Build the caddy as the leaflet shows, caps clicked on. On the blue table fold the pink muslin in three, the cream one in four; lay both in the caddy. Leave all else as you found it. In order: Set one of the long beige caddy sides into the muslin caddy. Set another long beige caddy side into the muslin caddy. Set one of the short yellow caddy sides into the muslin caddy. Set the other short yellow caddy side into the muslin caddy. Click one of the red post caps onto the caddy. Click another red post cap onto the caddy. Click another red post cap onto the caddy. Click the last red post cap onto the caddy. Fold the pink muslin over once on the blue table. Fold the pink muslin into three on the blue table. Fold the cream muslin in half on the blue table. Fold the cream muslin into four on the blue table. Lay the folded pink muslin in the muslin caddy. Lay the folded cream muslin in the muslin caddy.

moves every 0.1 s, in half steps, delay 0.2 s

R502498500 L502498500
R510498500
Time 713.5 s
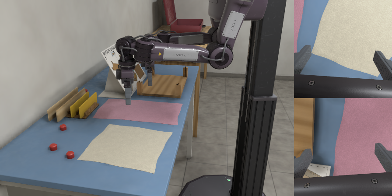C523 R502631618500600500502500400110e592574630 L479617526500600500502500400110e568572522

R522498501
R544500501
R564500502
R564500502
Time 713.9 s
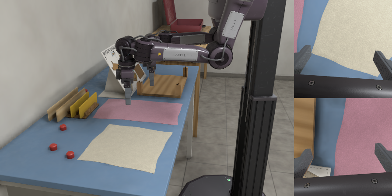C523 R504631618500600500502500400110e594574631 L479617526500600500502500400110e568572522

R548498502
R528498499
R510500498
hold
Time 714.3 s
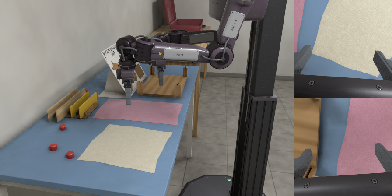C523 R516631618500600500502500400110e605572633 L480617526500600500502500400110e568572522

hold
hold
hold
R504498500
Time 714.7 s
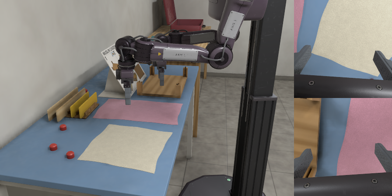C523 R517631618500600500502500400110e606571633 L479617526500600500502500400110e568572522

R504498500
R504498500
hold
hold
hold
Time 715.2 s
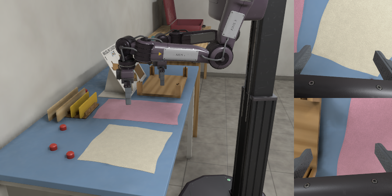C523 R517631618500600500502500400110e607571633 L479617526500600500502500400110e568572522

L498496502500502502500
L484490505498504508500
L468480513498508514500
L451470520497510518500
L437460530497514524500
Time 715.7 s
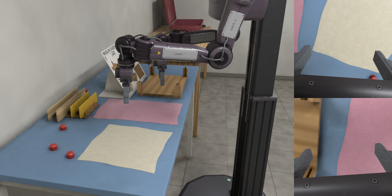C523 R517631618500600500502500400110e607571633 L476616527496600499500499400110e567572521

L427450538495520530500
L420440547495524536500
L418434557495528538500
L422428568495532540500e449476466
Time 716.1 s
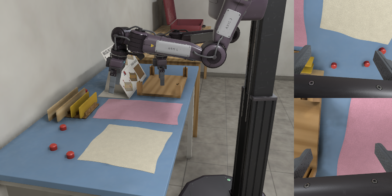C523 R517631618500600500502500400110e607571633 L462607534477597498488495401110e561570518

L428426576495536540500e445470460
L437428582495540540500e443464458
L449436584495544536500e445458456
L465448583495548532500e445454456
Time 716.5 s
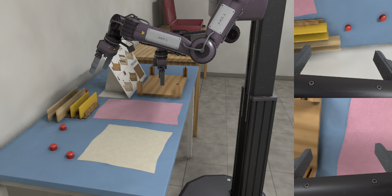C523 R517631618500600500502500400110e607571633 L444591550449586503466483407110e551565510

L479462577495548528500e448448452
L494480564493548520500e452442450
L507500544490548512500e456436451
L517518525488548504500e458430453
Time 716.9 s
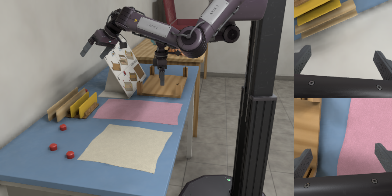C523 R517631618500600500502500400110e607571633 L437582567435573520442469425110e539555500

L526532505490548494500e459424455
L531540477488544486500e463420457
L537540455487540480500e469420463
L545530463483536479500e469422481
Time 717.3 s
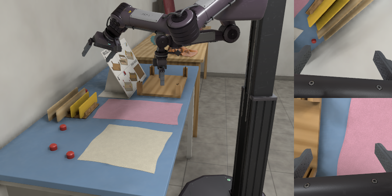C523 R517631618500600500502500400110e607571633 L441587571445576535420463453110e530540490

L549518474479534481500e466424499
L549514468475530481500e470424505
L544510449475524479500e474428509
L538506435475518479500e480434509
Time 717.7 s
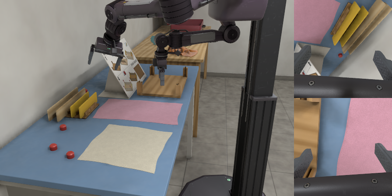C523 R517631618500600500502500400110e607571633 L450593563467587535406472481110e524523484

L533500423475512479500e484438509
L527494419475506481500e488440510
L523490419477502483500e494444508
L523486423480500485500e496452502
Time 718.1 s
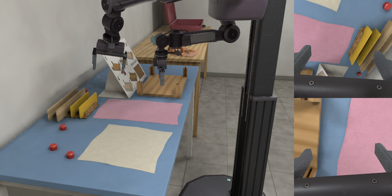C523 R517631618500600500502500400110e607571633 L457594548484597521401485497110e520508484

L518482429482498485500e496458502
L516480436484496487500e498464506
L514482448488496492500e500472504
L511486460490496494500e500480504
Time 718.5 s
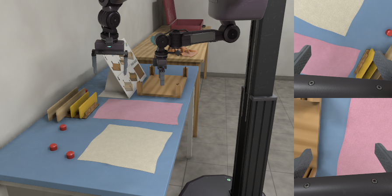C523 R517631618500600500502500400110e607571633 L461591532495600507400495498110e519497484

L507490472494496496500e498484508
L506494486496498496500
L504496496
hold
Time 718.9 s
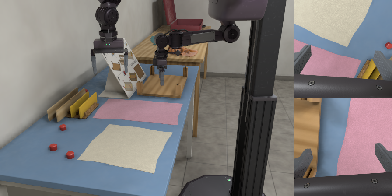C523 R517631618500600500502500400110e607571633 L463589524500600501400500495110e520492484

hold
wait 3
L506498502
hold
hold
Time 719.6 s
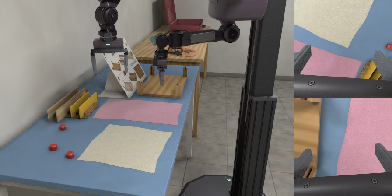C523 R517631618500600500502500400110e607571633 L463589523500600500400500495110e520491484

hold
R500498500 L504498500
R494496496500496502500
R482490487500492506500
R471482477500488510500 L502498500
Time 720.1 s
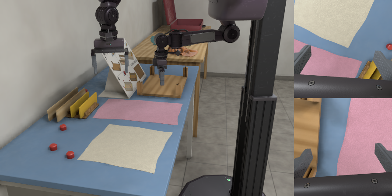C523 R517631618500600500503500400110e607571633 L463589524500600500400500495110e520491484

R459474469500484514500
R449468458499478518500
R440460450499472522500
R434450440499466524500
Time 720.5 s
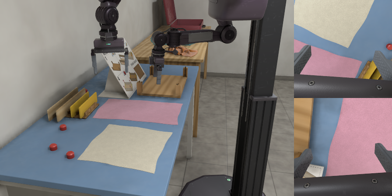C523 R509627612492600500513501401110e603572634 L463588524500600500400500495110e520491484

R432442432501462526500
R434436422501458530500
R439430416503456532500
R445424410505452534500
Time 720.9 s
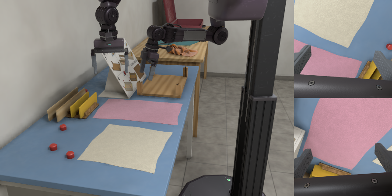C523 R494616598474596496539506408110e593574637 L463589524501600500400501495110e520491484

R455422406507446534500e420496513
R465424405509444534500e415490515
R479430407513442534500e415482515
R493436412517440533500e415476517
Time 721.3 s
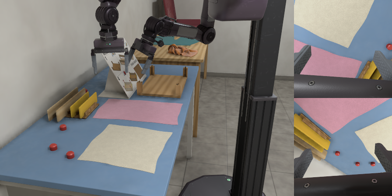C523 R482599578454588486567524430110e577573642 L463589523500600500400500495110e520491484

R505448420521438531500e415468519
R514462432523438529500e417462521
R524478449527438527500e421456523
R527492467533440525500e423448526
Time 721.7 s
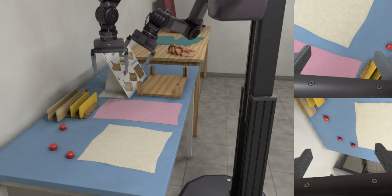C523 R481587559443578474581550470110e558568647 L463588523500600500400500495110e520491484

R527504485535444521500e425442524
R524516503534448515500e431434524
R522522513530456507500e435432522
R519524519524466501500e439428516
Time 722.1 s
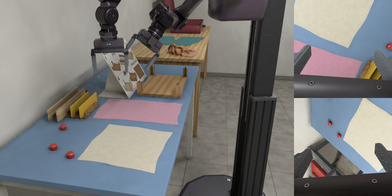C523 R486586553442575467573565521110e541556653 L463589523500600500400500495110e520491484

R517524523518474495500e444424512
R517520525512482486500e450422508
R517518525507492478500e456424505
R517516527503500474500e460420501
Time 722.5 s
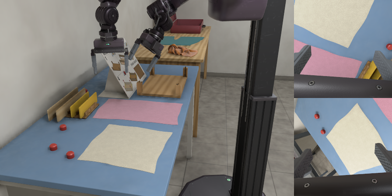C523 R490592557451581467565559548110e528540657 L463589523501600500400500495110e520491484

R515512534505506472500e464420501
R513508542505512470500e472420499
R510506548507516470500e478424499
R506500554509520472500e484428497
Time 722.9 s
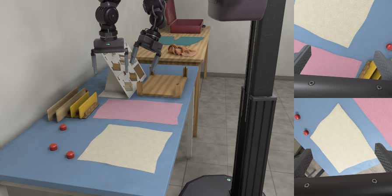C523 R493595564467590471575544549110e519523658 L463589523500600500400500495110e520491484

R504496560511522474500e490432498
R502492562513524476500e492436500
R502490562513526480500e494440498
R500486558513526482500e496442496
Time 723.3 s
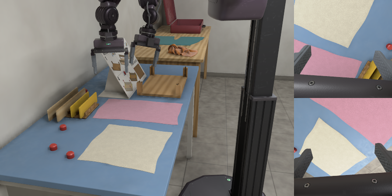C523 R493595576482597481589524538110e516507659 L463588523500600500400500495110e520491484

R498482554513524484500e500446496
R500482550510524486500e502456496
R501482546510522488500e504462500
R499484540508518490500e502472496
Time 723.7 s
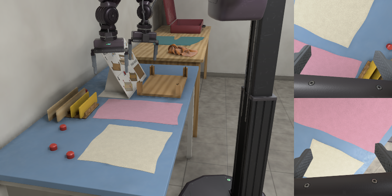C523 R493593588493599493597509521110e515494659 L463589524501600500400501495110e520491484

R501486532506516492500e502476496
R501488524504514496500e502480496
R501492516504508498500e500488494
R502494508502504498500
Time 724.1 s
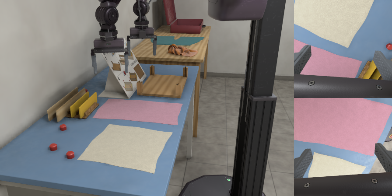C523 R492589596499600499600501507110e517487659 L463588524500600500400500495110e520491484

hold
hold
hold
R504504500 L504502500
R504516500e498516494 L504514500e498518506
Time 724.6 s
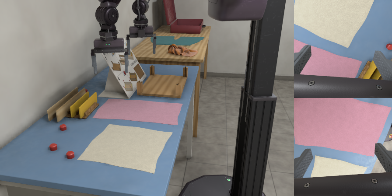C523 R492588598500600500600500504110e517485659 L463588524500600500400500495110e520491484

R502530502e498532496 L502530500e498534506
R502540502e498544496 L502540500e496546506
R500548500e496550494 L502548500e496550508
R502554500e496554494 L504554500e496552508
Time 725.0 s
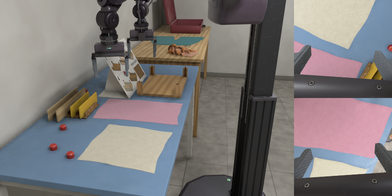C523 R492593598500600500600500505110e517488659 L463593523500600500400500495110e520495484

R504544500e498548496 L502544500e496548506
R504540500e498544496 L504540502e498546506
R504540500e498544496 L504540502e498546506
R502542502e498548496 L504542500e496546506
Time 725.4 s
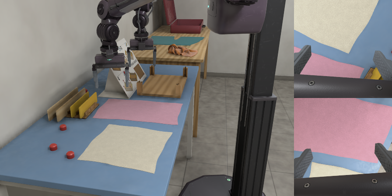C523 R492604598500600500600500505110e517499659 L463604523500600500400500495110e520505484

R502540502e498544496 L502538500e496544506
R502538500e498540496 L502538500e498542506
R502532500e498540496 L502534500e498540506
R502522500e500534498 L504522500e498532504
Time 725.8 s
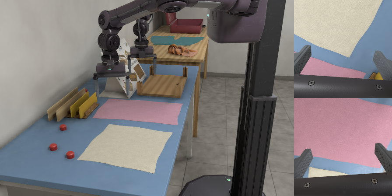C523 R492614598500600500600500505110e517508659 L463614524500600500400500495110e520515484

L504508500
hold
hold
hold
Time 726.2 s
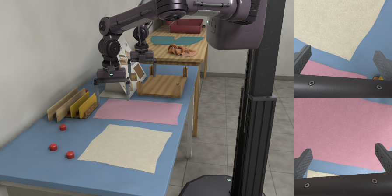C523 R492618598500600500600500505110e517514659 L463618523501600500400501495110e520521484

hold
R492502500500500500460
R480500499500500500460
R460500501500500500460
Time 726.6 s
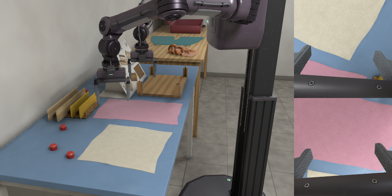C523 R492618598500600500600500505110e517514659 L463618524500600500400500495110e520521484

R440500500
R422500497500500500460
R410500497500500500460
R418500497500500502466e484504445
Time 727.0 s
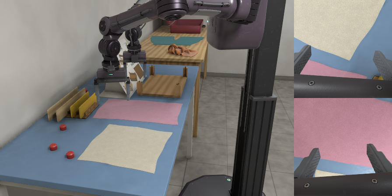C523 R481618598500600500600500505075e515515656 L463618524500600500400500495110e520521484

R432498500e488502452 L502498500
R452496500e489510462
R474498501
hold
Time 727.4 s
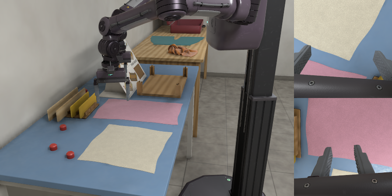C523 R463618597500600500600500505036e512516646 L463618523501600500400501495110e520521484

R500498502
hold
hold
hold
B503500498
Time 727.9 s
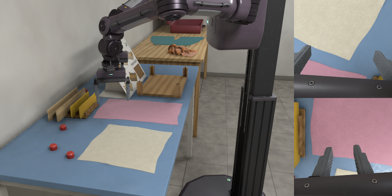C523 R461618597500600500600500505036e512517644 L463618524500600500400500495110e520521484

B509501495
B516501491
B522501488
L498502502500500500500 B527501485
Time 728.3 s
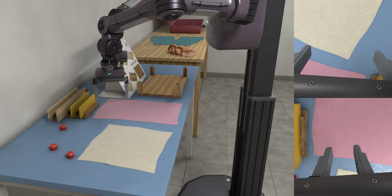C523 R460618598499600500600501504036e510517644 L461618525500600500400500496110e518521484

L500500502 B532501482
B536502479
R504498502500500500500 B539502478
B541502477
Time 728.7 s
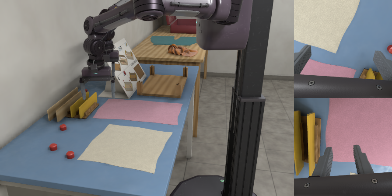C523 R448618605500600500600500499036e502517647 L445618531500600500400500501110e502521488

B542501476
B543501475
B543502475
B542502476
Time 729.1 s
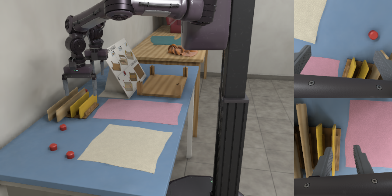C523 R432618615500600500600500491036e490517653 L424618542500600500400500508110e479521494

B540502477
B537501479
B533501481
B528501484
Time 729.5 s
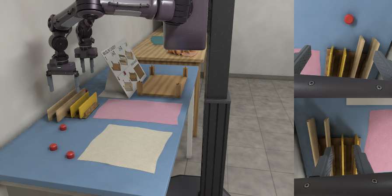C523 R419618625500600500599500485036e478517661 L406618552500600500401500515110e454521502

B523502487
B517501490
B511501494
B505500497
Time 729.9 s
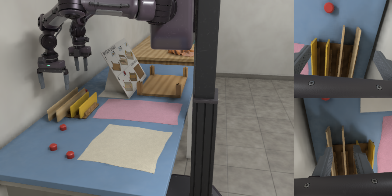C523 R408618635500600500598500480036e470517667 L392618563500600500402500520110e438521509

hold
hold
hold
hold
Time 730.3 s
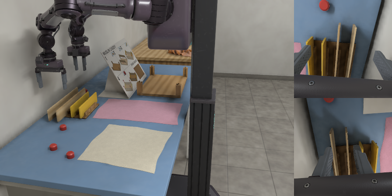C523 R407618636500600500598500479036e468517668 L390618564500600500402500521110e435521511

hold
hold
hold
hold
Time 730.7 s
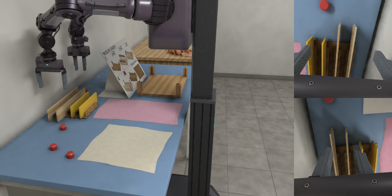C523 R407618636500600500598500479036e468517668 L390618564500600500402500521110e435521511

hold
R502502489496500501500
R499510478492500502500
R496520458486500503500
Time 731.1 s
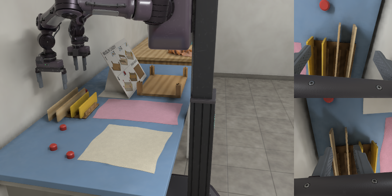C523 R407618636500600500598500479036e468517668 L390618564500600500402500521110e435521511

R491526436479500505500
R489534418471500507500
R486540405467500508500
R485542401465502508500
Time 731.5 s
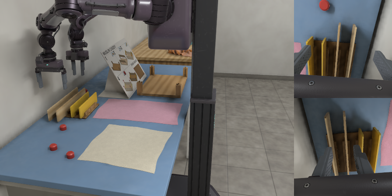C523 R405622627498599490598500479036e467521668 L390618564500600500402500521110e434521511

R487542400465502508500e496558482
R488536412469500509500
R491528428473500508500
R495518450481500505500
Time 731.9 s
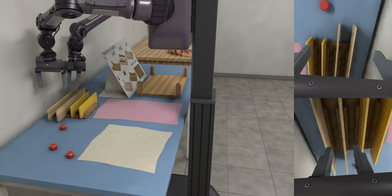C523 R401633603492592462598500478036e466534666 L390618564500600500402500521110e434521511

R498510472488500503500
R501502487
hold
hold
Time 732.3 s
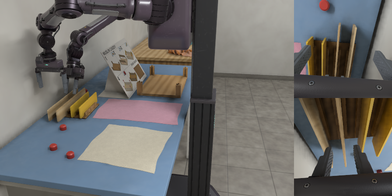C523 R400637593489587451598500478036e466541663 L390618564500600500402500521110e434521511

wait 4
R502498501
hold
R502498501
hold
hold
R504508501
R504518501
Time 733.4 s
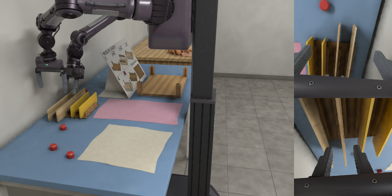C523 R400637593489587451598500478036e466542663 L390618564500600500402500521110e434521511

R505530503
R503538503
R502542501
R502540500
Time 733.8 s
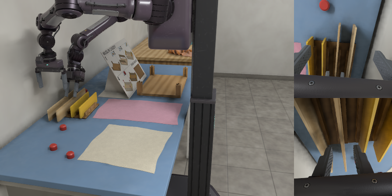C523 R400642594489587451598500478036e466544662 L390618564500600500402500521110e434521511

R502532501
R504520501
R504510501
hold
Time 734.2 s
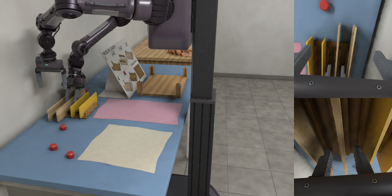C523 R399650594489587451598500478036e466549658 L390618564500600500402500521110e434521511

hold
R504498501500500500464
hold
hold
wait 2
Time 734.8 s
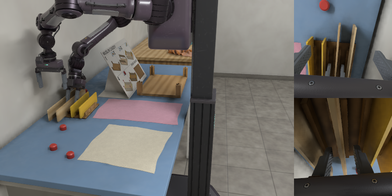C523 R400651594489587451598500478036e466550658 L390618564500600500402500521110e434521511

hold
hold
hold
hold
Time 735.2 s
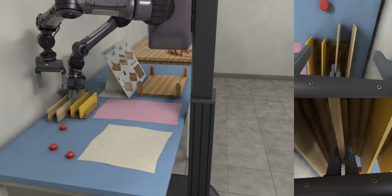C523 R400651594489587451598500478005e466550658 L390618564500600500402500521110e434521511

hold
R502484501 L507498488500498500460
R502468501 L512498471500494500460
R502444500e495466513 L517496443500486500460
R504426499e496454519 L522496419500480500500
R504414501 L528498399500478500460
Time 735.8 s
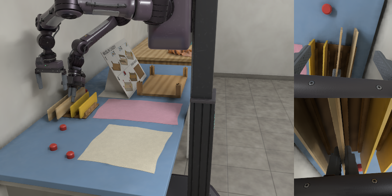C523 R400647594489587451598500478005e466549659 L391618560500600500402500518109e435521508

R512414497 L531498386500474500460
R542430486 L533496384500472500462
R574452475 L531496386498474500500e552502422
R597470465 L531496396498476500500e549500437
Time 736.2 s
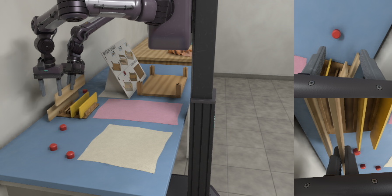C523 R401629593489587452597500478005e466538666 L397618537500600500400500499052e443521489

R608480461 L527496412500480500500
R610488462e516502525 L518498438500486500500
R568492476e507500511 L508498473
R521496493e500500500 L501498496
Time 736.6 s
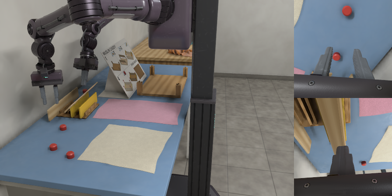C523 R423623585489587452598500478000e471535675 L402617515500600500402500482035e455522472

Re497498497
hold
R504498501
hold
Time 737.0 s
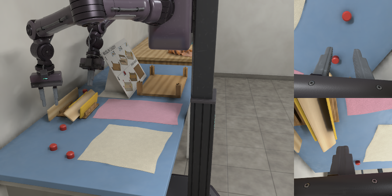C523 R428622583489587451598500478000e472535677 L402618513500600500402500481035e457522470

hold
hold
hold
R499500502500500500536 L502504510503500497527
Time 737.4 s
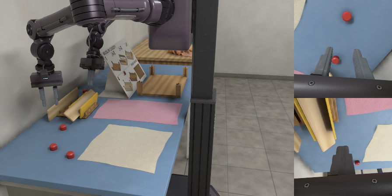C523 R428622583489587451598500478000e472535677 L403617513500600500402500481035e458523470

R497500503 L502510518510502491500
R493500504 L503522532519504483500
R487502507 L505534546526506478500
R483504508 L502540555531506472500
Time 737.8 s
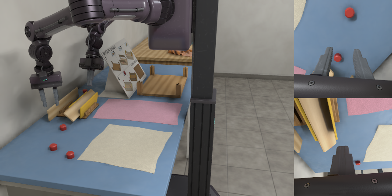C523 R427622583489587451598500478000e472535677 L402619516505600506402506482036e456523471

R479506509 L501540559536506469500
R479506509 L504540561536506469500
R481504508 L506540560536506469500
R481504508 L505538558536508469500
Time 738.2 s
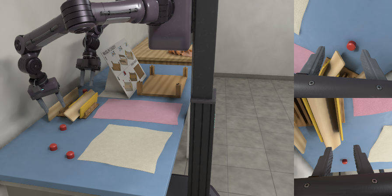C523 R423624585489587451598500478036e471535676 L403628527527592528405530491062e448528480

R481504508 L505538556534506471500e452564628
R481504508 L501536555533504474500e468572637
R485502508 L499528549529504477500e490582624
R491500504 L500514537523504482500
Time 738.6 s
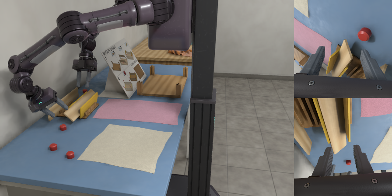C523 R418625586489587451598500478036e470536674 L403638540548573549415552507062e437540502

R495500503 L505506523514502489500
hold
L507498503502500500500
hold
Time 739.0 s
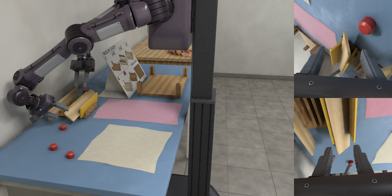C523 R415626587489587451598500478036e470536673 L402642547558559556422560517062e437554520

hold
L504496501
hold
L506494501
hold
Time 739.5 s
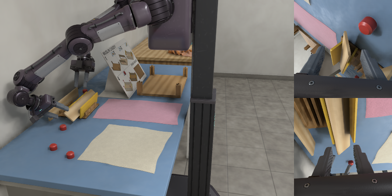C523 R415626587489587451598500478036e470536673 L402642547558558557422560518062e437555520

hold
hold
L510500508500500498485
L514506517
L519512528500500498500e501506506
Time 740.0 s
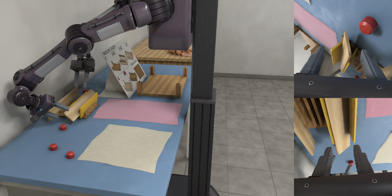C523 R415626587489587451598500478036e470536673 L403642547558558557422560518062e437554520

L522516534499498496500
L523516536
L525516537500500498500
L522512534498500499500
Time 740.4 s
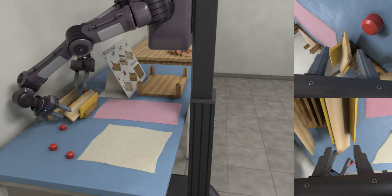C523 R415626587489587451598500478036e470536673 L405645552559557557424562518047e437555520

L519508530
L516504525
L513502520
L509500510
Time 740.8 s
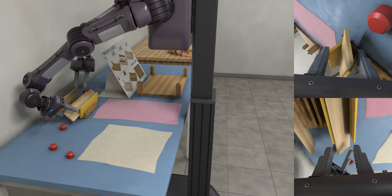C523 R415626587489587451598500478036e470536673 L409648560560557556424563517047e438557523

L507498503
hold
L504496499500500500460
L504496501500500500460
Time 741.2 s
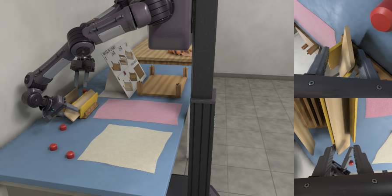C523 R415626587489587451598500478036e470536673 L410649562560557556424563517047e438557523

L504498501500500500460
hold
L506496501500500500460
L506496501500500500471
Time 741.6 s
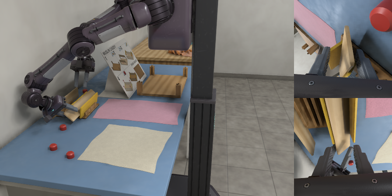C523 R415626587489587451598500478036e470536673 L410649562560557556425563517037e438557523

hold
hold
hold
hold
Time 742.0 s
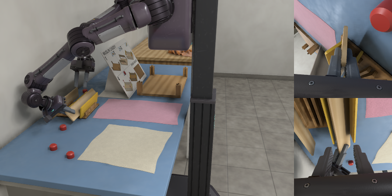C523 R415626587489587451598500478036e470536673 L410649562560557556425563517006e438557523

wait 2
L504494501502500508500
L504490501503500514500
L502486500505500521500
L504484499508500525500
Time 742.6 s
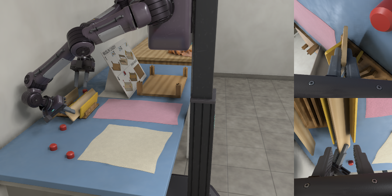C523 R415626587489587451598500478036e470536673 L410649562559558556423562517005e438556522

L504480499508500527500
L504482499509500529500
L502482501507500531500
L503484503507500529500
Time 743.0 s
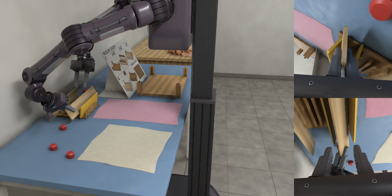C523 R415626587489587451598500478036e470536673 L410646562550564558415549519005e439552505

L503486503509500529500
L502488501509500529500
L502488501507500529500
L504488501506500527500
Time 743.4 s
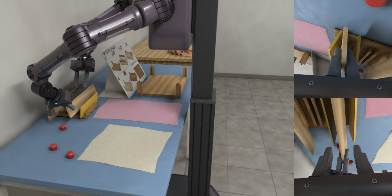C523 R415626587489587451598500478036e470536673 L410643562532571562405524522005e446550489

L504490501507500523500
L504494501506500515500
L502494501502500508500
hold
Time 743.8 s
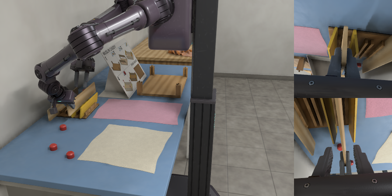C523 R415626587489587451598500478036e470536673 L410641562517573566403503522005e452549479

hold
L502498501502500500500
hold
hold
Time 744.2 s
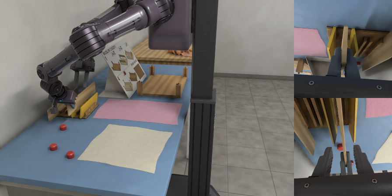C523 R415626587489587451598500478036e470536673 L410641562515573566402500522005e454549477

hold
hold
L502500501
L500500502
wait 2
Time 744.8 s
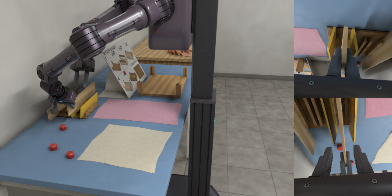C523 R415626587489587451598500478036e470536673 L410641562515573567402500522005e454549477

hold
R502508501
R502520501
R504532501
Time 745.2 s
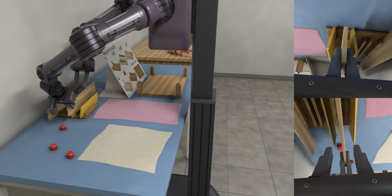C523 R415626587489587451598500478036e470536673 L410641562515573567402500522005e453549478

R504540499
R502542500498502500500
R502540501e494520485
R503532503
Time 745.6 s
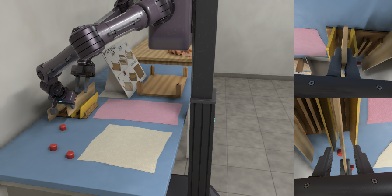C523 R415634587489587451598500478036e469540671 L410641562515573567402500522005e453549478

R504522501
R504512501
hold
hold
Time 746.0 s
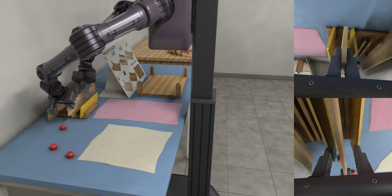C523 R415640587489586451597500477036e469543670 L410641562515573567402500522005e453549478

R502498501500500500464
hold
hold
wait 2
L502498501
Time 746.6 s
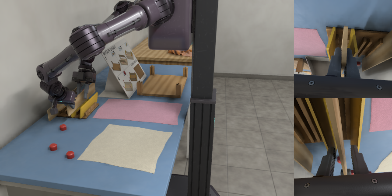C523 R415640587489586451597500477019e469544669 L410641562515573567402500522005e453549478

hold
hold
L502498501500500502530
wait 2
R502498501500500500500
hold
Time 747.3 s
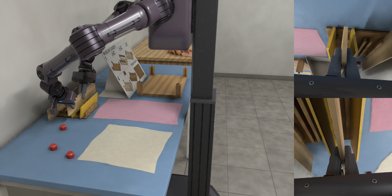C523 R415640587489586451597500477005e469544669 L410641562515573567403500522005e453549478

hold
hold
hold
L501496496
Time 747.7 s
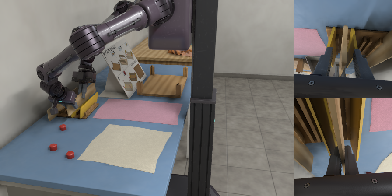C523 R415641587489586451597500477005e469544669 L410641562515573567403499522035e454549478

L499490488
L495482470
L493472450
R504490501 L485464444498500499500
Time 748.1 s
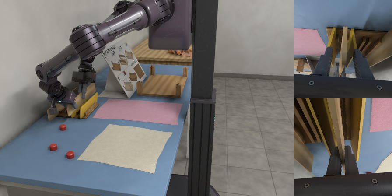C523 R415641587489586451597500477005e469544669 L409640560515573567403499522035e454548477

R504478501 L474460451496500501500
R504460501 L461468480492500502500
R513440501 L447480527484500504500
R536434496 L438488560481500505500
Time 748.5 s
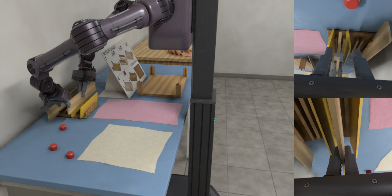C523 R416637587489587451597500477005e469543670 L404633548514574565402499522035e456544473

R567442489 L436492570481500505500
R592456479e514482525 L444494577482500504500
R607468473e513486522 L458496584484500504500
R612474480e518494527 L479504587488500503500
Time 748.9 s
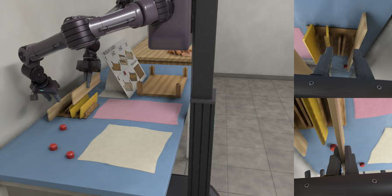C523 R425625585488586451597500477005e472537676 L390630561512583555403500522035e445543486

R614478494e524496531 L498512591
R604482523 L512514596
R588490560 L518516596499498502500
R571496586 L519514592
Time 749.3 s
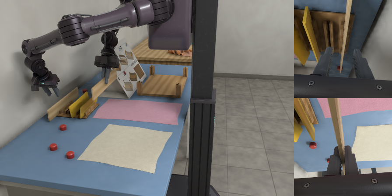C523 R449619582488586451597500477005e476535683 L386632580512586549403500523035e437543504

R560500599e600488577 L520512586
R551502605e612486568 L517510566500500500500
R541502605e623488562 L511506540
R537504606e628492546 L506502519
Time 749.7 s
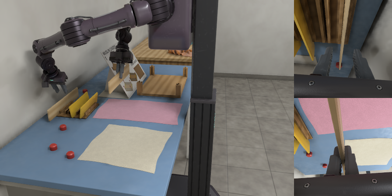C523 R464619601488586451597500477005e494533699 L390636600511587549402500522035e435547517

R535504607e629494532
R534502601e621494519 L501498498
R530502592
R523502573
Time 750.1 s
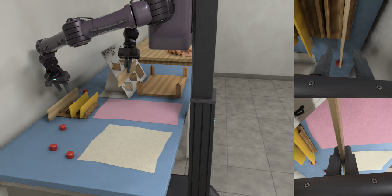C523 R472619625488586451597500477005e523531709 L390636604511587549402500522035e435549522

R515502548
R508500525
R502500510
hold
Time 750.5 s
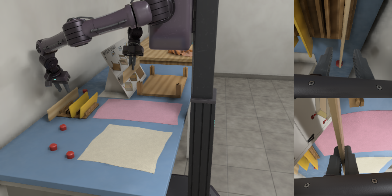C523 R476620638488586451597500477005e542531710 L391636604511587549402500522035e435549522

hold
hold
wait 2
R501498494 L501498494
hold
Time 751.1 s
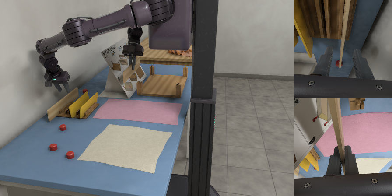C523 R476620640489586451597500477005e543531710 L390636604511587549402500522035e435549522

hold
hold
hold
L503506497
L503518497
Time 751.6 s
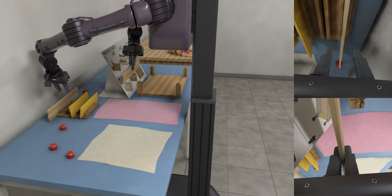C523 R476620639489586451597500477005e543531710 L390636603511587549402500522035e435549521

L503532497
L504540499
L503544497
L503540497
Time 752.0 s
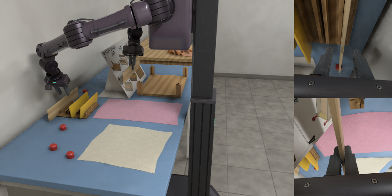C523 R476620639489586451597500477005e543531710 L390642603511587549402500522035e436550523

L503532497
L501522498
L503512497
L503502497
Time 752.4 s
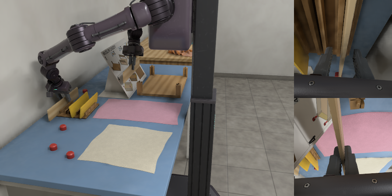C523 R476620639489586451597500477005e543531710 L390649603511587549402500522035e437555527

hold
L501496498500500500464
hold
L503498497
hold
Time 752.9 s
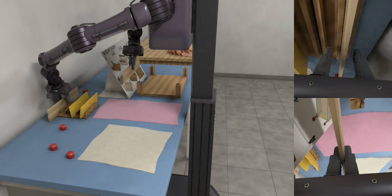C523 R476620639489586451597500477005e543531710 L390651603511587549402500522035e437556528

hold
hold
hold
hold
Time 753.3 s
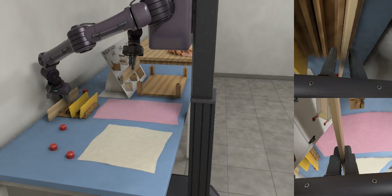C523 R476620639489586451597500477005e543531710 L390651603511587549402500522013e437556528

hold
hold
hold
hold
hold
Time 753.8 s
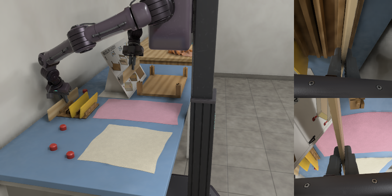C523 R476620639489586451597500477005e543531710 L390651603511587549402500522005e437556528

hold
hold
hold
hold
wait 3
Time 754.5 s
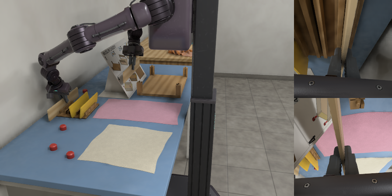C523 R476620639489586451597500477005e543531710 L390651603511587549402500522005e437556528

hold
hold
hold
hold
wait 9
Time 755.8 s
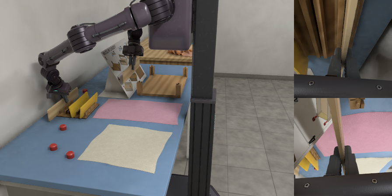C523 R476620639489586451597500477005e543531710 L390651603511587549402500522005e437556528

hold
hold
hold
hold
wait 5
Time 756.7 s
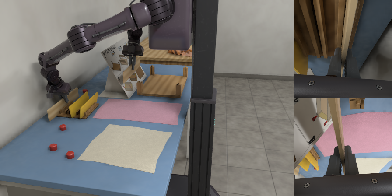C523 R476620639489586451597500477005e543531710 L390651603511587549402500522005e437556528

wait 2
R504498507500498500500 L501484498
R505496519 L501468498
R507494537500496500500 L503442497
R509494555500494500500 L503422497
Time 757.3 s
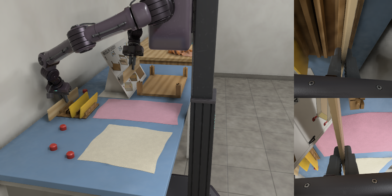C523 R476620640489586451598500478005e543531710 L390650603511587549402500522005e437555528

R509494564500494502500 L505410495e485454473
R508494562502494501500 L512414491
R508494545502494500500 L538434469
R504496526 L567458443
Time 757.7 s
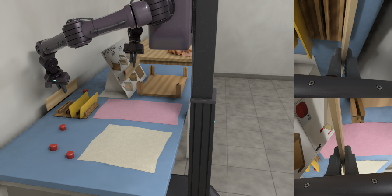C523 R478619651490586450598500482005e550532708 L391635603510587549402500522005e435548520

R502496508 L586476427501498498500
L595484422501498498500
L599486422500498500500e548494398
L597488424500498500500e554486405
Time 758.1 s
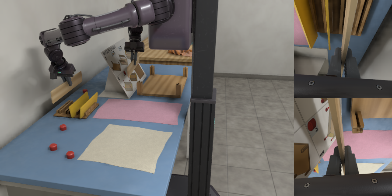C523 R478619659492586450599500484005e553532708 L403625593510587549402500521005e439544500

L597490424
L597488424500498498500
L597488424
L595488424502498500500
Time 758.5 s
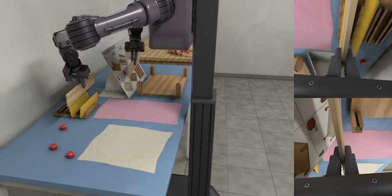C523 R478619658492587451599500484005e552531708 L424622576509587549402499519005e451542478

L587488431502498500500
L576490439500498498500
L554494457
L533496474
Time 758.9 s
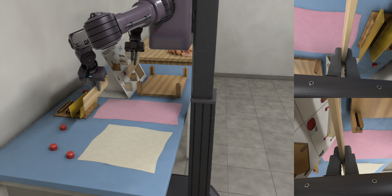C523 R478619658492587451599500484005e552531708 L444619560508586550401499517005e470537461

L514498489500500500500
hold
hold
hold
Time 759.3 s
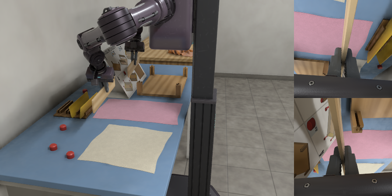C523 R478619658492587451599500484005e552531708 L452618553508587549401500516005e479534456

L504498499
hold
B498498500
B492492498
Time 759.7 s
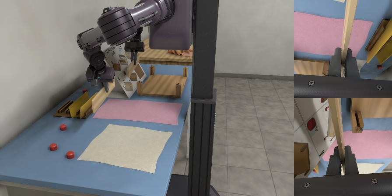C523 R478619658492587451599500484005e552531708 L452619553508587549401500516005e479534456

B483484496
B474475494
B467468492
B461462491
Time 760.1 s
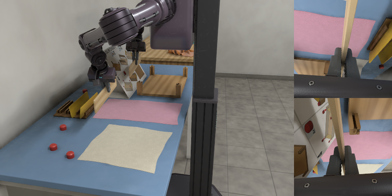C523 R482619660492587451599500484005e557531710 L455619555509586550401501517005e483534459

B457458490
B454457489
B454457489
B456458490
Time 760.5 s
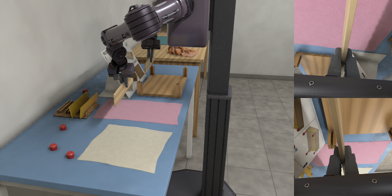C523 R505618674490587451598500481005e581531721 L476618570510587549402500519005e500534472

B459460491
B463465491
B470471493
B478478495
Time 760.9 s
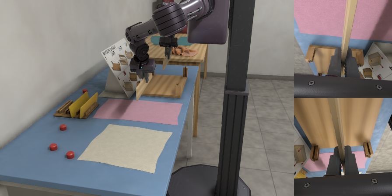C523 R532619689489587451598500478005e608531733 L499618586511587549402500522005e520534487

B486486497
hold
hold
hold
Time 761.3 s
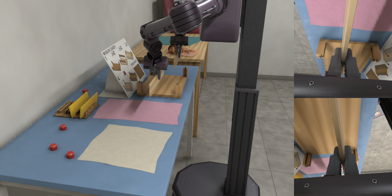C523 R547619696488586451597500476005e623531740 L512618594512587548403500524005e531534495

hold
hold
hold
hold
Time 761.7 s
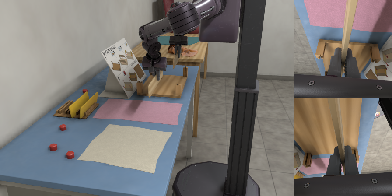C523 R545619696488587452597500476005e623531740 L511619593512586549403500524005e531534495

hold
hold
R490500495 L505500509
R477500493 L514500523
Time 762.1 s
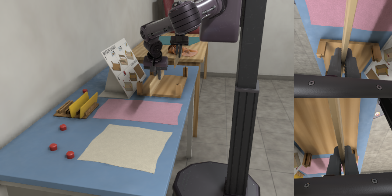C523 R547619696488587451597500476005e624531740 L512618594512587549403500524005e531534495

R454504487502500499500 L525500545
R431506482 L534502567502500499500
R411508478502500499500 L540504586
R398508476502500499500 L546504599502500499500
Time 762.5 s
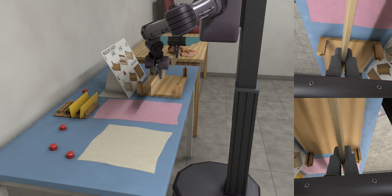C523 R541619694488587452597500476005e617531742 L514619599512587549403500524005e527536497

R393508473504500501500 L551504601e422550586
R397508472 L553504601504500501500e430544596
R399508473503500501500e388498479 L553502601
R404508474502500499500e392498470 L553502601
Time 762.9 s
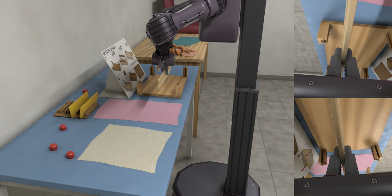C523 R519622690489588453597499477005e592530743 L524620620513586549403501524005e511546512

R424516480 L551504601502500499500
R451524486503500501500 L551504601
R477526493 L554502602504500499500
R495520497 L553502601
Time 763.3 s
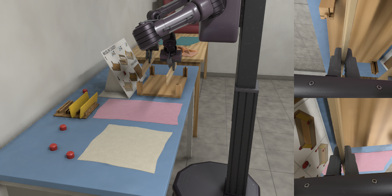C523 R498625684490588454597499477005e571530737 L535622642512585551403500524005e499556537

R502510499 L553504601e504522616
L549504595503500501500e514516609
L538512572e517516579
L525522546502500499500e515514546
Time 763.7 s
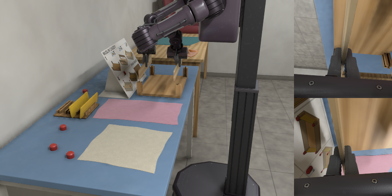C523 R495629684489589455597500477005e567533736 L546623665513584552403500524005e498563564

R501498496 L513524521
L506520504
L501512497
hold
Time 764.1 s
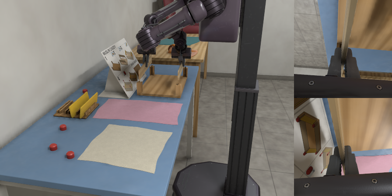C523 R495629684489589455597500477005e567533735 L552627678513584553403500523005e501566577

hold
hold
R504508499 L503508497
R506516498 L505516496
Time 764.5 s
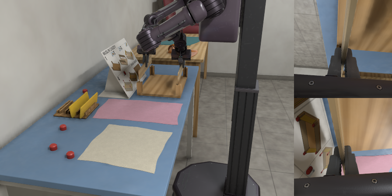C523 R495629684489589455597500477005e567533735 L552629678513584553403500523005e502567577

R509514495502502499500 L507514496
R509506495 L509508495
R506504494500500500500 L506506494
R503506495 L503508495
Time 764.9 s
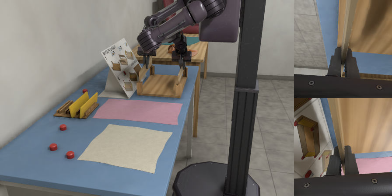C523 R496632684489589456597500476005e567534735 L552631678513584553403500523005e503568576

R501512496498498501500 L501512496498500501500
R499514496496498501500 L499514496
R497508497496500499500 L495510497496500501500
R495504497 L493506498
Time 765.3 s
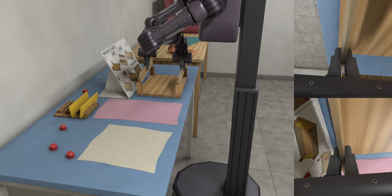C523 R496634683489589455597500476005e567535735 L553634677513584552403500524005e503569576

R495504497498500501500 L495504497498500501500
R499508498 L497510497
R501520497499500503500 L501522497497500503500
R504532499497500503500 L503534497
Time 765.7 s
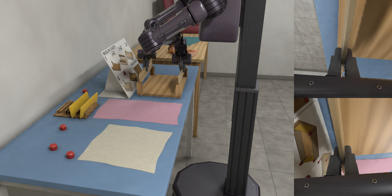C523 R495636683490587452597499476005e566537735 L552636677513585551403501524005e503569577

R506540498 L504542499498500501500
R504540499 L502542499
R504536499 L503536497e506506506
R504528499 L501526497
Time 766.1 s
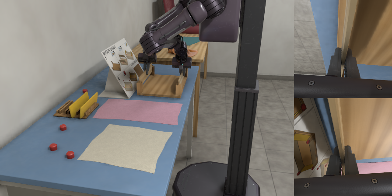C523 R496642684488586451597500477005e565540734 L552642677512586549403500524005e505572578

R502514499 L502512499
L501504497
L501502497
hold
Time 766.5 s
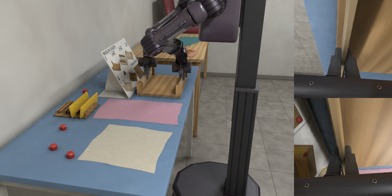C523 R496649684488586451597500477006e564543733 L553649678512586549403500524005e506573579

R502502499500500500530 L501502497500500500530
hold
hold
hold
L502500499500500500500
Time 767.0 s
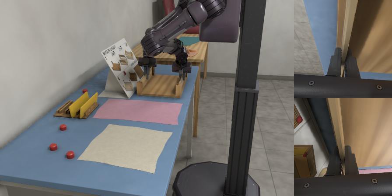C523 R496649684488586451597500477005e564543733 L553649677512586549403500524013e506573579

L501498497
hold
hold
R503496497 L501496497
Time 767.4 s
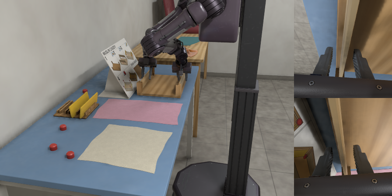C523 R496650684488586451597500477035e564544733 L553649678512586549403500524035e506573579

R501488497 L499488498
R501476497 L500478500
R501456497e504476507 L501458497
R501438497e507466510 L503440497
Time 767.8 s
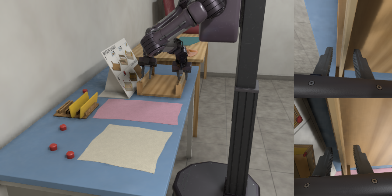C523 R496648684488586451597500477035e564543733 L552647678512586549403500524035e506573579

R501430497 L501432497
R501434497 L502434499
R501450497 L502450499
R501470497501500497500 L499470498
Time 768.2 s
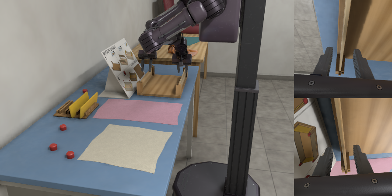C523 R496635684488586451597500476035e567537735 L552635678512586549403500524035e504570579

R503480491507502496500 L491484490498500501500
R509484482515502495500 L477492482496500501500
R517476469531504492500 L454494468494502502500e482476476
R525466459544506488500 L433492456490502503500
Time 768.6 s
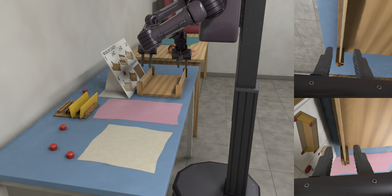C523 R496628683489588454597499475035e568533736 L551629677511587548403500524035e503567580

R527460454550506486500 L415490443487502504500
R526460456548506487500 L406490436486502502500
R519468467537504490500e432466446 L402488435486502502500
R515480481523502493500e452478456 L400488437485502505500
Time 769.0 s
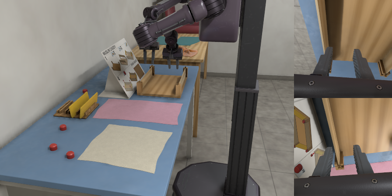C523 R501621674496599485596499471035e559527731 L535627667510591541403499525035e498561572

R510492493511502496500e476490476 L401488439483502505500
L403488439485502505500
L402488437485502505500
L402488437485502505500e488450470
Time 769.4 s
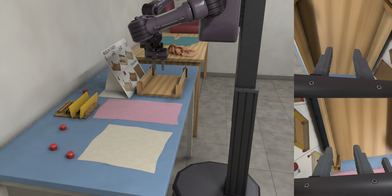C523 R504618671500600500595500469035e549521722 L513625653508595530404500527035e494553561

R501498497 L400488436485502505500e488440481
L400486436485502505500e489436487
L402486437485502505500e493442492
L402486437485502505500e494438502
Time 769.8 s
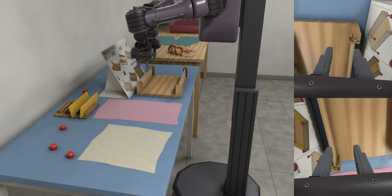C523 R504618671500600500595500469035e549521722 L490622639505598519404500528035e491543554

Re497502497 L402488437485502505500e495434512
L403486439485500505500e497452516
R502498499 L412486442487500504500e500464519
L427490450489502504500e500470525
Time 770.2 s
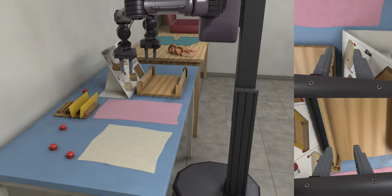C523 R504618671500600500595500469035e549521722 L468620625502600508405500530035e490529553

L447492466490502503500e499482523
L471494480e499492517
L490498488
L499498496499500503500
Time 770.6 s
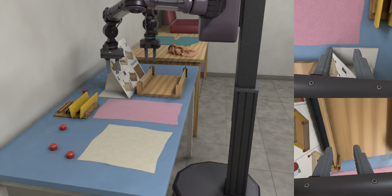C523 R503618671500600500595500469035e549521722 L453618616501600500405501531035e490522556

hold
hold
hold
hold
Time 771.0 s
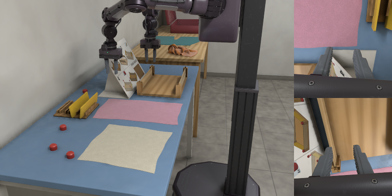C523 R504618671500600500595500469035e549521722 L452618615500600500405500531035e490522557

R503498501 L503498501
L503500503
L504500501
hold
R502500499
hold
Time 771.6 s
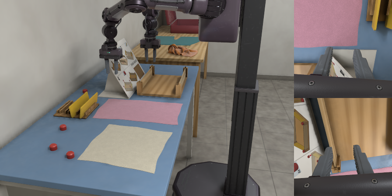C523 R504618671500600500595500469035e549521723 L452618616500600499405500531035e490522557

B502503501
B507510502
B514520505
B521531508
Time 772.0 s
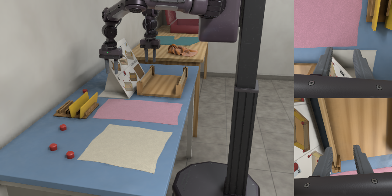C523 R503618671500600500595500469035e548521722 L452618615500600499405500530035e490522557

B526540510
L495502491 B531547511
B534551512
B535552513
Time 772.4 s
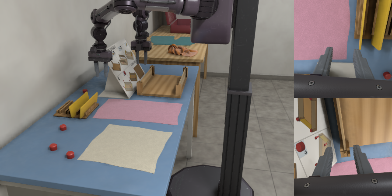C523 R487618657500600500596500472035e534521711 L438618600500600499404500528035e479522545

B533551513
B531548512
B528542510
B523534509
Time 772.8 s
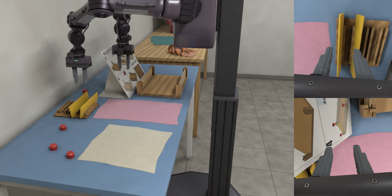C523 R464618635500600500597500475035e509521692 L417618577500600500403500524035e461522524

B517525507
B510515504
hold
hold
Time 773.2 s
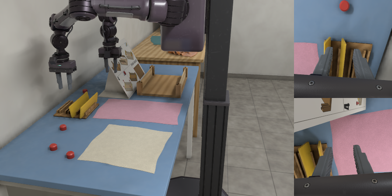C523 R450618621501600500597500478035e492521678 L404618561500600500402500522035e448522508

hold
hold
hold
hold
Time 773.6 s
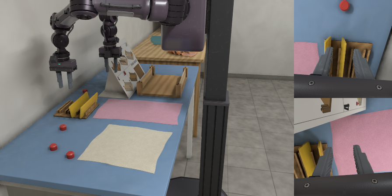C523 R451618622500600500597500478035e491521677 L405617563499600499402500522035e447522507

hold
hold
hold
hold
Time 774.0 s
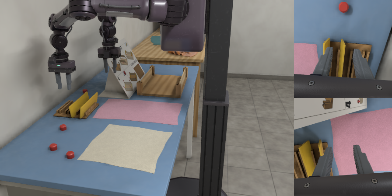C523 R450618621500600500598500478035e490521677 L404618561500600500402500522035e447522507

R496504493
R486510483
R473518469
R461526455
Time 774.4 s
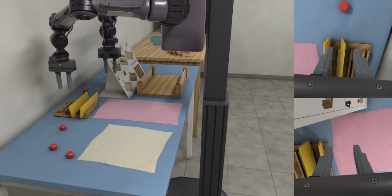C523 R449619621500600500597500478035e490522676 L404618562500600500402500522035e447522507

R450534441
R440540433
R437542430
R440542431
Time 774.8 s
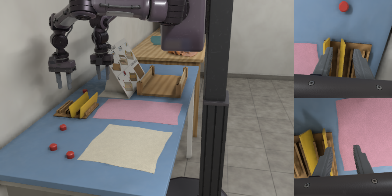C523 R439625610501600500597499478035e482526666 L404618562500600499402500522035e447522507

R446536440
R457528452
R470518468
R484510481
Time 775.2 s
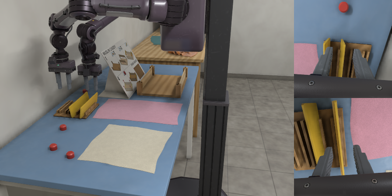C523 R426634596501600500597499478035e474533646 L404618561500600500402500522035e447522507

R494504493
R500500500500498502500
hold
hold
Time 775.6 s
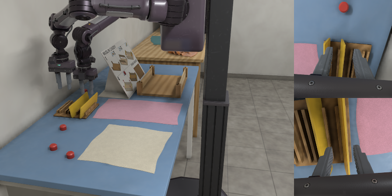C523 R422637592500600500598500478035e472536637 L404618561500600500402500522035e447522507

hold
hold
R505498503e499496494
R505500505
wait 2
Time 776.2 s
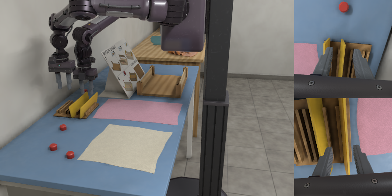C523 R422637592500600500598500479035e472535637 L404618561500600500402500522035e447522507

hold
R504506501
R504516501498502500500
R504530501
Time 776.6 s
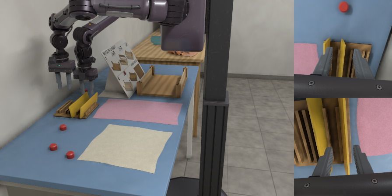C523 R422637592500600500598500479035e472535637 L404618561500600500402500522035e447522507

R503538503
R502542502
R502540502
R504532501
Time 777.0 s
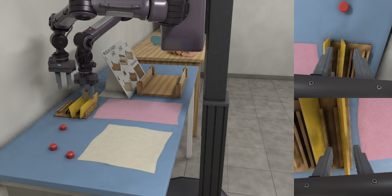C523 R422644592500600500598500478035e473539636 L404618561500600500402500522035e447522507

R504522501
R504510501
hold
R502498502
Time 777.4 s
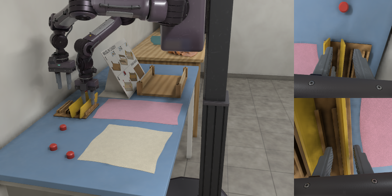C523 R423651592500600500598500478035e473544634 L404618561500600500402500522035e447522507

R502498502500502500464
hold
R504498501500500500500
hold
hold
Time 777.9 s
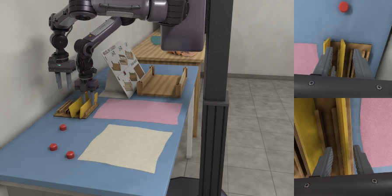C523 R422651592500600500597500477035e473544633 L404618561500600500402500522035e447522507

hold
hold
hold
R503486503
R503470503
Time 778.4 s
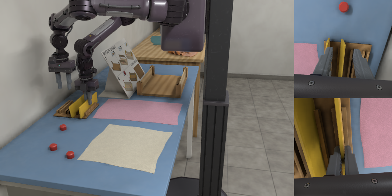C523 R423651592500600500597500477005e473544633 L404618561500600500402500522035e447522507

R502446502
R504426501 L505498503
R504414501e498448517 L507504511
R511416504e498450519 L510512525
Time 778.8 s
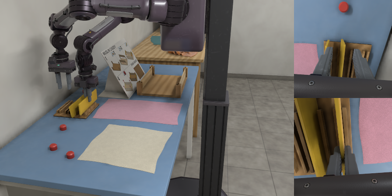C523 R422645592500600500597500477005e473541636 L404618561500600500402500522035e447522507

R541434511e505460542 L513524548
R576458518e512474565 L516536570
R602478525e520486573 L522546589
R614490526e524494572 L526550599
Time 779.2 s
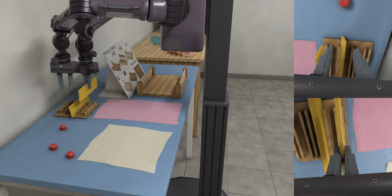C523 R426628593500600500597500477005e473530643 L405621567500600500402500522035e447524511

R619496527 L524548591
R614496532 L521542575
R596492554 L514528552
R576492582 L509516531
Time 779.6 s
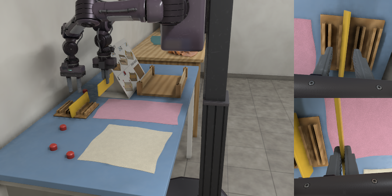C523 R449625599499600499597501477005e479528660 L410632587500600499402500522035e447532530

R557490600e571484589 L505506511
R544490607
R536490609 L502498498
R534490609
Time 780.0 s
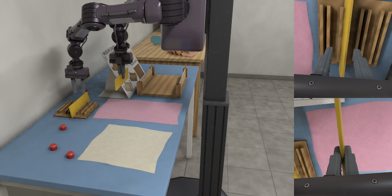C523 R466623615500600499597500477005e492526679 L412637595500600499402500522035e449536539

R532490599
R529492584
R521494557
R514494534
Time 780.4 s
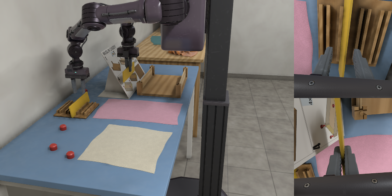C523 R474621639500600499597500477005e514525695 L412637595500600499402500522035e449536539

R505496513
hold
hold
hold
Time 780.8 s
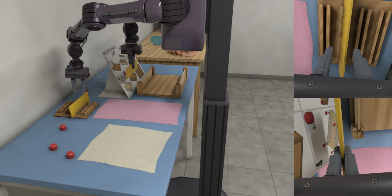C523 R477621648500600499597500477005e523525699 L412637595500600499402500522035e449536539

hold
hold
L503496495
R501498494 L503496493
hold
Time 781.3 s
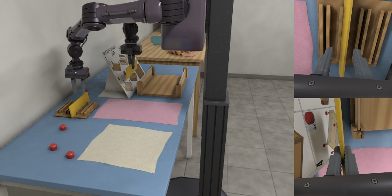C523 R477621648500600500597500477005e523525699 L412637595500600499402500522035e449536539

hold
hold
L503508497
L503520497502500500500
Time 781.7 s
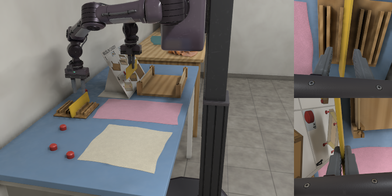C523 R476621648500600500597500477005e523525699 L412636595500600499402500522035e449536538

L501532496
L501540496
L503542497
L503542497
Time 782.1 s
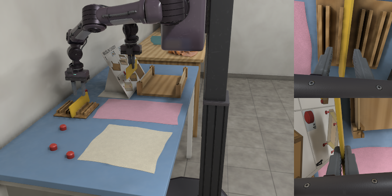C523 R477621648500600499597500477005e523525699 L411641595500600500402500522035e450539539

L502534498
L503522497
L503510497
hold
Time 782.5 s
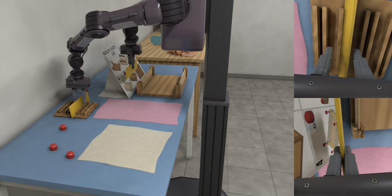C523 R476621648500600500597500477005e523525699 L411650595500600500402500522035e452545542

hold
L501498496500500500465
hold
L503498497
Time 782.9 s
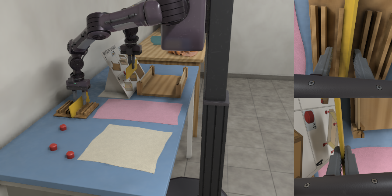C523 R477621648500600500597500477005e523525699 L412651595500600500402500522035e452546543

hold
hold
hold
hold
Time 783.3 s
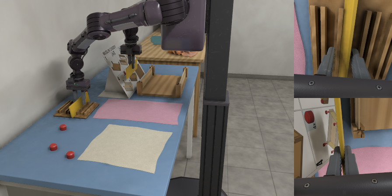C523 R477621648500600499597500477005e523525699 L411651595500600500402500522020e453546543

hold
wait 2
R506498501500508500500e502494502 L503484497
R513496501500518500500 L503468497
R524496505500532500500 L503444495
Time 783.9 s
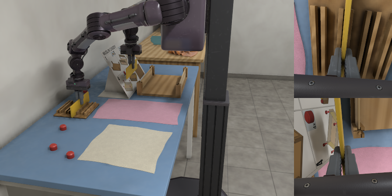C523 R477621648500600500597500477005e523525699 L411651595500600500402500522005e453546543

R535496509500548500500 L503424495
R539496510502558500500 L503414495
R541496511502562500500 L505420497
R544496513500564500500 L503438497
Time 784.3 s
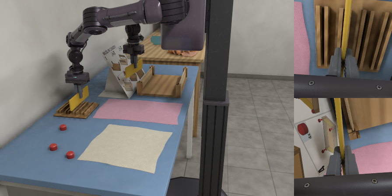C523 R481620649500600499589500455005e528525700 L411640595500600500402500522005e450539539

R544496513500564500500 L503460495500502498500e498476502
R539496512500562500500e542504505 L508480492500506500500e499484494
R535496509500554500500 L517490484500512500500e498488484
R526494505500538500500 L533492472500524500500
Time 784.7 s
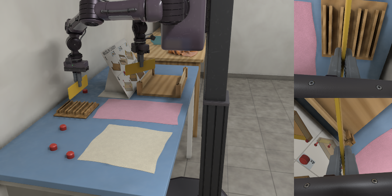C523 R489620652500600500563500422005e539528702 L412628595500600500402500522005e448531535

R517496502502524498500 L546490459500536500500
L561488450502548500500
R502498498500502500500 L567488442502554500500
L571486439500556500500
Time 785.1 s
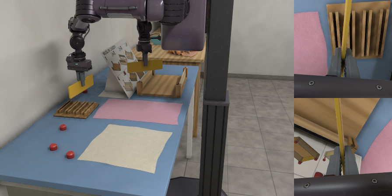C523 R496619655500600500530500405005e546528703 L418625590500600500408500539005e447527527

L573486441498556498500e505468441
L573486443498556498500
L571486443500554500500
L562486449500550500500
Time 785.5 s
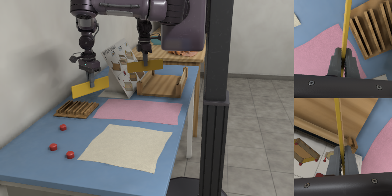C523 R496619654500600500529500404005e546528703 L431623579500600501428499570005e447521511

L554490455500542498500
L538494467500528498500
L522496481500516500500
L510496492500508500500
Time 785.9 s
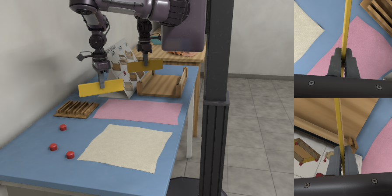C523 R496619654500600500529500404005e546529703 L447620566500600500464500593005e449517500

hold
hold
L502500498
hold
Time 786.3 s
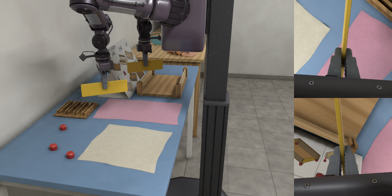C523 R496619655500600500529500404005e546529703 L449619564500600500472500596005e450516498

B498499493
L502498498 B495497480
B491495465
B488493452
B485492442
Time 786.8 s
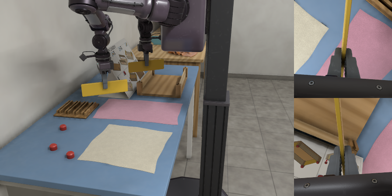C523 R498619656501600500526500404005e551529703 L450619566501600500474500597005e449516501

B483491435
B481491430
B481491428
B482491429
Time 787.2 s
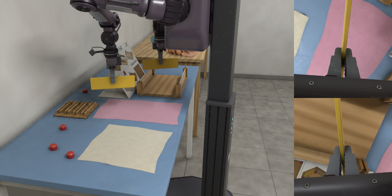C523 R521619666500600500510500400005e580529703 L458619586500600500491500600005e446516520

B483491434
B485492441
B487493451
B491495463
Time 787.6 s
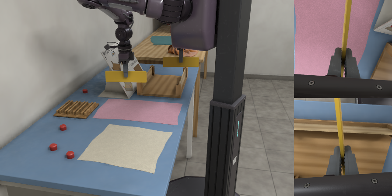C523 R548619671500600500491500400005e617529695 L471619604500600500510500599005e447516546

R499498496 B494497477
B498499490
hold
hold
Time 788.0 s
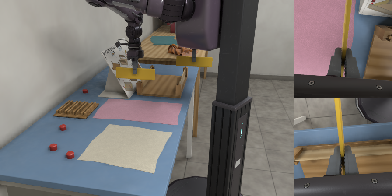C523 R569619672500600500476500403005e636528688 L483619617500600500524500597005e450516560

hold
hold
hold
hold
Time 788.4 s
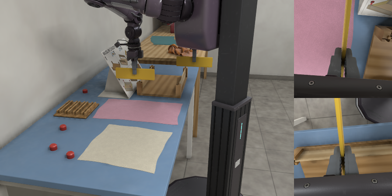C523 R568619672500600500476500403005e637529688 L482619617501600500524500597005e450516560

hold
hold
R491498508 L508500503
R482500522501500501500 L521502511501500501500
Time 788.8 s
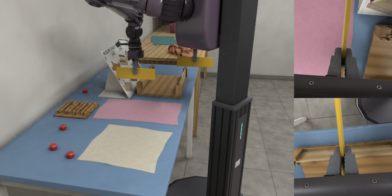C523 R569619672500600500476500403005e637529687 L483619617500600500524500597005e450516560

R467504544 L539504524501500504500
R453506566501500504500 L557506537501500504500
R439506584 L571510549501500504500
R433506593503500506500 L583512557503498506500
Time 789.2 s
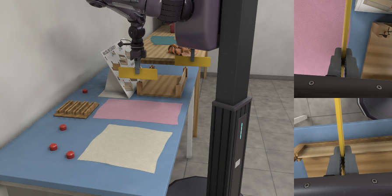C523 R565620677500600500476500403005e634528689 L487620620499600501524500597005e451517565

R430506595503500506500e438488522 L586512557501498507500e559514598
R430504595503500506500e431488523 L582512552503500506500e568512590
R430502595503500506500e430494519 L562518537501500504500
R433506587503500506500e429500515 L539524521503500503500
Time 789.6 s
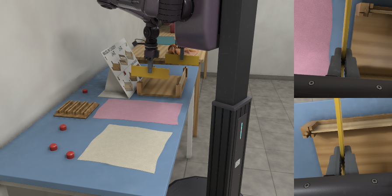C523 R551622697496600500476499403005e622527694 L504623633495600501523500597005e461520586

R444514572503500506500 L517526509
R462520550503500503500 L504522502
R479524525
R493522507 L503502497
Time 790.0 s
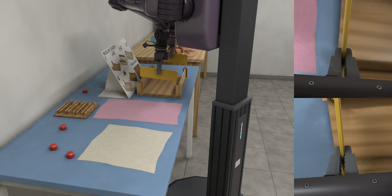C523 R537624717492600501476499403005e608526697 L514628639492600502524500597005e470524596

R503514497
R503502497501500501500
hold
hold
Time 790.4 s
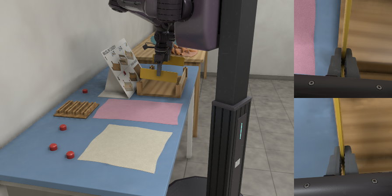C523 R534629721492600502476500403005e604528697 L514629639492600502524500597005e470525596

hold
hold
hold
L499498499
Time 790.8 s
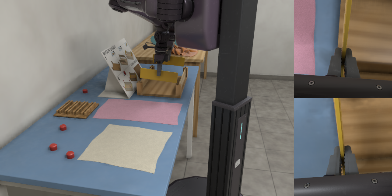C523 R534629721491600502477500403005e604528697 L514629639492600502524500597005e470525596

hold
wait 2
R500508497 L502510496
R501516499 L503518494497498500500
R503514503 L504514499
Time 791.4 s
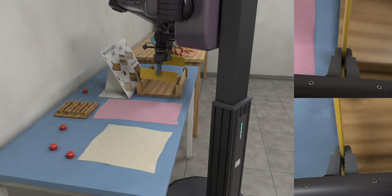C523 R534629721491600502476500403005e604528697 L514629639492600502524500597005e470525596

R503508506 L503508503500500500500
R503506500 L503506500
R503506497 L503508497
R502510496499498496500 L504512496500500497500
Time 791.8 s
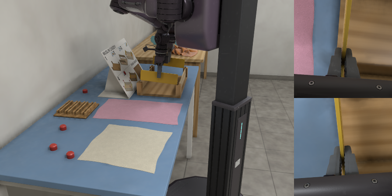C523 R534632722491600502476500403005e603530698 L515633640492600501523501597005e471527597

R502512496497500491500 L502512496499500493500
R499508493 L499510493499500493500
R499504490502498496500 L499506490
R500504492500498497500 L500504492500500497500
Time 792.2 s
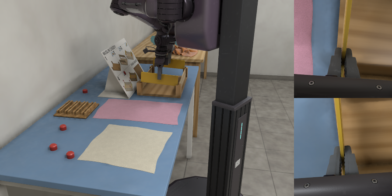C523 R534635722494600501476499403005e600531698 L515635640494600501523501597005e471529597

R500508494500500497500 L499508493
R500520497499500496500 L499522496497500494500
R497532500497500494500 L499536499497500494500
R496538501 L499542499
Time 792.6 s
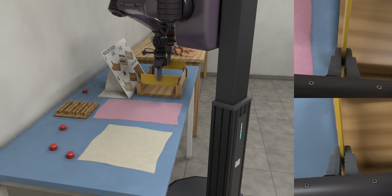C523 R534637721497600501477500403005e598532698 L515637639497600501523500597005e469530595

R499540499e470520498 L499542499499498499500
R499536499e473518498 L499536499
R500528497 L500528497500500500500
R500512497 L499514496
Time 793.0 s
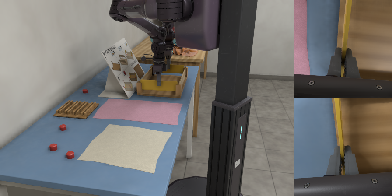C523 R534645722500600500477500403005e593536697 L515646640500600499523501597005e470536596

R500502497 L499504496
hold
hold
R500502497500500500530 L499502496500500500530
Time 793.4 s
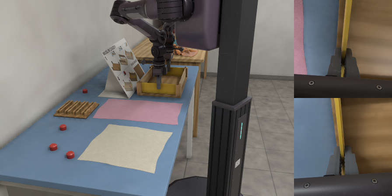C523 R534649722500600500477500403005e591537697 L515649640500600500523500597005e471538596

hold
hold
hold
L500500497
hold
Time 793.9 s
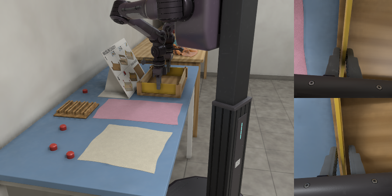C523 R534649722500600500477500403026e591538697 L514649639500600500523500597017e471538596

R502490496 L501492499
R500482497 L501484499
R499466499 L500466497
R500448497 L499446496
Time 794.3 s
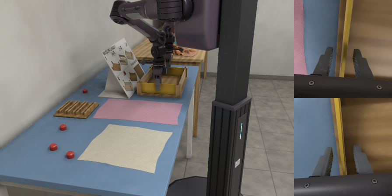C523 R534649722500600500477500403035e591537697 L514649639500600500523500597035e471538596

R500434497 L500434497
R502430496 L500432497
R502440496 L500442497
R502460496 L500460497e499470499
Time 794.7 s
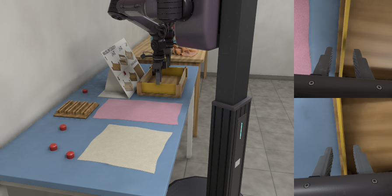C523 R533641722499600500477500403035e595533697 L514641640500600500523500597035e469532594

R499478493499496499517 L495478494500496500517
R494490481500490500500 L483492491500492500500
R484496460501478499500 L462498480500484500500
R477496437501462499500 L439496470500472500500
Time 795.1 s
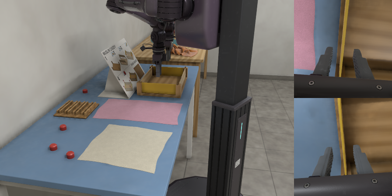C523 R533629721499600500478500403035e597528698 L514630639500600500522500598035e467526593

R469494417500450500500e476488498 L418496459500462500500
R464494403500442500500 L403494451500454500500e449498422
R461494397500438500500 L396494447500450500500e453492415
R464494397500438500500 L394494448500450500500e462490418
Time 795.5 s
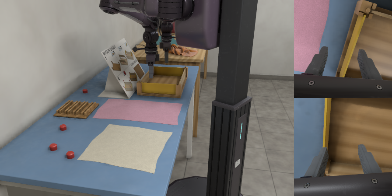C523 R529629709500600500504500400052e594526697 L501629634500600500502500600052e459526583

R465496398499438499500 L396496450499452501500
R464496400499438499500 L394496451499450501500
R466500403500442500500 L401498450500452500500
R466496411499448501500 L411494457501458501500
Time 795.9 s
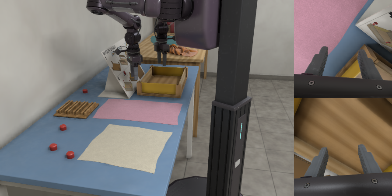C523 R520628687500600500549500413052e585524696 L478628623500600500465500594052e450524564

R475496430500458500500 L433496467501468501500
R485496454500472500500 L457496477499480501500
R495498477499486501500 L479498489499490501500
R502500493499494501500 L496498498
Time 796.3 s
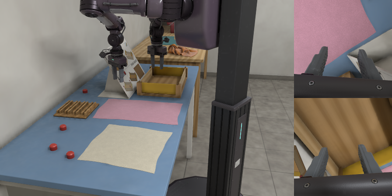C523 R513627668501600500579500439052e573523693 L459627614500600500438500578052e447525549

R503500500
L503498500500500500500
hold
hold
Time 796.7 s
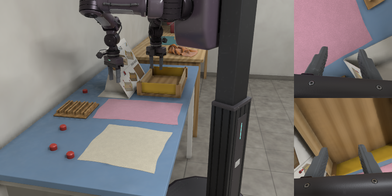C523 R512627665500600500583500445052e571523692 L456627613500600500434500575052e447525547

hold
R504498502 L504498499
L506498500
hold
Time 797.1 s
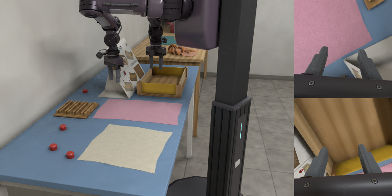C523 R512627665500600500583500445052e571524692 L456627613500600500434500575052e447525547

hold
hold
B501502503
B503507512
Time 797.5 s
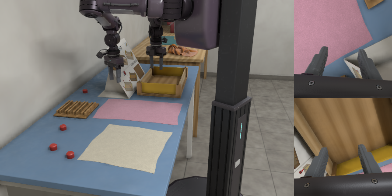C523 R512627665500600500583500445052e572523692 L456627613500600500434500575052e447525547

B506515525
B509523539
B511531550
L494502492 B513537560
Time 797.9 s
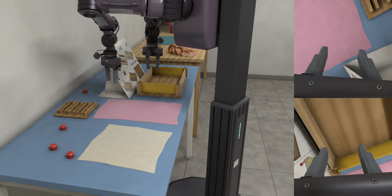C523 R504627661500600499586500449052e564523691 L451627606500600499430500572052e444525541

B514541567
B515543571
R504498500 B515545574
B515545574
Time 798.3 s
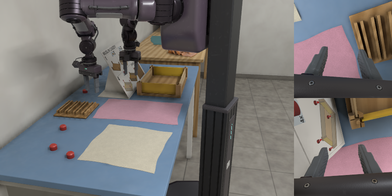C523 R471627637500600500594500466052e528523679 L429628572500600500418501557052e437525511

B514543571
B513540566
B512535559
B510529549
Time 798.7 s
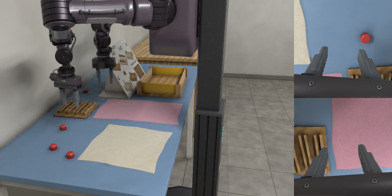C523 R441627602500600500599500488052e487523656 L415628530500600500407500538052e436525472

B508523538
B506515525
B503507512
hold
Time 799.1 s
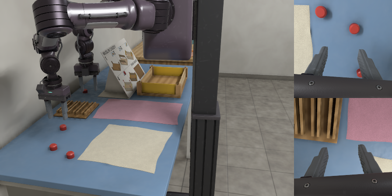C523 R427627577500600500600500502052e463523635 L411627502500600500403500524052e440525445

hold
hold
hold
hold
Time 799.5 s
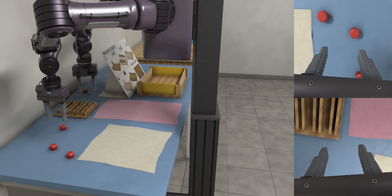C523 R426627576500600500600500503052e460523632 L411627501500600500403500523052e441525442

hold
hold
hold
R497502494 L500506502
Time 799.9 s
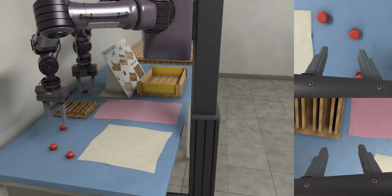C523 R426627575500600500600500503052e459524632 L411627500500600500403500523052e441525441

R490508483 L494518503
R478516469 L484534504
R465524454 L476548505
R453530438 L475556506
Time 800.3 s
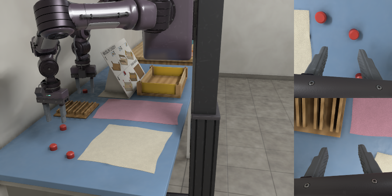C523 R424629573500600500600500503052e458524630 L410630501500600500403500523052e441526442

R448536428 L476554505
R445538425 L484540504
R446536429 L492522503
R453532436 L498508502
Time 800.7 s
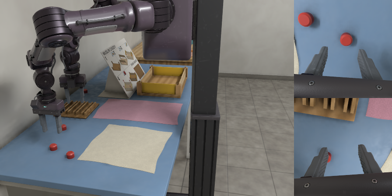C523 R413636559501600500600499503052e451530615 L404642502501600500403501523052e438532448

R463526449 L502500502
R475516467
R485508482
R493504495
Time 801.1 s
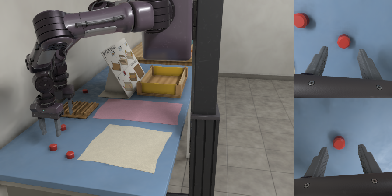C523 R403643546501600500600499503052e448538595 L403644502500600500403500523052e437534450

hold
R504498501
hold
hold
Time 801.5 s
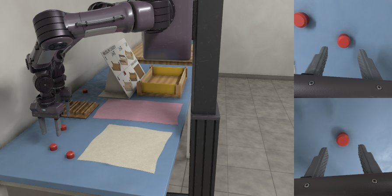C523 R401644544500600500600500503052e448540591 L403644502500600500403500523052e437534450

hold
R503500504
R505500505
hold
hold
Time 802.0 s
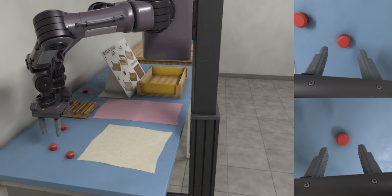C523 R401644544500600500600500503052e448540591 L403644502500600500403500523052e437534450

hold
R502506502e500502488 L502508500
R502518502e502506482 L500520500
R500532502500500502500e503524479 L500532500
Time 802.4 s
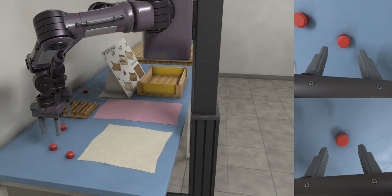C523 R402645544500600500600500503052e448540591 L403644502500600500403500523052e437534450

R500542502e507534477 L500540502500500502500
R502544502 L500544502
R502540502 L500540500
R502532502 L502532500
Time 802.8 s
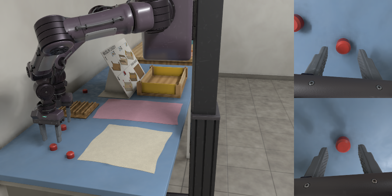C523 R401653544500600500600500503052e448543588 L403653502500600500403500523052e437538452

R504520501 L502522502
R504510501 L502510502
hold
hold
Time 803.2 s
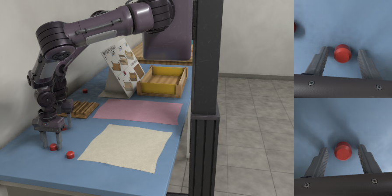C523 R401659544500600500600500503052e450548585 L402659502500600500403500523052e436542454

R504498501498500500460 L502498502500500500460
R504498501498500500460 L502498502500500500460
R502498502500500500460 L502498502500500500460
hold
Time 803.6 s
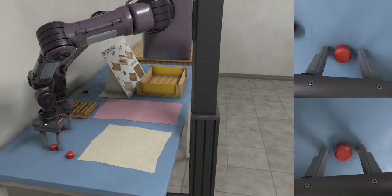C523 R401659544500600500600500503052e450549585 L402659502500600500403500523052e436543454

R504498501500500500460 L502498500500500500460
R505498503500500500470 L502498500500500500464
R505498503
hold
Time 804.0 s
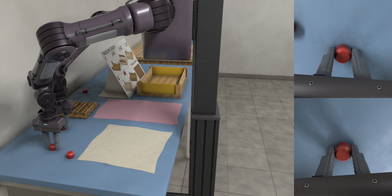C523 R401659544500600500600500503029e450549584 L402659502500600500403500523029e436543454

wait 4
R504486501 L504486501e497490505
R504470501 L504472501
R503450504 L502452502
R505440503 L502440502
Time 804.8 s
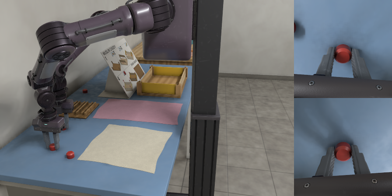C523 R401658544500600500600500503029e450548585 L402658502500600500403500523029e436542454

R504448501 L502446502
R505464503 L504464501
R512480511 L513478504
R523486519 L523484507
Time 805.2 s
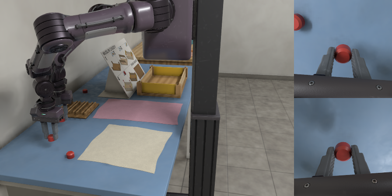C523 R401648544499600500600501503029e448541590 L402648502500600500403500523029e437536450

R541486537500502500500 L542482514498502500500
R559480550e504476576 L563474520e505486493
R575476564500502500500e512474591 L582466525500504500500e507482489
R585472573500504500500e524476600 L593460528500504500500
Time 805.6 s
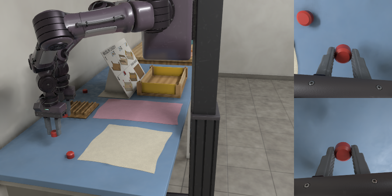C523 R404644547500600500600500503029e448538598 L406644503500600500403500523029e438534448

R587472575500504498500e531476597 L599460527500504500500
R587472573500502498500e536474588 L599460527500506500500
R587472573500502498500 L599460527
R589472575500504498500 L595462527498504498500
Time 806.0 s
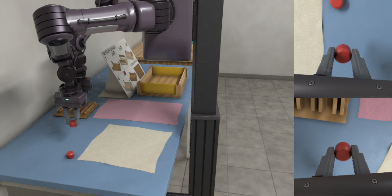C523 R423638563499600500600501500029e453532620 L426636509499600500404499526029e439530445

R587474575 L584466525498504498500
R587474575500502500500 L571472520500504500500
R587472575502504500500e579478576 L550480513
R584472571e584480567 L531488506500502498500
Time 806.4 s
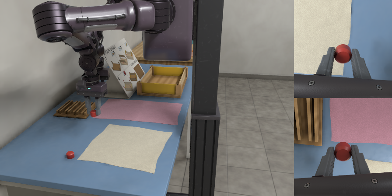C523 R439633577500600500600500498029e465527640 L444628514499600499404500529029e437529449

R577476562500502498500 L514494502
R566480554500502498500
R546484538
R527490522502502500500
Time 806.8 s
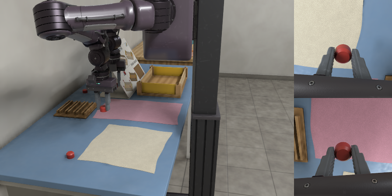C523 R459627595499600499600501495029e485524656 L454625516500600499405500531029e436529451

R514496510
R504498501
hold
hold
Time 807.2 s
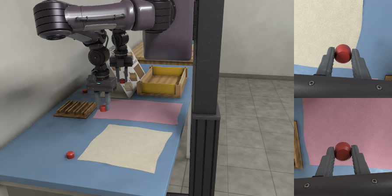C523 R466624601500600500600500494029e496524661 L454624517500600499405500531029e436528451

hold
hold
R501498496
R499498494
hold
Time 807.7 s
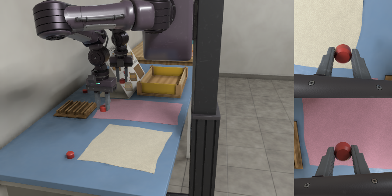C523 R466624601500600500600500494029e496524661 L454624516500600499405500531029e436528451

R502500498
hold
hold
B500498499
B501493495
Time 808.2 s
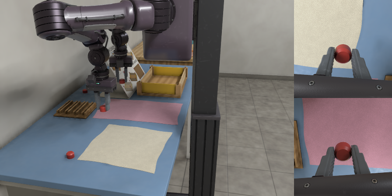C523 R466625601500600500600500494029e495524661 L454624516500600499405500531029e436528451

B501484490
B501476484
B502468479
B502461474
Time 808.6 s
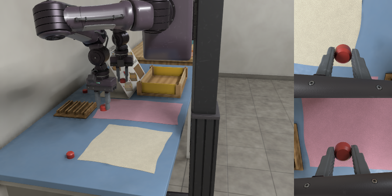C523 R467624604500600501600500493029e497524665 L453625520500600500405500533029e435528456

B502454470
B502450467
B503446465
B503443462
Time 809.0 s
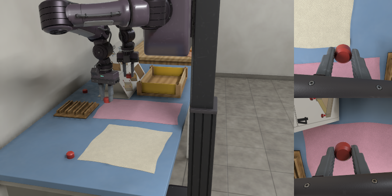C523 R475625626500600500599500485029e509524683 L455625543500600499408500540029e431528480

B502440460
B502439460
B502440460
L504498499501500502500 B502441461
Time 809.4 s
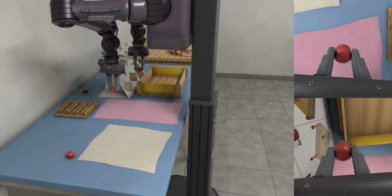C523 R489624657500600500596500474029e530524710 L459625577500600499413500550029e429528517

B502444463
B502447465
B502452468
B502458472
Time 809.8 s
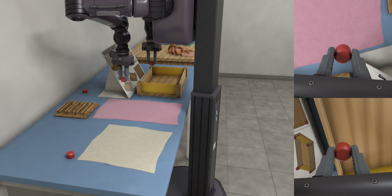C523 R508625687500600500593500462029e554524735 L469624611499600499420500560029e431528555

L500500496 B502465476
B502471481
B502479486
B501487491
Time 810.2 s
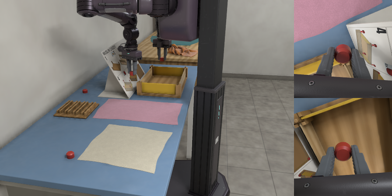C523 R524625708500600500589500454029e574524751 L479624636499600499426500567029e436528582

hold
hold
hold
hold
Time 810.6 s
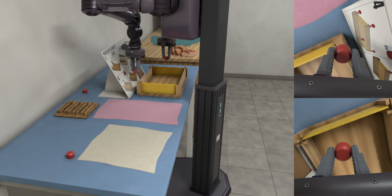C523 R530625714500600500588500452029e581524756 L482624644499600499428500569029e438528591

hold
hold
R492498505 L512498507e502486518
R475498514 L520498513e504480538
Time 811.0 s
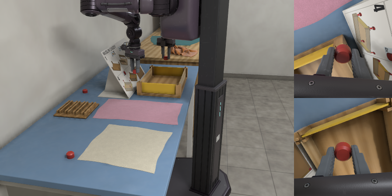C523 R529624713500600500588500452029e581524755 L482625643499600500428500569029e438528592

R452498529 L524498515e505486540
R432500542 L523498516
R424498548500498500500 L515500509501498497500
R427498546
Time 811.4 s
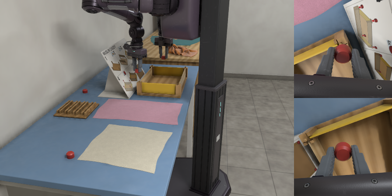C523 R525624716500600500588500452029e577523756 L485624645499600500428500569029e439526598

R447498532
R469498518
R488498508
R498498501
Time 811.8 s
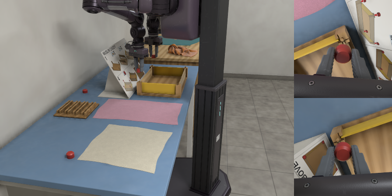C523 R508625727500600500588500452029e568522755 L487624647500600500427500568029e439526600

hold
hold
hold
hold
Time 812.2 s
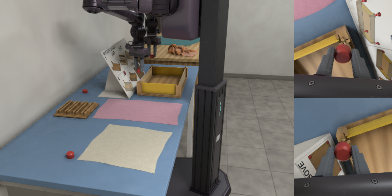C523 R507625729500600500588500452029e567522755 L487624647500600500427500568029e439526600

L499498496
R501498497
hold
R501498497 L501500497
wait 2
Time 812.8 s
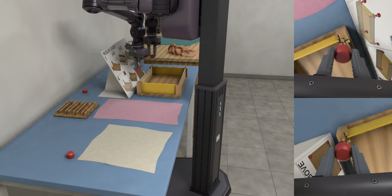C523 R506625729500600500588500452029e567522755 L487624647500600500427500568029e439526600

R502506496 L501512497
R501518494e487502499 L499528496501502502500
R499534496 L499542496
R499542498 L499550496
R501540497 L502544496
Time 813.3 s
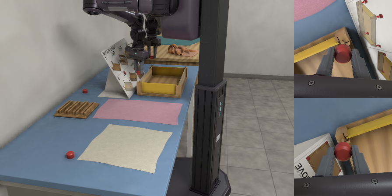C523 R507628728500600500588500452029e566523755 L487629646500600500428500569029e439528600

R501530497 L502530496
R502520496 L501518497
R502516496 L501514497
R501514497 L501510497
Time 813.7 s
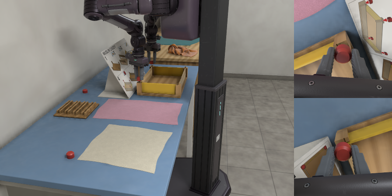C523 R506636728500600500588500452029e563526755 L487637646500600500428500569029e439534601

R500510500
R502506499
hold
hold
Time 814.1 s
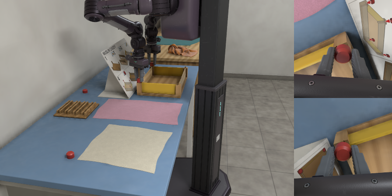C523 R506639728500600500588500452029e562528755 L487639646500600500428500569029e439536601

R501502497 L501502497
R501508497 L501506497
R501510497 L501510497
R501514497 L501516497
R501518497 L501520497e501506504
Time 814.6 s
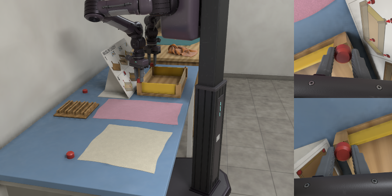C523 R506639728500600500588500452029e562529755 L487639646500600500428500569029e439536601

R501520497 L499522498
R501522497
hold
hold
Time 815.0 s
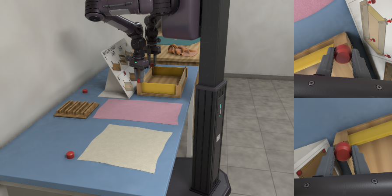C523 R506640728500600500588501452029e561529755 L487640646499600501428499569029e439536602

hold
R502510499 L499508498
R502502499 L499500498
R501494497 L501494497
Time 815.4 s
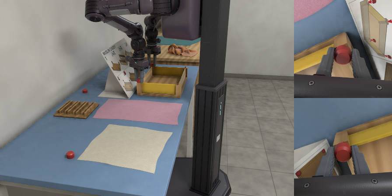C523 R506640728500600500588500453029e561529755 L487641646500600500428500569029e439536602

R501488497 L501488497
R501486497 L501486497
hold
hold
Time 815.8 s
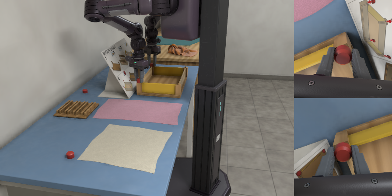C523 R506640728500600500588500452029e562529755 L486640646499600500428499569029e439536601

hold
R501502497 L501502497
R501508497499500498510 L501508497499500498510
L502506496
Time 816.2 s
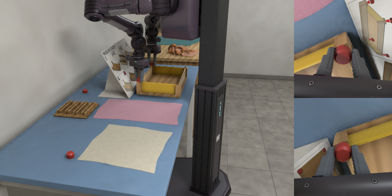C523 R506639728499600500588501453029e563529755 L487639646499600501428499569029e439535602

hold
R505498497
hold
hold
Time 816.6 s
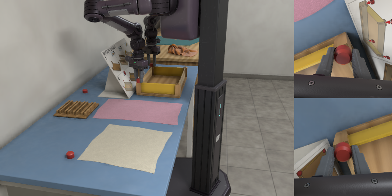C523 R506640728500600500588500453036e562529755 L486640646500600500427500569037e439536601

L497498499
R499488498 L499488498
R502476499 L501478497
R503472498 L502472496
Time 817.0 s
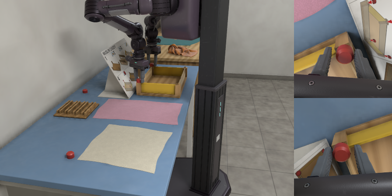C523 R507640728500600500588500453039e562529755 L487640646500600500428500569039e439536601

R505474497 L502472496
R502484499 L501482497
hold
R501498497
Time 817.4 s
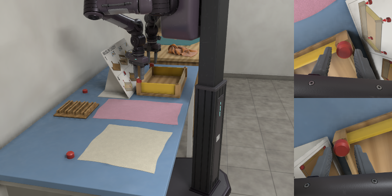C523 R507635728500600500588500452039e564527755 L487635646500600500428499569039e439533600

R501498497500500500461 L502500499500500500461
L502500499
hold
hold
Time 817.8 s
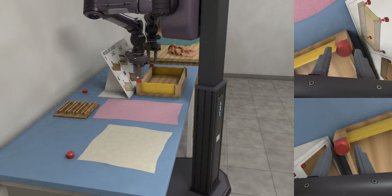C523 R507634728500600500588500453039e564527755 L486634646500600500428500569039e439533600

hold
hold
hold
hold
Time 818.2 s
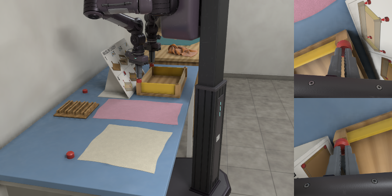C523 R507634728500600500588500452000e564527755 L486634646500600500428500569000e439533600

R502500496
R501506497 L501506497
R501512497 L501512497
R502516499 L502518499
R502518499 L502520499
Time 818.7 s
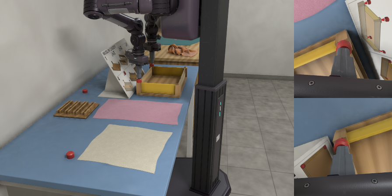C523 R507635728500600500588500452000e564527755 L486635646500600500428500569000e439533600

R502524499 L502524499
R502530499 L502530499
hold
hold
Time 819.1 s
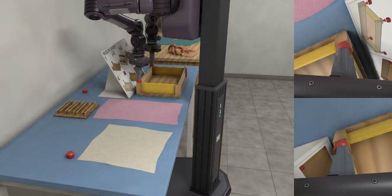C523 R507636728499600500588501452000e563528755 L486636646499600501428499569000e439534601

R502520499 L502520499e501506504
R502510499 L502510499
R502498499 L502500499
R502490499500500500539 L502490499502500499539
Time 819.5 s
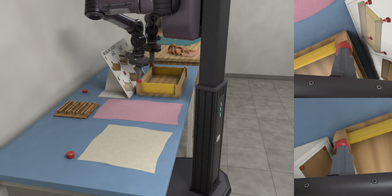C523 R507636728500600500588501453000e563528755 L486636646499600500428499569000e439533601

R502488499 L502488496
R504490495
hold
hold
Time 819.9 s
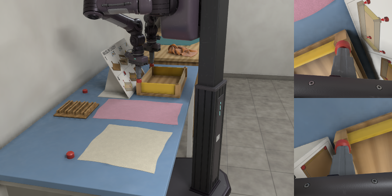C523 R506635728500600500588500453000e564528755 L486635646500600500428500569000e439533600

L500500500
L500500500
hold
R501500497 L501502497
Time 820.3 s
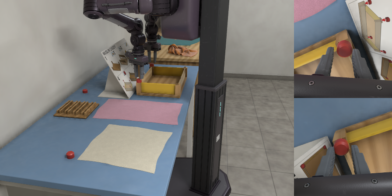C523 R507634728500600500588500453036e564527755 L487634646500600501428499569038e439532600

R501508497 L501510497
R501518497 L501518497
R502524499 L502522499
R502522499 L502522499
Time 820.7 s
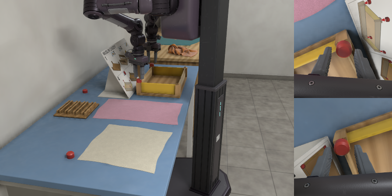C523 R507635728500600500588500453039e564528755 L486635646500600501428499569039e439533600

R501512497 L502514499
hold
hold
R502498499500500500461 L501498497500500500461
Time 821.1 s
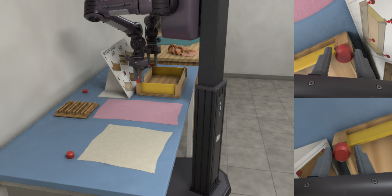C523 R507640728500600500588500453039e563530755 L487640646500600501428500569039e439536601

hold
hold
hold
hold
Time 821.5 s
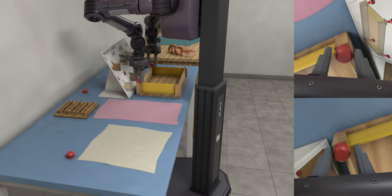C523 R507639728500600500588500453039e563530755 L487640646500600501428500569039e439536601

hold
hold
hold
hold
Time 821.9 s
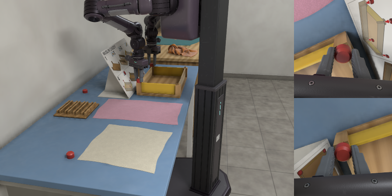C523 R506639728500600500588500453029e563530755 L486640646500600501428499569029e439536601

R504494495 L504494495
R504488495 L504488495
hold
R503492498
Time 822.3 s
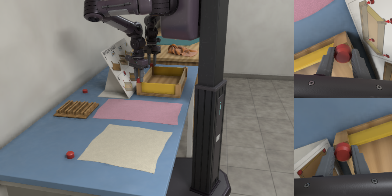C523 R506639728500600500588500453029e563530755 L487639646500600501428499569029e439536601

L499496498
hold
R501496497
hold
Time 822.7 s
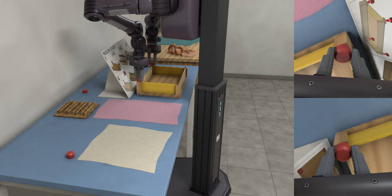C523 R507638728499600500588501453029e564529755 L487638646500600501428499569029e439535601

R501500497 L501492497
R501506497500500500524 L501486497
L501484497
R502502496 L498484497501500502500
R502490496502500499500 L498490497
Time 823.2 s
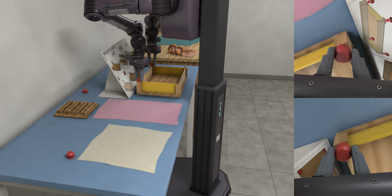C523 R506639728499600500588501453029e564530755 L487638646500600500428500569029e439535601

R502472496 L498500497
R499448496e507474500 L498506497e500502500
R501432497e513466501 L499508496e501498504
R502440499 L501506497e502500506
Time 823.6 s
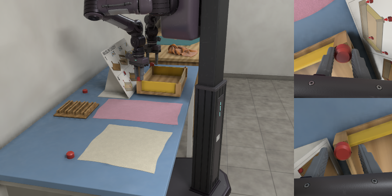C523 R507637728500600500588500453053e564529755 L487637646500600501428500569029e439534600

R502460499 L502504499498500501510
R502480499 L502502499500500500500
R502492499
hold
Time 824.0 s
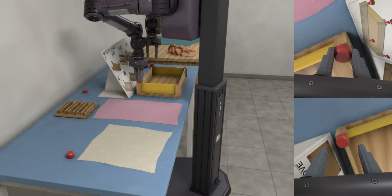C523 R507626728500600500588500453053e567523755 L486639646500600500427500569029e439535601

hold
L501490497
L502480496
L501476497
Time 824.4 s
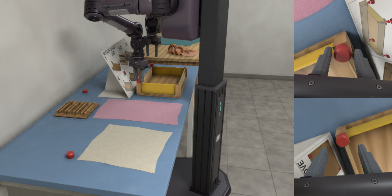C523 R507624728500600500588500453053e567523755 L486640646500600501427500569039e439535601

L502476499
L502484499
L501494497
hold
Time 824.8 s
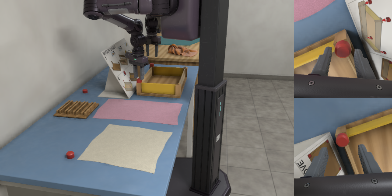C523 R507624728500600500588500453053e567523755 L487635646500600501427499569039e439533600

L501500497500500500461
hold
hold
hold
hold
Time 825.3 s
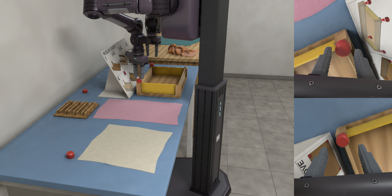C523 R507624728500600500588500453053e567523755 L486634646500600501427500569039e439532600

hold
hold
hold
hold
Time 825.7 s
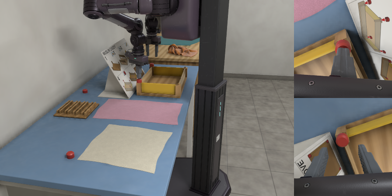C523 R507624728500600500588500453053e567523755 L487634646500600500427500569000e439532600

L502504499
L502510499
L501516497
L501520497
L501524497
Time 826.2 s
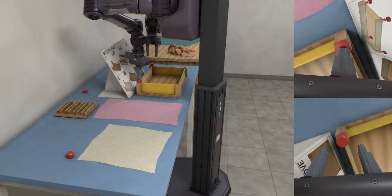C523 R507624728500600500588500453053e567523755 L487636646500600501427500569000e439533600

L501530497
hold
hold
L501522497
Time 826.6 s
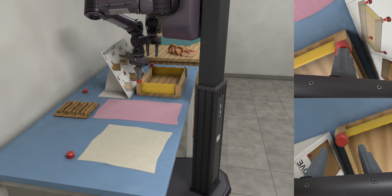C523 R507624728500600500588501453053e567523755 L487636646499600501428499569000e439534601

L501512497
L501500497
L501490497501500502539
L502488496501500502500
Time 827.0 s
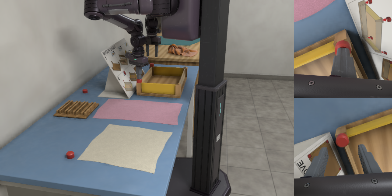C523 R507624728500600500588500453053e567523755 L487636646500600500428500569000e439534601

hold
hold
hold
hold
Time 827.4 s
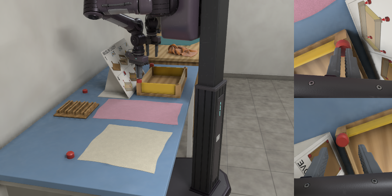C523 R507624728500600500588500453053e568523755 L487635646499600500428499569014e439533600

hold
R501500497
L501500497
L501508497
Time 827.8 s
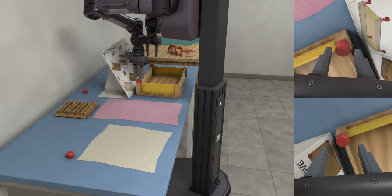C523 R507624728500600500588500453053e568523755 L487635646499600500428499569039e439533600

L501518497
L502522499
L500522500e503508508
L501514497
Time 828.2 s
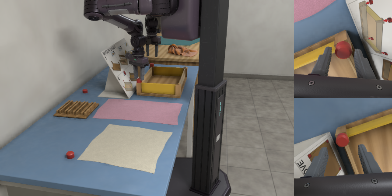C523 R507624728500600500588500453053e567523755 L487637646500600500427499569039e439534600

hold
hold
L501498497500500500461
hold
hold
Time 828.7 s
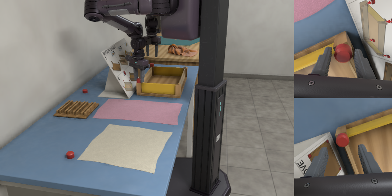C523 R507624728500600500588500453053e567523755 L487640646499600500428499569039e439535601

hold
hold
hold
hold
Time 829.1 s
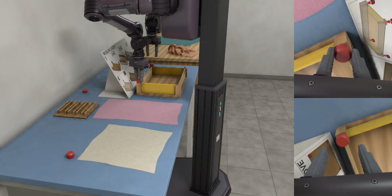C523 R507624728500600500588500453053e567523755 L487640646500600500428499569029e439535601

hold
L502494499
L502488499
hold
L501492497
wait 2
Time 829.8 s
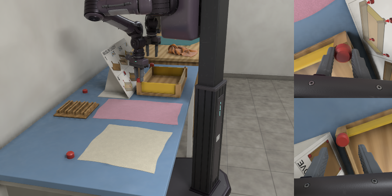C523 R507624728500600500588500453053e567523755 L487639646500600500428500569029e439535602

L501500497
L501504497500500500524
L501502497
hold
hold
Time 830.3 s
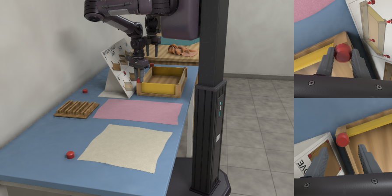C523 R507624728500600500588500453053e567523755 L487640646500600500427500569029e439535601

L502500499
hold
L501498497
L501486497
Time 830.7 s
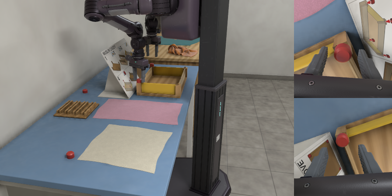C523 R507624728500600500588500453053e567523755 L487640646500600500428500569053e439535601

L501470497
L501448497
L501434497
L502442499
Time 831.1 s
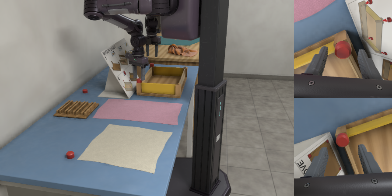C523 R507624728500600500588500453053e567523755 L486635646500600500427500569053e439534601

L501462497
L492482488e498484482
L482496476500498500500e495486463
L466502455500496500500
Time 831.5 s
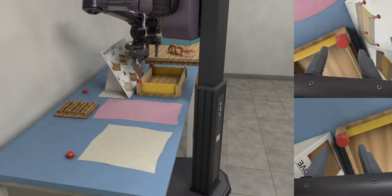C523 R507624728500600500588500453053e567523755 L486624646500600500428499569053e439527599

L449504438500496500500
L434506421502494499500
L426506412500494500500
L424508409500494500500
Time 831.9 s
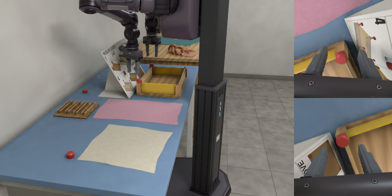C523 R507624728500600500588500453053e567523755 L477625636500600500426500567053e438525585

L419506417500492500500e547500376
L408504441500492500500e541496413
L395502471499494503500
L387500500498494501500
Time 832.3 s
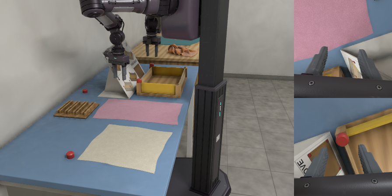C523 R507624728500600500588500453053e567523755 L459626617501600501422500563053e446525554

L386500520498492501500
L387498529498492501500
L390498529501494502500e474488558
L395502538501494502500
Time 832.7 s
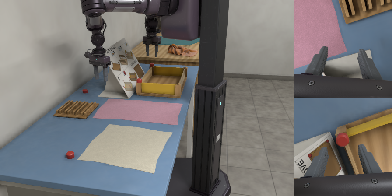C523 R506624728500600500588500453053e567523755 L434627618500600500419500558053e447525551

L403510549501492502500
L428526573501492502500
L456538593498494501500
L473546604498494501500
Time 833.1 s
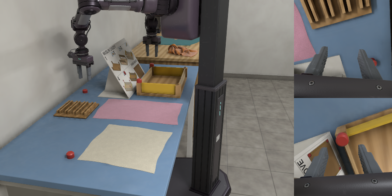C523 R506624728500600500588500453053e567522755 L412629627500600501416500554053e441524566

L478546605501492502500
L482542593501492502500
L487534578
L490524554501498502500
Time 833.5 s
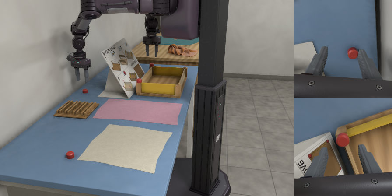C523 R506624728500600500588500453053e567522755 L405639650501600500413500550053e438531591

L494514530501498502500
L498506511
hold
hold
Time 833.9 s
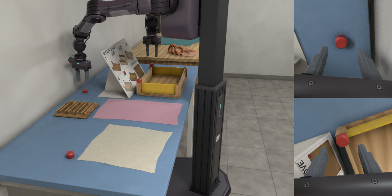C523 R507624728500600500588500453053e567522755 L403644661500600500412500548053e441538607

hold
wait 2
L503496498
hold
hold
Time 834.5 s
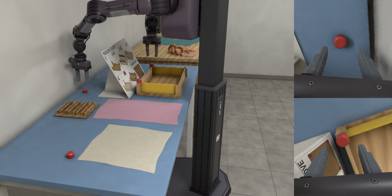C523 R507624728500600500588500453053e567522755 L402644661500600500412500548053e441538607

hold
L502508496
L505520497
L508534495500498500500
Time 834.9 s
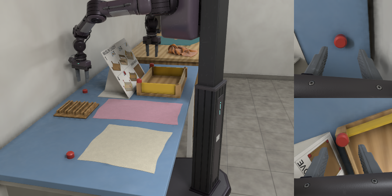C523 R507624728500600500588500453053e567522755 L402644661500600500412500548053e441538607

L507544493
L506546494
L505542497
L503532498
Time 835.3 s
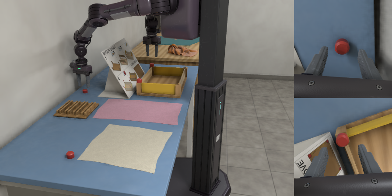C523 R507624728500600500588500453053e567522755 L403653660500600500412500547053e442542609

L503522498
L503510498
Le503500512
hold
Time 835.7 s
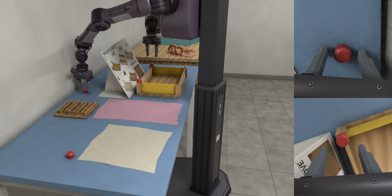C523 R507624728500600500588500453053e567522755 L404659660500600500412500547053e445548612

L502498496500500500460
L502498496500500500460
L503498498500500500460
hold
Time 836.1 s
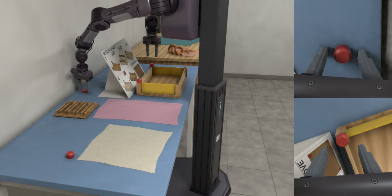C523 R507624728500600500588500453053e568523755 L404659660500600500412500547053e444547612

L503498498500500500462
L502498496
hold
hold
hold
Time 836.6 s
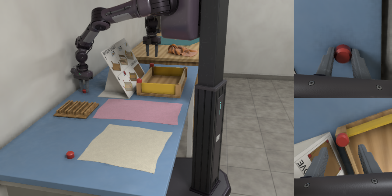C523 R507624728500600500588500453053e567523755 L404659661500600500412500547029e445547612

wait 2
R503498486 L503486498
R505500468 L503472498
R509502441 L502452496
R514504416 L501440494
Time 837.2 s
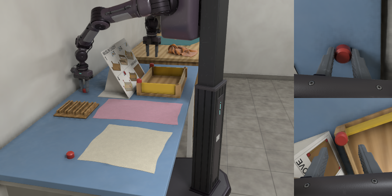C523 R507624726500600500588500453053e567523755 L404658661500600500412500547029e444547612

R517506395 L502446496
R516506386e427508483 L504464495
R516506394500502500500 L506480487
R516506408 L511484476
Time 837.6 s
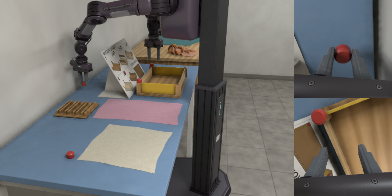C523 R510625707500600500588500453053e559525754 L404647660500600500412500547029e441539607

R514504434 L521480452
R507502460 L534472432
R506500480 L542466415e489468407
L547462404e500464397
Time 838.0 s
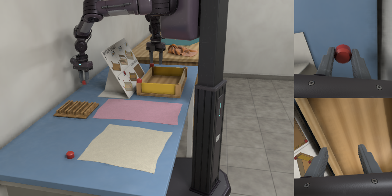C523 R512627691500600501588500452053e544527749 L406644655500600500412500547029e439536599

L550460401
L551460402
L552462404
L557464408
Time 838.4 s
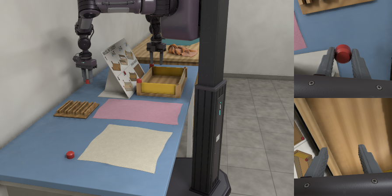C523 R513627688500600500588500452053e542528748 L417634632499600501412499547029e439528575

L578470432e536492419
L599480461e526496449
L612490491e511500481
L612496510
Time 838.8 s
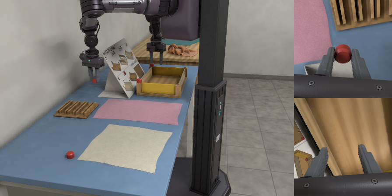C523 R512627688500600500588500452053e543528748 L431628615500600501412499547029e447525552

L604498516
L588498514
L563500509
L538500504
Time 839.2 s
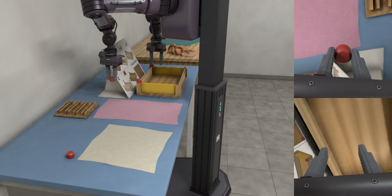C523 R513627689500600500588500452053e543528748 L454627617500600500412500547029e448526550

L518500502
hold
hold
hold
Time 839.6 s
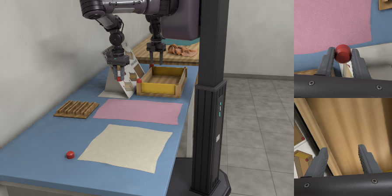C523 R512627688500600500588500452053e542528748 L461627618500600500412500547029e446527552

hold
hold
L503498501
R504500502 L504498502
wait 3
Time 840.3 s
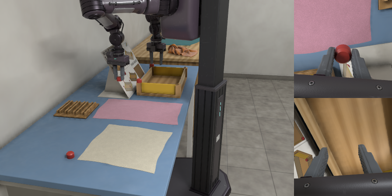C523 R513627689500600500588500452053e543528748 L461627618500600500412500547029e446527553

B500501501
B500504505
B500511512
B499519521
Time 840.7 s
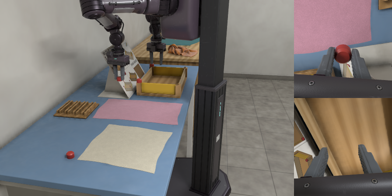C523 R512627689500600500588500452053e543528748 L461627618500600500412500547029e446527553

R498498494500500500500 B499527529
B499534537
B498541545
R500498496 B497546551
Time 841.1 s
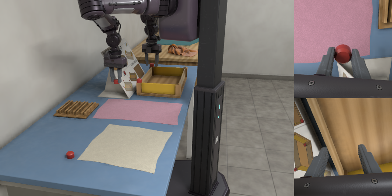C523 R503627678500600500591500458053e532528741 L457627603500600500409500541029e447527540

B497550556
B497554560
B496557564
L501500497 B495560567
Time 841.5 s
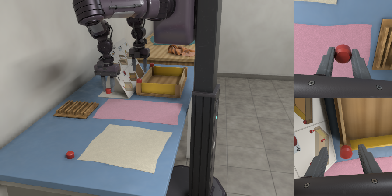C523 R485627649500600500596500474053e505528718 L452627569500600500403500525029e451527506

B495561568
B496561568
B496560567
B496557564
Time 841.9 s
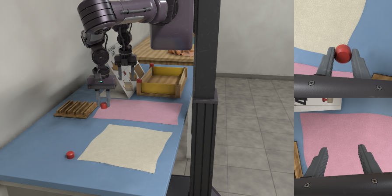C523 R469627610500600500600500494053e475528682 L453627524500600500400500505029e465527464

B496554561
B497551557
B497546551
B498540545
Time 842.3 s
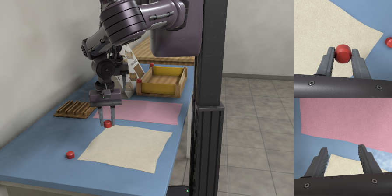C523 R462627570500600500599500513053e453528642 L463627483500600500401500485029e487527426

B498534539
B499528531
B500520522
B500512514
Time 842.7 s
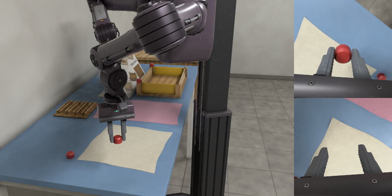C523 R462627543500600500596500527053e443528611 L474627457500600500404500472029e507527402

L499498506498500500500
hold
hold
hold
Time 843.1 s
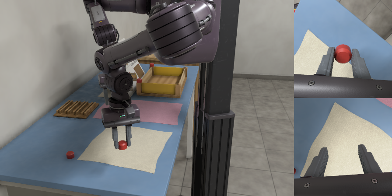C523 R462627536500600500595500530053e441528600 L478627450500600500405500469029e513527394

hold
hold
hold
hold
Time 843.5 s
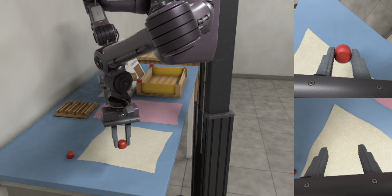C523 R462627537500600500595500530053e440528600 L477627451500600500405500469029e513527395

hold
R494502492
R484508480
R469514458
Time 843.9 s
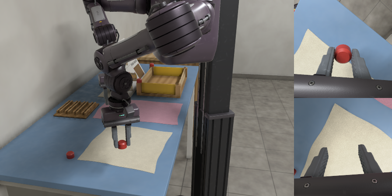C523 R462627536500600500595500530053e440528600 L477627451500600500405500469029e513527395

R454520440
R441526425
R433530415
R432530411e493514414
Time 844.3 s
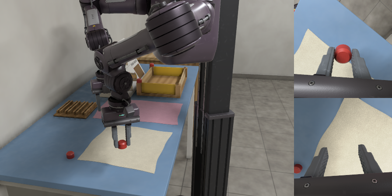C523 R454631526500600500595500530053e438530592 L477627450500600500405500469029e513527395

R432528411
R432528413500502502500
R433530415
R438526422
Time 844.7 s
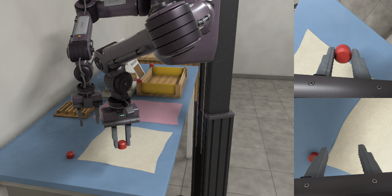C523 R438638506500600500596500530053e437534574 L477627450500600500405500469029e513527395

R445522434
R463516457
R479508475
R490502490
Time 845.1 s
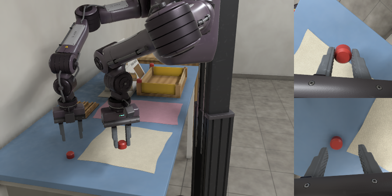C523 R425643489500600500596500529053e440539555 L477627450500600500405500469029e513527395

hold
hold
hold
hold
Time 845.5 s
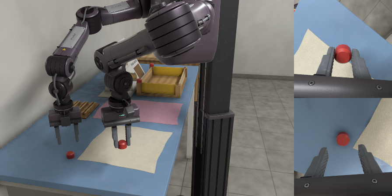C523 R423644487500600500596500529053e442541550 L477627450500600500405500469029e513527395

hold
R501498504
hold
R501498504
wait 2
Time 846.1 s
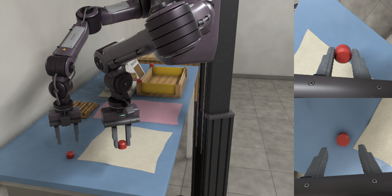C523 R423644487500600500596500529053e442541550 L477627450500600500405500469029e513527395

R503508503
R503520503
R503534503
R503542503498502498500
R503544503
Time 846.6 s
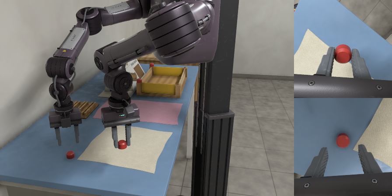C523 R423646487500600500596500529053e442542550 L477627450500600500405500469029e513527395

R502540502500500500500
R502532502e515516481
R503522503
R502510502
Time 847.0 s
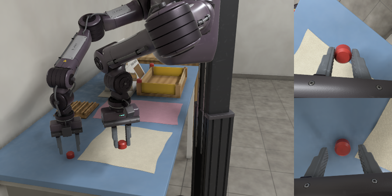C523 R423656487501600500596499528053e445548547 L477627450500600500405500469029e513527395

hold
hold
R503498503500500500460
R502498502500500500460
R502498502500500500460
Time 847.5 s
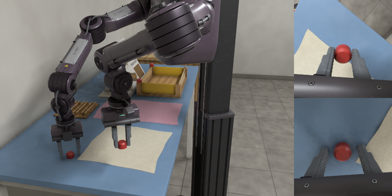C523 R423659487501600500596499528053e446549546 L477627450500600500405500469029e513527395

hold
R503498503500500500460
R503498503500500500468
hold
hold
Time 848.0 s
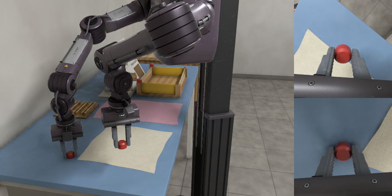C523 R423659487501600500596499528029e446550545 L477627450500600500405500469029e513527395

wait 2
R501486504 L497498512
R501472504 L488496524
R501452504 L478494542
R501440504 L468492560
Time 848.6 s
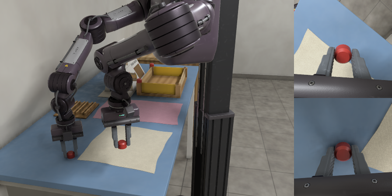C523 R423658487501600500596499528029e446549546 L477627451500600500405500469029e512527395

R502448502 L458492579
R503464507 L451490587500502500500e402492562
R505480515 L455490582
R507488530 L462492569
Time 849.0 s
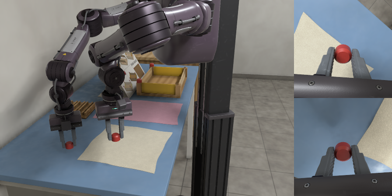C523 R423648487500600500596499528029e443543549 L470626463500600499405500469029e496527402

R514488556 L477494548
R519484580 L487494530
R522482599e479478600 L495498513
R524480612e486472606
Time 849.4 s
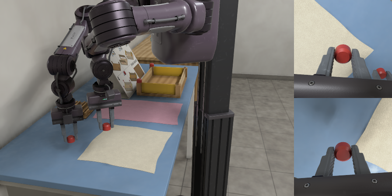C523 R425644494500600500596499528029e440539557 L461625478500600500405500470029e481526414

R525478616500498500500
R527478617
R527478617
R525478616
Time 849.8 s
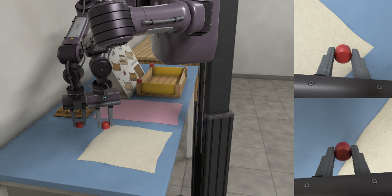C523 R429640517500600500596500529029e437534581 L460624479500600500405500470029e481527415

R525480616e535476608 L502498500
R525480616e546476603
R523478614
R525478614
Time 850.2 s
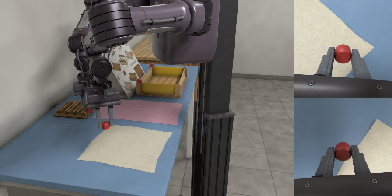C523 R434636543500600500596500529029e443529607 L460624479500600500405500470029e481526415

R527478615e589506604
R525478614500498500500
R525480616
R523478614
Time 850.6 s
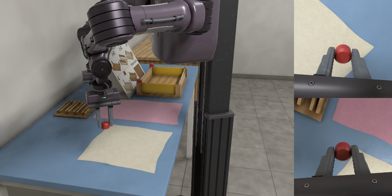C523 R439631568500600500596500529029e460527631 L460624479500600500405500470029e480526415

R524482602
R521484587
R515488561
R509492535
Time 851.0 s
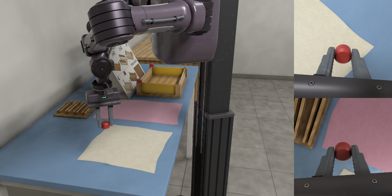C523 R445627593500600499595500530029e486530647 L460624480500600500405500470029e481526415

R503494515
R501496504
hold
hold
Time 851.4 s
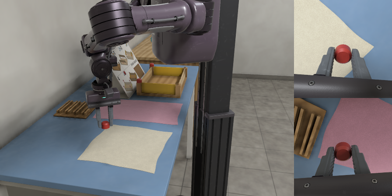C523 R446625602500600499595500530029e497531650 L460624480500600500405500470029e481526415

hold
hold
R503498497
R503498495 L503500497
hold
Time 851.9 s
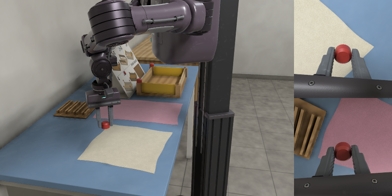C523 R446625602500600500595500530029e497531650 L460624480500600500405500470029e481526415

hold
L502498498
hold
B499499499
B493495493
B485488485
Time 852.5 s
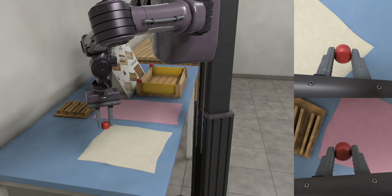C523 R447625602500600500595500530029e497531650 L460624479500600500405500470029e481526415

B477482477
B470476469
B463472462
R504500503 B457468457
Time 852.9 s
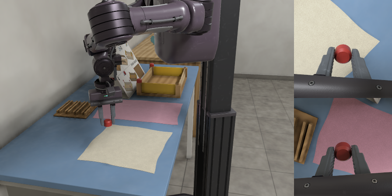C523 R454625610500600500597500526029e507531657 L463625487500600500403500474029e481526423

B452465453
B449462449
B447461447
B446461446
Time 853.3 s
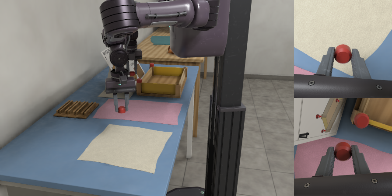C523 R482625639500600500599500513029e540531678 L474624516500600499401500487029e484526449

B446462446
B448463448
B452464452
B456467456
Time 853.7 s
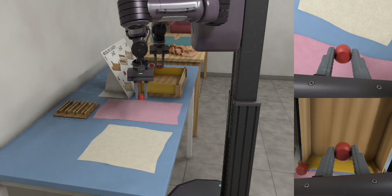C523 R521625668500600499600500497029e585531697 L494624548500600499400500503029e492526480

B462471461
B468476467
L499500496502500500500 B475481475
B483487483
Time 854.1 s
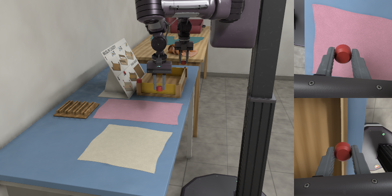C523 R558625687500600499599500483029e624531707 L515624572500600499401500517029e503526505

B492493491
hold
hold
hold
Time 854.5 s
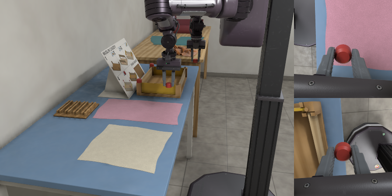C523 R574625694500600499597500478029e640531710 L524624581500600500403500522029e509527515

hold
hold
hold
hold
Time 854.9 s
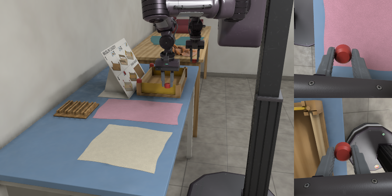C523 R573625693500600500598500478029e640531710 L523625581500600500403500522029e508527515

hold
hold
hold
R496498508 L507498510
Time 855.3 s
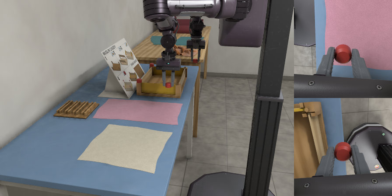C523 R573625694500600499597500478029e641531710 L524624581500600500403500522029e509526515

R490498522 L513498527
R476496543 L521500554
R465496561 L529500579
R459496570 L536498600e496496613
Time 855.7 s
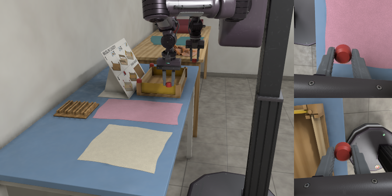C523 R572625696500600500597500478029e640531710 L525624584500600500403500522029e508527518

R460496567503502501500 L539498611e507482630
R471496549 L542498613e519494626
R485496526 L543500608e528506615
R494496508 L540498599e534508602
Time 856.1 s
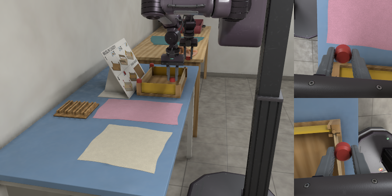C523 R563625711500600500597500477029e633530712 L531624605500600500403500522029e507526542

L533496586502502499500e540486592
L523498560e531482564
R501498497 L513498536
L507500515
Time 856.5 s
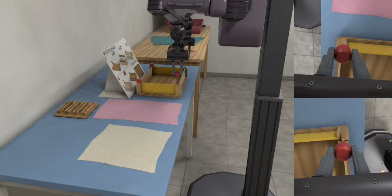C523 R561624715500600500597500477029e630529713 L540624628500600499403501523029e514526565

hold
hold
hold
R503512497499500498500 L501512497
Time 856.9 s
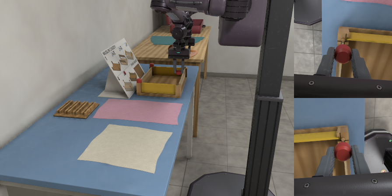C523 R561624715500600500597500477029e630529713 L542624633500600500403500523029e517525570

R503526497 L501528496501500502500
R501542497 L501542496
R499550498 L501550496
R501542497 L501544496
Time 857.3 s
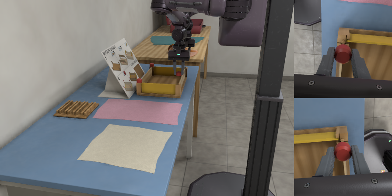C523 R561627715501600500597499477029e629529713 L541627633500600500403500523029e517527570

R503528497500500500500 L501528496
R503518497 L501518496
R503514497 L501514497
R501508497 L501508497
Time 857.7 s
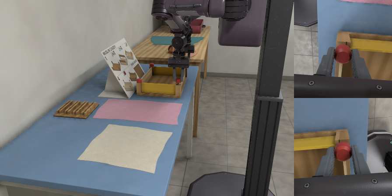C523 R561637715501600500597499477029e625530714 L541637633500600500403500523029e518532571

hold
hold
hold
R503502497 L501502497
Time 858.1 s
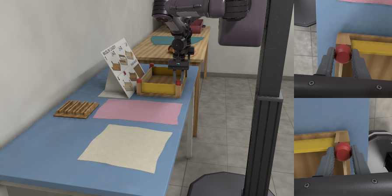C523 R561639715501600500597499477029e624530714 L541639633500600500403500523029e518534572

R501506497 L501508497
R501510497 L501510497
R501514497 L501514497
R501518497 L501520497
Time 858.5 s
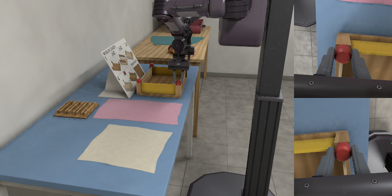C523 R561639715501600500597499477029e623530714 L541639633499600500403499523029e518534572

R504522499 L501522497
hold
hold
hold
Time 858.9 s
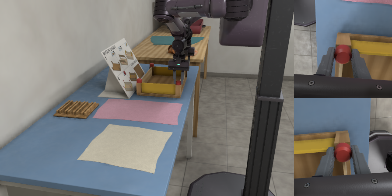C523 R561640714500600500597500477029e622530714 L541640633499600501403499523029e519535572

hold
R504506499 L501510496
R504500499 L501502496
R504492499 L501494496
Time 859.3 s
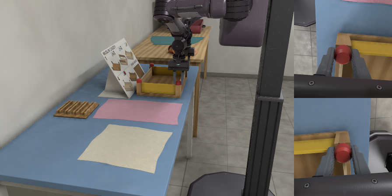C523 R561641714500600500597500477029e622531714 L541640633500600501403499523029e519535572

R503488497 L501488496
R503488497 L501486496
hold
hold
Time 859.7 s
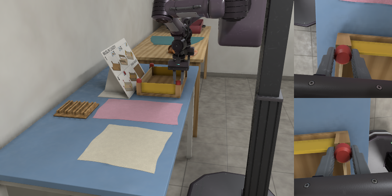C523 R561640715501600499597499477029e623531714 L541640633500600500403500523029e518535571

hold
R503502497 L503500495e506492511
R503508497502500499510 L503504495501500502524e505498509
L503502497
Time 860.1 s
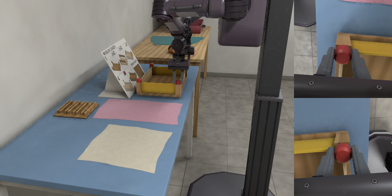C523 R561639715501600500597499477029e624530714 L541639633500600500403500523029e518534572

hold
hold
L501498497
hold
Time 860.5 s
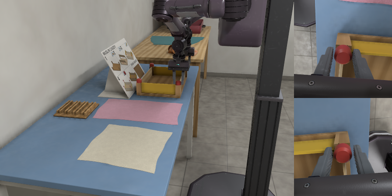C523 R561641715501600500597499477039e623531714 L541640633499600500403499523041e518534572

R499496498 L499498496
R501486497 L501486496
R501474497 L501470497
R501468497 L501448497
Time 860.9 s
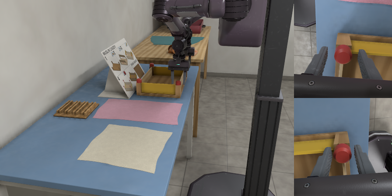C523 R561640715501600500597499477039e623531714 L541640632499600500403499523053e518534572

R501470497500500500461 L503434497
R504482499 L503442497
R501494497 L501460497
R501506497 L499480498
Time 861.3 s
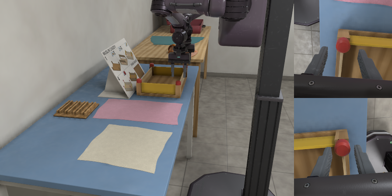C523 R561634715501600500597499477039e626530713 L542628632499600500403499523053e517528570

R501512497
R501516497
R503518497
R508524498
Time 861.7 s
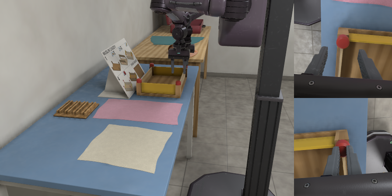C523 R561636715500600500597500477004e625530714 L541625632499600500403499523053e517526569

R506530498
hold
hold
R506520498 L499500503
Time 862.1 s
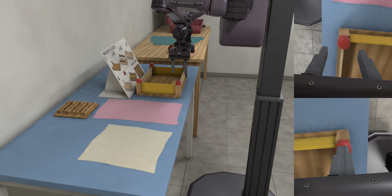C523 R561636715500600501597500477000e625530714 L542624632499600500403499523053e517526570

R506510498
R506498498
R506490498499500498539
R505488496500500500500 L503496497500500500500
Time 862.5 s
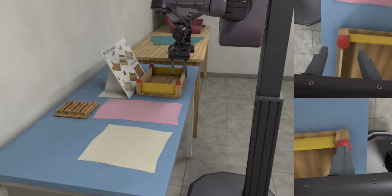C523 R561636715501600500597499477000e625531714 L541625632499600500403499523053e517526570

R505490494
hold
hold
hold
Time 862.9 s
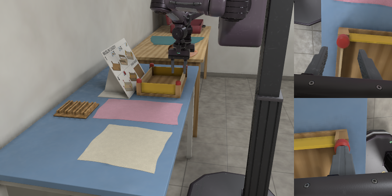C523 R561634715501600500597499477000e626530713 L542624633499600500403499523053e517526570

hold
hold
R501500497
R501508497
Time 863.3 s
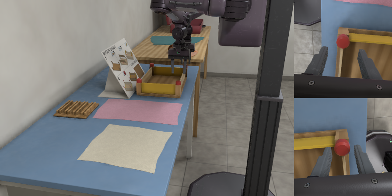C523 R561635715501600500597499477039e626530713 L541625633499600500403499523053e517526570

R501516497
R501520497
R501520497e480498504
R503512497
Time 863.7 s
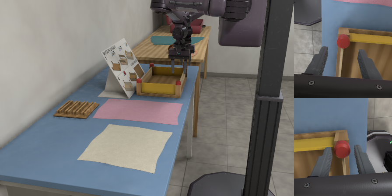C523 R561637715501600500597499477039e625531714 L542625633499600500403499523053e517526570

hold
R501498497
R501498497500500500461
hold
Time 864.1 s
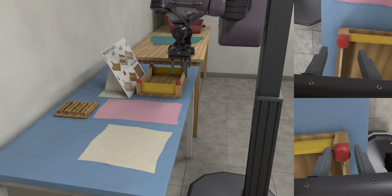C523 R561640715501600500597499477039e624530714 L541625633499600500403499523053e517526570

hold
hold
hold
hold
hold
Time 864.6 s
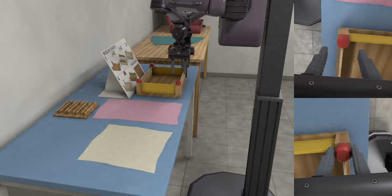C523 R561640715501600500597499477029e623530714 L541625633499600500403500523053e517526570

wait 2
R503492497
R503488497
R502486499
R502488499
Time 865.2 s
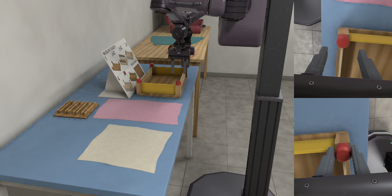C523 R561640715501600499597499477029e624530714 L541625633499600500403500523053e517526570

hold
hold
R502498499 L500502485500500500487
R502502499500500500523 L497506471
L495514451e484502469
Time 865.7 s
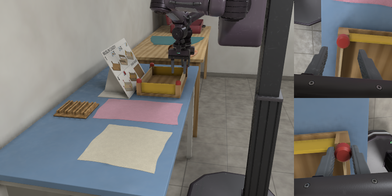C523 R561639715501600499597499477029e624530714 L541625633499600500403499523053e517526570

R501496497502500499500 L493520431e477502453
R501484497 L487524414501498502500e471502436
R501468497 L485528400e472502425
R501446497 L487530393501500502500
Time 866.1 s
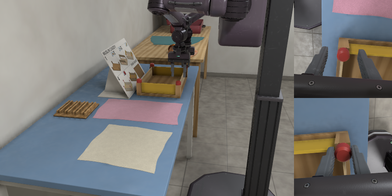C523 R561640715501600499597499477029e624530714 L540628623499600500403499523045e513526562

R501432497 L487530393
R501442497 L486530395
R501462497500500500488 L485530394501498502500e491506411
R500480485 L485530394e497500411
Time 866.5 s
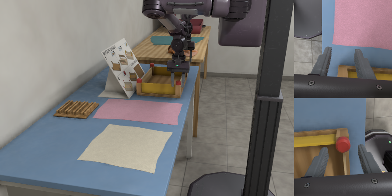C523 R561629715501600500597499477052e628529713 L537634601498600500403498523040e508527544

R495492470 L486530395e503512398
R491498444 L486530395e518538373
R487498418 L488530395501500502500e538552362
R482498397501500502500 L487526406e546540374
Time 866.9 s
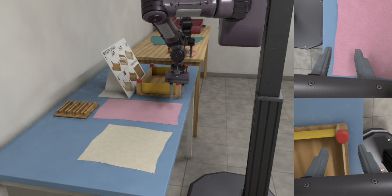C523 R561624712501600500597499477050e629529713 L533641578497600501402497522040e507529523

R483500386 L490522421e548528401
R482498384e428490504 L493514445e536514436
R480500383e414490500 L497508470
R478500385501498502500e403494493 L496504489
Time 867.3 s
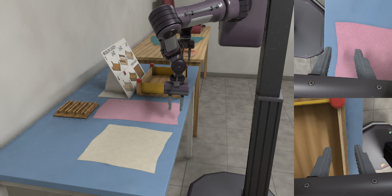C523 R557624691500600500597500477040e621528714 L530647558496600501402496522040e517538495

R480500383e397494484
R482498382499500503500e389498474 L501498497
R482498382e385504463
R481498380e381508449
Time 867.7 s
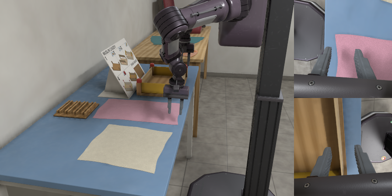C523 R552624665499600501598501478040e600527712 L530648554496600501402496522040e519538491

R480498383501500502500e381508435
R480498383e387508422
R480498383e393492408
R482502384499498503500e406492402
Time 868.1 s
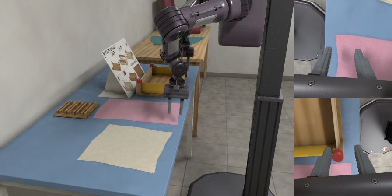C523 R547624639499600501597502478040e575528701 L530648553496600501402496522040e520538491

R482510390e421508403
R487540414e446532416
R493572444e467548441
R498588475499500503500e487560466
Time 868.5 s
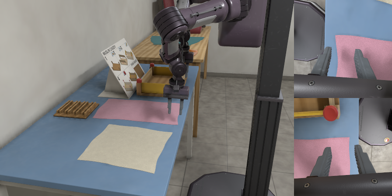C523 R543625614497600501598503478040e554528680 L530648553496600501402496522040e520538491

R501586496e502566487
R503564503
R503538503
R503516501
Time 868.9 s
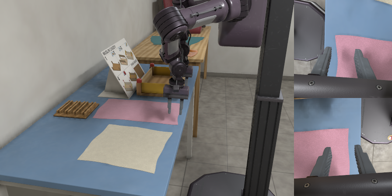C523 R541643606497600501598503478040e550540671 L529648553496600501402496522040e520538491

hold
hold
hold
hold
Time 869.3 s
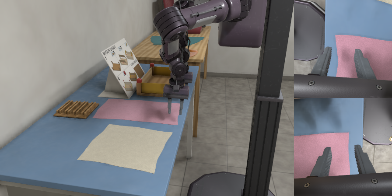C523 R541648606496600501598504478040e550544670 L530648553496600501402496522040e520538491

hold
R503500503 L503500503
R504500505 L504500505
hold
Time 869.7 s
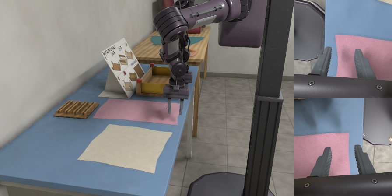C523 R541648606496600501598504478040e550544671 L530648553496600501402496522040e520538491

hold
L503498501
hold
R502502499 L503502501
R501516502 L502516499
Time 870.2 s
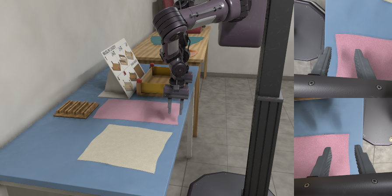C523 R542648607496600501598504478040e550544671 L530648554496600501402496522040e519538491

R501530502501500502500 L501530497499500503500
R500544500 L501542496e505532503
R500546500 L501544496e508534499
R501538502 L501536497e505526503
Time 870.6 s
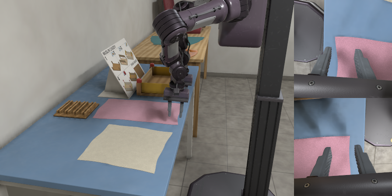C523 R541653607496600501598504478040e551546670 L530653554495600501403495522040e519540492

R501524502 L503524501
R503512501 L503510501
hold
L503500501
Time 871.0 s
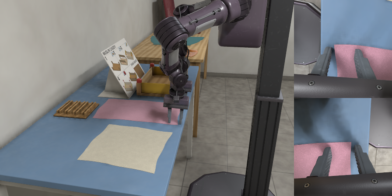C523 R541660607496600501598504478040e551551668 L530660553495600501403495522040e520546493

R503500501500500500460 L503500501500500500460
hold
hold
hold
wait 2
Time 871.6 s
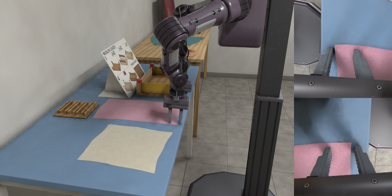C523 R541660607496600501598504478040e551551668 L530660553496600501403496522028e520546493

hold
hold
hold
hold
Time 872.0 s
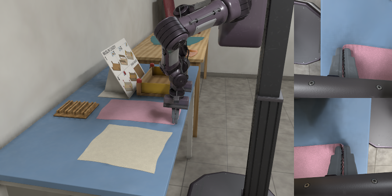C523 R541660607496600501598504478002e551551668 L530660553495600501403495522002e520546493

R512500498 L512500498
R524498497 L523498495
R538498494 L537498492
R548496491 L548496491
R551496490e500506494 L553496489
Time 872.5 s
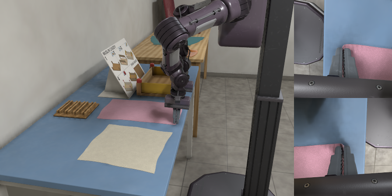C523 R543660606496600501598504478002e551551668 L532660553496600501403495522002e521547492

R549496491e499504492 L551496488
R539498492 L539496492e515512483
R528498495 L528498495e516514484
R516498499
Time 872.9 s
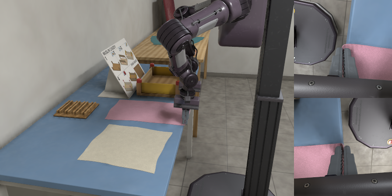C523 R553660604496600501598504478002e552553668 L542660550495600501403495522002e523548490

L504498501
hold
hold
R498488501 L501488502
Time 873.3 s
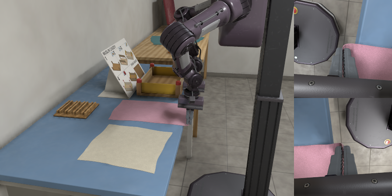C523 R557659603496600501598504478002e552554667 L545660549496600501402495522002e525550488

R494474502 L496472501
R485454507 L483452505
R471438509 L467440508
R452438513 L448438514
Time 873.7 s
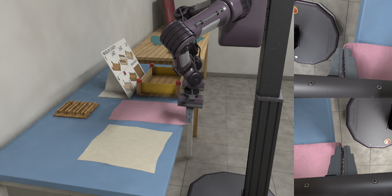C523 R556657603496600501598504478002e551552668 L545657550495600501403495522002e525548487

R436446516 L434446517
R424460520e495456512 L424460518
R419472521 L416472520e482476516
R417484522 L415484523e480484523
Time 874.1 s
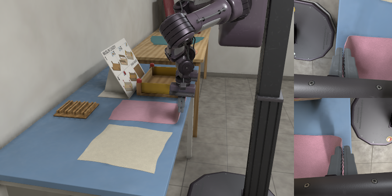C523 R546644606496600501598504478002e551543672 L534644552496600501403495522002e524542486

R417494522 L415494523e479492528
R416508520 L415508523e478498530
R419520521 L417518522e477502534
R424534520 L421532521e477510541
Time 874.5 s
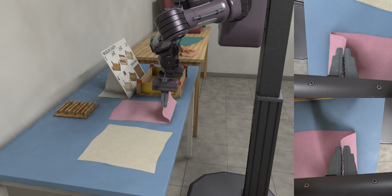C523 R527640610496600501598504478002e550537672 L515641557496600501402496522002e520538490

R432546517 L428546518
R446556515 L443556514
R462560512501500502500 L461560508
R481548506 L480548504
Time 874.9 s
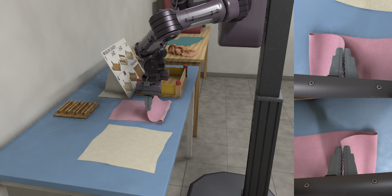C523 R509648614496600501598504478002e548541667 L497648561496600501402496522002e515541499

R495532504501500502528 L494532502501500502528
R501514502 L501514502
hold
hold
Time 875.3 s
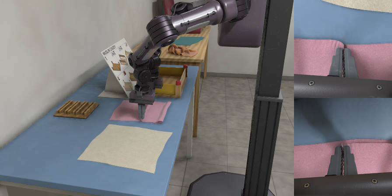C523 R503659616496600501598504478002e547547661 L491659562496600501403496522002e514546504

hold
hold
hold
hold
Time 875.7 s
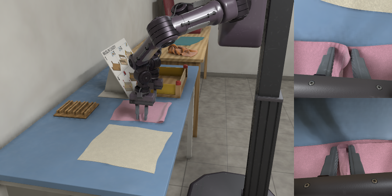C523 R503659616496600501598505478025e547547661 L491659562495600501403495522030e514546504

R503498501 L500498500
R493498504 L490498503
R479496507 L479496507
R465496509 L466494511
R457492509 L459492511
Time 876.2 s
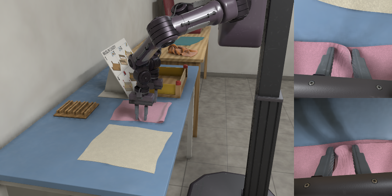C523 R503659616496600501598505478030e547547661 L490659563495600501403495522030e514546505

R463482510 L461480510
R471466509 L471464509e490480516
R487444504 L485442505e492468502
R499428503 L498430501
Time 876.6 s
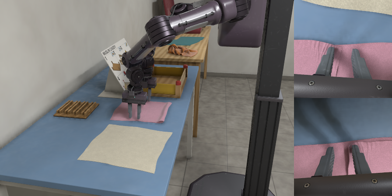C523 R494657618496600501598504478030e546547657 L481657564496600501403496522030e512546509

R505440503 L504442501
R503462501500500500510 L505462503500500500510
R499478509500502500500 L503476510
R495482516499504498500 L498482521499502498500
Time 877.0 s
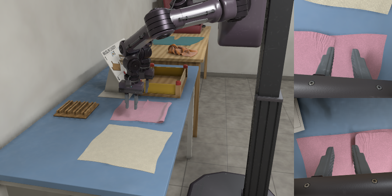C523 R492645619495600501598505478030e545540660 L479645565495600501403495522030e512539506

R489474533499504496500 L497476543497506497500
R482462550499506496500e501478510 L495466563496510495500
R478452564499510496500e502470512 L496458581498514494500
R481446573499512496500 L495452590498514494500
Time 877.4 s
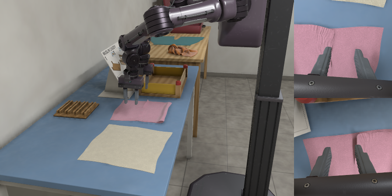C523 R490640622497600501597503476040e546537662 L478640570497600501403497524040e510537510

R500450573498512494500 L494454582498512494500e485478593
R526464567498510494500 L498462568498510494500e493466584
R545480555498510494500 L498472547499508496500e496474566
R553490542499508496500 L501480529499506498500e501484544
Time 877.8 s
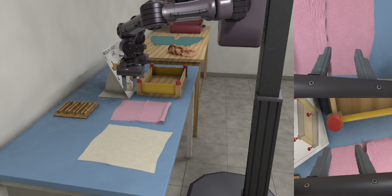C523 R486629637500600500595500468040e547530668 L476631588502600499406502533040e507534527

R543496524499506498500 Le501492523
R529498512499502498500 L501496502
hold
hold
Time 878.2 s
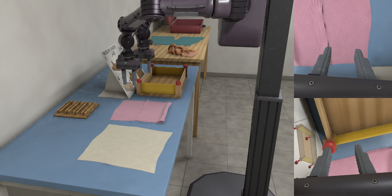C523 R496626647503600499593497463040e554528680 L476626595504600498407504538040e507529536

L503500497
hold
R504498501
hold
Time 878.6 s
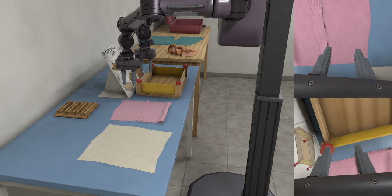C523 R497627647504600499593496463040e554528681 L476627595504600498407504538040e507529536

hold
L503498495
hold
L501498497
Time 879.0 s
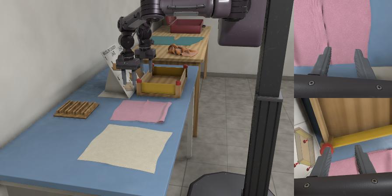C523 R497627647504600499593496463040e554528681 L476626595503600498407504538040e507529536

hold
hold
B503501503
B510503512
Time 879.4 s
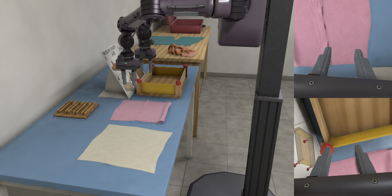C523 R497627647504600499593496463040e554528681 L476626595504600498407504538040e507529535

B520506523
B528508533
B533510538
B533510538
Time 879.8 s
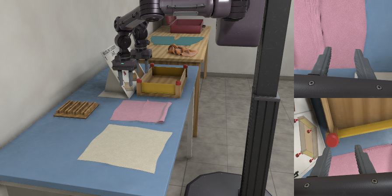C523 R491626644503600498594496466040e546528679 L472626590503600498406503534040e504529532

B529509533
B521506524
B510503512
hold
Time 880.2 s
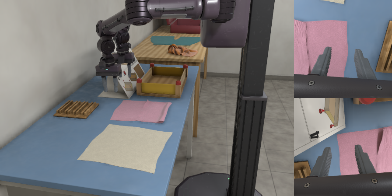C523 R466627627504600499597495478040e521528670 L454627572504600499403504523040e495529520

hold
hold
hold
hold
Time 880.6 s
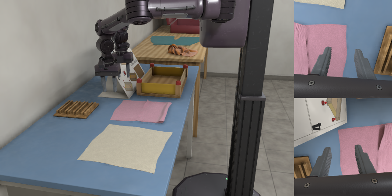C523 R467626626504600499598496479040e517527669 L455626571503600499402503522040e494528516

hold
L504498499
hold
hold
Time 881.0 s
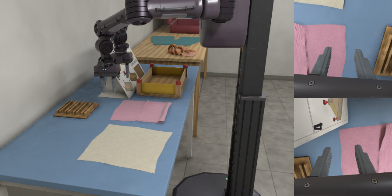C523 R465627626504600499598496479040e517528668 L453627570504600499402504521040e494529517

R504508499 L504508499
R503524495 L504524497
R503546492 L506546497
R505562491 L508564497
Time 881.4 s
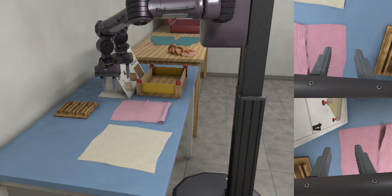C523 R466628626504600499598496479040e517528669 L454628570504600499402504521040e494529517

R507572489 L508572497
R507568489 L508568497500498500500
R507550493 L508548497
R505528495 L506528499
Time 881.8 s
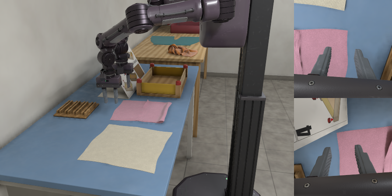C523 R466642623504600499598496479040e515536665 L455642570504600499402504521040e494536519

R504512499 L504512499
hold
R502498500
hold
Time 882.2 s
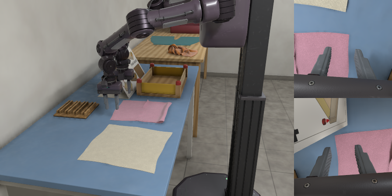C523 R467648623504600499598496479040e515541662 L455648570504600499402504521040e495541521

hold
hold
hold
R502496498
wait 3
R504512501500498500500 L504512497
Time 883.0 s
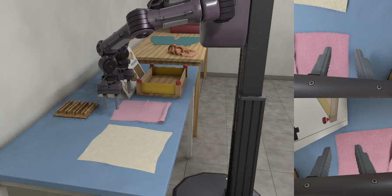C523 R467648622504600499598496479040e515540662 L455648570504600499402504521040e495541521

R504528501 L506526497
R504542501 L507542495
R502548502 L505548495
R502542500498498500500 L505542495500498500500
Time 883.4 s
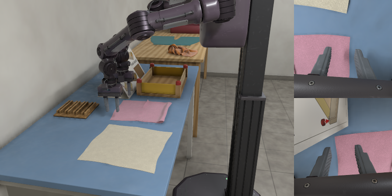C523 R467652622504600499598496480040e515542661 L456652569504600499402504521040e495543522

R504530499 L504528499
R504514499500500500500 L502512500
L504502499
hold
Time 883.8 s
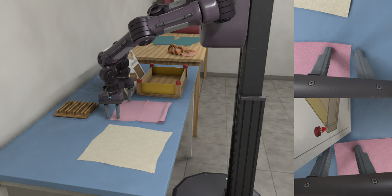C523 R467660622504600499598495481040e515548658 L456660569504600499402504520040e496548524

R504502501500500500460 L502500500500500500460
hold
hold
hold
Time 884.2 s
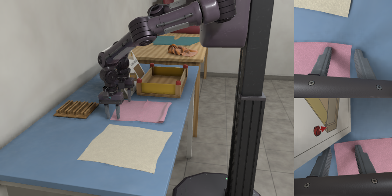C523 R467660622504600499598496480040e515548657 L456660569504600499402504520040e496549525

hold
hold
hold
hold
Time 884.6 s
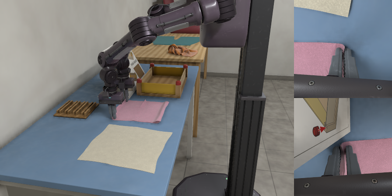C523 R467660622504600499598496480004e515548657 L456660569504600499402504520003e496549525

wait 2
R504490499 L504490499
R508478499e497482505 L508476497
R518456498 L520456495e493468477
R534440495 L533442491
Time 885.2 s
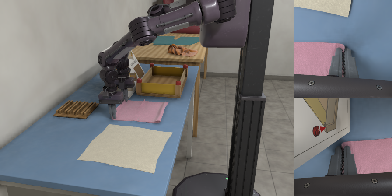C523 R467660622505600499598495480002e515548658 L456660569504600499402504520003e496548524

R551438491 L551438489
R565444489 L565444487
R573456486 L574458484
R579470485 L578468483
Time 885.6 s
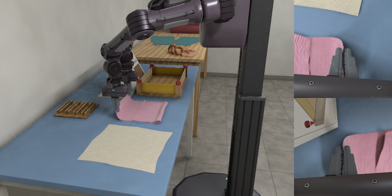C523 R472651622504600499598496480002e517540666 L461651568504600499402504520003e495540515

R583482484e511494523 L582482483
R584492482e511494521 L584492482
R587504484 L586504482
R587516484 L584516482e511508474
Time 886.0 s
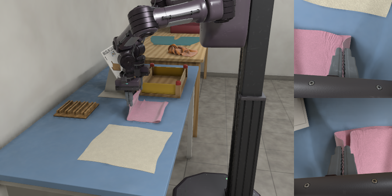C523 R490642618504600499598496480002e520537675 L480642564504600499402504520003e498537503

R581528485 L579530485
R571540486 L571542486
R557552490 L557552488
R541556492 L541556492
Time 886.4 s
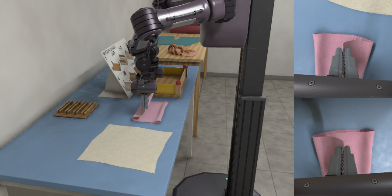C523 R508645614504600499598496480002e522540677 L497645560504600499402504520003e500539497

R523546495 L523544495
R510530499500500500528 L510528497500500500528
R504514501 L504514499
hold
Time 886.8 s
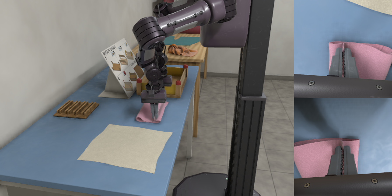C523 R518656612505600499598495480002e523548675 L507656558504600499402504520003e502546497

hold
hold
hold
hold
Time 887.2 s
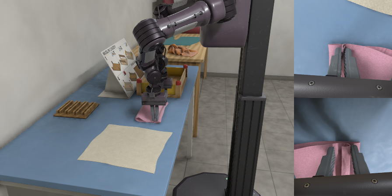C523 R518658612505600499598495480031e524549675 L507658558504600499402504520012e502547497

hold
R504498499 L504498499
R514496496 L512496498
R525492494e498496498 L524492497
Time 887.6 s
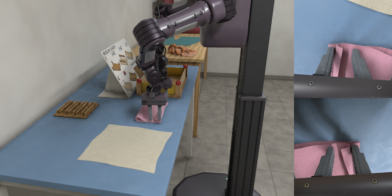C523 R518658612505600499598495480030e524549675 L507658558504600499402504520031e502547497

R537490493e498496500 L539490493
R545486492 L547486489e503494490
R543476492 L543476490
R533462493 L533462493
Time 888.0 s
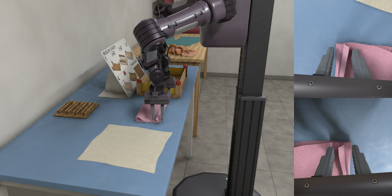C523 R523657611505600499598495480030e523549675 L512657557504600499402504520031e503547495

R518444498 L520444497
R506430501 L506430499
R502442500 L500440500
R502462500500500500510 L500462502500500500510
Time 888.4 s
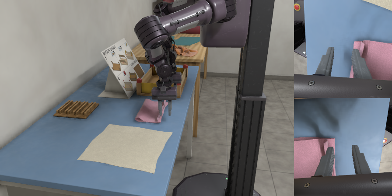C523 R530649610504600499598496480030e523546677 L519649556504600499402504519031e504544492

R493480505500498500500 L494480503
R479488511500496500500 L481488507500496500500
R460486520500492500500e504474512 L459490512500490500500e493486509
R441480528500488500500 L442486518500486500500e490482514
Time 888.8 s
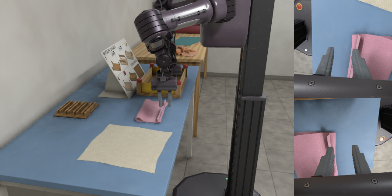C523 R529639610504600499598496481030e524541679 L518639556504600499402504520031e504539490

R422474537500484500500 L422480523500482500500e488482518
R411472545500482500500 L411476525500478500500
R408470547500482500500 L403474528500478500500
R410470547500482500500 L403476528500478500500
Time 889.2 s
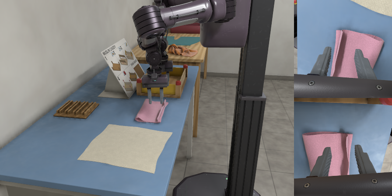C523 R516635616505600499599495489040e525535682 L505636559504600500401504509041e502536493

R412472553500482500500 L403474528500476500500
R418476564500482502500e503472506 L407474525500478500500e480486547
R437484581500480502500 L420478523500480502500e482480547
R452490591500480502500 L434482519500484502500e486474544
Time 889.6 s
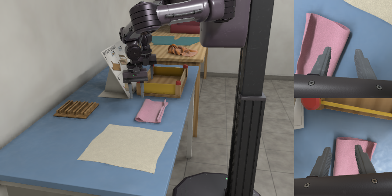C523 R496629627505600499600495503040e526529685 L483631565505600501400505492041e499534500

R468496587500484500500 L455486512500490502500e491480534
R476498574500488500500 L473490508500494502500
R483500551502490502500 L490496501
R490498530502494502500 L500498498500498500500
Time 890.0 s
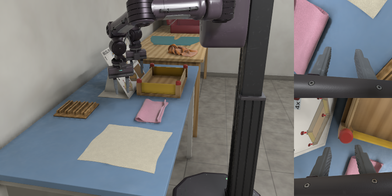C523 R484627646505600500598495517040e531524689 L468627570505600501402505480041e496529508

R497498510 L502498498
R500498502
hold
hold
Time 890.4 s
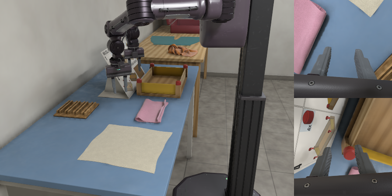C523 R481627653504600501597496522040e532524691 L466627570505600501403505478041e496528509

hold
hold
R504498497 L502500498
R503498495 L501500496
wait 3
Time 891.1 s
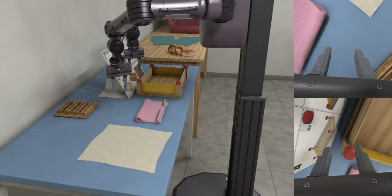C523 R481627653504600501598496522040e532524691 L466627570504600501403505478041e496529509

B500500502
B502500508
B503501518
B505501527
B506502536
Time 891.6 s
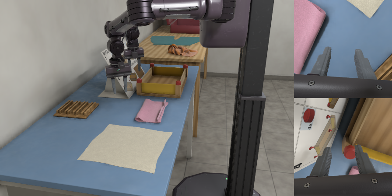C523 R480627652504600501597496523040e531524690 L466627569504600501403504477041e496529508

B508502544
B509503552
B511503558
B511503564
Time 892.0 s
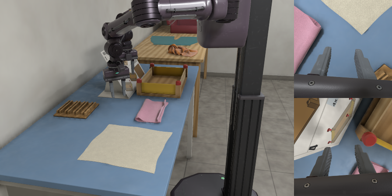C523 R470627640504600501594496533040e517524682 L465627555504600501406505467041e501529498

B512504569
B513504574
B514504577
B514504580
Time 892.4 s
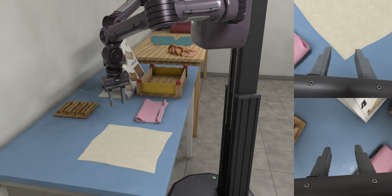C523 R456627614504600502586496550040e493524665 L467627530504600502414505449041e514529480

B514505580
B514505580
B514504579
B513504577
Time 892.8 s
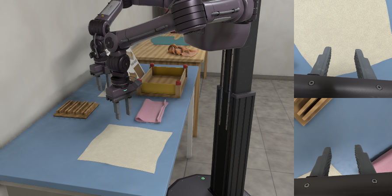C523 R445627578503600503572496570040e469524637 L477627499503600503429505430041e534529462

B513504573
B512504569
B511503564
B510503558
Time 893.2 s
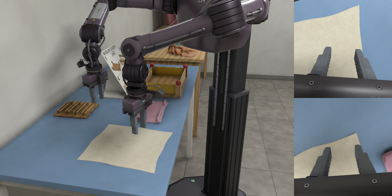C523 R444627542502600504553496585040e453524605 L493627473502600504447505415041e557528450

B509502551
B508502543
B506502535
B505501527
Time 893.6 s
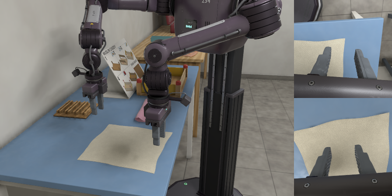C523 R449627514502600504537496593040e446524578 L509627455502600504463505407041e576528445

B503501518
B501500509
hold
hold
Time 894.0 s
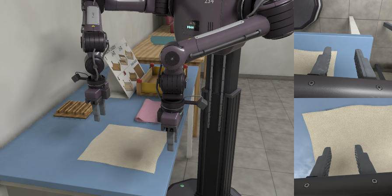C523 R453627501501600504529496596040e445524565 L518627448501600505471505404041e586528443

hold
hold
hold
hold
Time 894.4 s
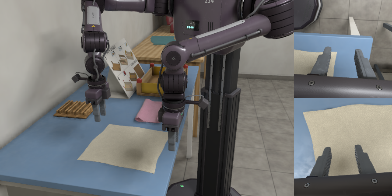C523 R453627501501600504528496596040e445524565 L518627448501600504472504404041e586528444

hold
hold
hold
R496504495 L496506505
R489514488 L488514514
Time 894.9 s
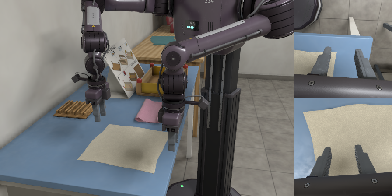C523 R453627501501600504528496596040e445524564 L518627448501600504472505404041e586529444

R479528478 L475528524
R466542468 L463542533500502500500
R455554457500502500500 L451554542
R449560453 L445560549
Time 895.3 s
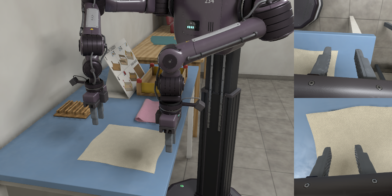C523 R450630498501600504528496596040e446526561 L515630451501600505472505404041e582531445

R453556455498502501500 L448556547
R462546463 L459546539498502501500
R476530475 L473530528
R486514485 L488518517
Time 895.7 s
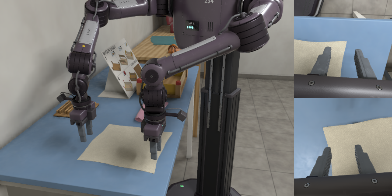C523 R439643488502600504530495595040e452535548 L503643460502600505471505404041e569540452

R495504494 L496508508
R502500499
hold
hold
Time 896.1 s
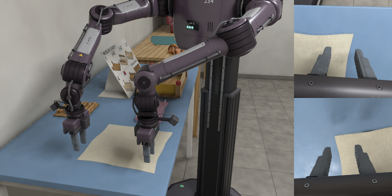C523 R435648484502600504530496595040e456539543 L499648464501600504470504405041e563543456

hold
hold
hold
R504496505
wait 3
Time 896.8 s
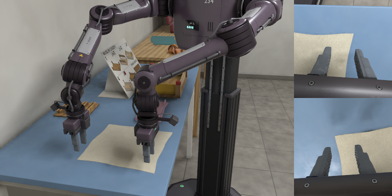C523 R435648484501600504530496595040e456539543 L499648464501600504470504405041e563543456

R506510501 L504512499
R507526500 L503526498
R508542501 L502540499
R506546501 L502546499e481524522
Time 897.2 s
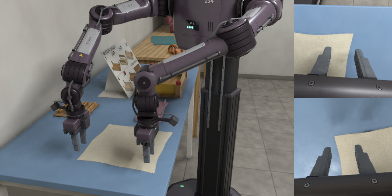C523 R435649484501600504530496595040e456540543 L499649464501600504470504405041e563544456

R504540502501500502500 L504540499
R504528502 L503526500
R504512502 L504514502
R504500502
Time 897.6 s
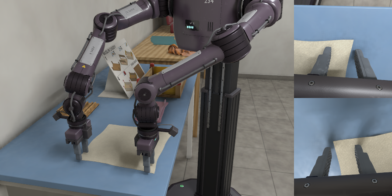C523 R435659484501600504530495595040e460547539 L499658463501600504470504405041e561549460

hold
R504500505500500500460 L502498499500500500460
hold
hold
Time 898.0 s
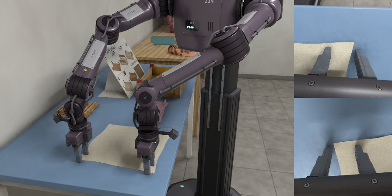C523 R436660484501600504530496595040e462549538 L499660464501600504470504405040e561550460

hold
hold
hold
L503500500
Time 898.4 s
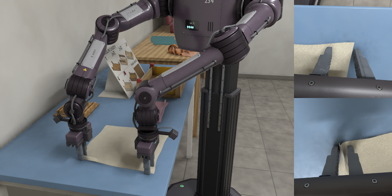C523 R436660484501600504530496595014e461548538 L499660463501600504470504405037e561550460

hold
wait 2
L504500502500500500540
hold
L503500500
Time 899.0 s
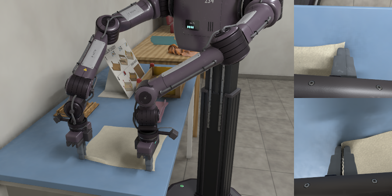C523 R436660484501600504530496595003e462549538 L499660463501600504470504405000e561550460

hold
hold
hold
hold
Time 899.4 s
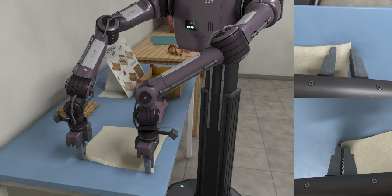C523 R436660484501600504530496595003e462549538 L499660464501600504470504405030e561550460

hold
L503496500
L503484500
L503466500
L503450500
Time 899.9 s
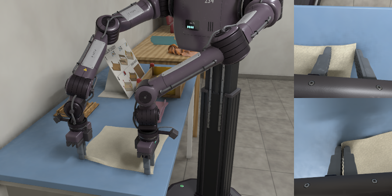C523 R436660484501600504530496595003e462549538 L499660463501600504470504405040e561550460

L503450500
L501458502
L504476502
L503490500
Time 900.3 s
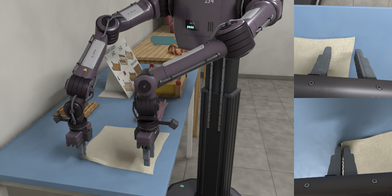C523 R436660484501600504530496595003e461549538 L499650463501600504470504405040e563545457

hold
L501498502
hold
L501502502
L500510500
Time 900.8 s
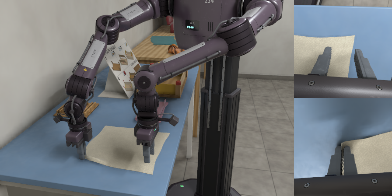C523 R436660484501600504530495595003e461549538 L499648463501600504470504405040e563543456

L498522497
L494536495
L494540495
L498538497
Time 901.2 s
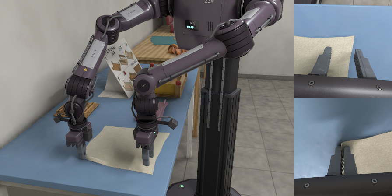C523 R436660484501600504530496595003e461549538 L498652463501600504470504405040e562545457

L500530500
L503522500
L503512500
hold
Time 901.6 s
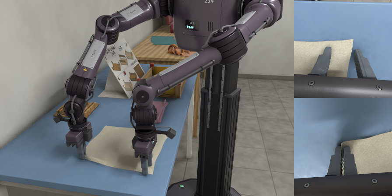C523 R436660484501600504530496595003e461548538 L497660462502600504470505405040e559550461

L502502503500500500460
hold
hold
hold
hold
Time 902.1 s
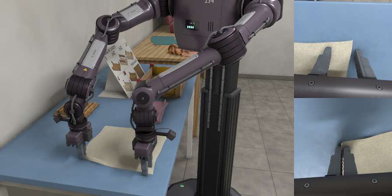C523 R436660484501600504530496595003e462549538 L497660462501600504470504405040e559551462

hold
L504502499
hold
hold
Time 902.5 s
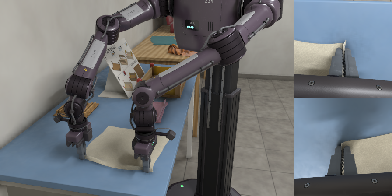C523 R436660484501600504530496595003e462549538 L497660462501600504470504405003e559551462

hold
R504488505 L504490502
R504474509 L506476505e501482492
R506454518 L508456514
R513438530 L513438528
R519432548e455446554 L519434546
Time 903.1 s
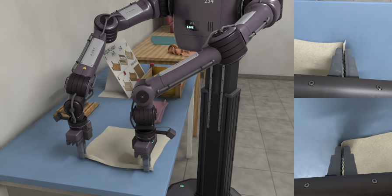C523 R436658485501600504530496595003e459546540 L497658463502600504470504405003e559549461

R523438563e459448561 L522440559
R527452572 L525450569
R529464578 L527462575
R529474581 L529476578
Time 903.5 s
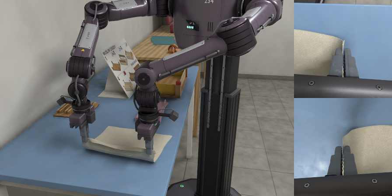C523 R439645494501600504530496595003e449534554 L500645472501600504470504405003e564542455

R529484581 L529484581e495500504
R531496584 L530494583e489504508
R531504584 L530504583e487514512
R530514583 L530518580e485524516
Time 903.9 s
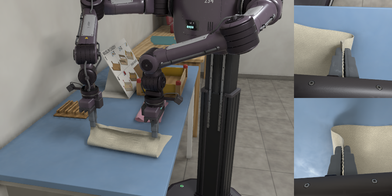C523 R444639512501600504530496595003e443530572 L506639489501600504470504405003e565541455

R529526578 L529528578e481530522
R528540574e503526553 L527540572e482534523
R525548566 L523548563
R519558551 L517558550
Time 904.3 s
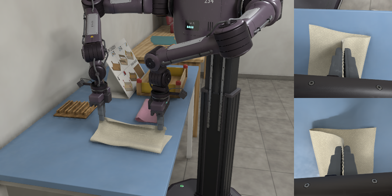C523 R451642530501600504530496595003e442530587 L512643507502600504470504405003e561546458

R514560535 L514560535
R509548518 L509548518501500502500
R504530509500500500528 L505530506501500502528
R505512504 L504514502
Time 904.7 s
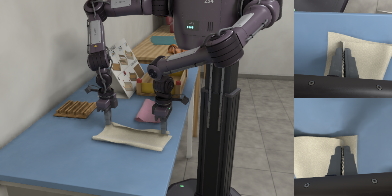C523 R454655541501600504530495595003e443536593 L515655518502600504470504405003e558554465

R504502502
hold
hold
hold
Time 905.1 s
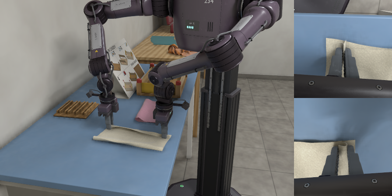C523 R455659542501600505530495595015e443538592 L516659519501600504470505405003e558557466

R501498502 L503498500
R506496511 L506498511
R511496522 L510496523
R514496535e506504541 L513496538
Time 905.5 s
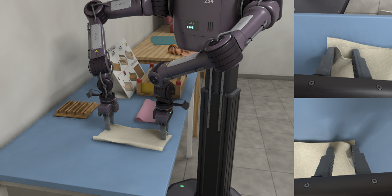C523 R455659543501600505530495595031e443538593 L516659519501600504470505405031e558557466

R517492545 L517492545
R515482544 L517482542
R511466532 L513468530
R508444517 L508446517e488474497
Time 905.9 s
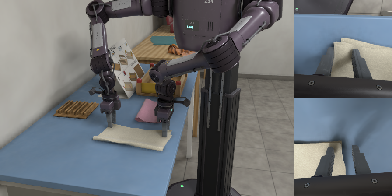C523 R457658550501600504530495595031e444538601 L518658526501600505470505405031e556559468

R505430504 L502430503e483450490
R503442500 L502442499e484450492
R503462500500502500526 L504462499500502500525e489464496
R511480494500504500500 L511480492500504500500e502480489
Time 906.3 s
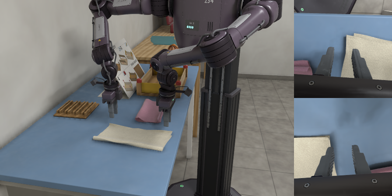C523 R459647554501600504530496595031e447534610 L519648530501600504470504405031e554553468

R522488486500506500500 L519488478500506500500e514486479
R542486473497512500500 L536486458500512503500
R560480460494518499500 L553480437499518506500
R579474448494522499500 L565476423498522507500
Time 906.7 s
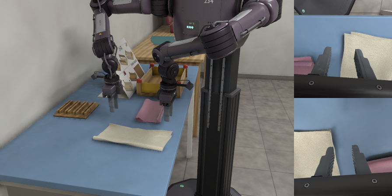C523 R461642553501600504532496594031e447533611 L521642528501600504468504406047e554547465

R588470441493524498500e482502436 L571472414499526508500
R591470441492526499500e484500422 L574470412499526508500
R590470440492528499500e488506414 L574470412498526507500e619448445
R591470441493528498500e495510404 L574472412498526507500e630448457
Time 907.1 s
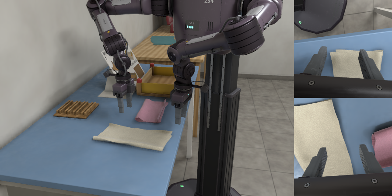C523 R474638543502600500545499589057e444534601 L532638515497600503455502411056e571540451

R589470443493528498500 L571472414498526507500
R581472449493526498500 L567474422498524507500
R567476457494522499500 L558476434499522506500
R546484471494514499500 L541484454500516503500
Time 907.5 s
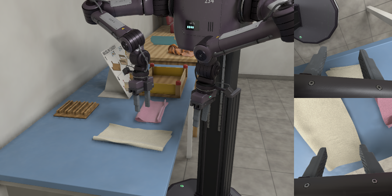C523 R495630529503600493564504577057e442536580 L549631492491600503436497423056e600529441

R527490482497508500500 L524490472498508501500
R509496496499504498500 L509496488498504501500
hold
R500500503
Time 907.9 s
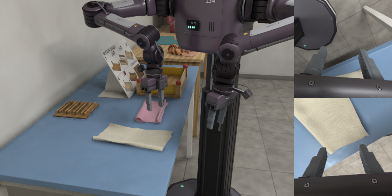C523 R506627521502599489573506569057e445537566 L559627481489599504427494431056e623526443

L500498503
hold
hold
R498500501
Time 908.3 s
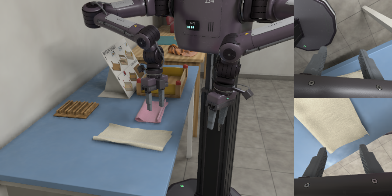C523 R506627521503599489573506568057e445537566 L559627481488599504427494432056e624526443

L500498503
hold
hold
R501500502
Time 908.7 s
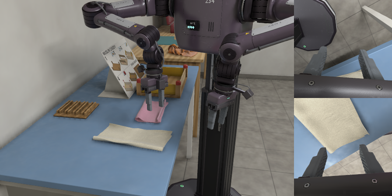C523 R506627521503599489573506568057e445537566 L559627481488599504427494432056e624526443

hold
B500501498
B500502492
B501505482
B502507473
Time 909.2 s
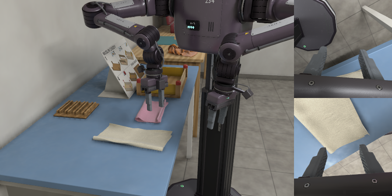C523 R506627521503599489573506568057e445537566 L558627481488599504427494432056e623526443

B502510464
B502512456
B503514448
B504515442
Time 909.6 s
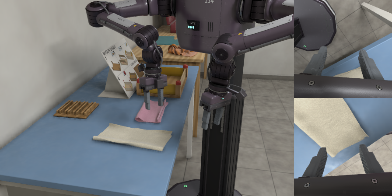C523 R505627524502599489579506561057e447537574 L553627480489599505421494439056e616526437

B504517436
B504519431
B505520426
B505521423
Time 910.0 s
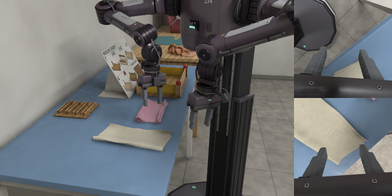C523 R503627532500599488589506545057e455537590 L542627479490599507411494455056e597526426

B505521421
B505521420
B506521419
B506522420
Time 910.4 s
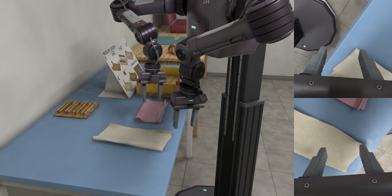C523 R503627541497599489597506523057e470537609 L529627480492599509403494477056e570526416

B505521423
B505520427
B504518431
B504517435
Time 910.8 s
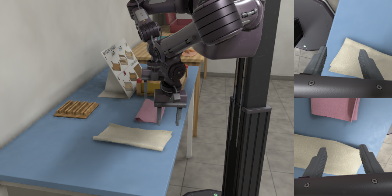C523 R505627551494599490600506499057e489537625 L515627486494599511400494501056e539526413

B504516441
B503514449
B502512456
B502510464
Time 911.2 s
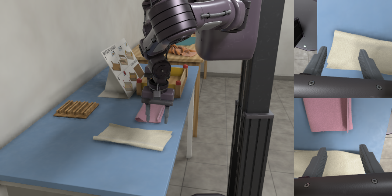C523 R508627558492599491598506480057e508537634 L506627492496599512402494520056e515526417

B502507472
B501505481
B500502491
hold
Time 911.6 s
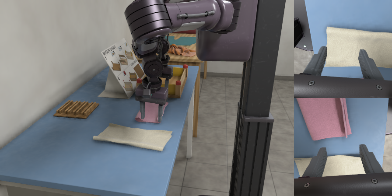C523 R511627561492599492595506470057e519537637 L501627496498599512405494530056e501526421

hold
hold
hold
R502500498 L502500500
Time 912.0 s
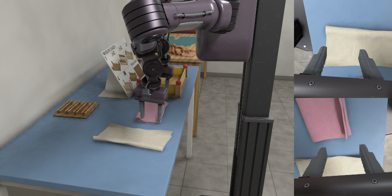C523 R511627562491599492595506469057e521537637 L501627497498599512405494531056e499526422

R503504492 L506510501
R505510481 L510522503
R509520464 L517544504
R510530446 L521564503e495554511
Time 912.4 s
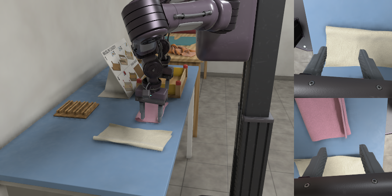C523 R511628561491599492595506469057e520538637 L502628497498599512405494531056e499526422

R512540428 L523574503
R514546415 L525570504
R518550413 L519550503
R516550415 L512530502
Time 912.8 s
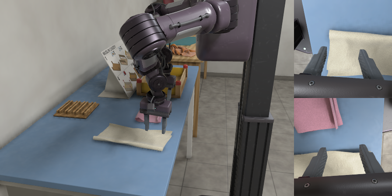C523 R513634550492599492595506469057e512544625 L505640498498599512405494531056e498536424

R513542425e480536418 L507512503
R514534439 L504502501
R508522458
R506512475 L502498502498500500500
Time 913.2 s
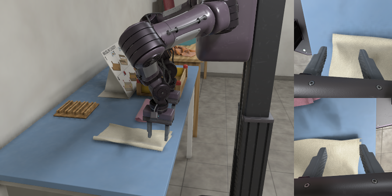C523 R516646530492599493595506469057e505555605 L508648498498599512405494531056e497541426

hold
R504502499
R502500502
hold
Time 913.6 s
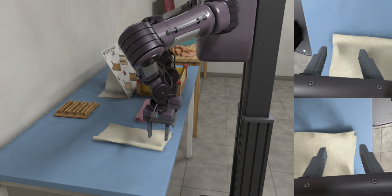C523 R517648525492599492595506469057e504558598 L508648498498599511405494531056e496541427

hold
hold
R501498504
L503500504
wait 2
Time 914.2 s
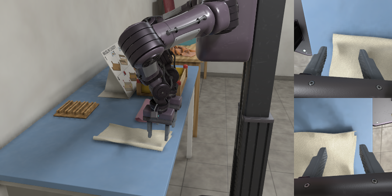C523 R517648525492599492595506469057e505558599 L508648498498599511405494531056e497541427

hold
R506512499502500502500 L500512502
R508528499502502500500 L500526500498500502500
R510540499504502499500 L502540500496502503500
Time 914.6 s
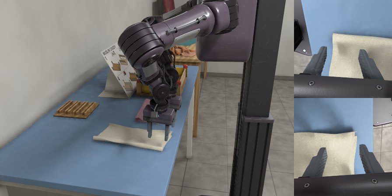C523 R516649525491599492595506469057e504558599 L508649498498599511405494531056e496541427

R508548499506502499500 L502546500494502503500e500538516
R508542499 L500540502494500503500e502536512
R504530501502500500500 L502528500
R502514502502500500500 L502514502498500500500
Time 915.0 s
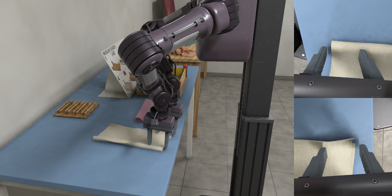C523 R518658524492600496594506468057e506562595 L508658498496600508406494532056e496547430

hold
R502506502500500502460 L502504502500500500460
R502506502500500502460 L502504502502500502460
R502506502500500502460 L502504502502500502460
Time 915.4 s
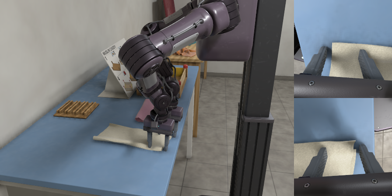C523 R518660524493600497595506468056e507564593 L508660498496600507406494532055e496550431

hold
hold
R493504505501502504460 L492502503501498504460
R491504505501502504490 L493502505501500504490
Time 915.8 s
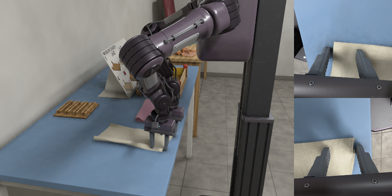C523 R520660524494600497595505468038e507564593 L509660498497600507406495533037e496550431

R499504504500500502492 L498502502500500502492
R503504504500500502492 L502502500500500500492
R505504503500500500495 L504502497500500500500
L502502498500500500491
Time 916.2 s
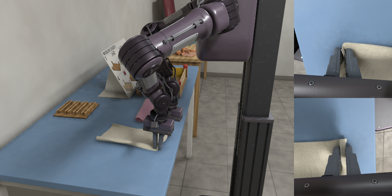C523 R518660524492600497594506468009e507564593 L508660499496600507406494532010e496550431

R501504504500500500495 L502502500500500500490
R503504504 L502504500500500500495
hold
hold
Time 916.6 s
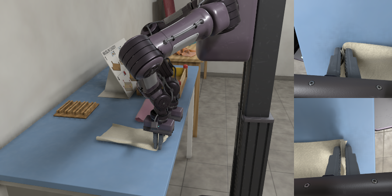C523 R518660524492600497594507468008e507564594 L508660499496600507406493533007e496550431

L502502498
hold
hold
hold
hold
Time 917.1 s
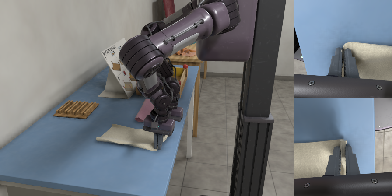C523 R518660524492600497594507468008e507564594 L508660499496600508406493533004e496550431

R501492504 L500492498
R497478505498500500500 L496478501502500498500
R483454509494500501500 L485454506504500497500
R469436512494500503500e486458532 L471436512506500499500
R454436519494498503500e487450538 L454434517506500499500
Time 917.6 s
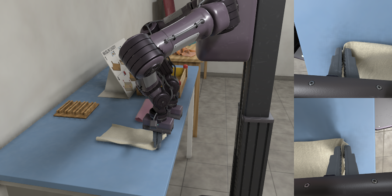C523 R518658524492600496594507468005e506563595 L507658498496600508406494533003e496549430

R441442523494498501490e492452546 L438442521506500497500
R427454525496500501500e496458545 L429454524
R421466528e499466535 L423466525
R417478530e500470526 L419478526500500500500
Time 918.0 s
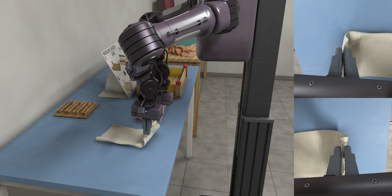C523 R505644528490599491595506468005e504553603 L495644502498599514406494532003e496541427

R417488530 L417488528
R417500530 L417500528e472492544
R417514530 L419514528
R421528528 L421528526498500502500
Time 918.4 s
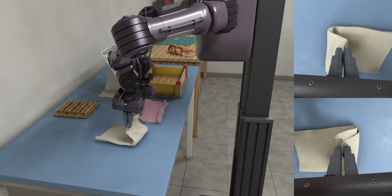C523 R487640534490599491595506468004e504547609 L477640508499599514406494532003e492537433

R429542524502500500500 L428540522496500503500
R444554520506500499500 L444554518494500503500
R460562516508502499500 L462560514494498503500
R479552509 L481548507495498505500
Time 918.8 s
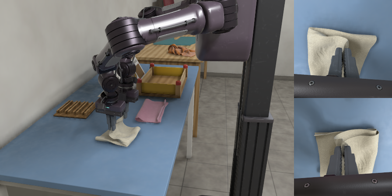C523 R469647540491599492595506468004e504547608 L460647514498599512406494532003e486539444

R492532503504500499526 L494530501497500505527
R502516502 L500514500
hold
L502500502
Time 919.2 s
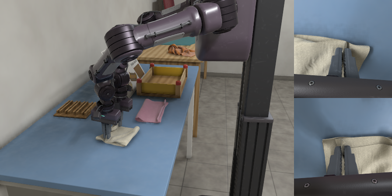C523 R465656541492600496594506468004e503552602 L455657515496600509406493532003e484545452

hold
hold
hold
hold
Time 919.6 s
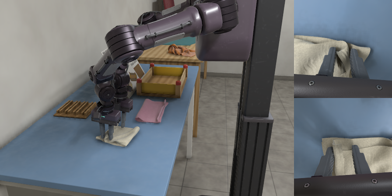C523 R465657542492600496594506468030e503552601 L455657515496600509406493532030e484546453

R500498500 L500496500
R491496505e495490493 L490494503
R479492509 L479492509
R467488513 L467490513
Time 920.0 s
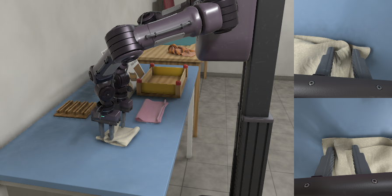C523 R465657541492600496594506468030e503552601 L455657515496600509406493532030e484546453

R460486516 L460486516
R462476516 L464474515e489486534
R471462512 L473462510
R487440506 L484442504
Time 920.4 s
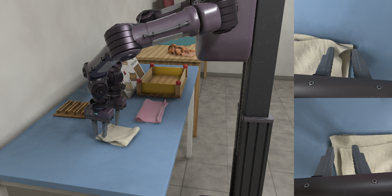C523 R457654544492600496594506468030e502550599 L447654518496600509406493532030e483545457

R500428502 L498428502
R504438501 L504438499
R504462501500500500526 L504462501498500498526
R507484509 L509484509
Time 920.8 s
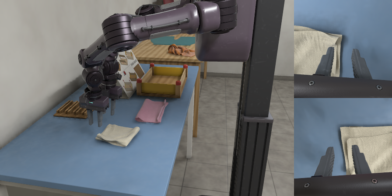C523 R454643545492600496594506468030e501544602 L444643519496600509406493532030e482538457

R513498522 L519500521
R526506541500498498500 L538508539498498498500
R541508561501496496500e517496548 L557510557495494497500
R552510579501496496500e528492567 L571512571495494495500
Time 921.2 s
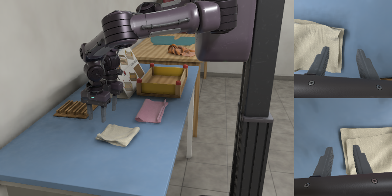C523 R455639548492600496595506468041e502542606 L447639522497600508405494532054e482536458

R557510589499496496500e537492577 L578514582495494495500
R562512594501496494500 L581518583495494495500
R562512592501496494500 L579516584495494495500
R561514590501496494500 L580516581495494495500e513524587
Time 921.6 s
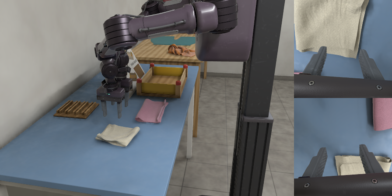C523 R467641566495600496596503471056e508540621 L462642538500600504404499528056e481540469

R560512590501496494500 L578516580495494495500e519522588
R560512592501494494500 L571514571495494495500e522518584
R559512590501494494500 L561512560495496497500e524518569
R561510588503496493500 L542508540498498498500
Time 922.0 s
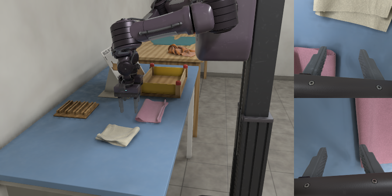C523 R480644587500600497597499474056e520539636 L479646556505600500403504523056e483546487

R559510586503496493500 L525504523500498498500
R552510577501496496500 L511500506
R543508562501496496500e544492524
R531504544e526488514
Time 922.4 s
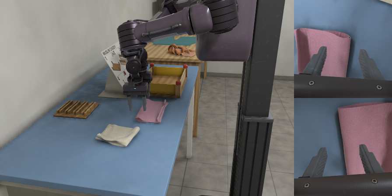C523 R492647607505600498597495478056e534537648 L487648565506600499402507521056e487549498

R518502526e515494508
R510500511
L502498498
hold
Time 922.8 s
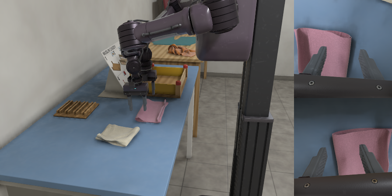C523 R498648615506600498598494479056e542536652 L487648565506600499402507521056e488549498

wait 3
R501498496 L501498496
L501498494
R501498496
hold
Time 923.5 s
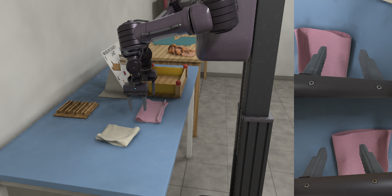C523 R498648615506600499598494479056e543536652 L487648564506600499402507521056e487549498

hold
R502506498 L504506497
R502516498 L504516497
R502528500500500498500 L506530497
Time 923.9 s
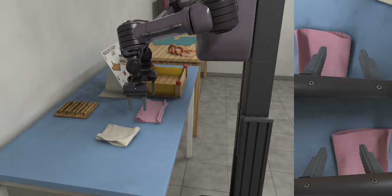C523 R498648615506600499598494479056e542536652 L487648564506600499402507521056e487549498

R502538500 L508540497
R504538497 L510540497
R504532497 L506534497
R502524498 L504524497500500500500
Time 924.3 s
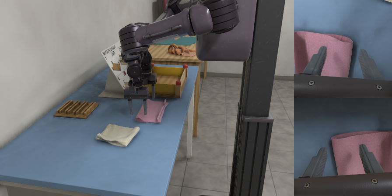C523 R498653615507600498597493479056e540538650 L487653564507600499402507521056e489552499

R502516500 L504516497
R502508498 L502508498
R504506497500500500460 L502504498500500500460
R504504497500500498460 L502504498500500498460
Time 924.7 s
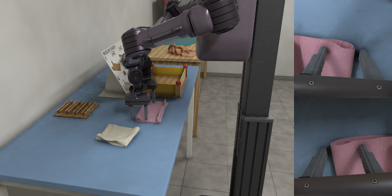C523 R498660615507600498598493479056e538541649 L488660564507600498402507521056e491556500

R504504497500500498460 L502504498500500498460
hold
L506504497500500498460
R508504499500498498460 L503504495500500498490
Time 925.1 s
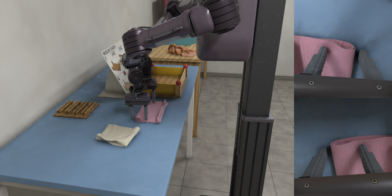C523 R498660615506600499598494479056e539541649 L488660564506600499402506521049e491556500

R502504500500500500490 L501504496500500500490
R502504500500500498491 L499506496500500500495
R504504499500500498493 L499506496500500500495
L499506496500500502494
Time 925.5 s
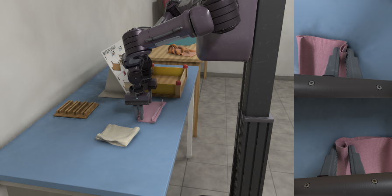C523 R498660615506600499598494479014e538541649 L488660564507600499402507521011e491556500

L501504496500500502492
R506506501500500500495 L501506496
R506506501500500500495
L501506496500500500495
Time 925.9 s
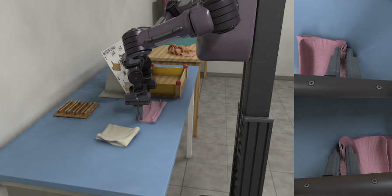C523 R498660615507600498598493479009e538541649 L488660564507600499402507521008e491556500

L501506496500500500495
L501506496500500500495
hold
hold
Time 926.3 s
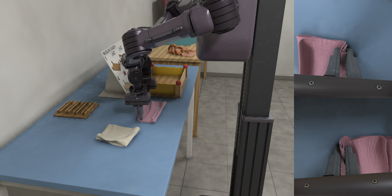C523 R498660615507600498598493479007e538541649 L488660564507600499402507521008e491556500

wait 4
R510498501 L503496495
R514486500500500502500 L507482495501500504500
R520466497501500504500 L515462494501500506500
R523444495503500506500 L521444493501500506500
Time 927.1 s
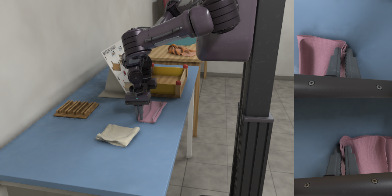C523 R498659615507600498598493479006e539541649 L489659564507600499402507521007e491556500

R523434493503500508500 L525434492501500506500e484466486
R523432493501500508500 L523432491501500506500e484462490
R521430495 L521430493501500504500e487460492
R520426495500500502500 L519428493500500502500e488446500
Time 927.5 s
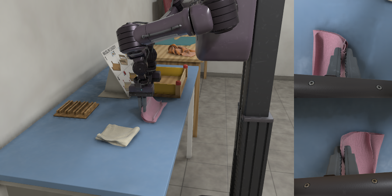C523 R503647614502600499598498479005e547536654 L493647563502600500402502521007e487550496

R516426496 L518426495500500502500e489430508
R516432496 L515432494e491424509
R514450496e515486504 L513448494e497440505
R508466497502498500500 L509466495e499462506
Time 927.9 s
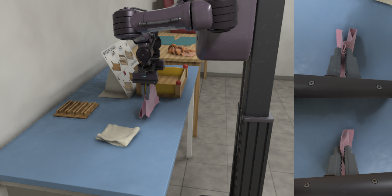C523 R507631614500600499598500479005e557531657 L497631562500600500402500521007e484538494

R491478495502496500500 L499478494500496498500e500474500
R477482493500490500500 L491482491500490500500e499480496
R454470490500482500500 L482470486500482500500e499468490
R435458487500476500500 L477458483500476500500e498456484
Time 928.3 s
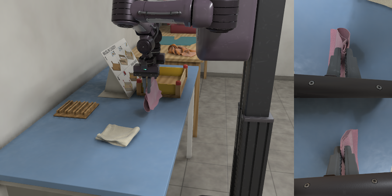C523 R506625613500600500598500481005e559529657 L497624561500600500402500518007e483528495

R425450485500472500500 L475452481500474500500e499448482
R421448481500472500500e430462474 L475452481500474500500e502456484
R420448481500472500500e428448466 L473452484500472500500e504458483
R422448481500472502500e433442459 L472450486500472500500e504460483
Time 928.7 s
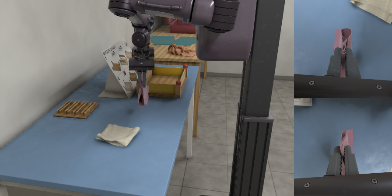C523 R492615611501600499600499500005e548525654 L492616558500600500400500501007e483519491

R424450481500472502500e439448456 L474450486500474500500e504466483
R433454481500476502500e445462457 L476452487500476500500e506468485
R451466485500482502500 L482464490500482500500e507470493
R470478490500488502500 L489476494500488500500e506478499
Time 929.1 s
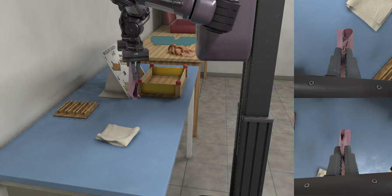C523 R474605607500600499598500521005e534513646 L486605555500600500402500480007e484510487

R487488496 L495488497500494500500e504488501
hold
hold
hold
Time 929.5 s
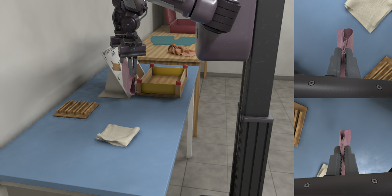C523 R468601605500600500596500528005e529510642 L483601555500600500404500472007e485505485

hold
hold
hold
L503500495
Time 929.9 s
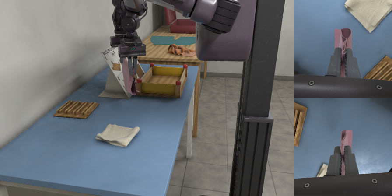C523 R468601605500600500596500528005e529510642 L483601555500600500404500472007e485505485

hold
hold
hold
B500499499
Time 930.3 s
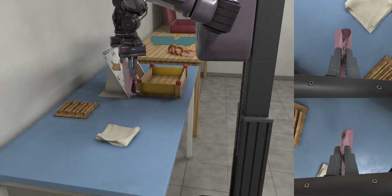C523 R468601605500600499596500528005e529510642 L483601555500600500404500473007e485505485

B499493491
B498483478
R505500503500500500500 B497473465
B495464453
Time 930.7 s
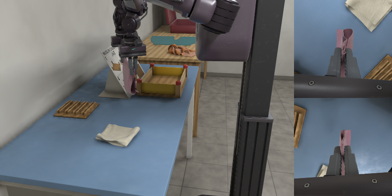C523 R470600608500600500597500526005e531510644 L484601557500600501403501474007e485505487

B494456443
B493451436
B492448433
B491447432
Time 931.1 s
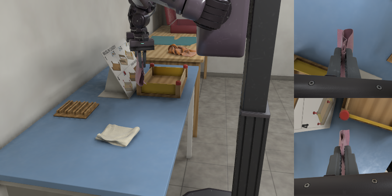C523 R489601641500600500599500511005e552510664 L495601589500600500401500489007e485505515

B491448432
R502496495 B492452436
B493457443
B495465453
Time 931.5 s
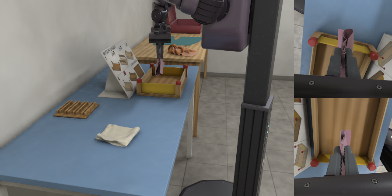C523 R524601679500600500600500490005e589510689 L519601627500600500401500510007e493505556

B497473464
B498483477
B499492490
hold
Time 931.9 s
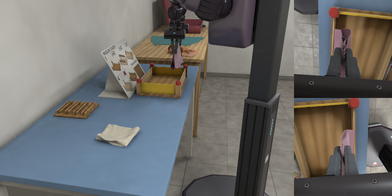C523 R550601700499600500597500477005e618510701 L538601648500600500403500523007e503505584

hold
hold
hold
hold
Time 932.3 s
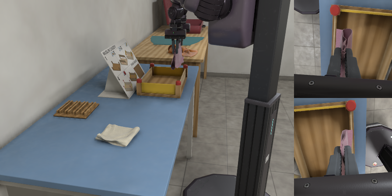C523 R550600700500600500597500476005e621510702 L538601649500600500403500524007e505505587

hold
hold
hold
R499498496 L499498496
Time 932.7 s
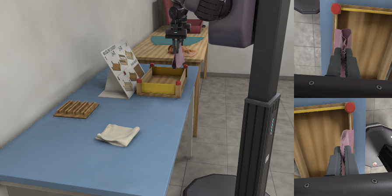C523 R551601701500600500597500476005e622510702 L539601650500600500403500524007e506505588

hold
hold
hold
hold
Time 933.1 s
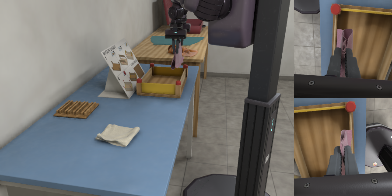C523 R551601701500600500597500476005e622510702 L538601649500600500403500524007e506505588

hold
hold
hold
hold
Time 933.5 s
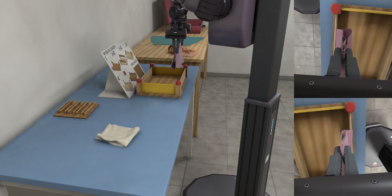C523 R551601701500600500597500476005e622510702 L539601650500600500403500524007e506505588

hold
hold
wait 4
R498508497 L498510497
R493522498 L493524498
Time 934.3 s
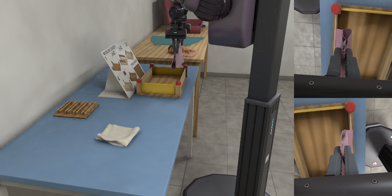C523 R551601701500600500597500476005e622510702 L539601650500600500403500524007e506505588

R489544499 L489544499
R484562500 L484562500
R487574500 L487574500
R492576499 L492578499
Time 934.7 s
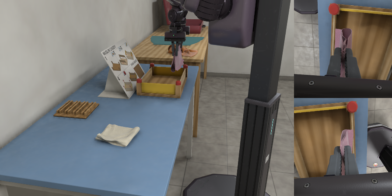C523 R550606701500600500597500476005e619512703 L537606650500600500403500524007e505508589

R490570500 L490572500e504538515
R483562501 L483562501501498502500
R470552503e451526490 L470552503
R459544506e441522483 L459546506
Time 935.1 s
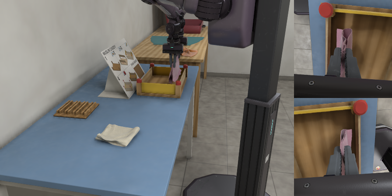C523 R547623702500600500597500476005e613520703 L535623650500600499403501524007e505517592

R449536509e438524480 L449536509
R447530511 L446530509
R447528511 L446530509
R449532509 L449534509
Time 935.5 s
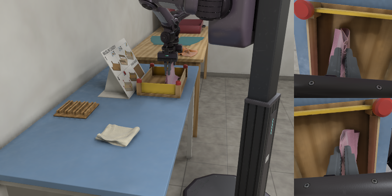C523 R538634704500600500597500476005e602525700 L526634653500600500403500523007e505523593

R452538510 L453538509
R455544507 L456542509
R464548506 L462548507e512550506
R472548504 L470550503e512560506
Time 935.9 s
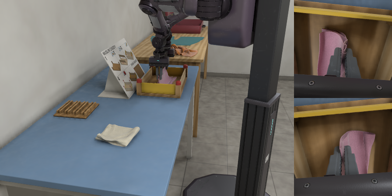C523 R528640706500600499597500476005e590533693 L516640655500600500403500523007e506529594

R484538502503500500500 L484542500e512552503
R494526499503498500531 L496528498502500499529e510536503
R500512497 L500512497
L500502497501500502500
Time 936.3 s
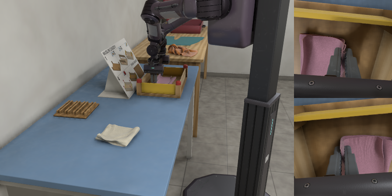C523 R520652708500600500597500476005e581542685 L508652657500600500403500523007e508540595

hold
hold
hold
hold
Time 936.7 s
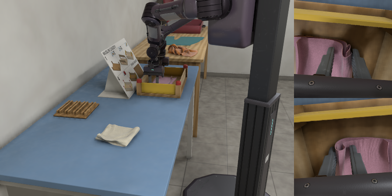C523 R520654708500600500597500477029e580544684 L507654657500600500403500523036e508541595

R494498499 L492498499
R484494502 L481494502
R477480500 L477482503
R480462500 L476462501
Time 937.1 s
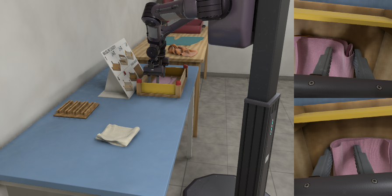C523 R519654708500600500597500477036e579544683 L507654657500600500403500523036e508541595

R489434499 L486434498
R500412497 L498414497
R508408497 L502410496
R508420497 L505422496
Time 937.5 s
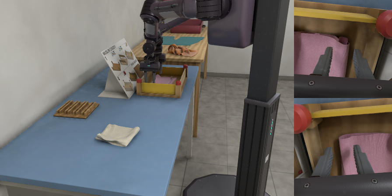C523 R514646709500600500597500477036e576541681 L502646658500600500403500523036e506537594

R505444496 L503444498
R503468495499502498520 L499466496499500498520e498478501
R509484485 L500484484500502500500
R517494474498504501500 L504496469500504500500
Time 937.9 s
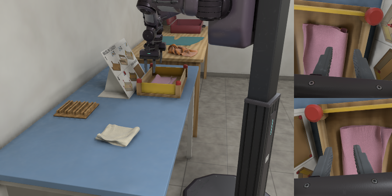C523 R514629709500600501597500477036e580530686 L503629658500600501403500523036e502527590

R535498454500508503500 L507498444503508500500
R551496435498510504500 L510496419504510502500
R561496416498512504500 L511498397506514501500
R568496406498514504500 L511498385504516499500e458482408
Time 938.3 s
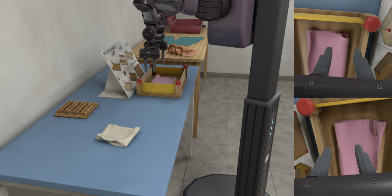C523 R518628704499600500596501473048e586527691 L503628652500600501404499527044e498523584

R569498400495516504500 L513498380504516499500e466482405
R570500402495516504500 L514498382506516501500e473488401
R572500403495516504500 L514500382506516501500
R570498404497514505500 L514500382506516501500e487512380
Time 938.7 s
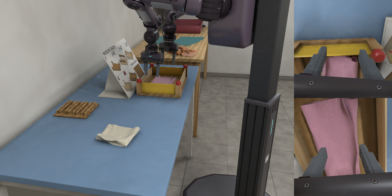C523 R532627685496600498593504463056e601527699 L505627628499600505407498537056e488519563

R570498404498514504500e526508507 L514498382503516500500e496526368
R570498404497516502500e514508505 L511498385503516500500e509532363
R562498413495514504500e507510502 L510498396506514501500e522534369
R553500428497512502500 L511500410503512500500e534530382
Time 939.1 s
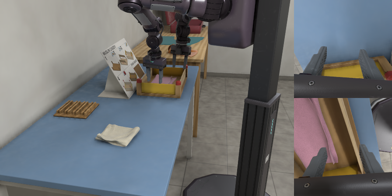C523 R545627667492600497589506454056e610529702 L508627606499600509412495547056e485521536

R539500449498508501500 L509500437501508502500
R525500470498504501500 L504500463501504502500
R511500489 L503500485500502500500
hold
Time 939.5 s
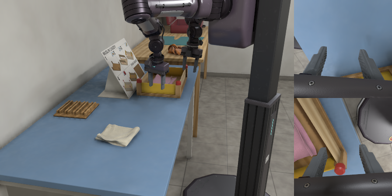C523 R559627648489599497583507445056e611531703 L510627583500599512417493556056e492527510

hold
hold
hold
R504498499
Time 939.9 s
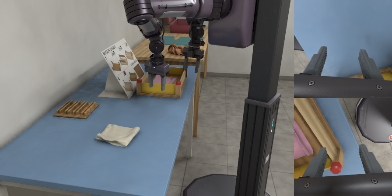C523 R560627647489599496583507444056e611531703 L510627581500599513418493556056e493527507

L503498500
L504496502
hold
L504498502
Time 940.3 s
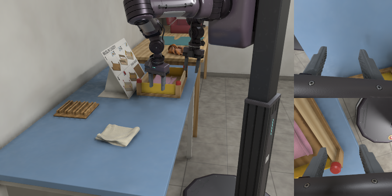C523 R560627646489599496583507444056e611531703 L510627581500599512418493556056e493527507

hold
hold
B500502501
B501509506
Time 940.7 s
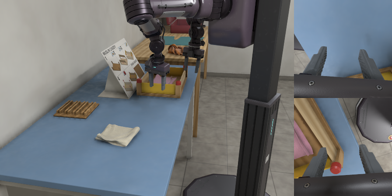C523 R560627647489599496583507444056e611531703 L510627582500599512418493556056e493527508

B502520514
B504532521
B505542528
B505549533
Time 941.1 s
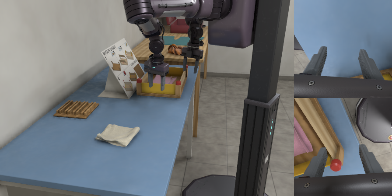C523 R557627644488599495584507446056e606531700 L509626578499599512417493555056e491527503

B505553536
L503498498 B505555537
B505555537
B504553536
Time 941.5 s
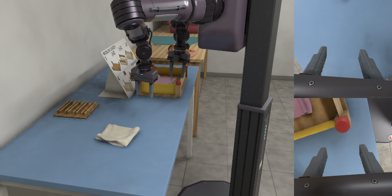C523 R535627622489599495589507454056e579531684 L493627552499599512412493546056e485527476

B504548533
B504541528
B503533522
B502523516
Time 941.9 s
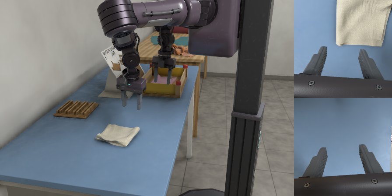C523 R514627596490599494593507464056e552531663 L481627522497599512407493536056e481527446

B501511508
hold
hold
hold
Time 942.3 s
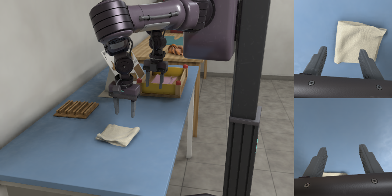C523 R506627583490599493595507469056e541531652 L476627507497599512405493532056e479527433

hold
hold
hold
hold
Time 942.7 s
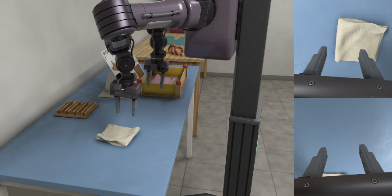C523 R507627585490599493595507469056e541531652 L477627509497599512405493532056e480527433

hold
R503500501 L503500503
R499504492 L501508502
R492508480 L497522499
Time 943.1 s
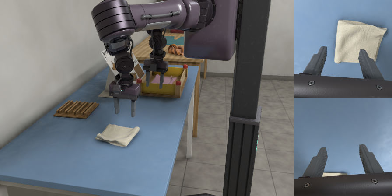C523 R506627584490599493595507469056e540531652 L476627508497599512405493532056e480527432

R481516460 L495544498
R474524442 L494564500500502500500e487532521
R464532424 L492572501
R460536413500502500500 L492568501
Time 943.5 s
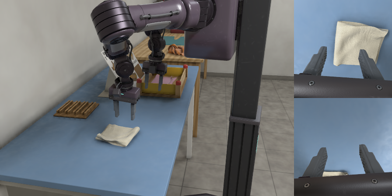C523 R504629580490599493595507469056e535533649 L476632508497599512405493532056e479529434

R458538409e431532416 L494550500
R460538408 L498528501
R460538408499500503500 L501510502
R461536410 L503502501
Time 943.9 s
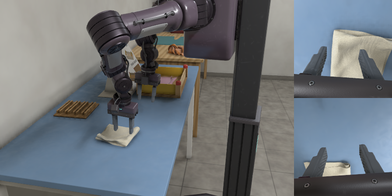C523 R495637561491599493594507468056e519540632 L473647508497599512406493533056e476535438

R464532422498502501500
R470526437
R480518456
R489510474
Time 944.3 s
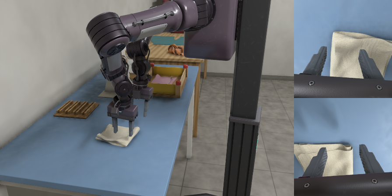C523 R486645542491599493594507467056e511548613 L473648508497599512406493533056e475536439

R498504490e496500484
Re496492495
hold
hold
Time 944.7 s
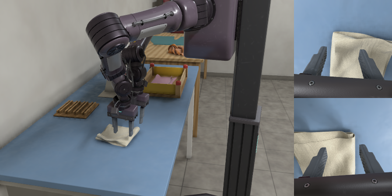C523 R483648535490599493594507467056e509550605 L473648509497599512406493533056e475536439

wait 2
R502498504
hold
R503498503
hold
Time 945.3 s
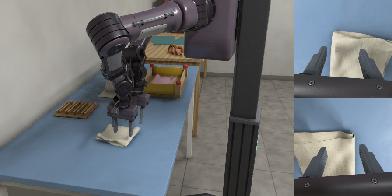C523 R483648535490599493594507467056e509550605 L473648509497599512406493533056e475536439

hold
R502512499502502499500 L503512501498502501500
R504528498 L503526501496504502500
R506542498504504500500 L503540501494504502500
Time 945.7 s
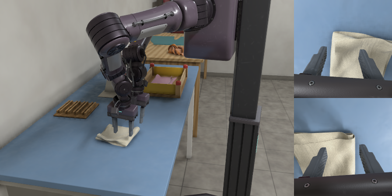C523 R483648535490599493594507467056e509550606 L473649509497599512406493533056e475536439

R506548498506504500500 L503548501494504502500
R504540498504504498500 L504542500496504502500e493528520
R504528500502502499500 L504528500496502502500e498526512
R504514500 L504514500
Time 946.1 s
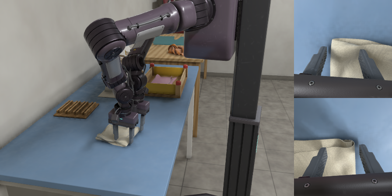C523 R483658535491600497593507464056e509554601 L473658509496600508407493536056e472540444

R503506501
R503506501500500500460 L503504501501500502460
R503506501500500500460 L503504501503500501460
R503506501501500502460 L503504501503500501460
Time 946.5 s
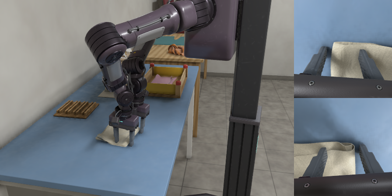C523 R483660535492600497593507464056e510556599 L473660508496600506407494537056e472543445

hold
R503506501501500502460 L499504503500500500490
R499506503500500500490 L502506499499500498490
R503506503500500500490 L503504501500500500490
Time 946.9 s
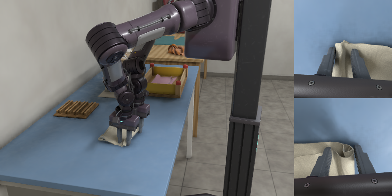C523 R483660535491600498593507464033e510556599 L474660509495600507407493537031e472543445

R504506505500500500491 L502504499500500500490
R504506505500500500491 L502504499500500500490
R502506504500500500471 L506504498499500498490
L504504498499500498490
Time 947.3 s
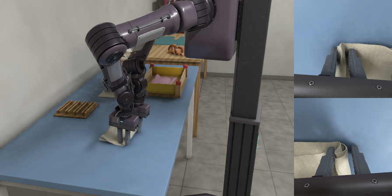C523 R483660534491600497593508464029e510556599 L473660509495600507407492537021e472544445

L504504498499500498490
L504504498499500498493
L502504499500500500493
L502504499500500500493
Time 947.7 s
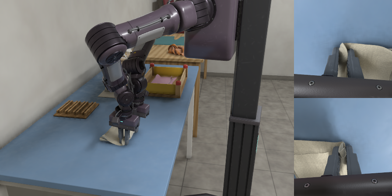C523 R483660534490599497593508464010e510556599 L473660509495600507407493537013e472543445

hold
hold
L501506497497498499495
hold
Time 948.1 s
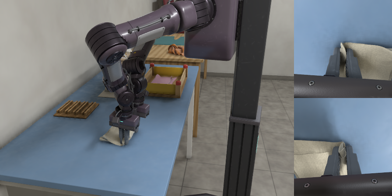C523 R483660534490599497593508464010e510556599 L474660509495600508407492537008e472544445

hold
L501504497500500500500
hold
R506506504501500497500
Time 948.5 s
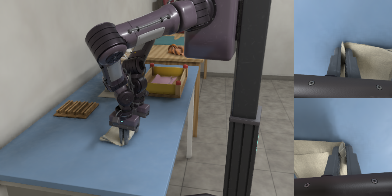C523 R483660534490599497593508464010e510556599 L474660509495600507407493536006e472544445

hold
hold
R502496506498500496500 L497494499499500498500
R497480508497500497500 L492478501500500496500
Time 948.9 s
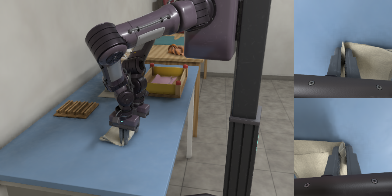C523 R483660534490600497593508464010e510556599 L474660509495600508407493536006e472544445

R489458509494500496500 L485456506501500493500
R485438511491500495500 L481438508503500492500
R483428511490500497500 L482430509503500492500
R482426509492500497500e495462526 L484426509503500492490
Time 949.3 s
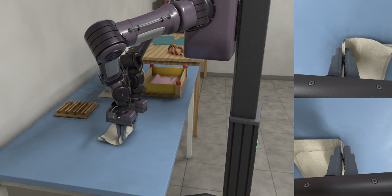C523 R481654536493600494593504464004e509554602 L471654510499600509407496536004e473541443

R484422509495500498500e492454518 L485422506502500495500
R486418508497500499500 L485418506e503462490
R490418508 L489418505499500498500
R492424507 L491422504
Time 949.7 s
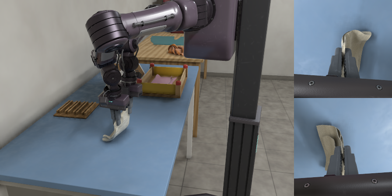C523 R476637537495599489593501464004e508545608 L467637511504599511407499536004e475534439

R494442507 L493442505
R498462505e498472501 L496462506
R500480511500502500500e500474506 L498480512500504500500
R505490522500506500500e501478513 L499490524500508500500
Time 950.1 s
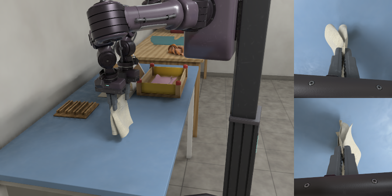C523 R474622538495599488593500464004e508537611 L464622512504599511407500536004e476528437

R510490539500512500500e512488534 L497488546500514500500
R514482555500518500500e520492548 L493480568500520500500
R514480566500522500500e525480555 L493478583500524500500
R514480572500526500500e525468557 L494480587500526500500
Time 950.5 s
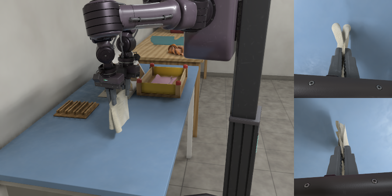C523 R475619544494599489591500458004e509532615 L463619520505599511410500544004e472527442

R514476572500526500500e531468554 L493474587501526502500
R515476569500526500500e535480555 L494474587501526502500
R515476569500526500500 L496476586500526500500
R514476570500526500500 L494476587500526500500e486472597
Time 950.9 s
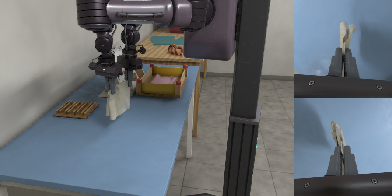C523 R477615560492599490581500441004e515526628 L461614539507599509420500560004e464524460

R512478571500526500500e542472543 L494476587500526500500e493466598
R512478571500526500500e542464539 L494476587500526500500e499472593
R513476568500526500500e544478538 L496478586500526500500
R513476568500528500500e544478534 L496476586503526501500
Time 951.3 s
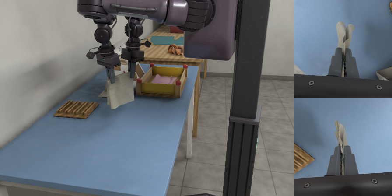C523 R480610575490599492568500426004e524522639 L459609558509599507434501575004e460518480

R511476569502528499500e545468531 L496476586503526501500
R509476565502526499500e544476527 L496478584500524500500
R508478562499524498500e544488527 L498478579500524500500
R508480555500522500500 L499480572501522502500
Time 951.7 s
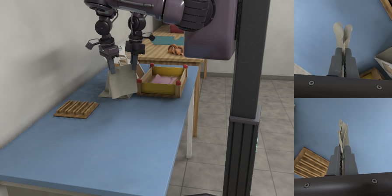C523 R482605591489599494551500414004e535516647 L458605577511599506450501587004e463515500

R507486538500516500500 L499486550501514502500
R505490522502510499500 L499492529501508502500e524492542
R500494506 L499496507502504499500
L499496498502502499500
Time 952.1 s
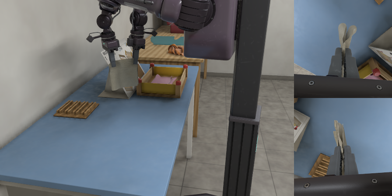C523 R483601602488599495538499408004e543514652 L458601592511599504462501592004e470513518

hold
hold
R504498500
hold
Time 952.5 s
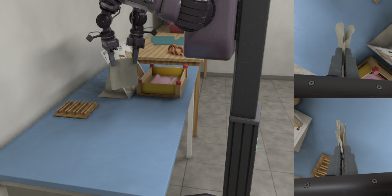C523 R483601602489599496537500407004e544514652 L457601592511599504463500593004e471512519

L501500493
hold
hold
hold
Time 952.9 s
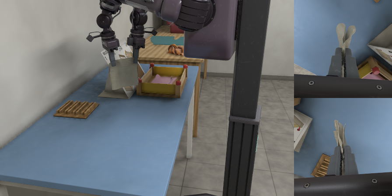C523 R483601603489599496537500407004e544514653 L457601592511599504463500593004e471512519

hold
hold
B500499499
B503496492
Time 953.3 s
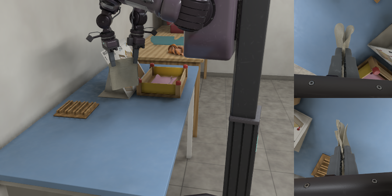C523 R483601602489599496537500407004e544514653 L457601592511599504463500593004e471512519

B509489480
B515482467
B519474455
B523468444
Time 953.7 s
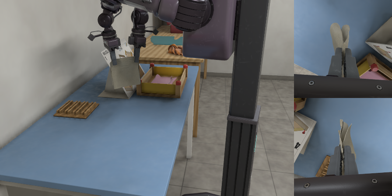C523 R484600606488599497535501406004e547514656 L459601597511599505466500594004e470512525

B526464435
B528461430
B529459427
B530458426
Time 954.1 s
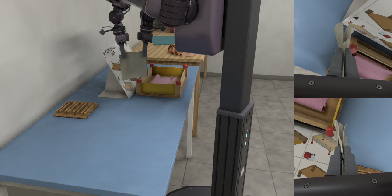C523 R494601637488599498519500402004e565514674 L467601632512599502482500598004e467512558

B529459428
B527462432
B524466439
B521471447
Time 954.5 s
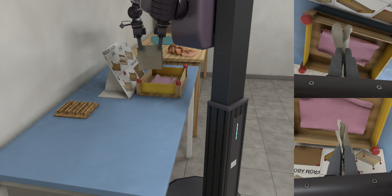C523 R520601678488599501494500400004e594514695 L493601680512599499507500600004e472512602

B517477459
B512484471
B507491484
hold
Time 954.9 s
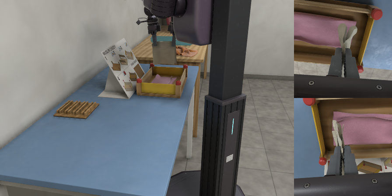C523 R541601698488599503479500402004e617514705 L514601704511599497522501598004e482512634

L495498492
hold
hold
hold
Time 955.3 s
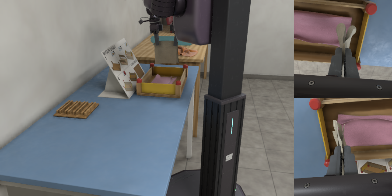C523 R542600700488599503478500403004e621514707 L515601706512599497523500597004e484512639

hold
hold
hold
hold
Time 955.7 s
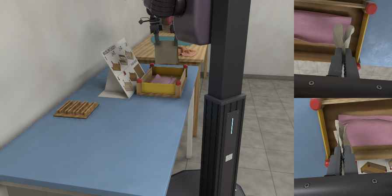C523 R543601700488599503478500403004e621514706 L516601707512599497523500597004e485512639

hold
L500498496
hold
hold
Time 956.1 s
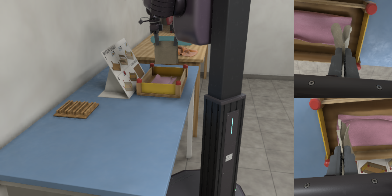C523 R542601700488599503478500403004e621514706 L515601706512599497523500597004e485512639

hold
hold
hold
hold
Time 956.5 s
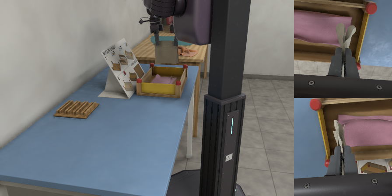C523 R543601700488599503478500403004e621514706 L516601706512599497523500597004e485512639

hold
hold
hold
hold
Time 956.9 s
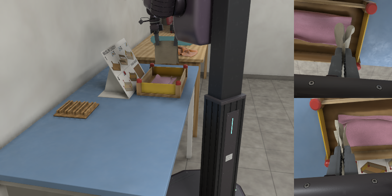C523 R542601700488599503478500403004e621514706 L516601706512599497523500597004e485512639

hold
hold
hold
hold
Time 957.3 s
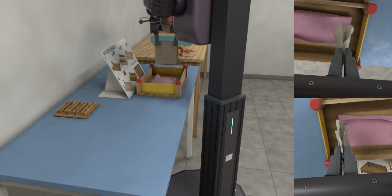C523 R543601700488599503478500403004e621514706 L516601706512599497523500597004e485512639

hold
hold
hold
hold
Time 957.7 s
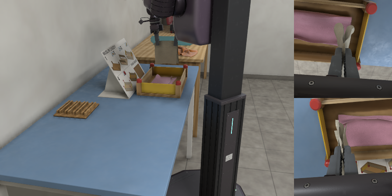C523 R543601700488599503478500403004e621514706 L516601706512599497523500597004e485512639

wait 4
R501510498 L498510499
R503526499500502500500 L500526500
R503548499 L500548500
R501568498 L498566499
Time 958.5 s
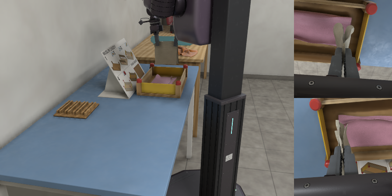C523 R543602700488599503477500403004e621514707 L516603707512599497523500597004e485512639

R500578493 L497576493
R500576486e478534505 L495574485
R494562468 L492558469
R489546450 L486542451
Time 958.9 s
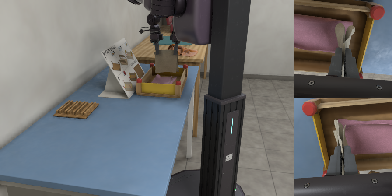C523 R543617700488599503477500403004e619521708 L516618707512599497523501597004e486520641

R487534439 L484532440
R486532436 L483530437
R489536440 L486534441
R491542444 L487540446
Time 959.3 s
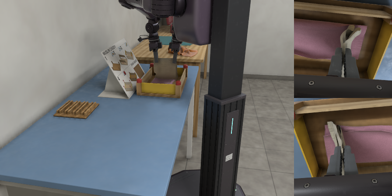C523 R540627690488599503477500403004e613527708 L513627696512599497523500597004e478525637

R490546449 L488544449
R489548450e455530492 L488548452e480518483
R490548449501500498500 L488548452502500501500
R492548450 L486546451
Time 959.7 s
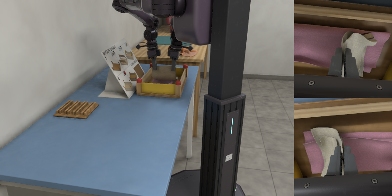C523 R537637679488599503477500403004e605533708 L511637685512599497523500597004e470529632

R490548449499502497500 L488544449501500503500
R491544451498502496500 L488542452
R494534461499500497500 L491532463501502503500
R497522472498498499532 L495520475501502503532
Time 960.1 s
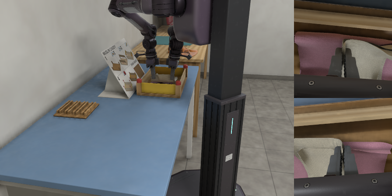C523 R535647669490599503476501403004e596541705 L508647675511599498523500597004e466534628

R500510486 L499508487501500503500
L500502496
R502500497
hold
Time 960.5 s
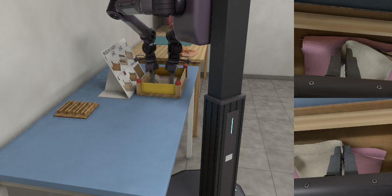C523 R534651664491600502477500403004e591546703 L507651671509600498523500597013e464536626

hold
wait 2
L502498497
R498500489 L499498487
R495496478 L495496478
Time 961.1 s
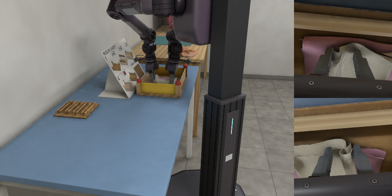C523 R534651664491600502477500403036e591546703 L507651670509600498523500597036e464536626

R496482473 L495482475
R496464476e484480499 L495464475
R498436484 L498436484
R500414493 L500414496e485444486
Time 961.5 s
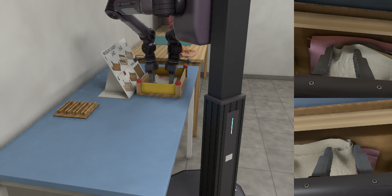C523 R533650661491600502477500403036e589546702 L506650667509600498523500597036e461535623

R503412499501502498500 L501410498
R503422499 L504422498
R501444498 L501444498
R502466501500500500524 L499466497500500500524
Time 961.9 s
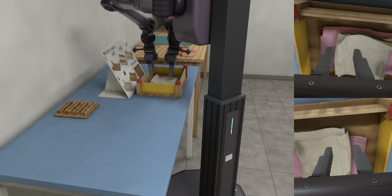C523 R533634659491600502476500403036e588537704 L505633665509600499523499597036e458525619

R511482505 L496482488499500502500
R520490510 L491488477
R539488520499500497500e540486512 L479484458501500503500
R559484533499500494500e557464515 L467478436501500506500
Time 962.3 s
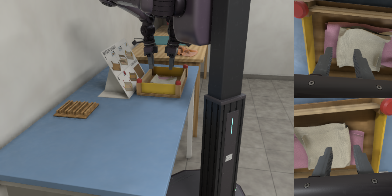C523 R533625659491600502476500403037e590533705 L505625664509600498523500597042e456520617

R577478543499498494500 L458472418502500508500
R588476547499500494500e601460510 L454468409502500508500
R593474551499500494500e609462501 L457468415501500506500
R591474551499500494500e614474493 L463474428501500506500
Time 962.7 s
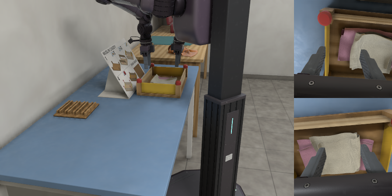C523 R545621667494600502477500403060e603527708 L498620652505600499523500597060e450516605

R580478546499500494500 L473482449
R566482538499500494500 L486490470
R546488528 L494496487499500502500
R528492516499500497500
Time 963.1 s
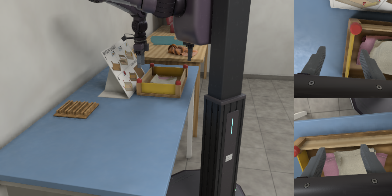C523 R564616677498600501477500403060e627521707 L490615636501600501523499597060e444514586

R513496506
hold
hold
hold
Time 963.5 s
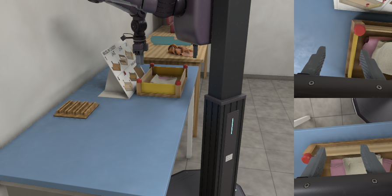C523 R571614682500600500477500403060e637520704 L489614635500600500523500597060e444514585

hold
hold
hold
L502498501
hold
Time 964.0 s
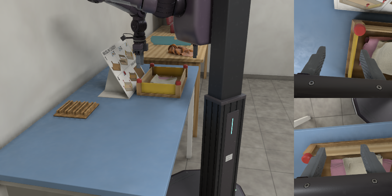C523 R571614682500600500477500403060e636520704 L489614635500600500523500597060e444514585

hold
L501500498
hold
hold
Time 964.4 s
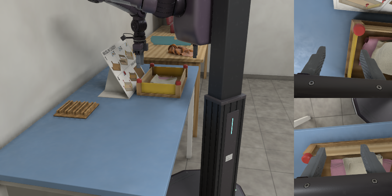C523 R571614682500600500477500403060e636520704 L489614635500600500523500597060e444514585

hold
hold
hold
hold
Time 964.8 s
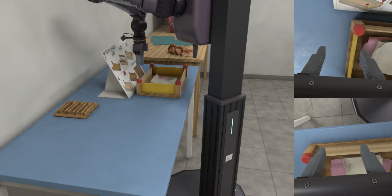C523 R571614682500600500477500403060e636520704 L489614635500600500523500597060e444514585

hold
hold
hold
hold
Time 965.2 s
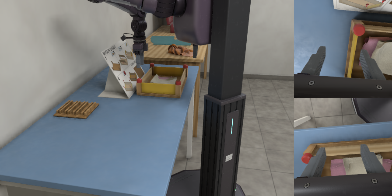C523 R571614682500600500477500403060e636520704 L489614635500600500523500597060e444514585

done
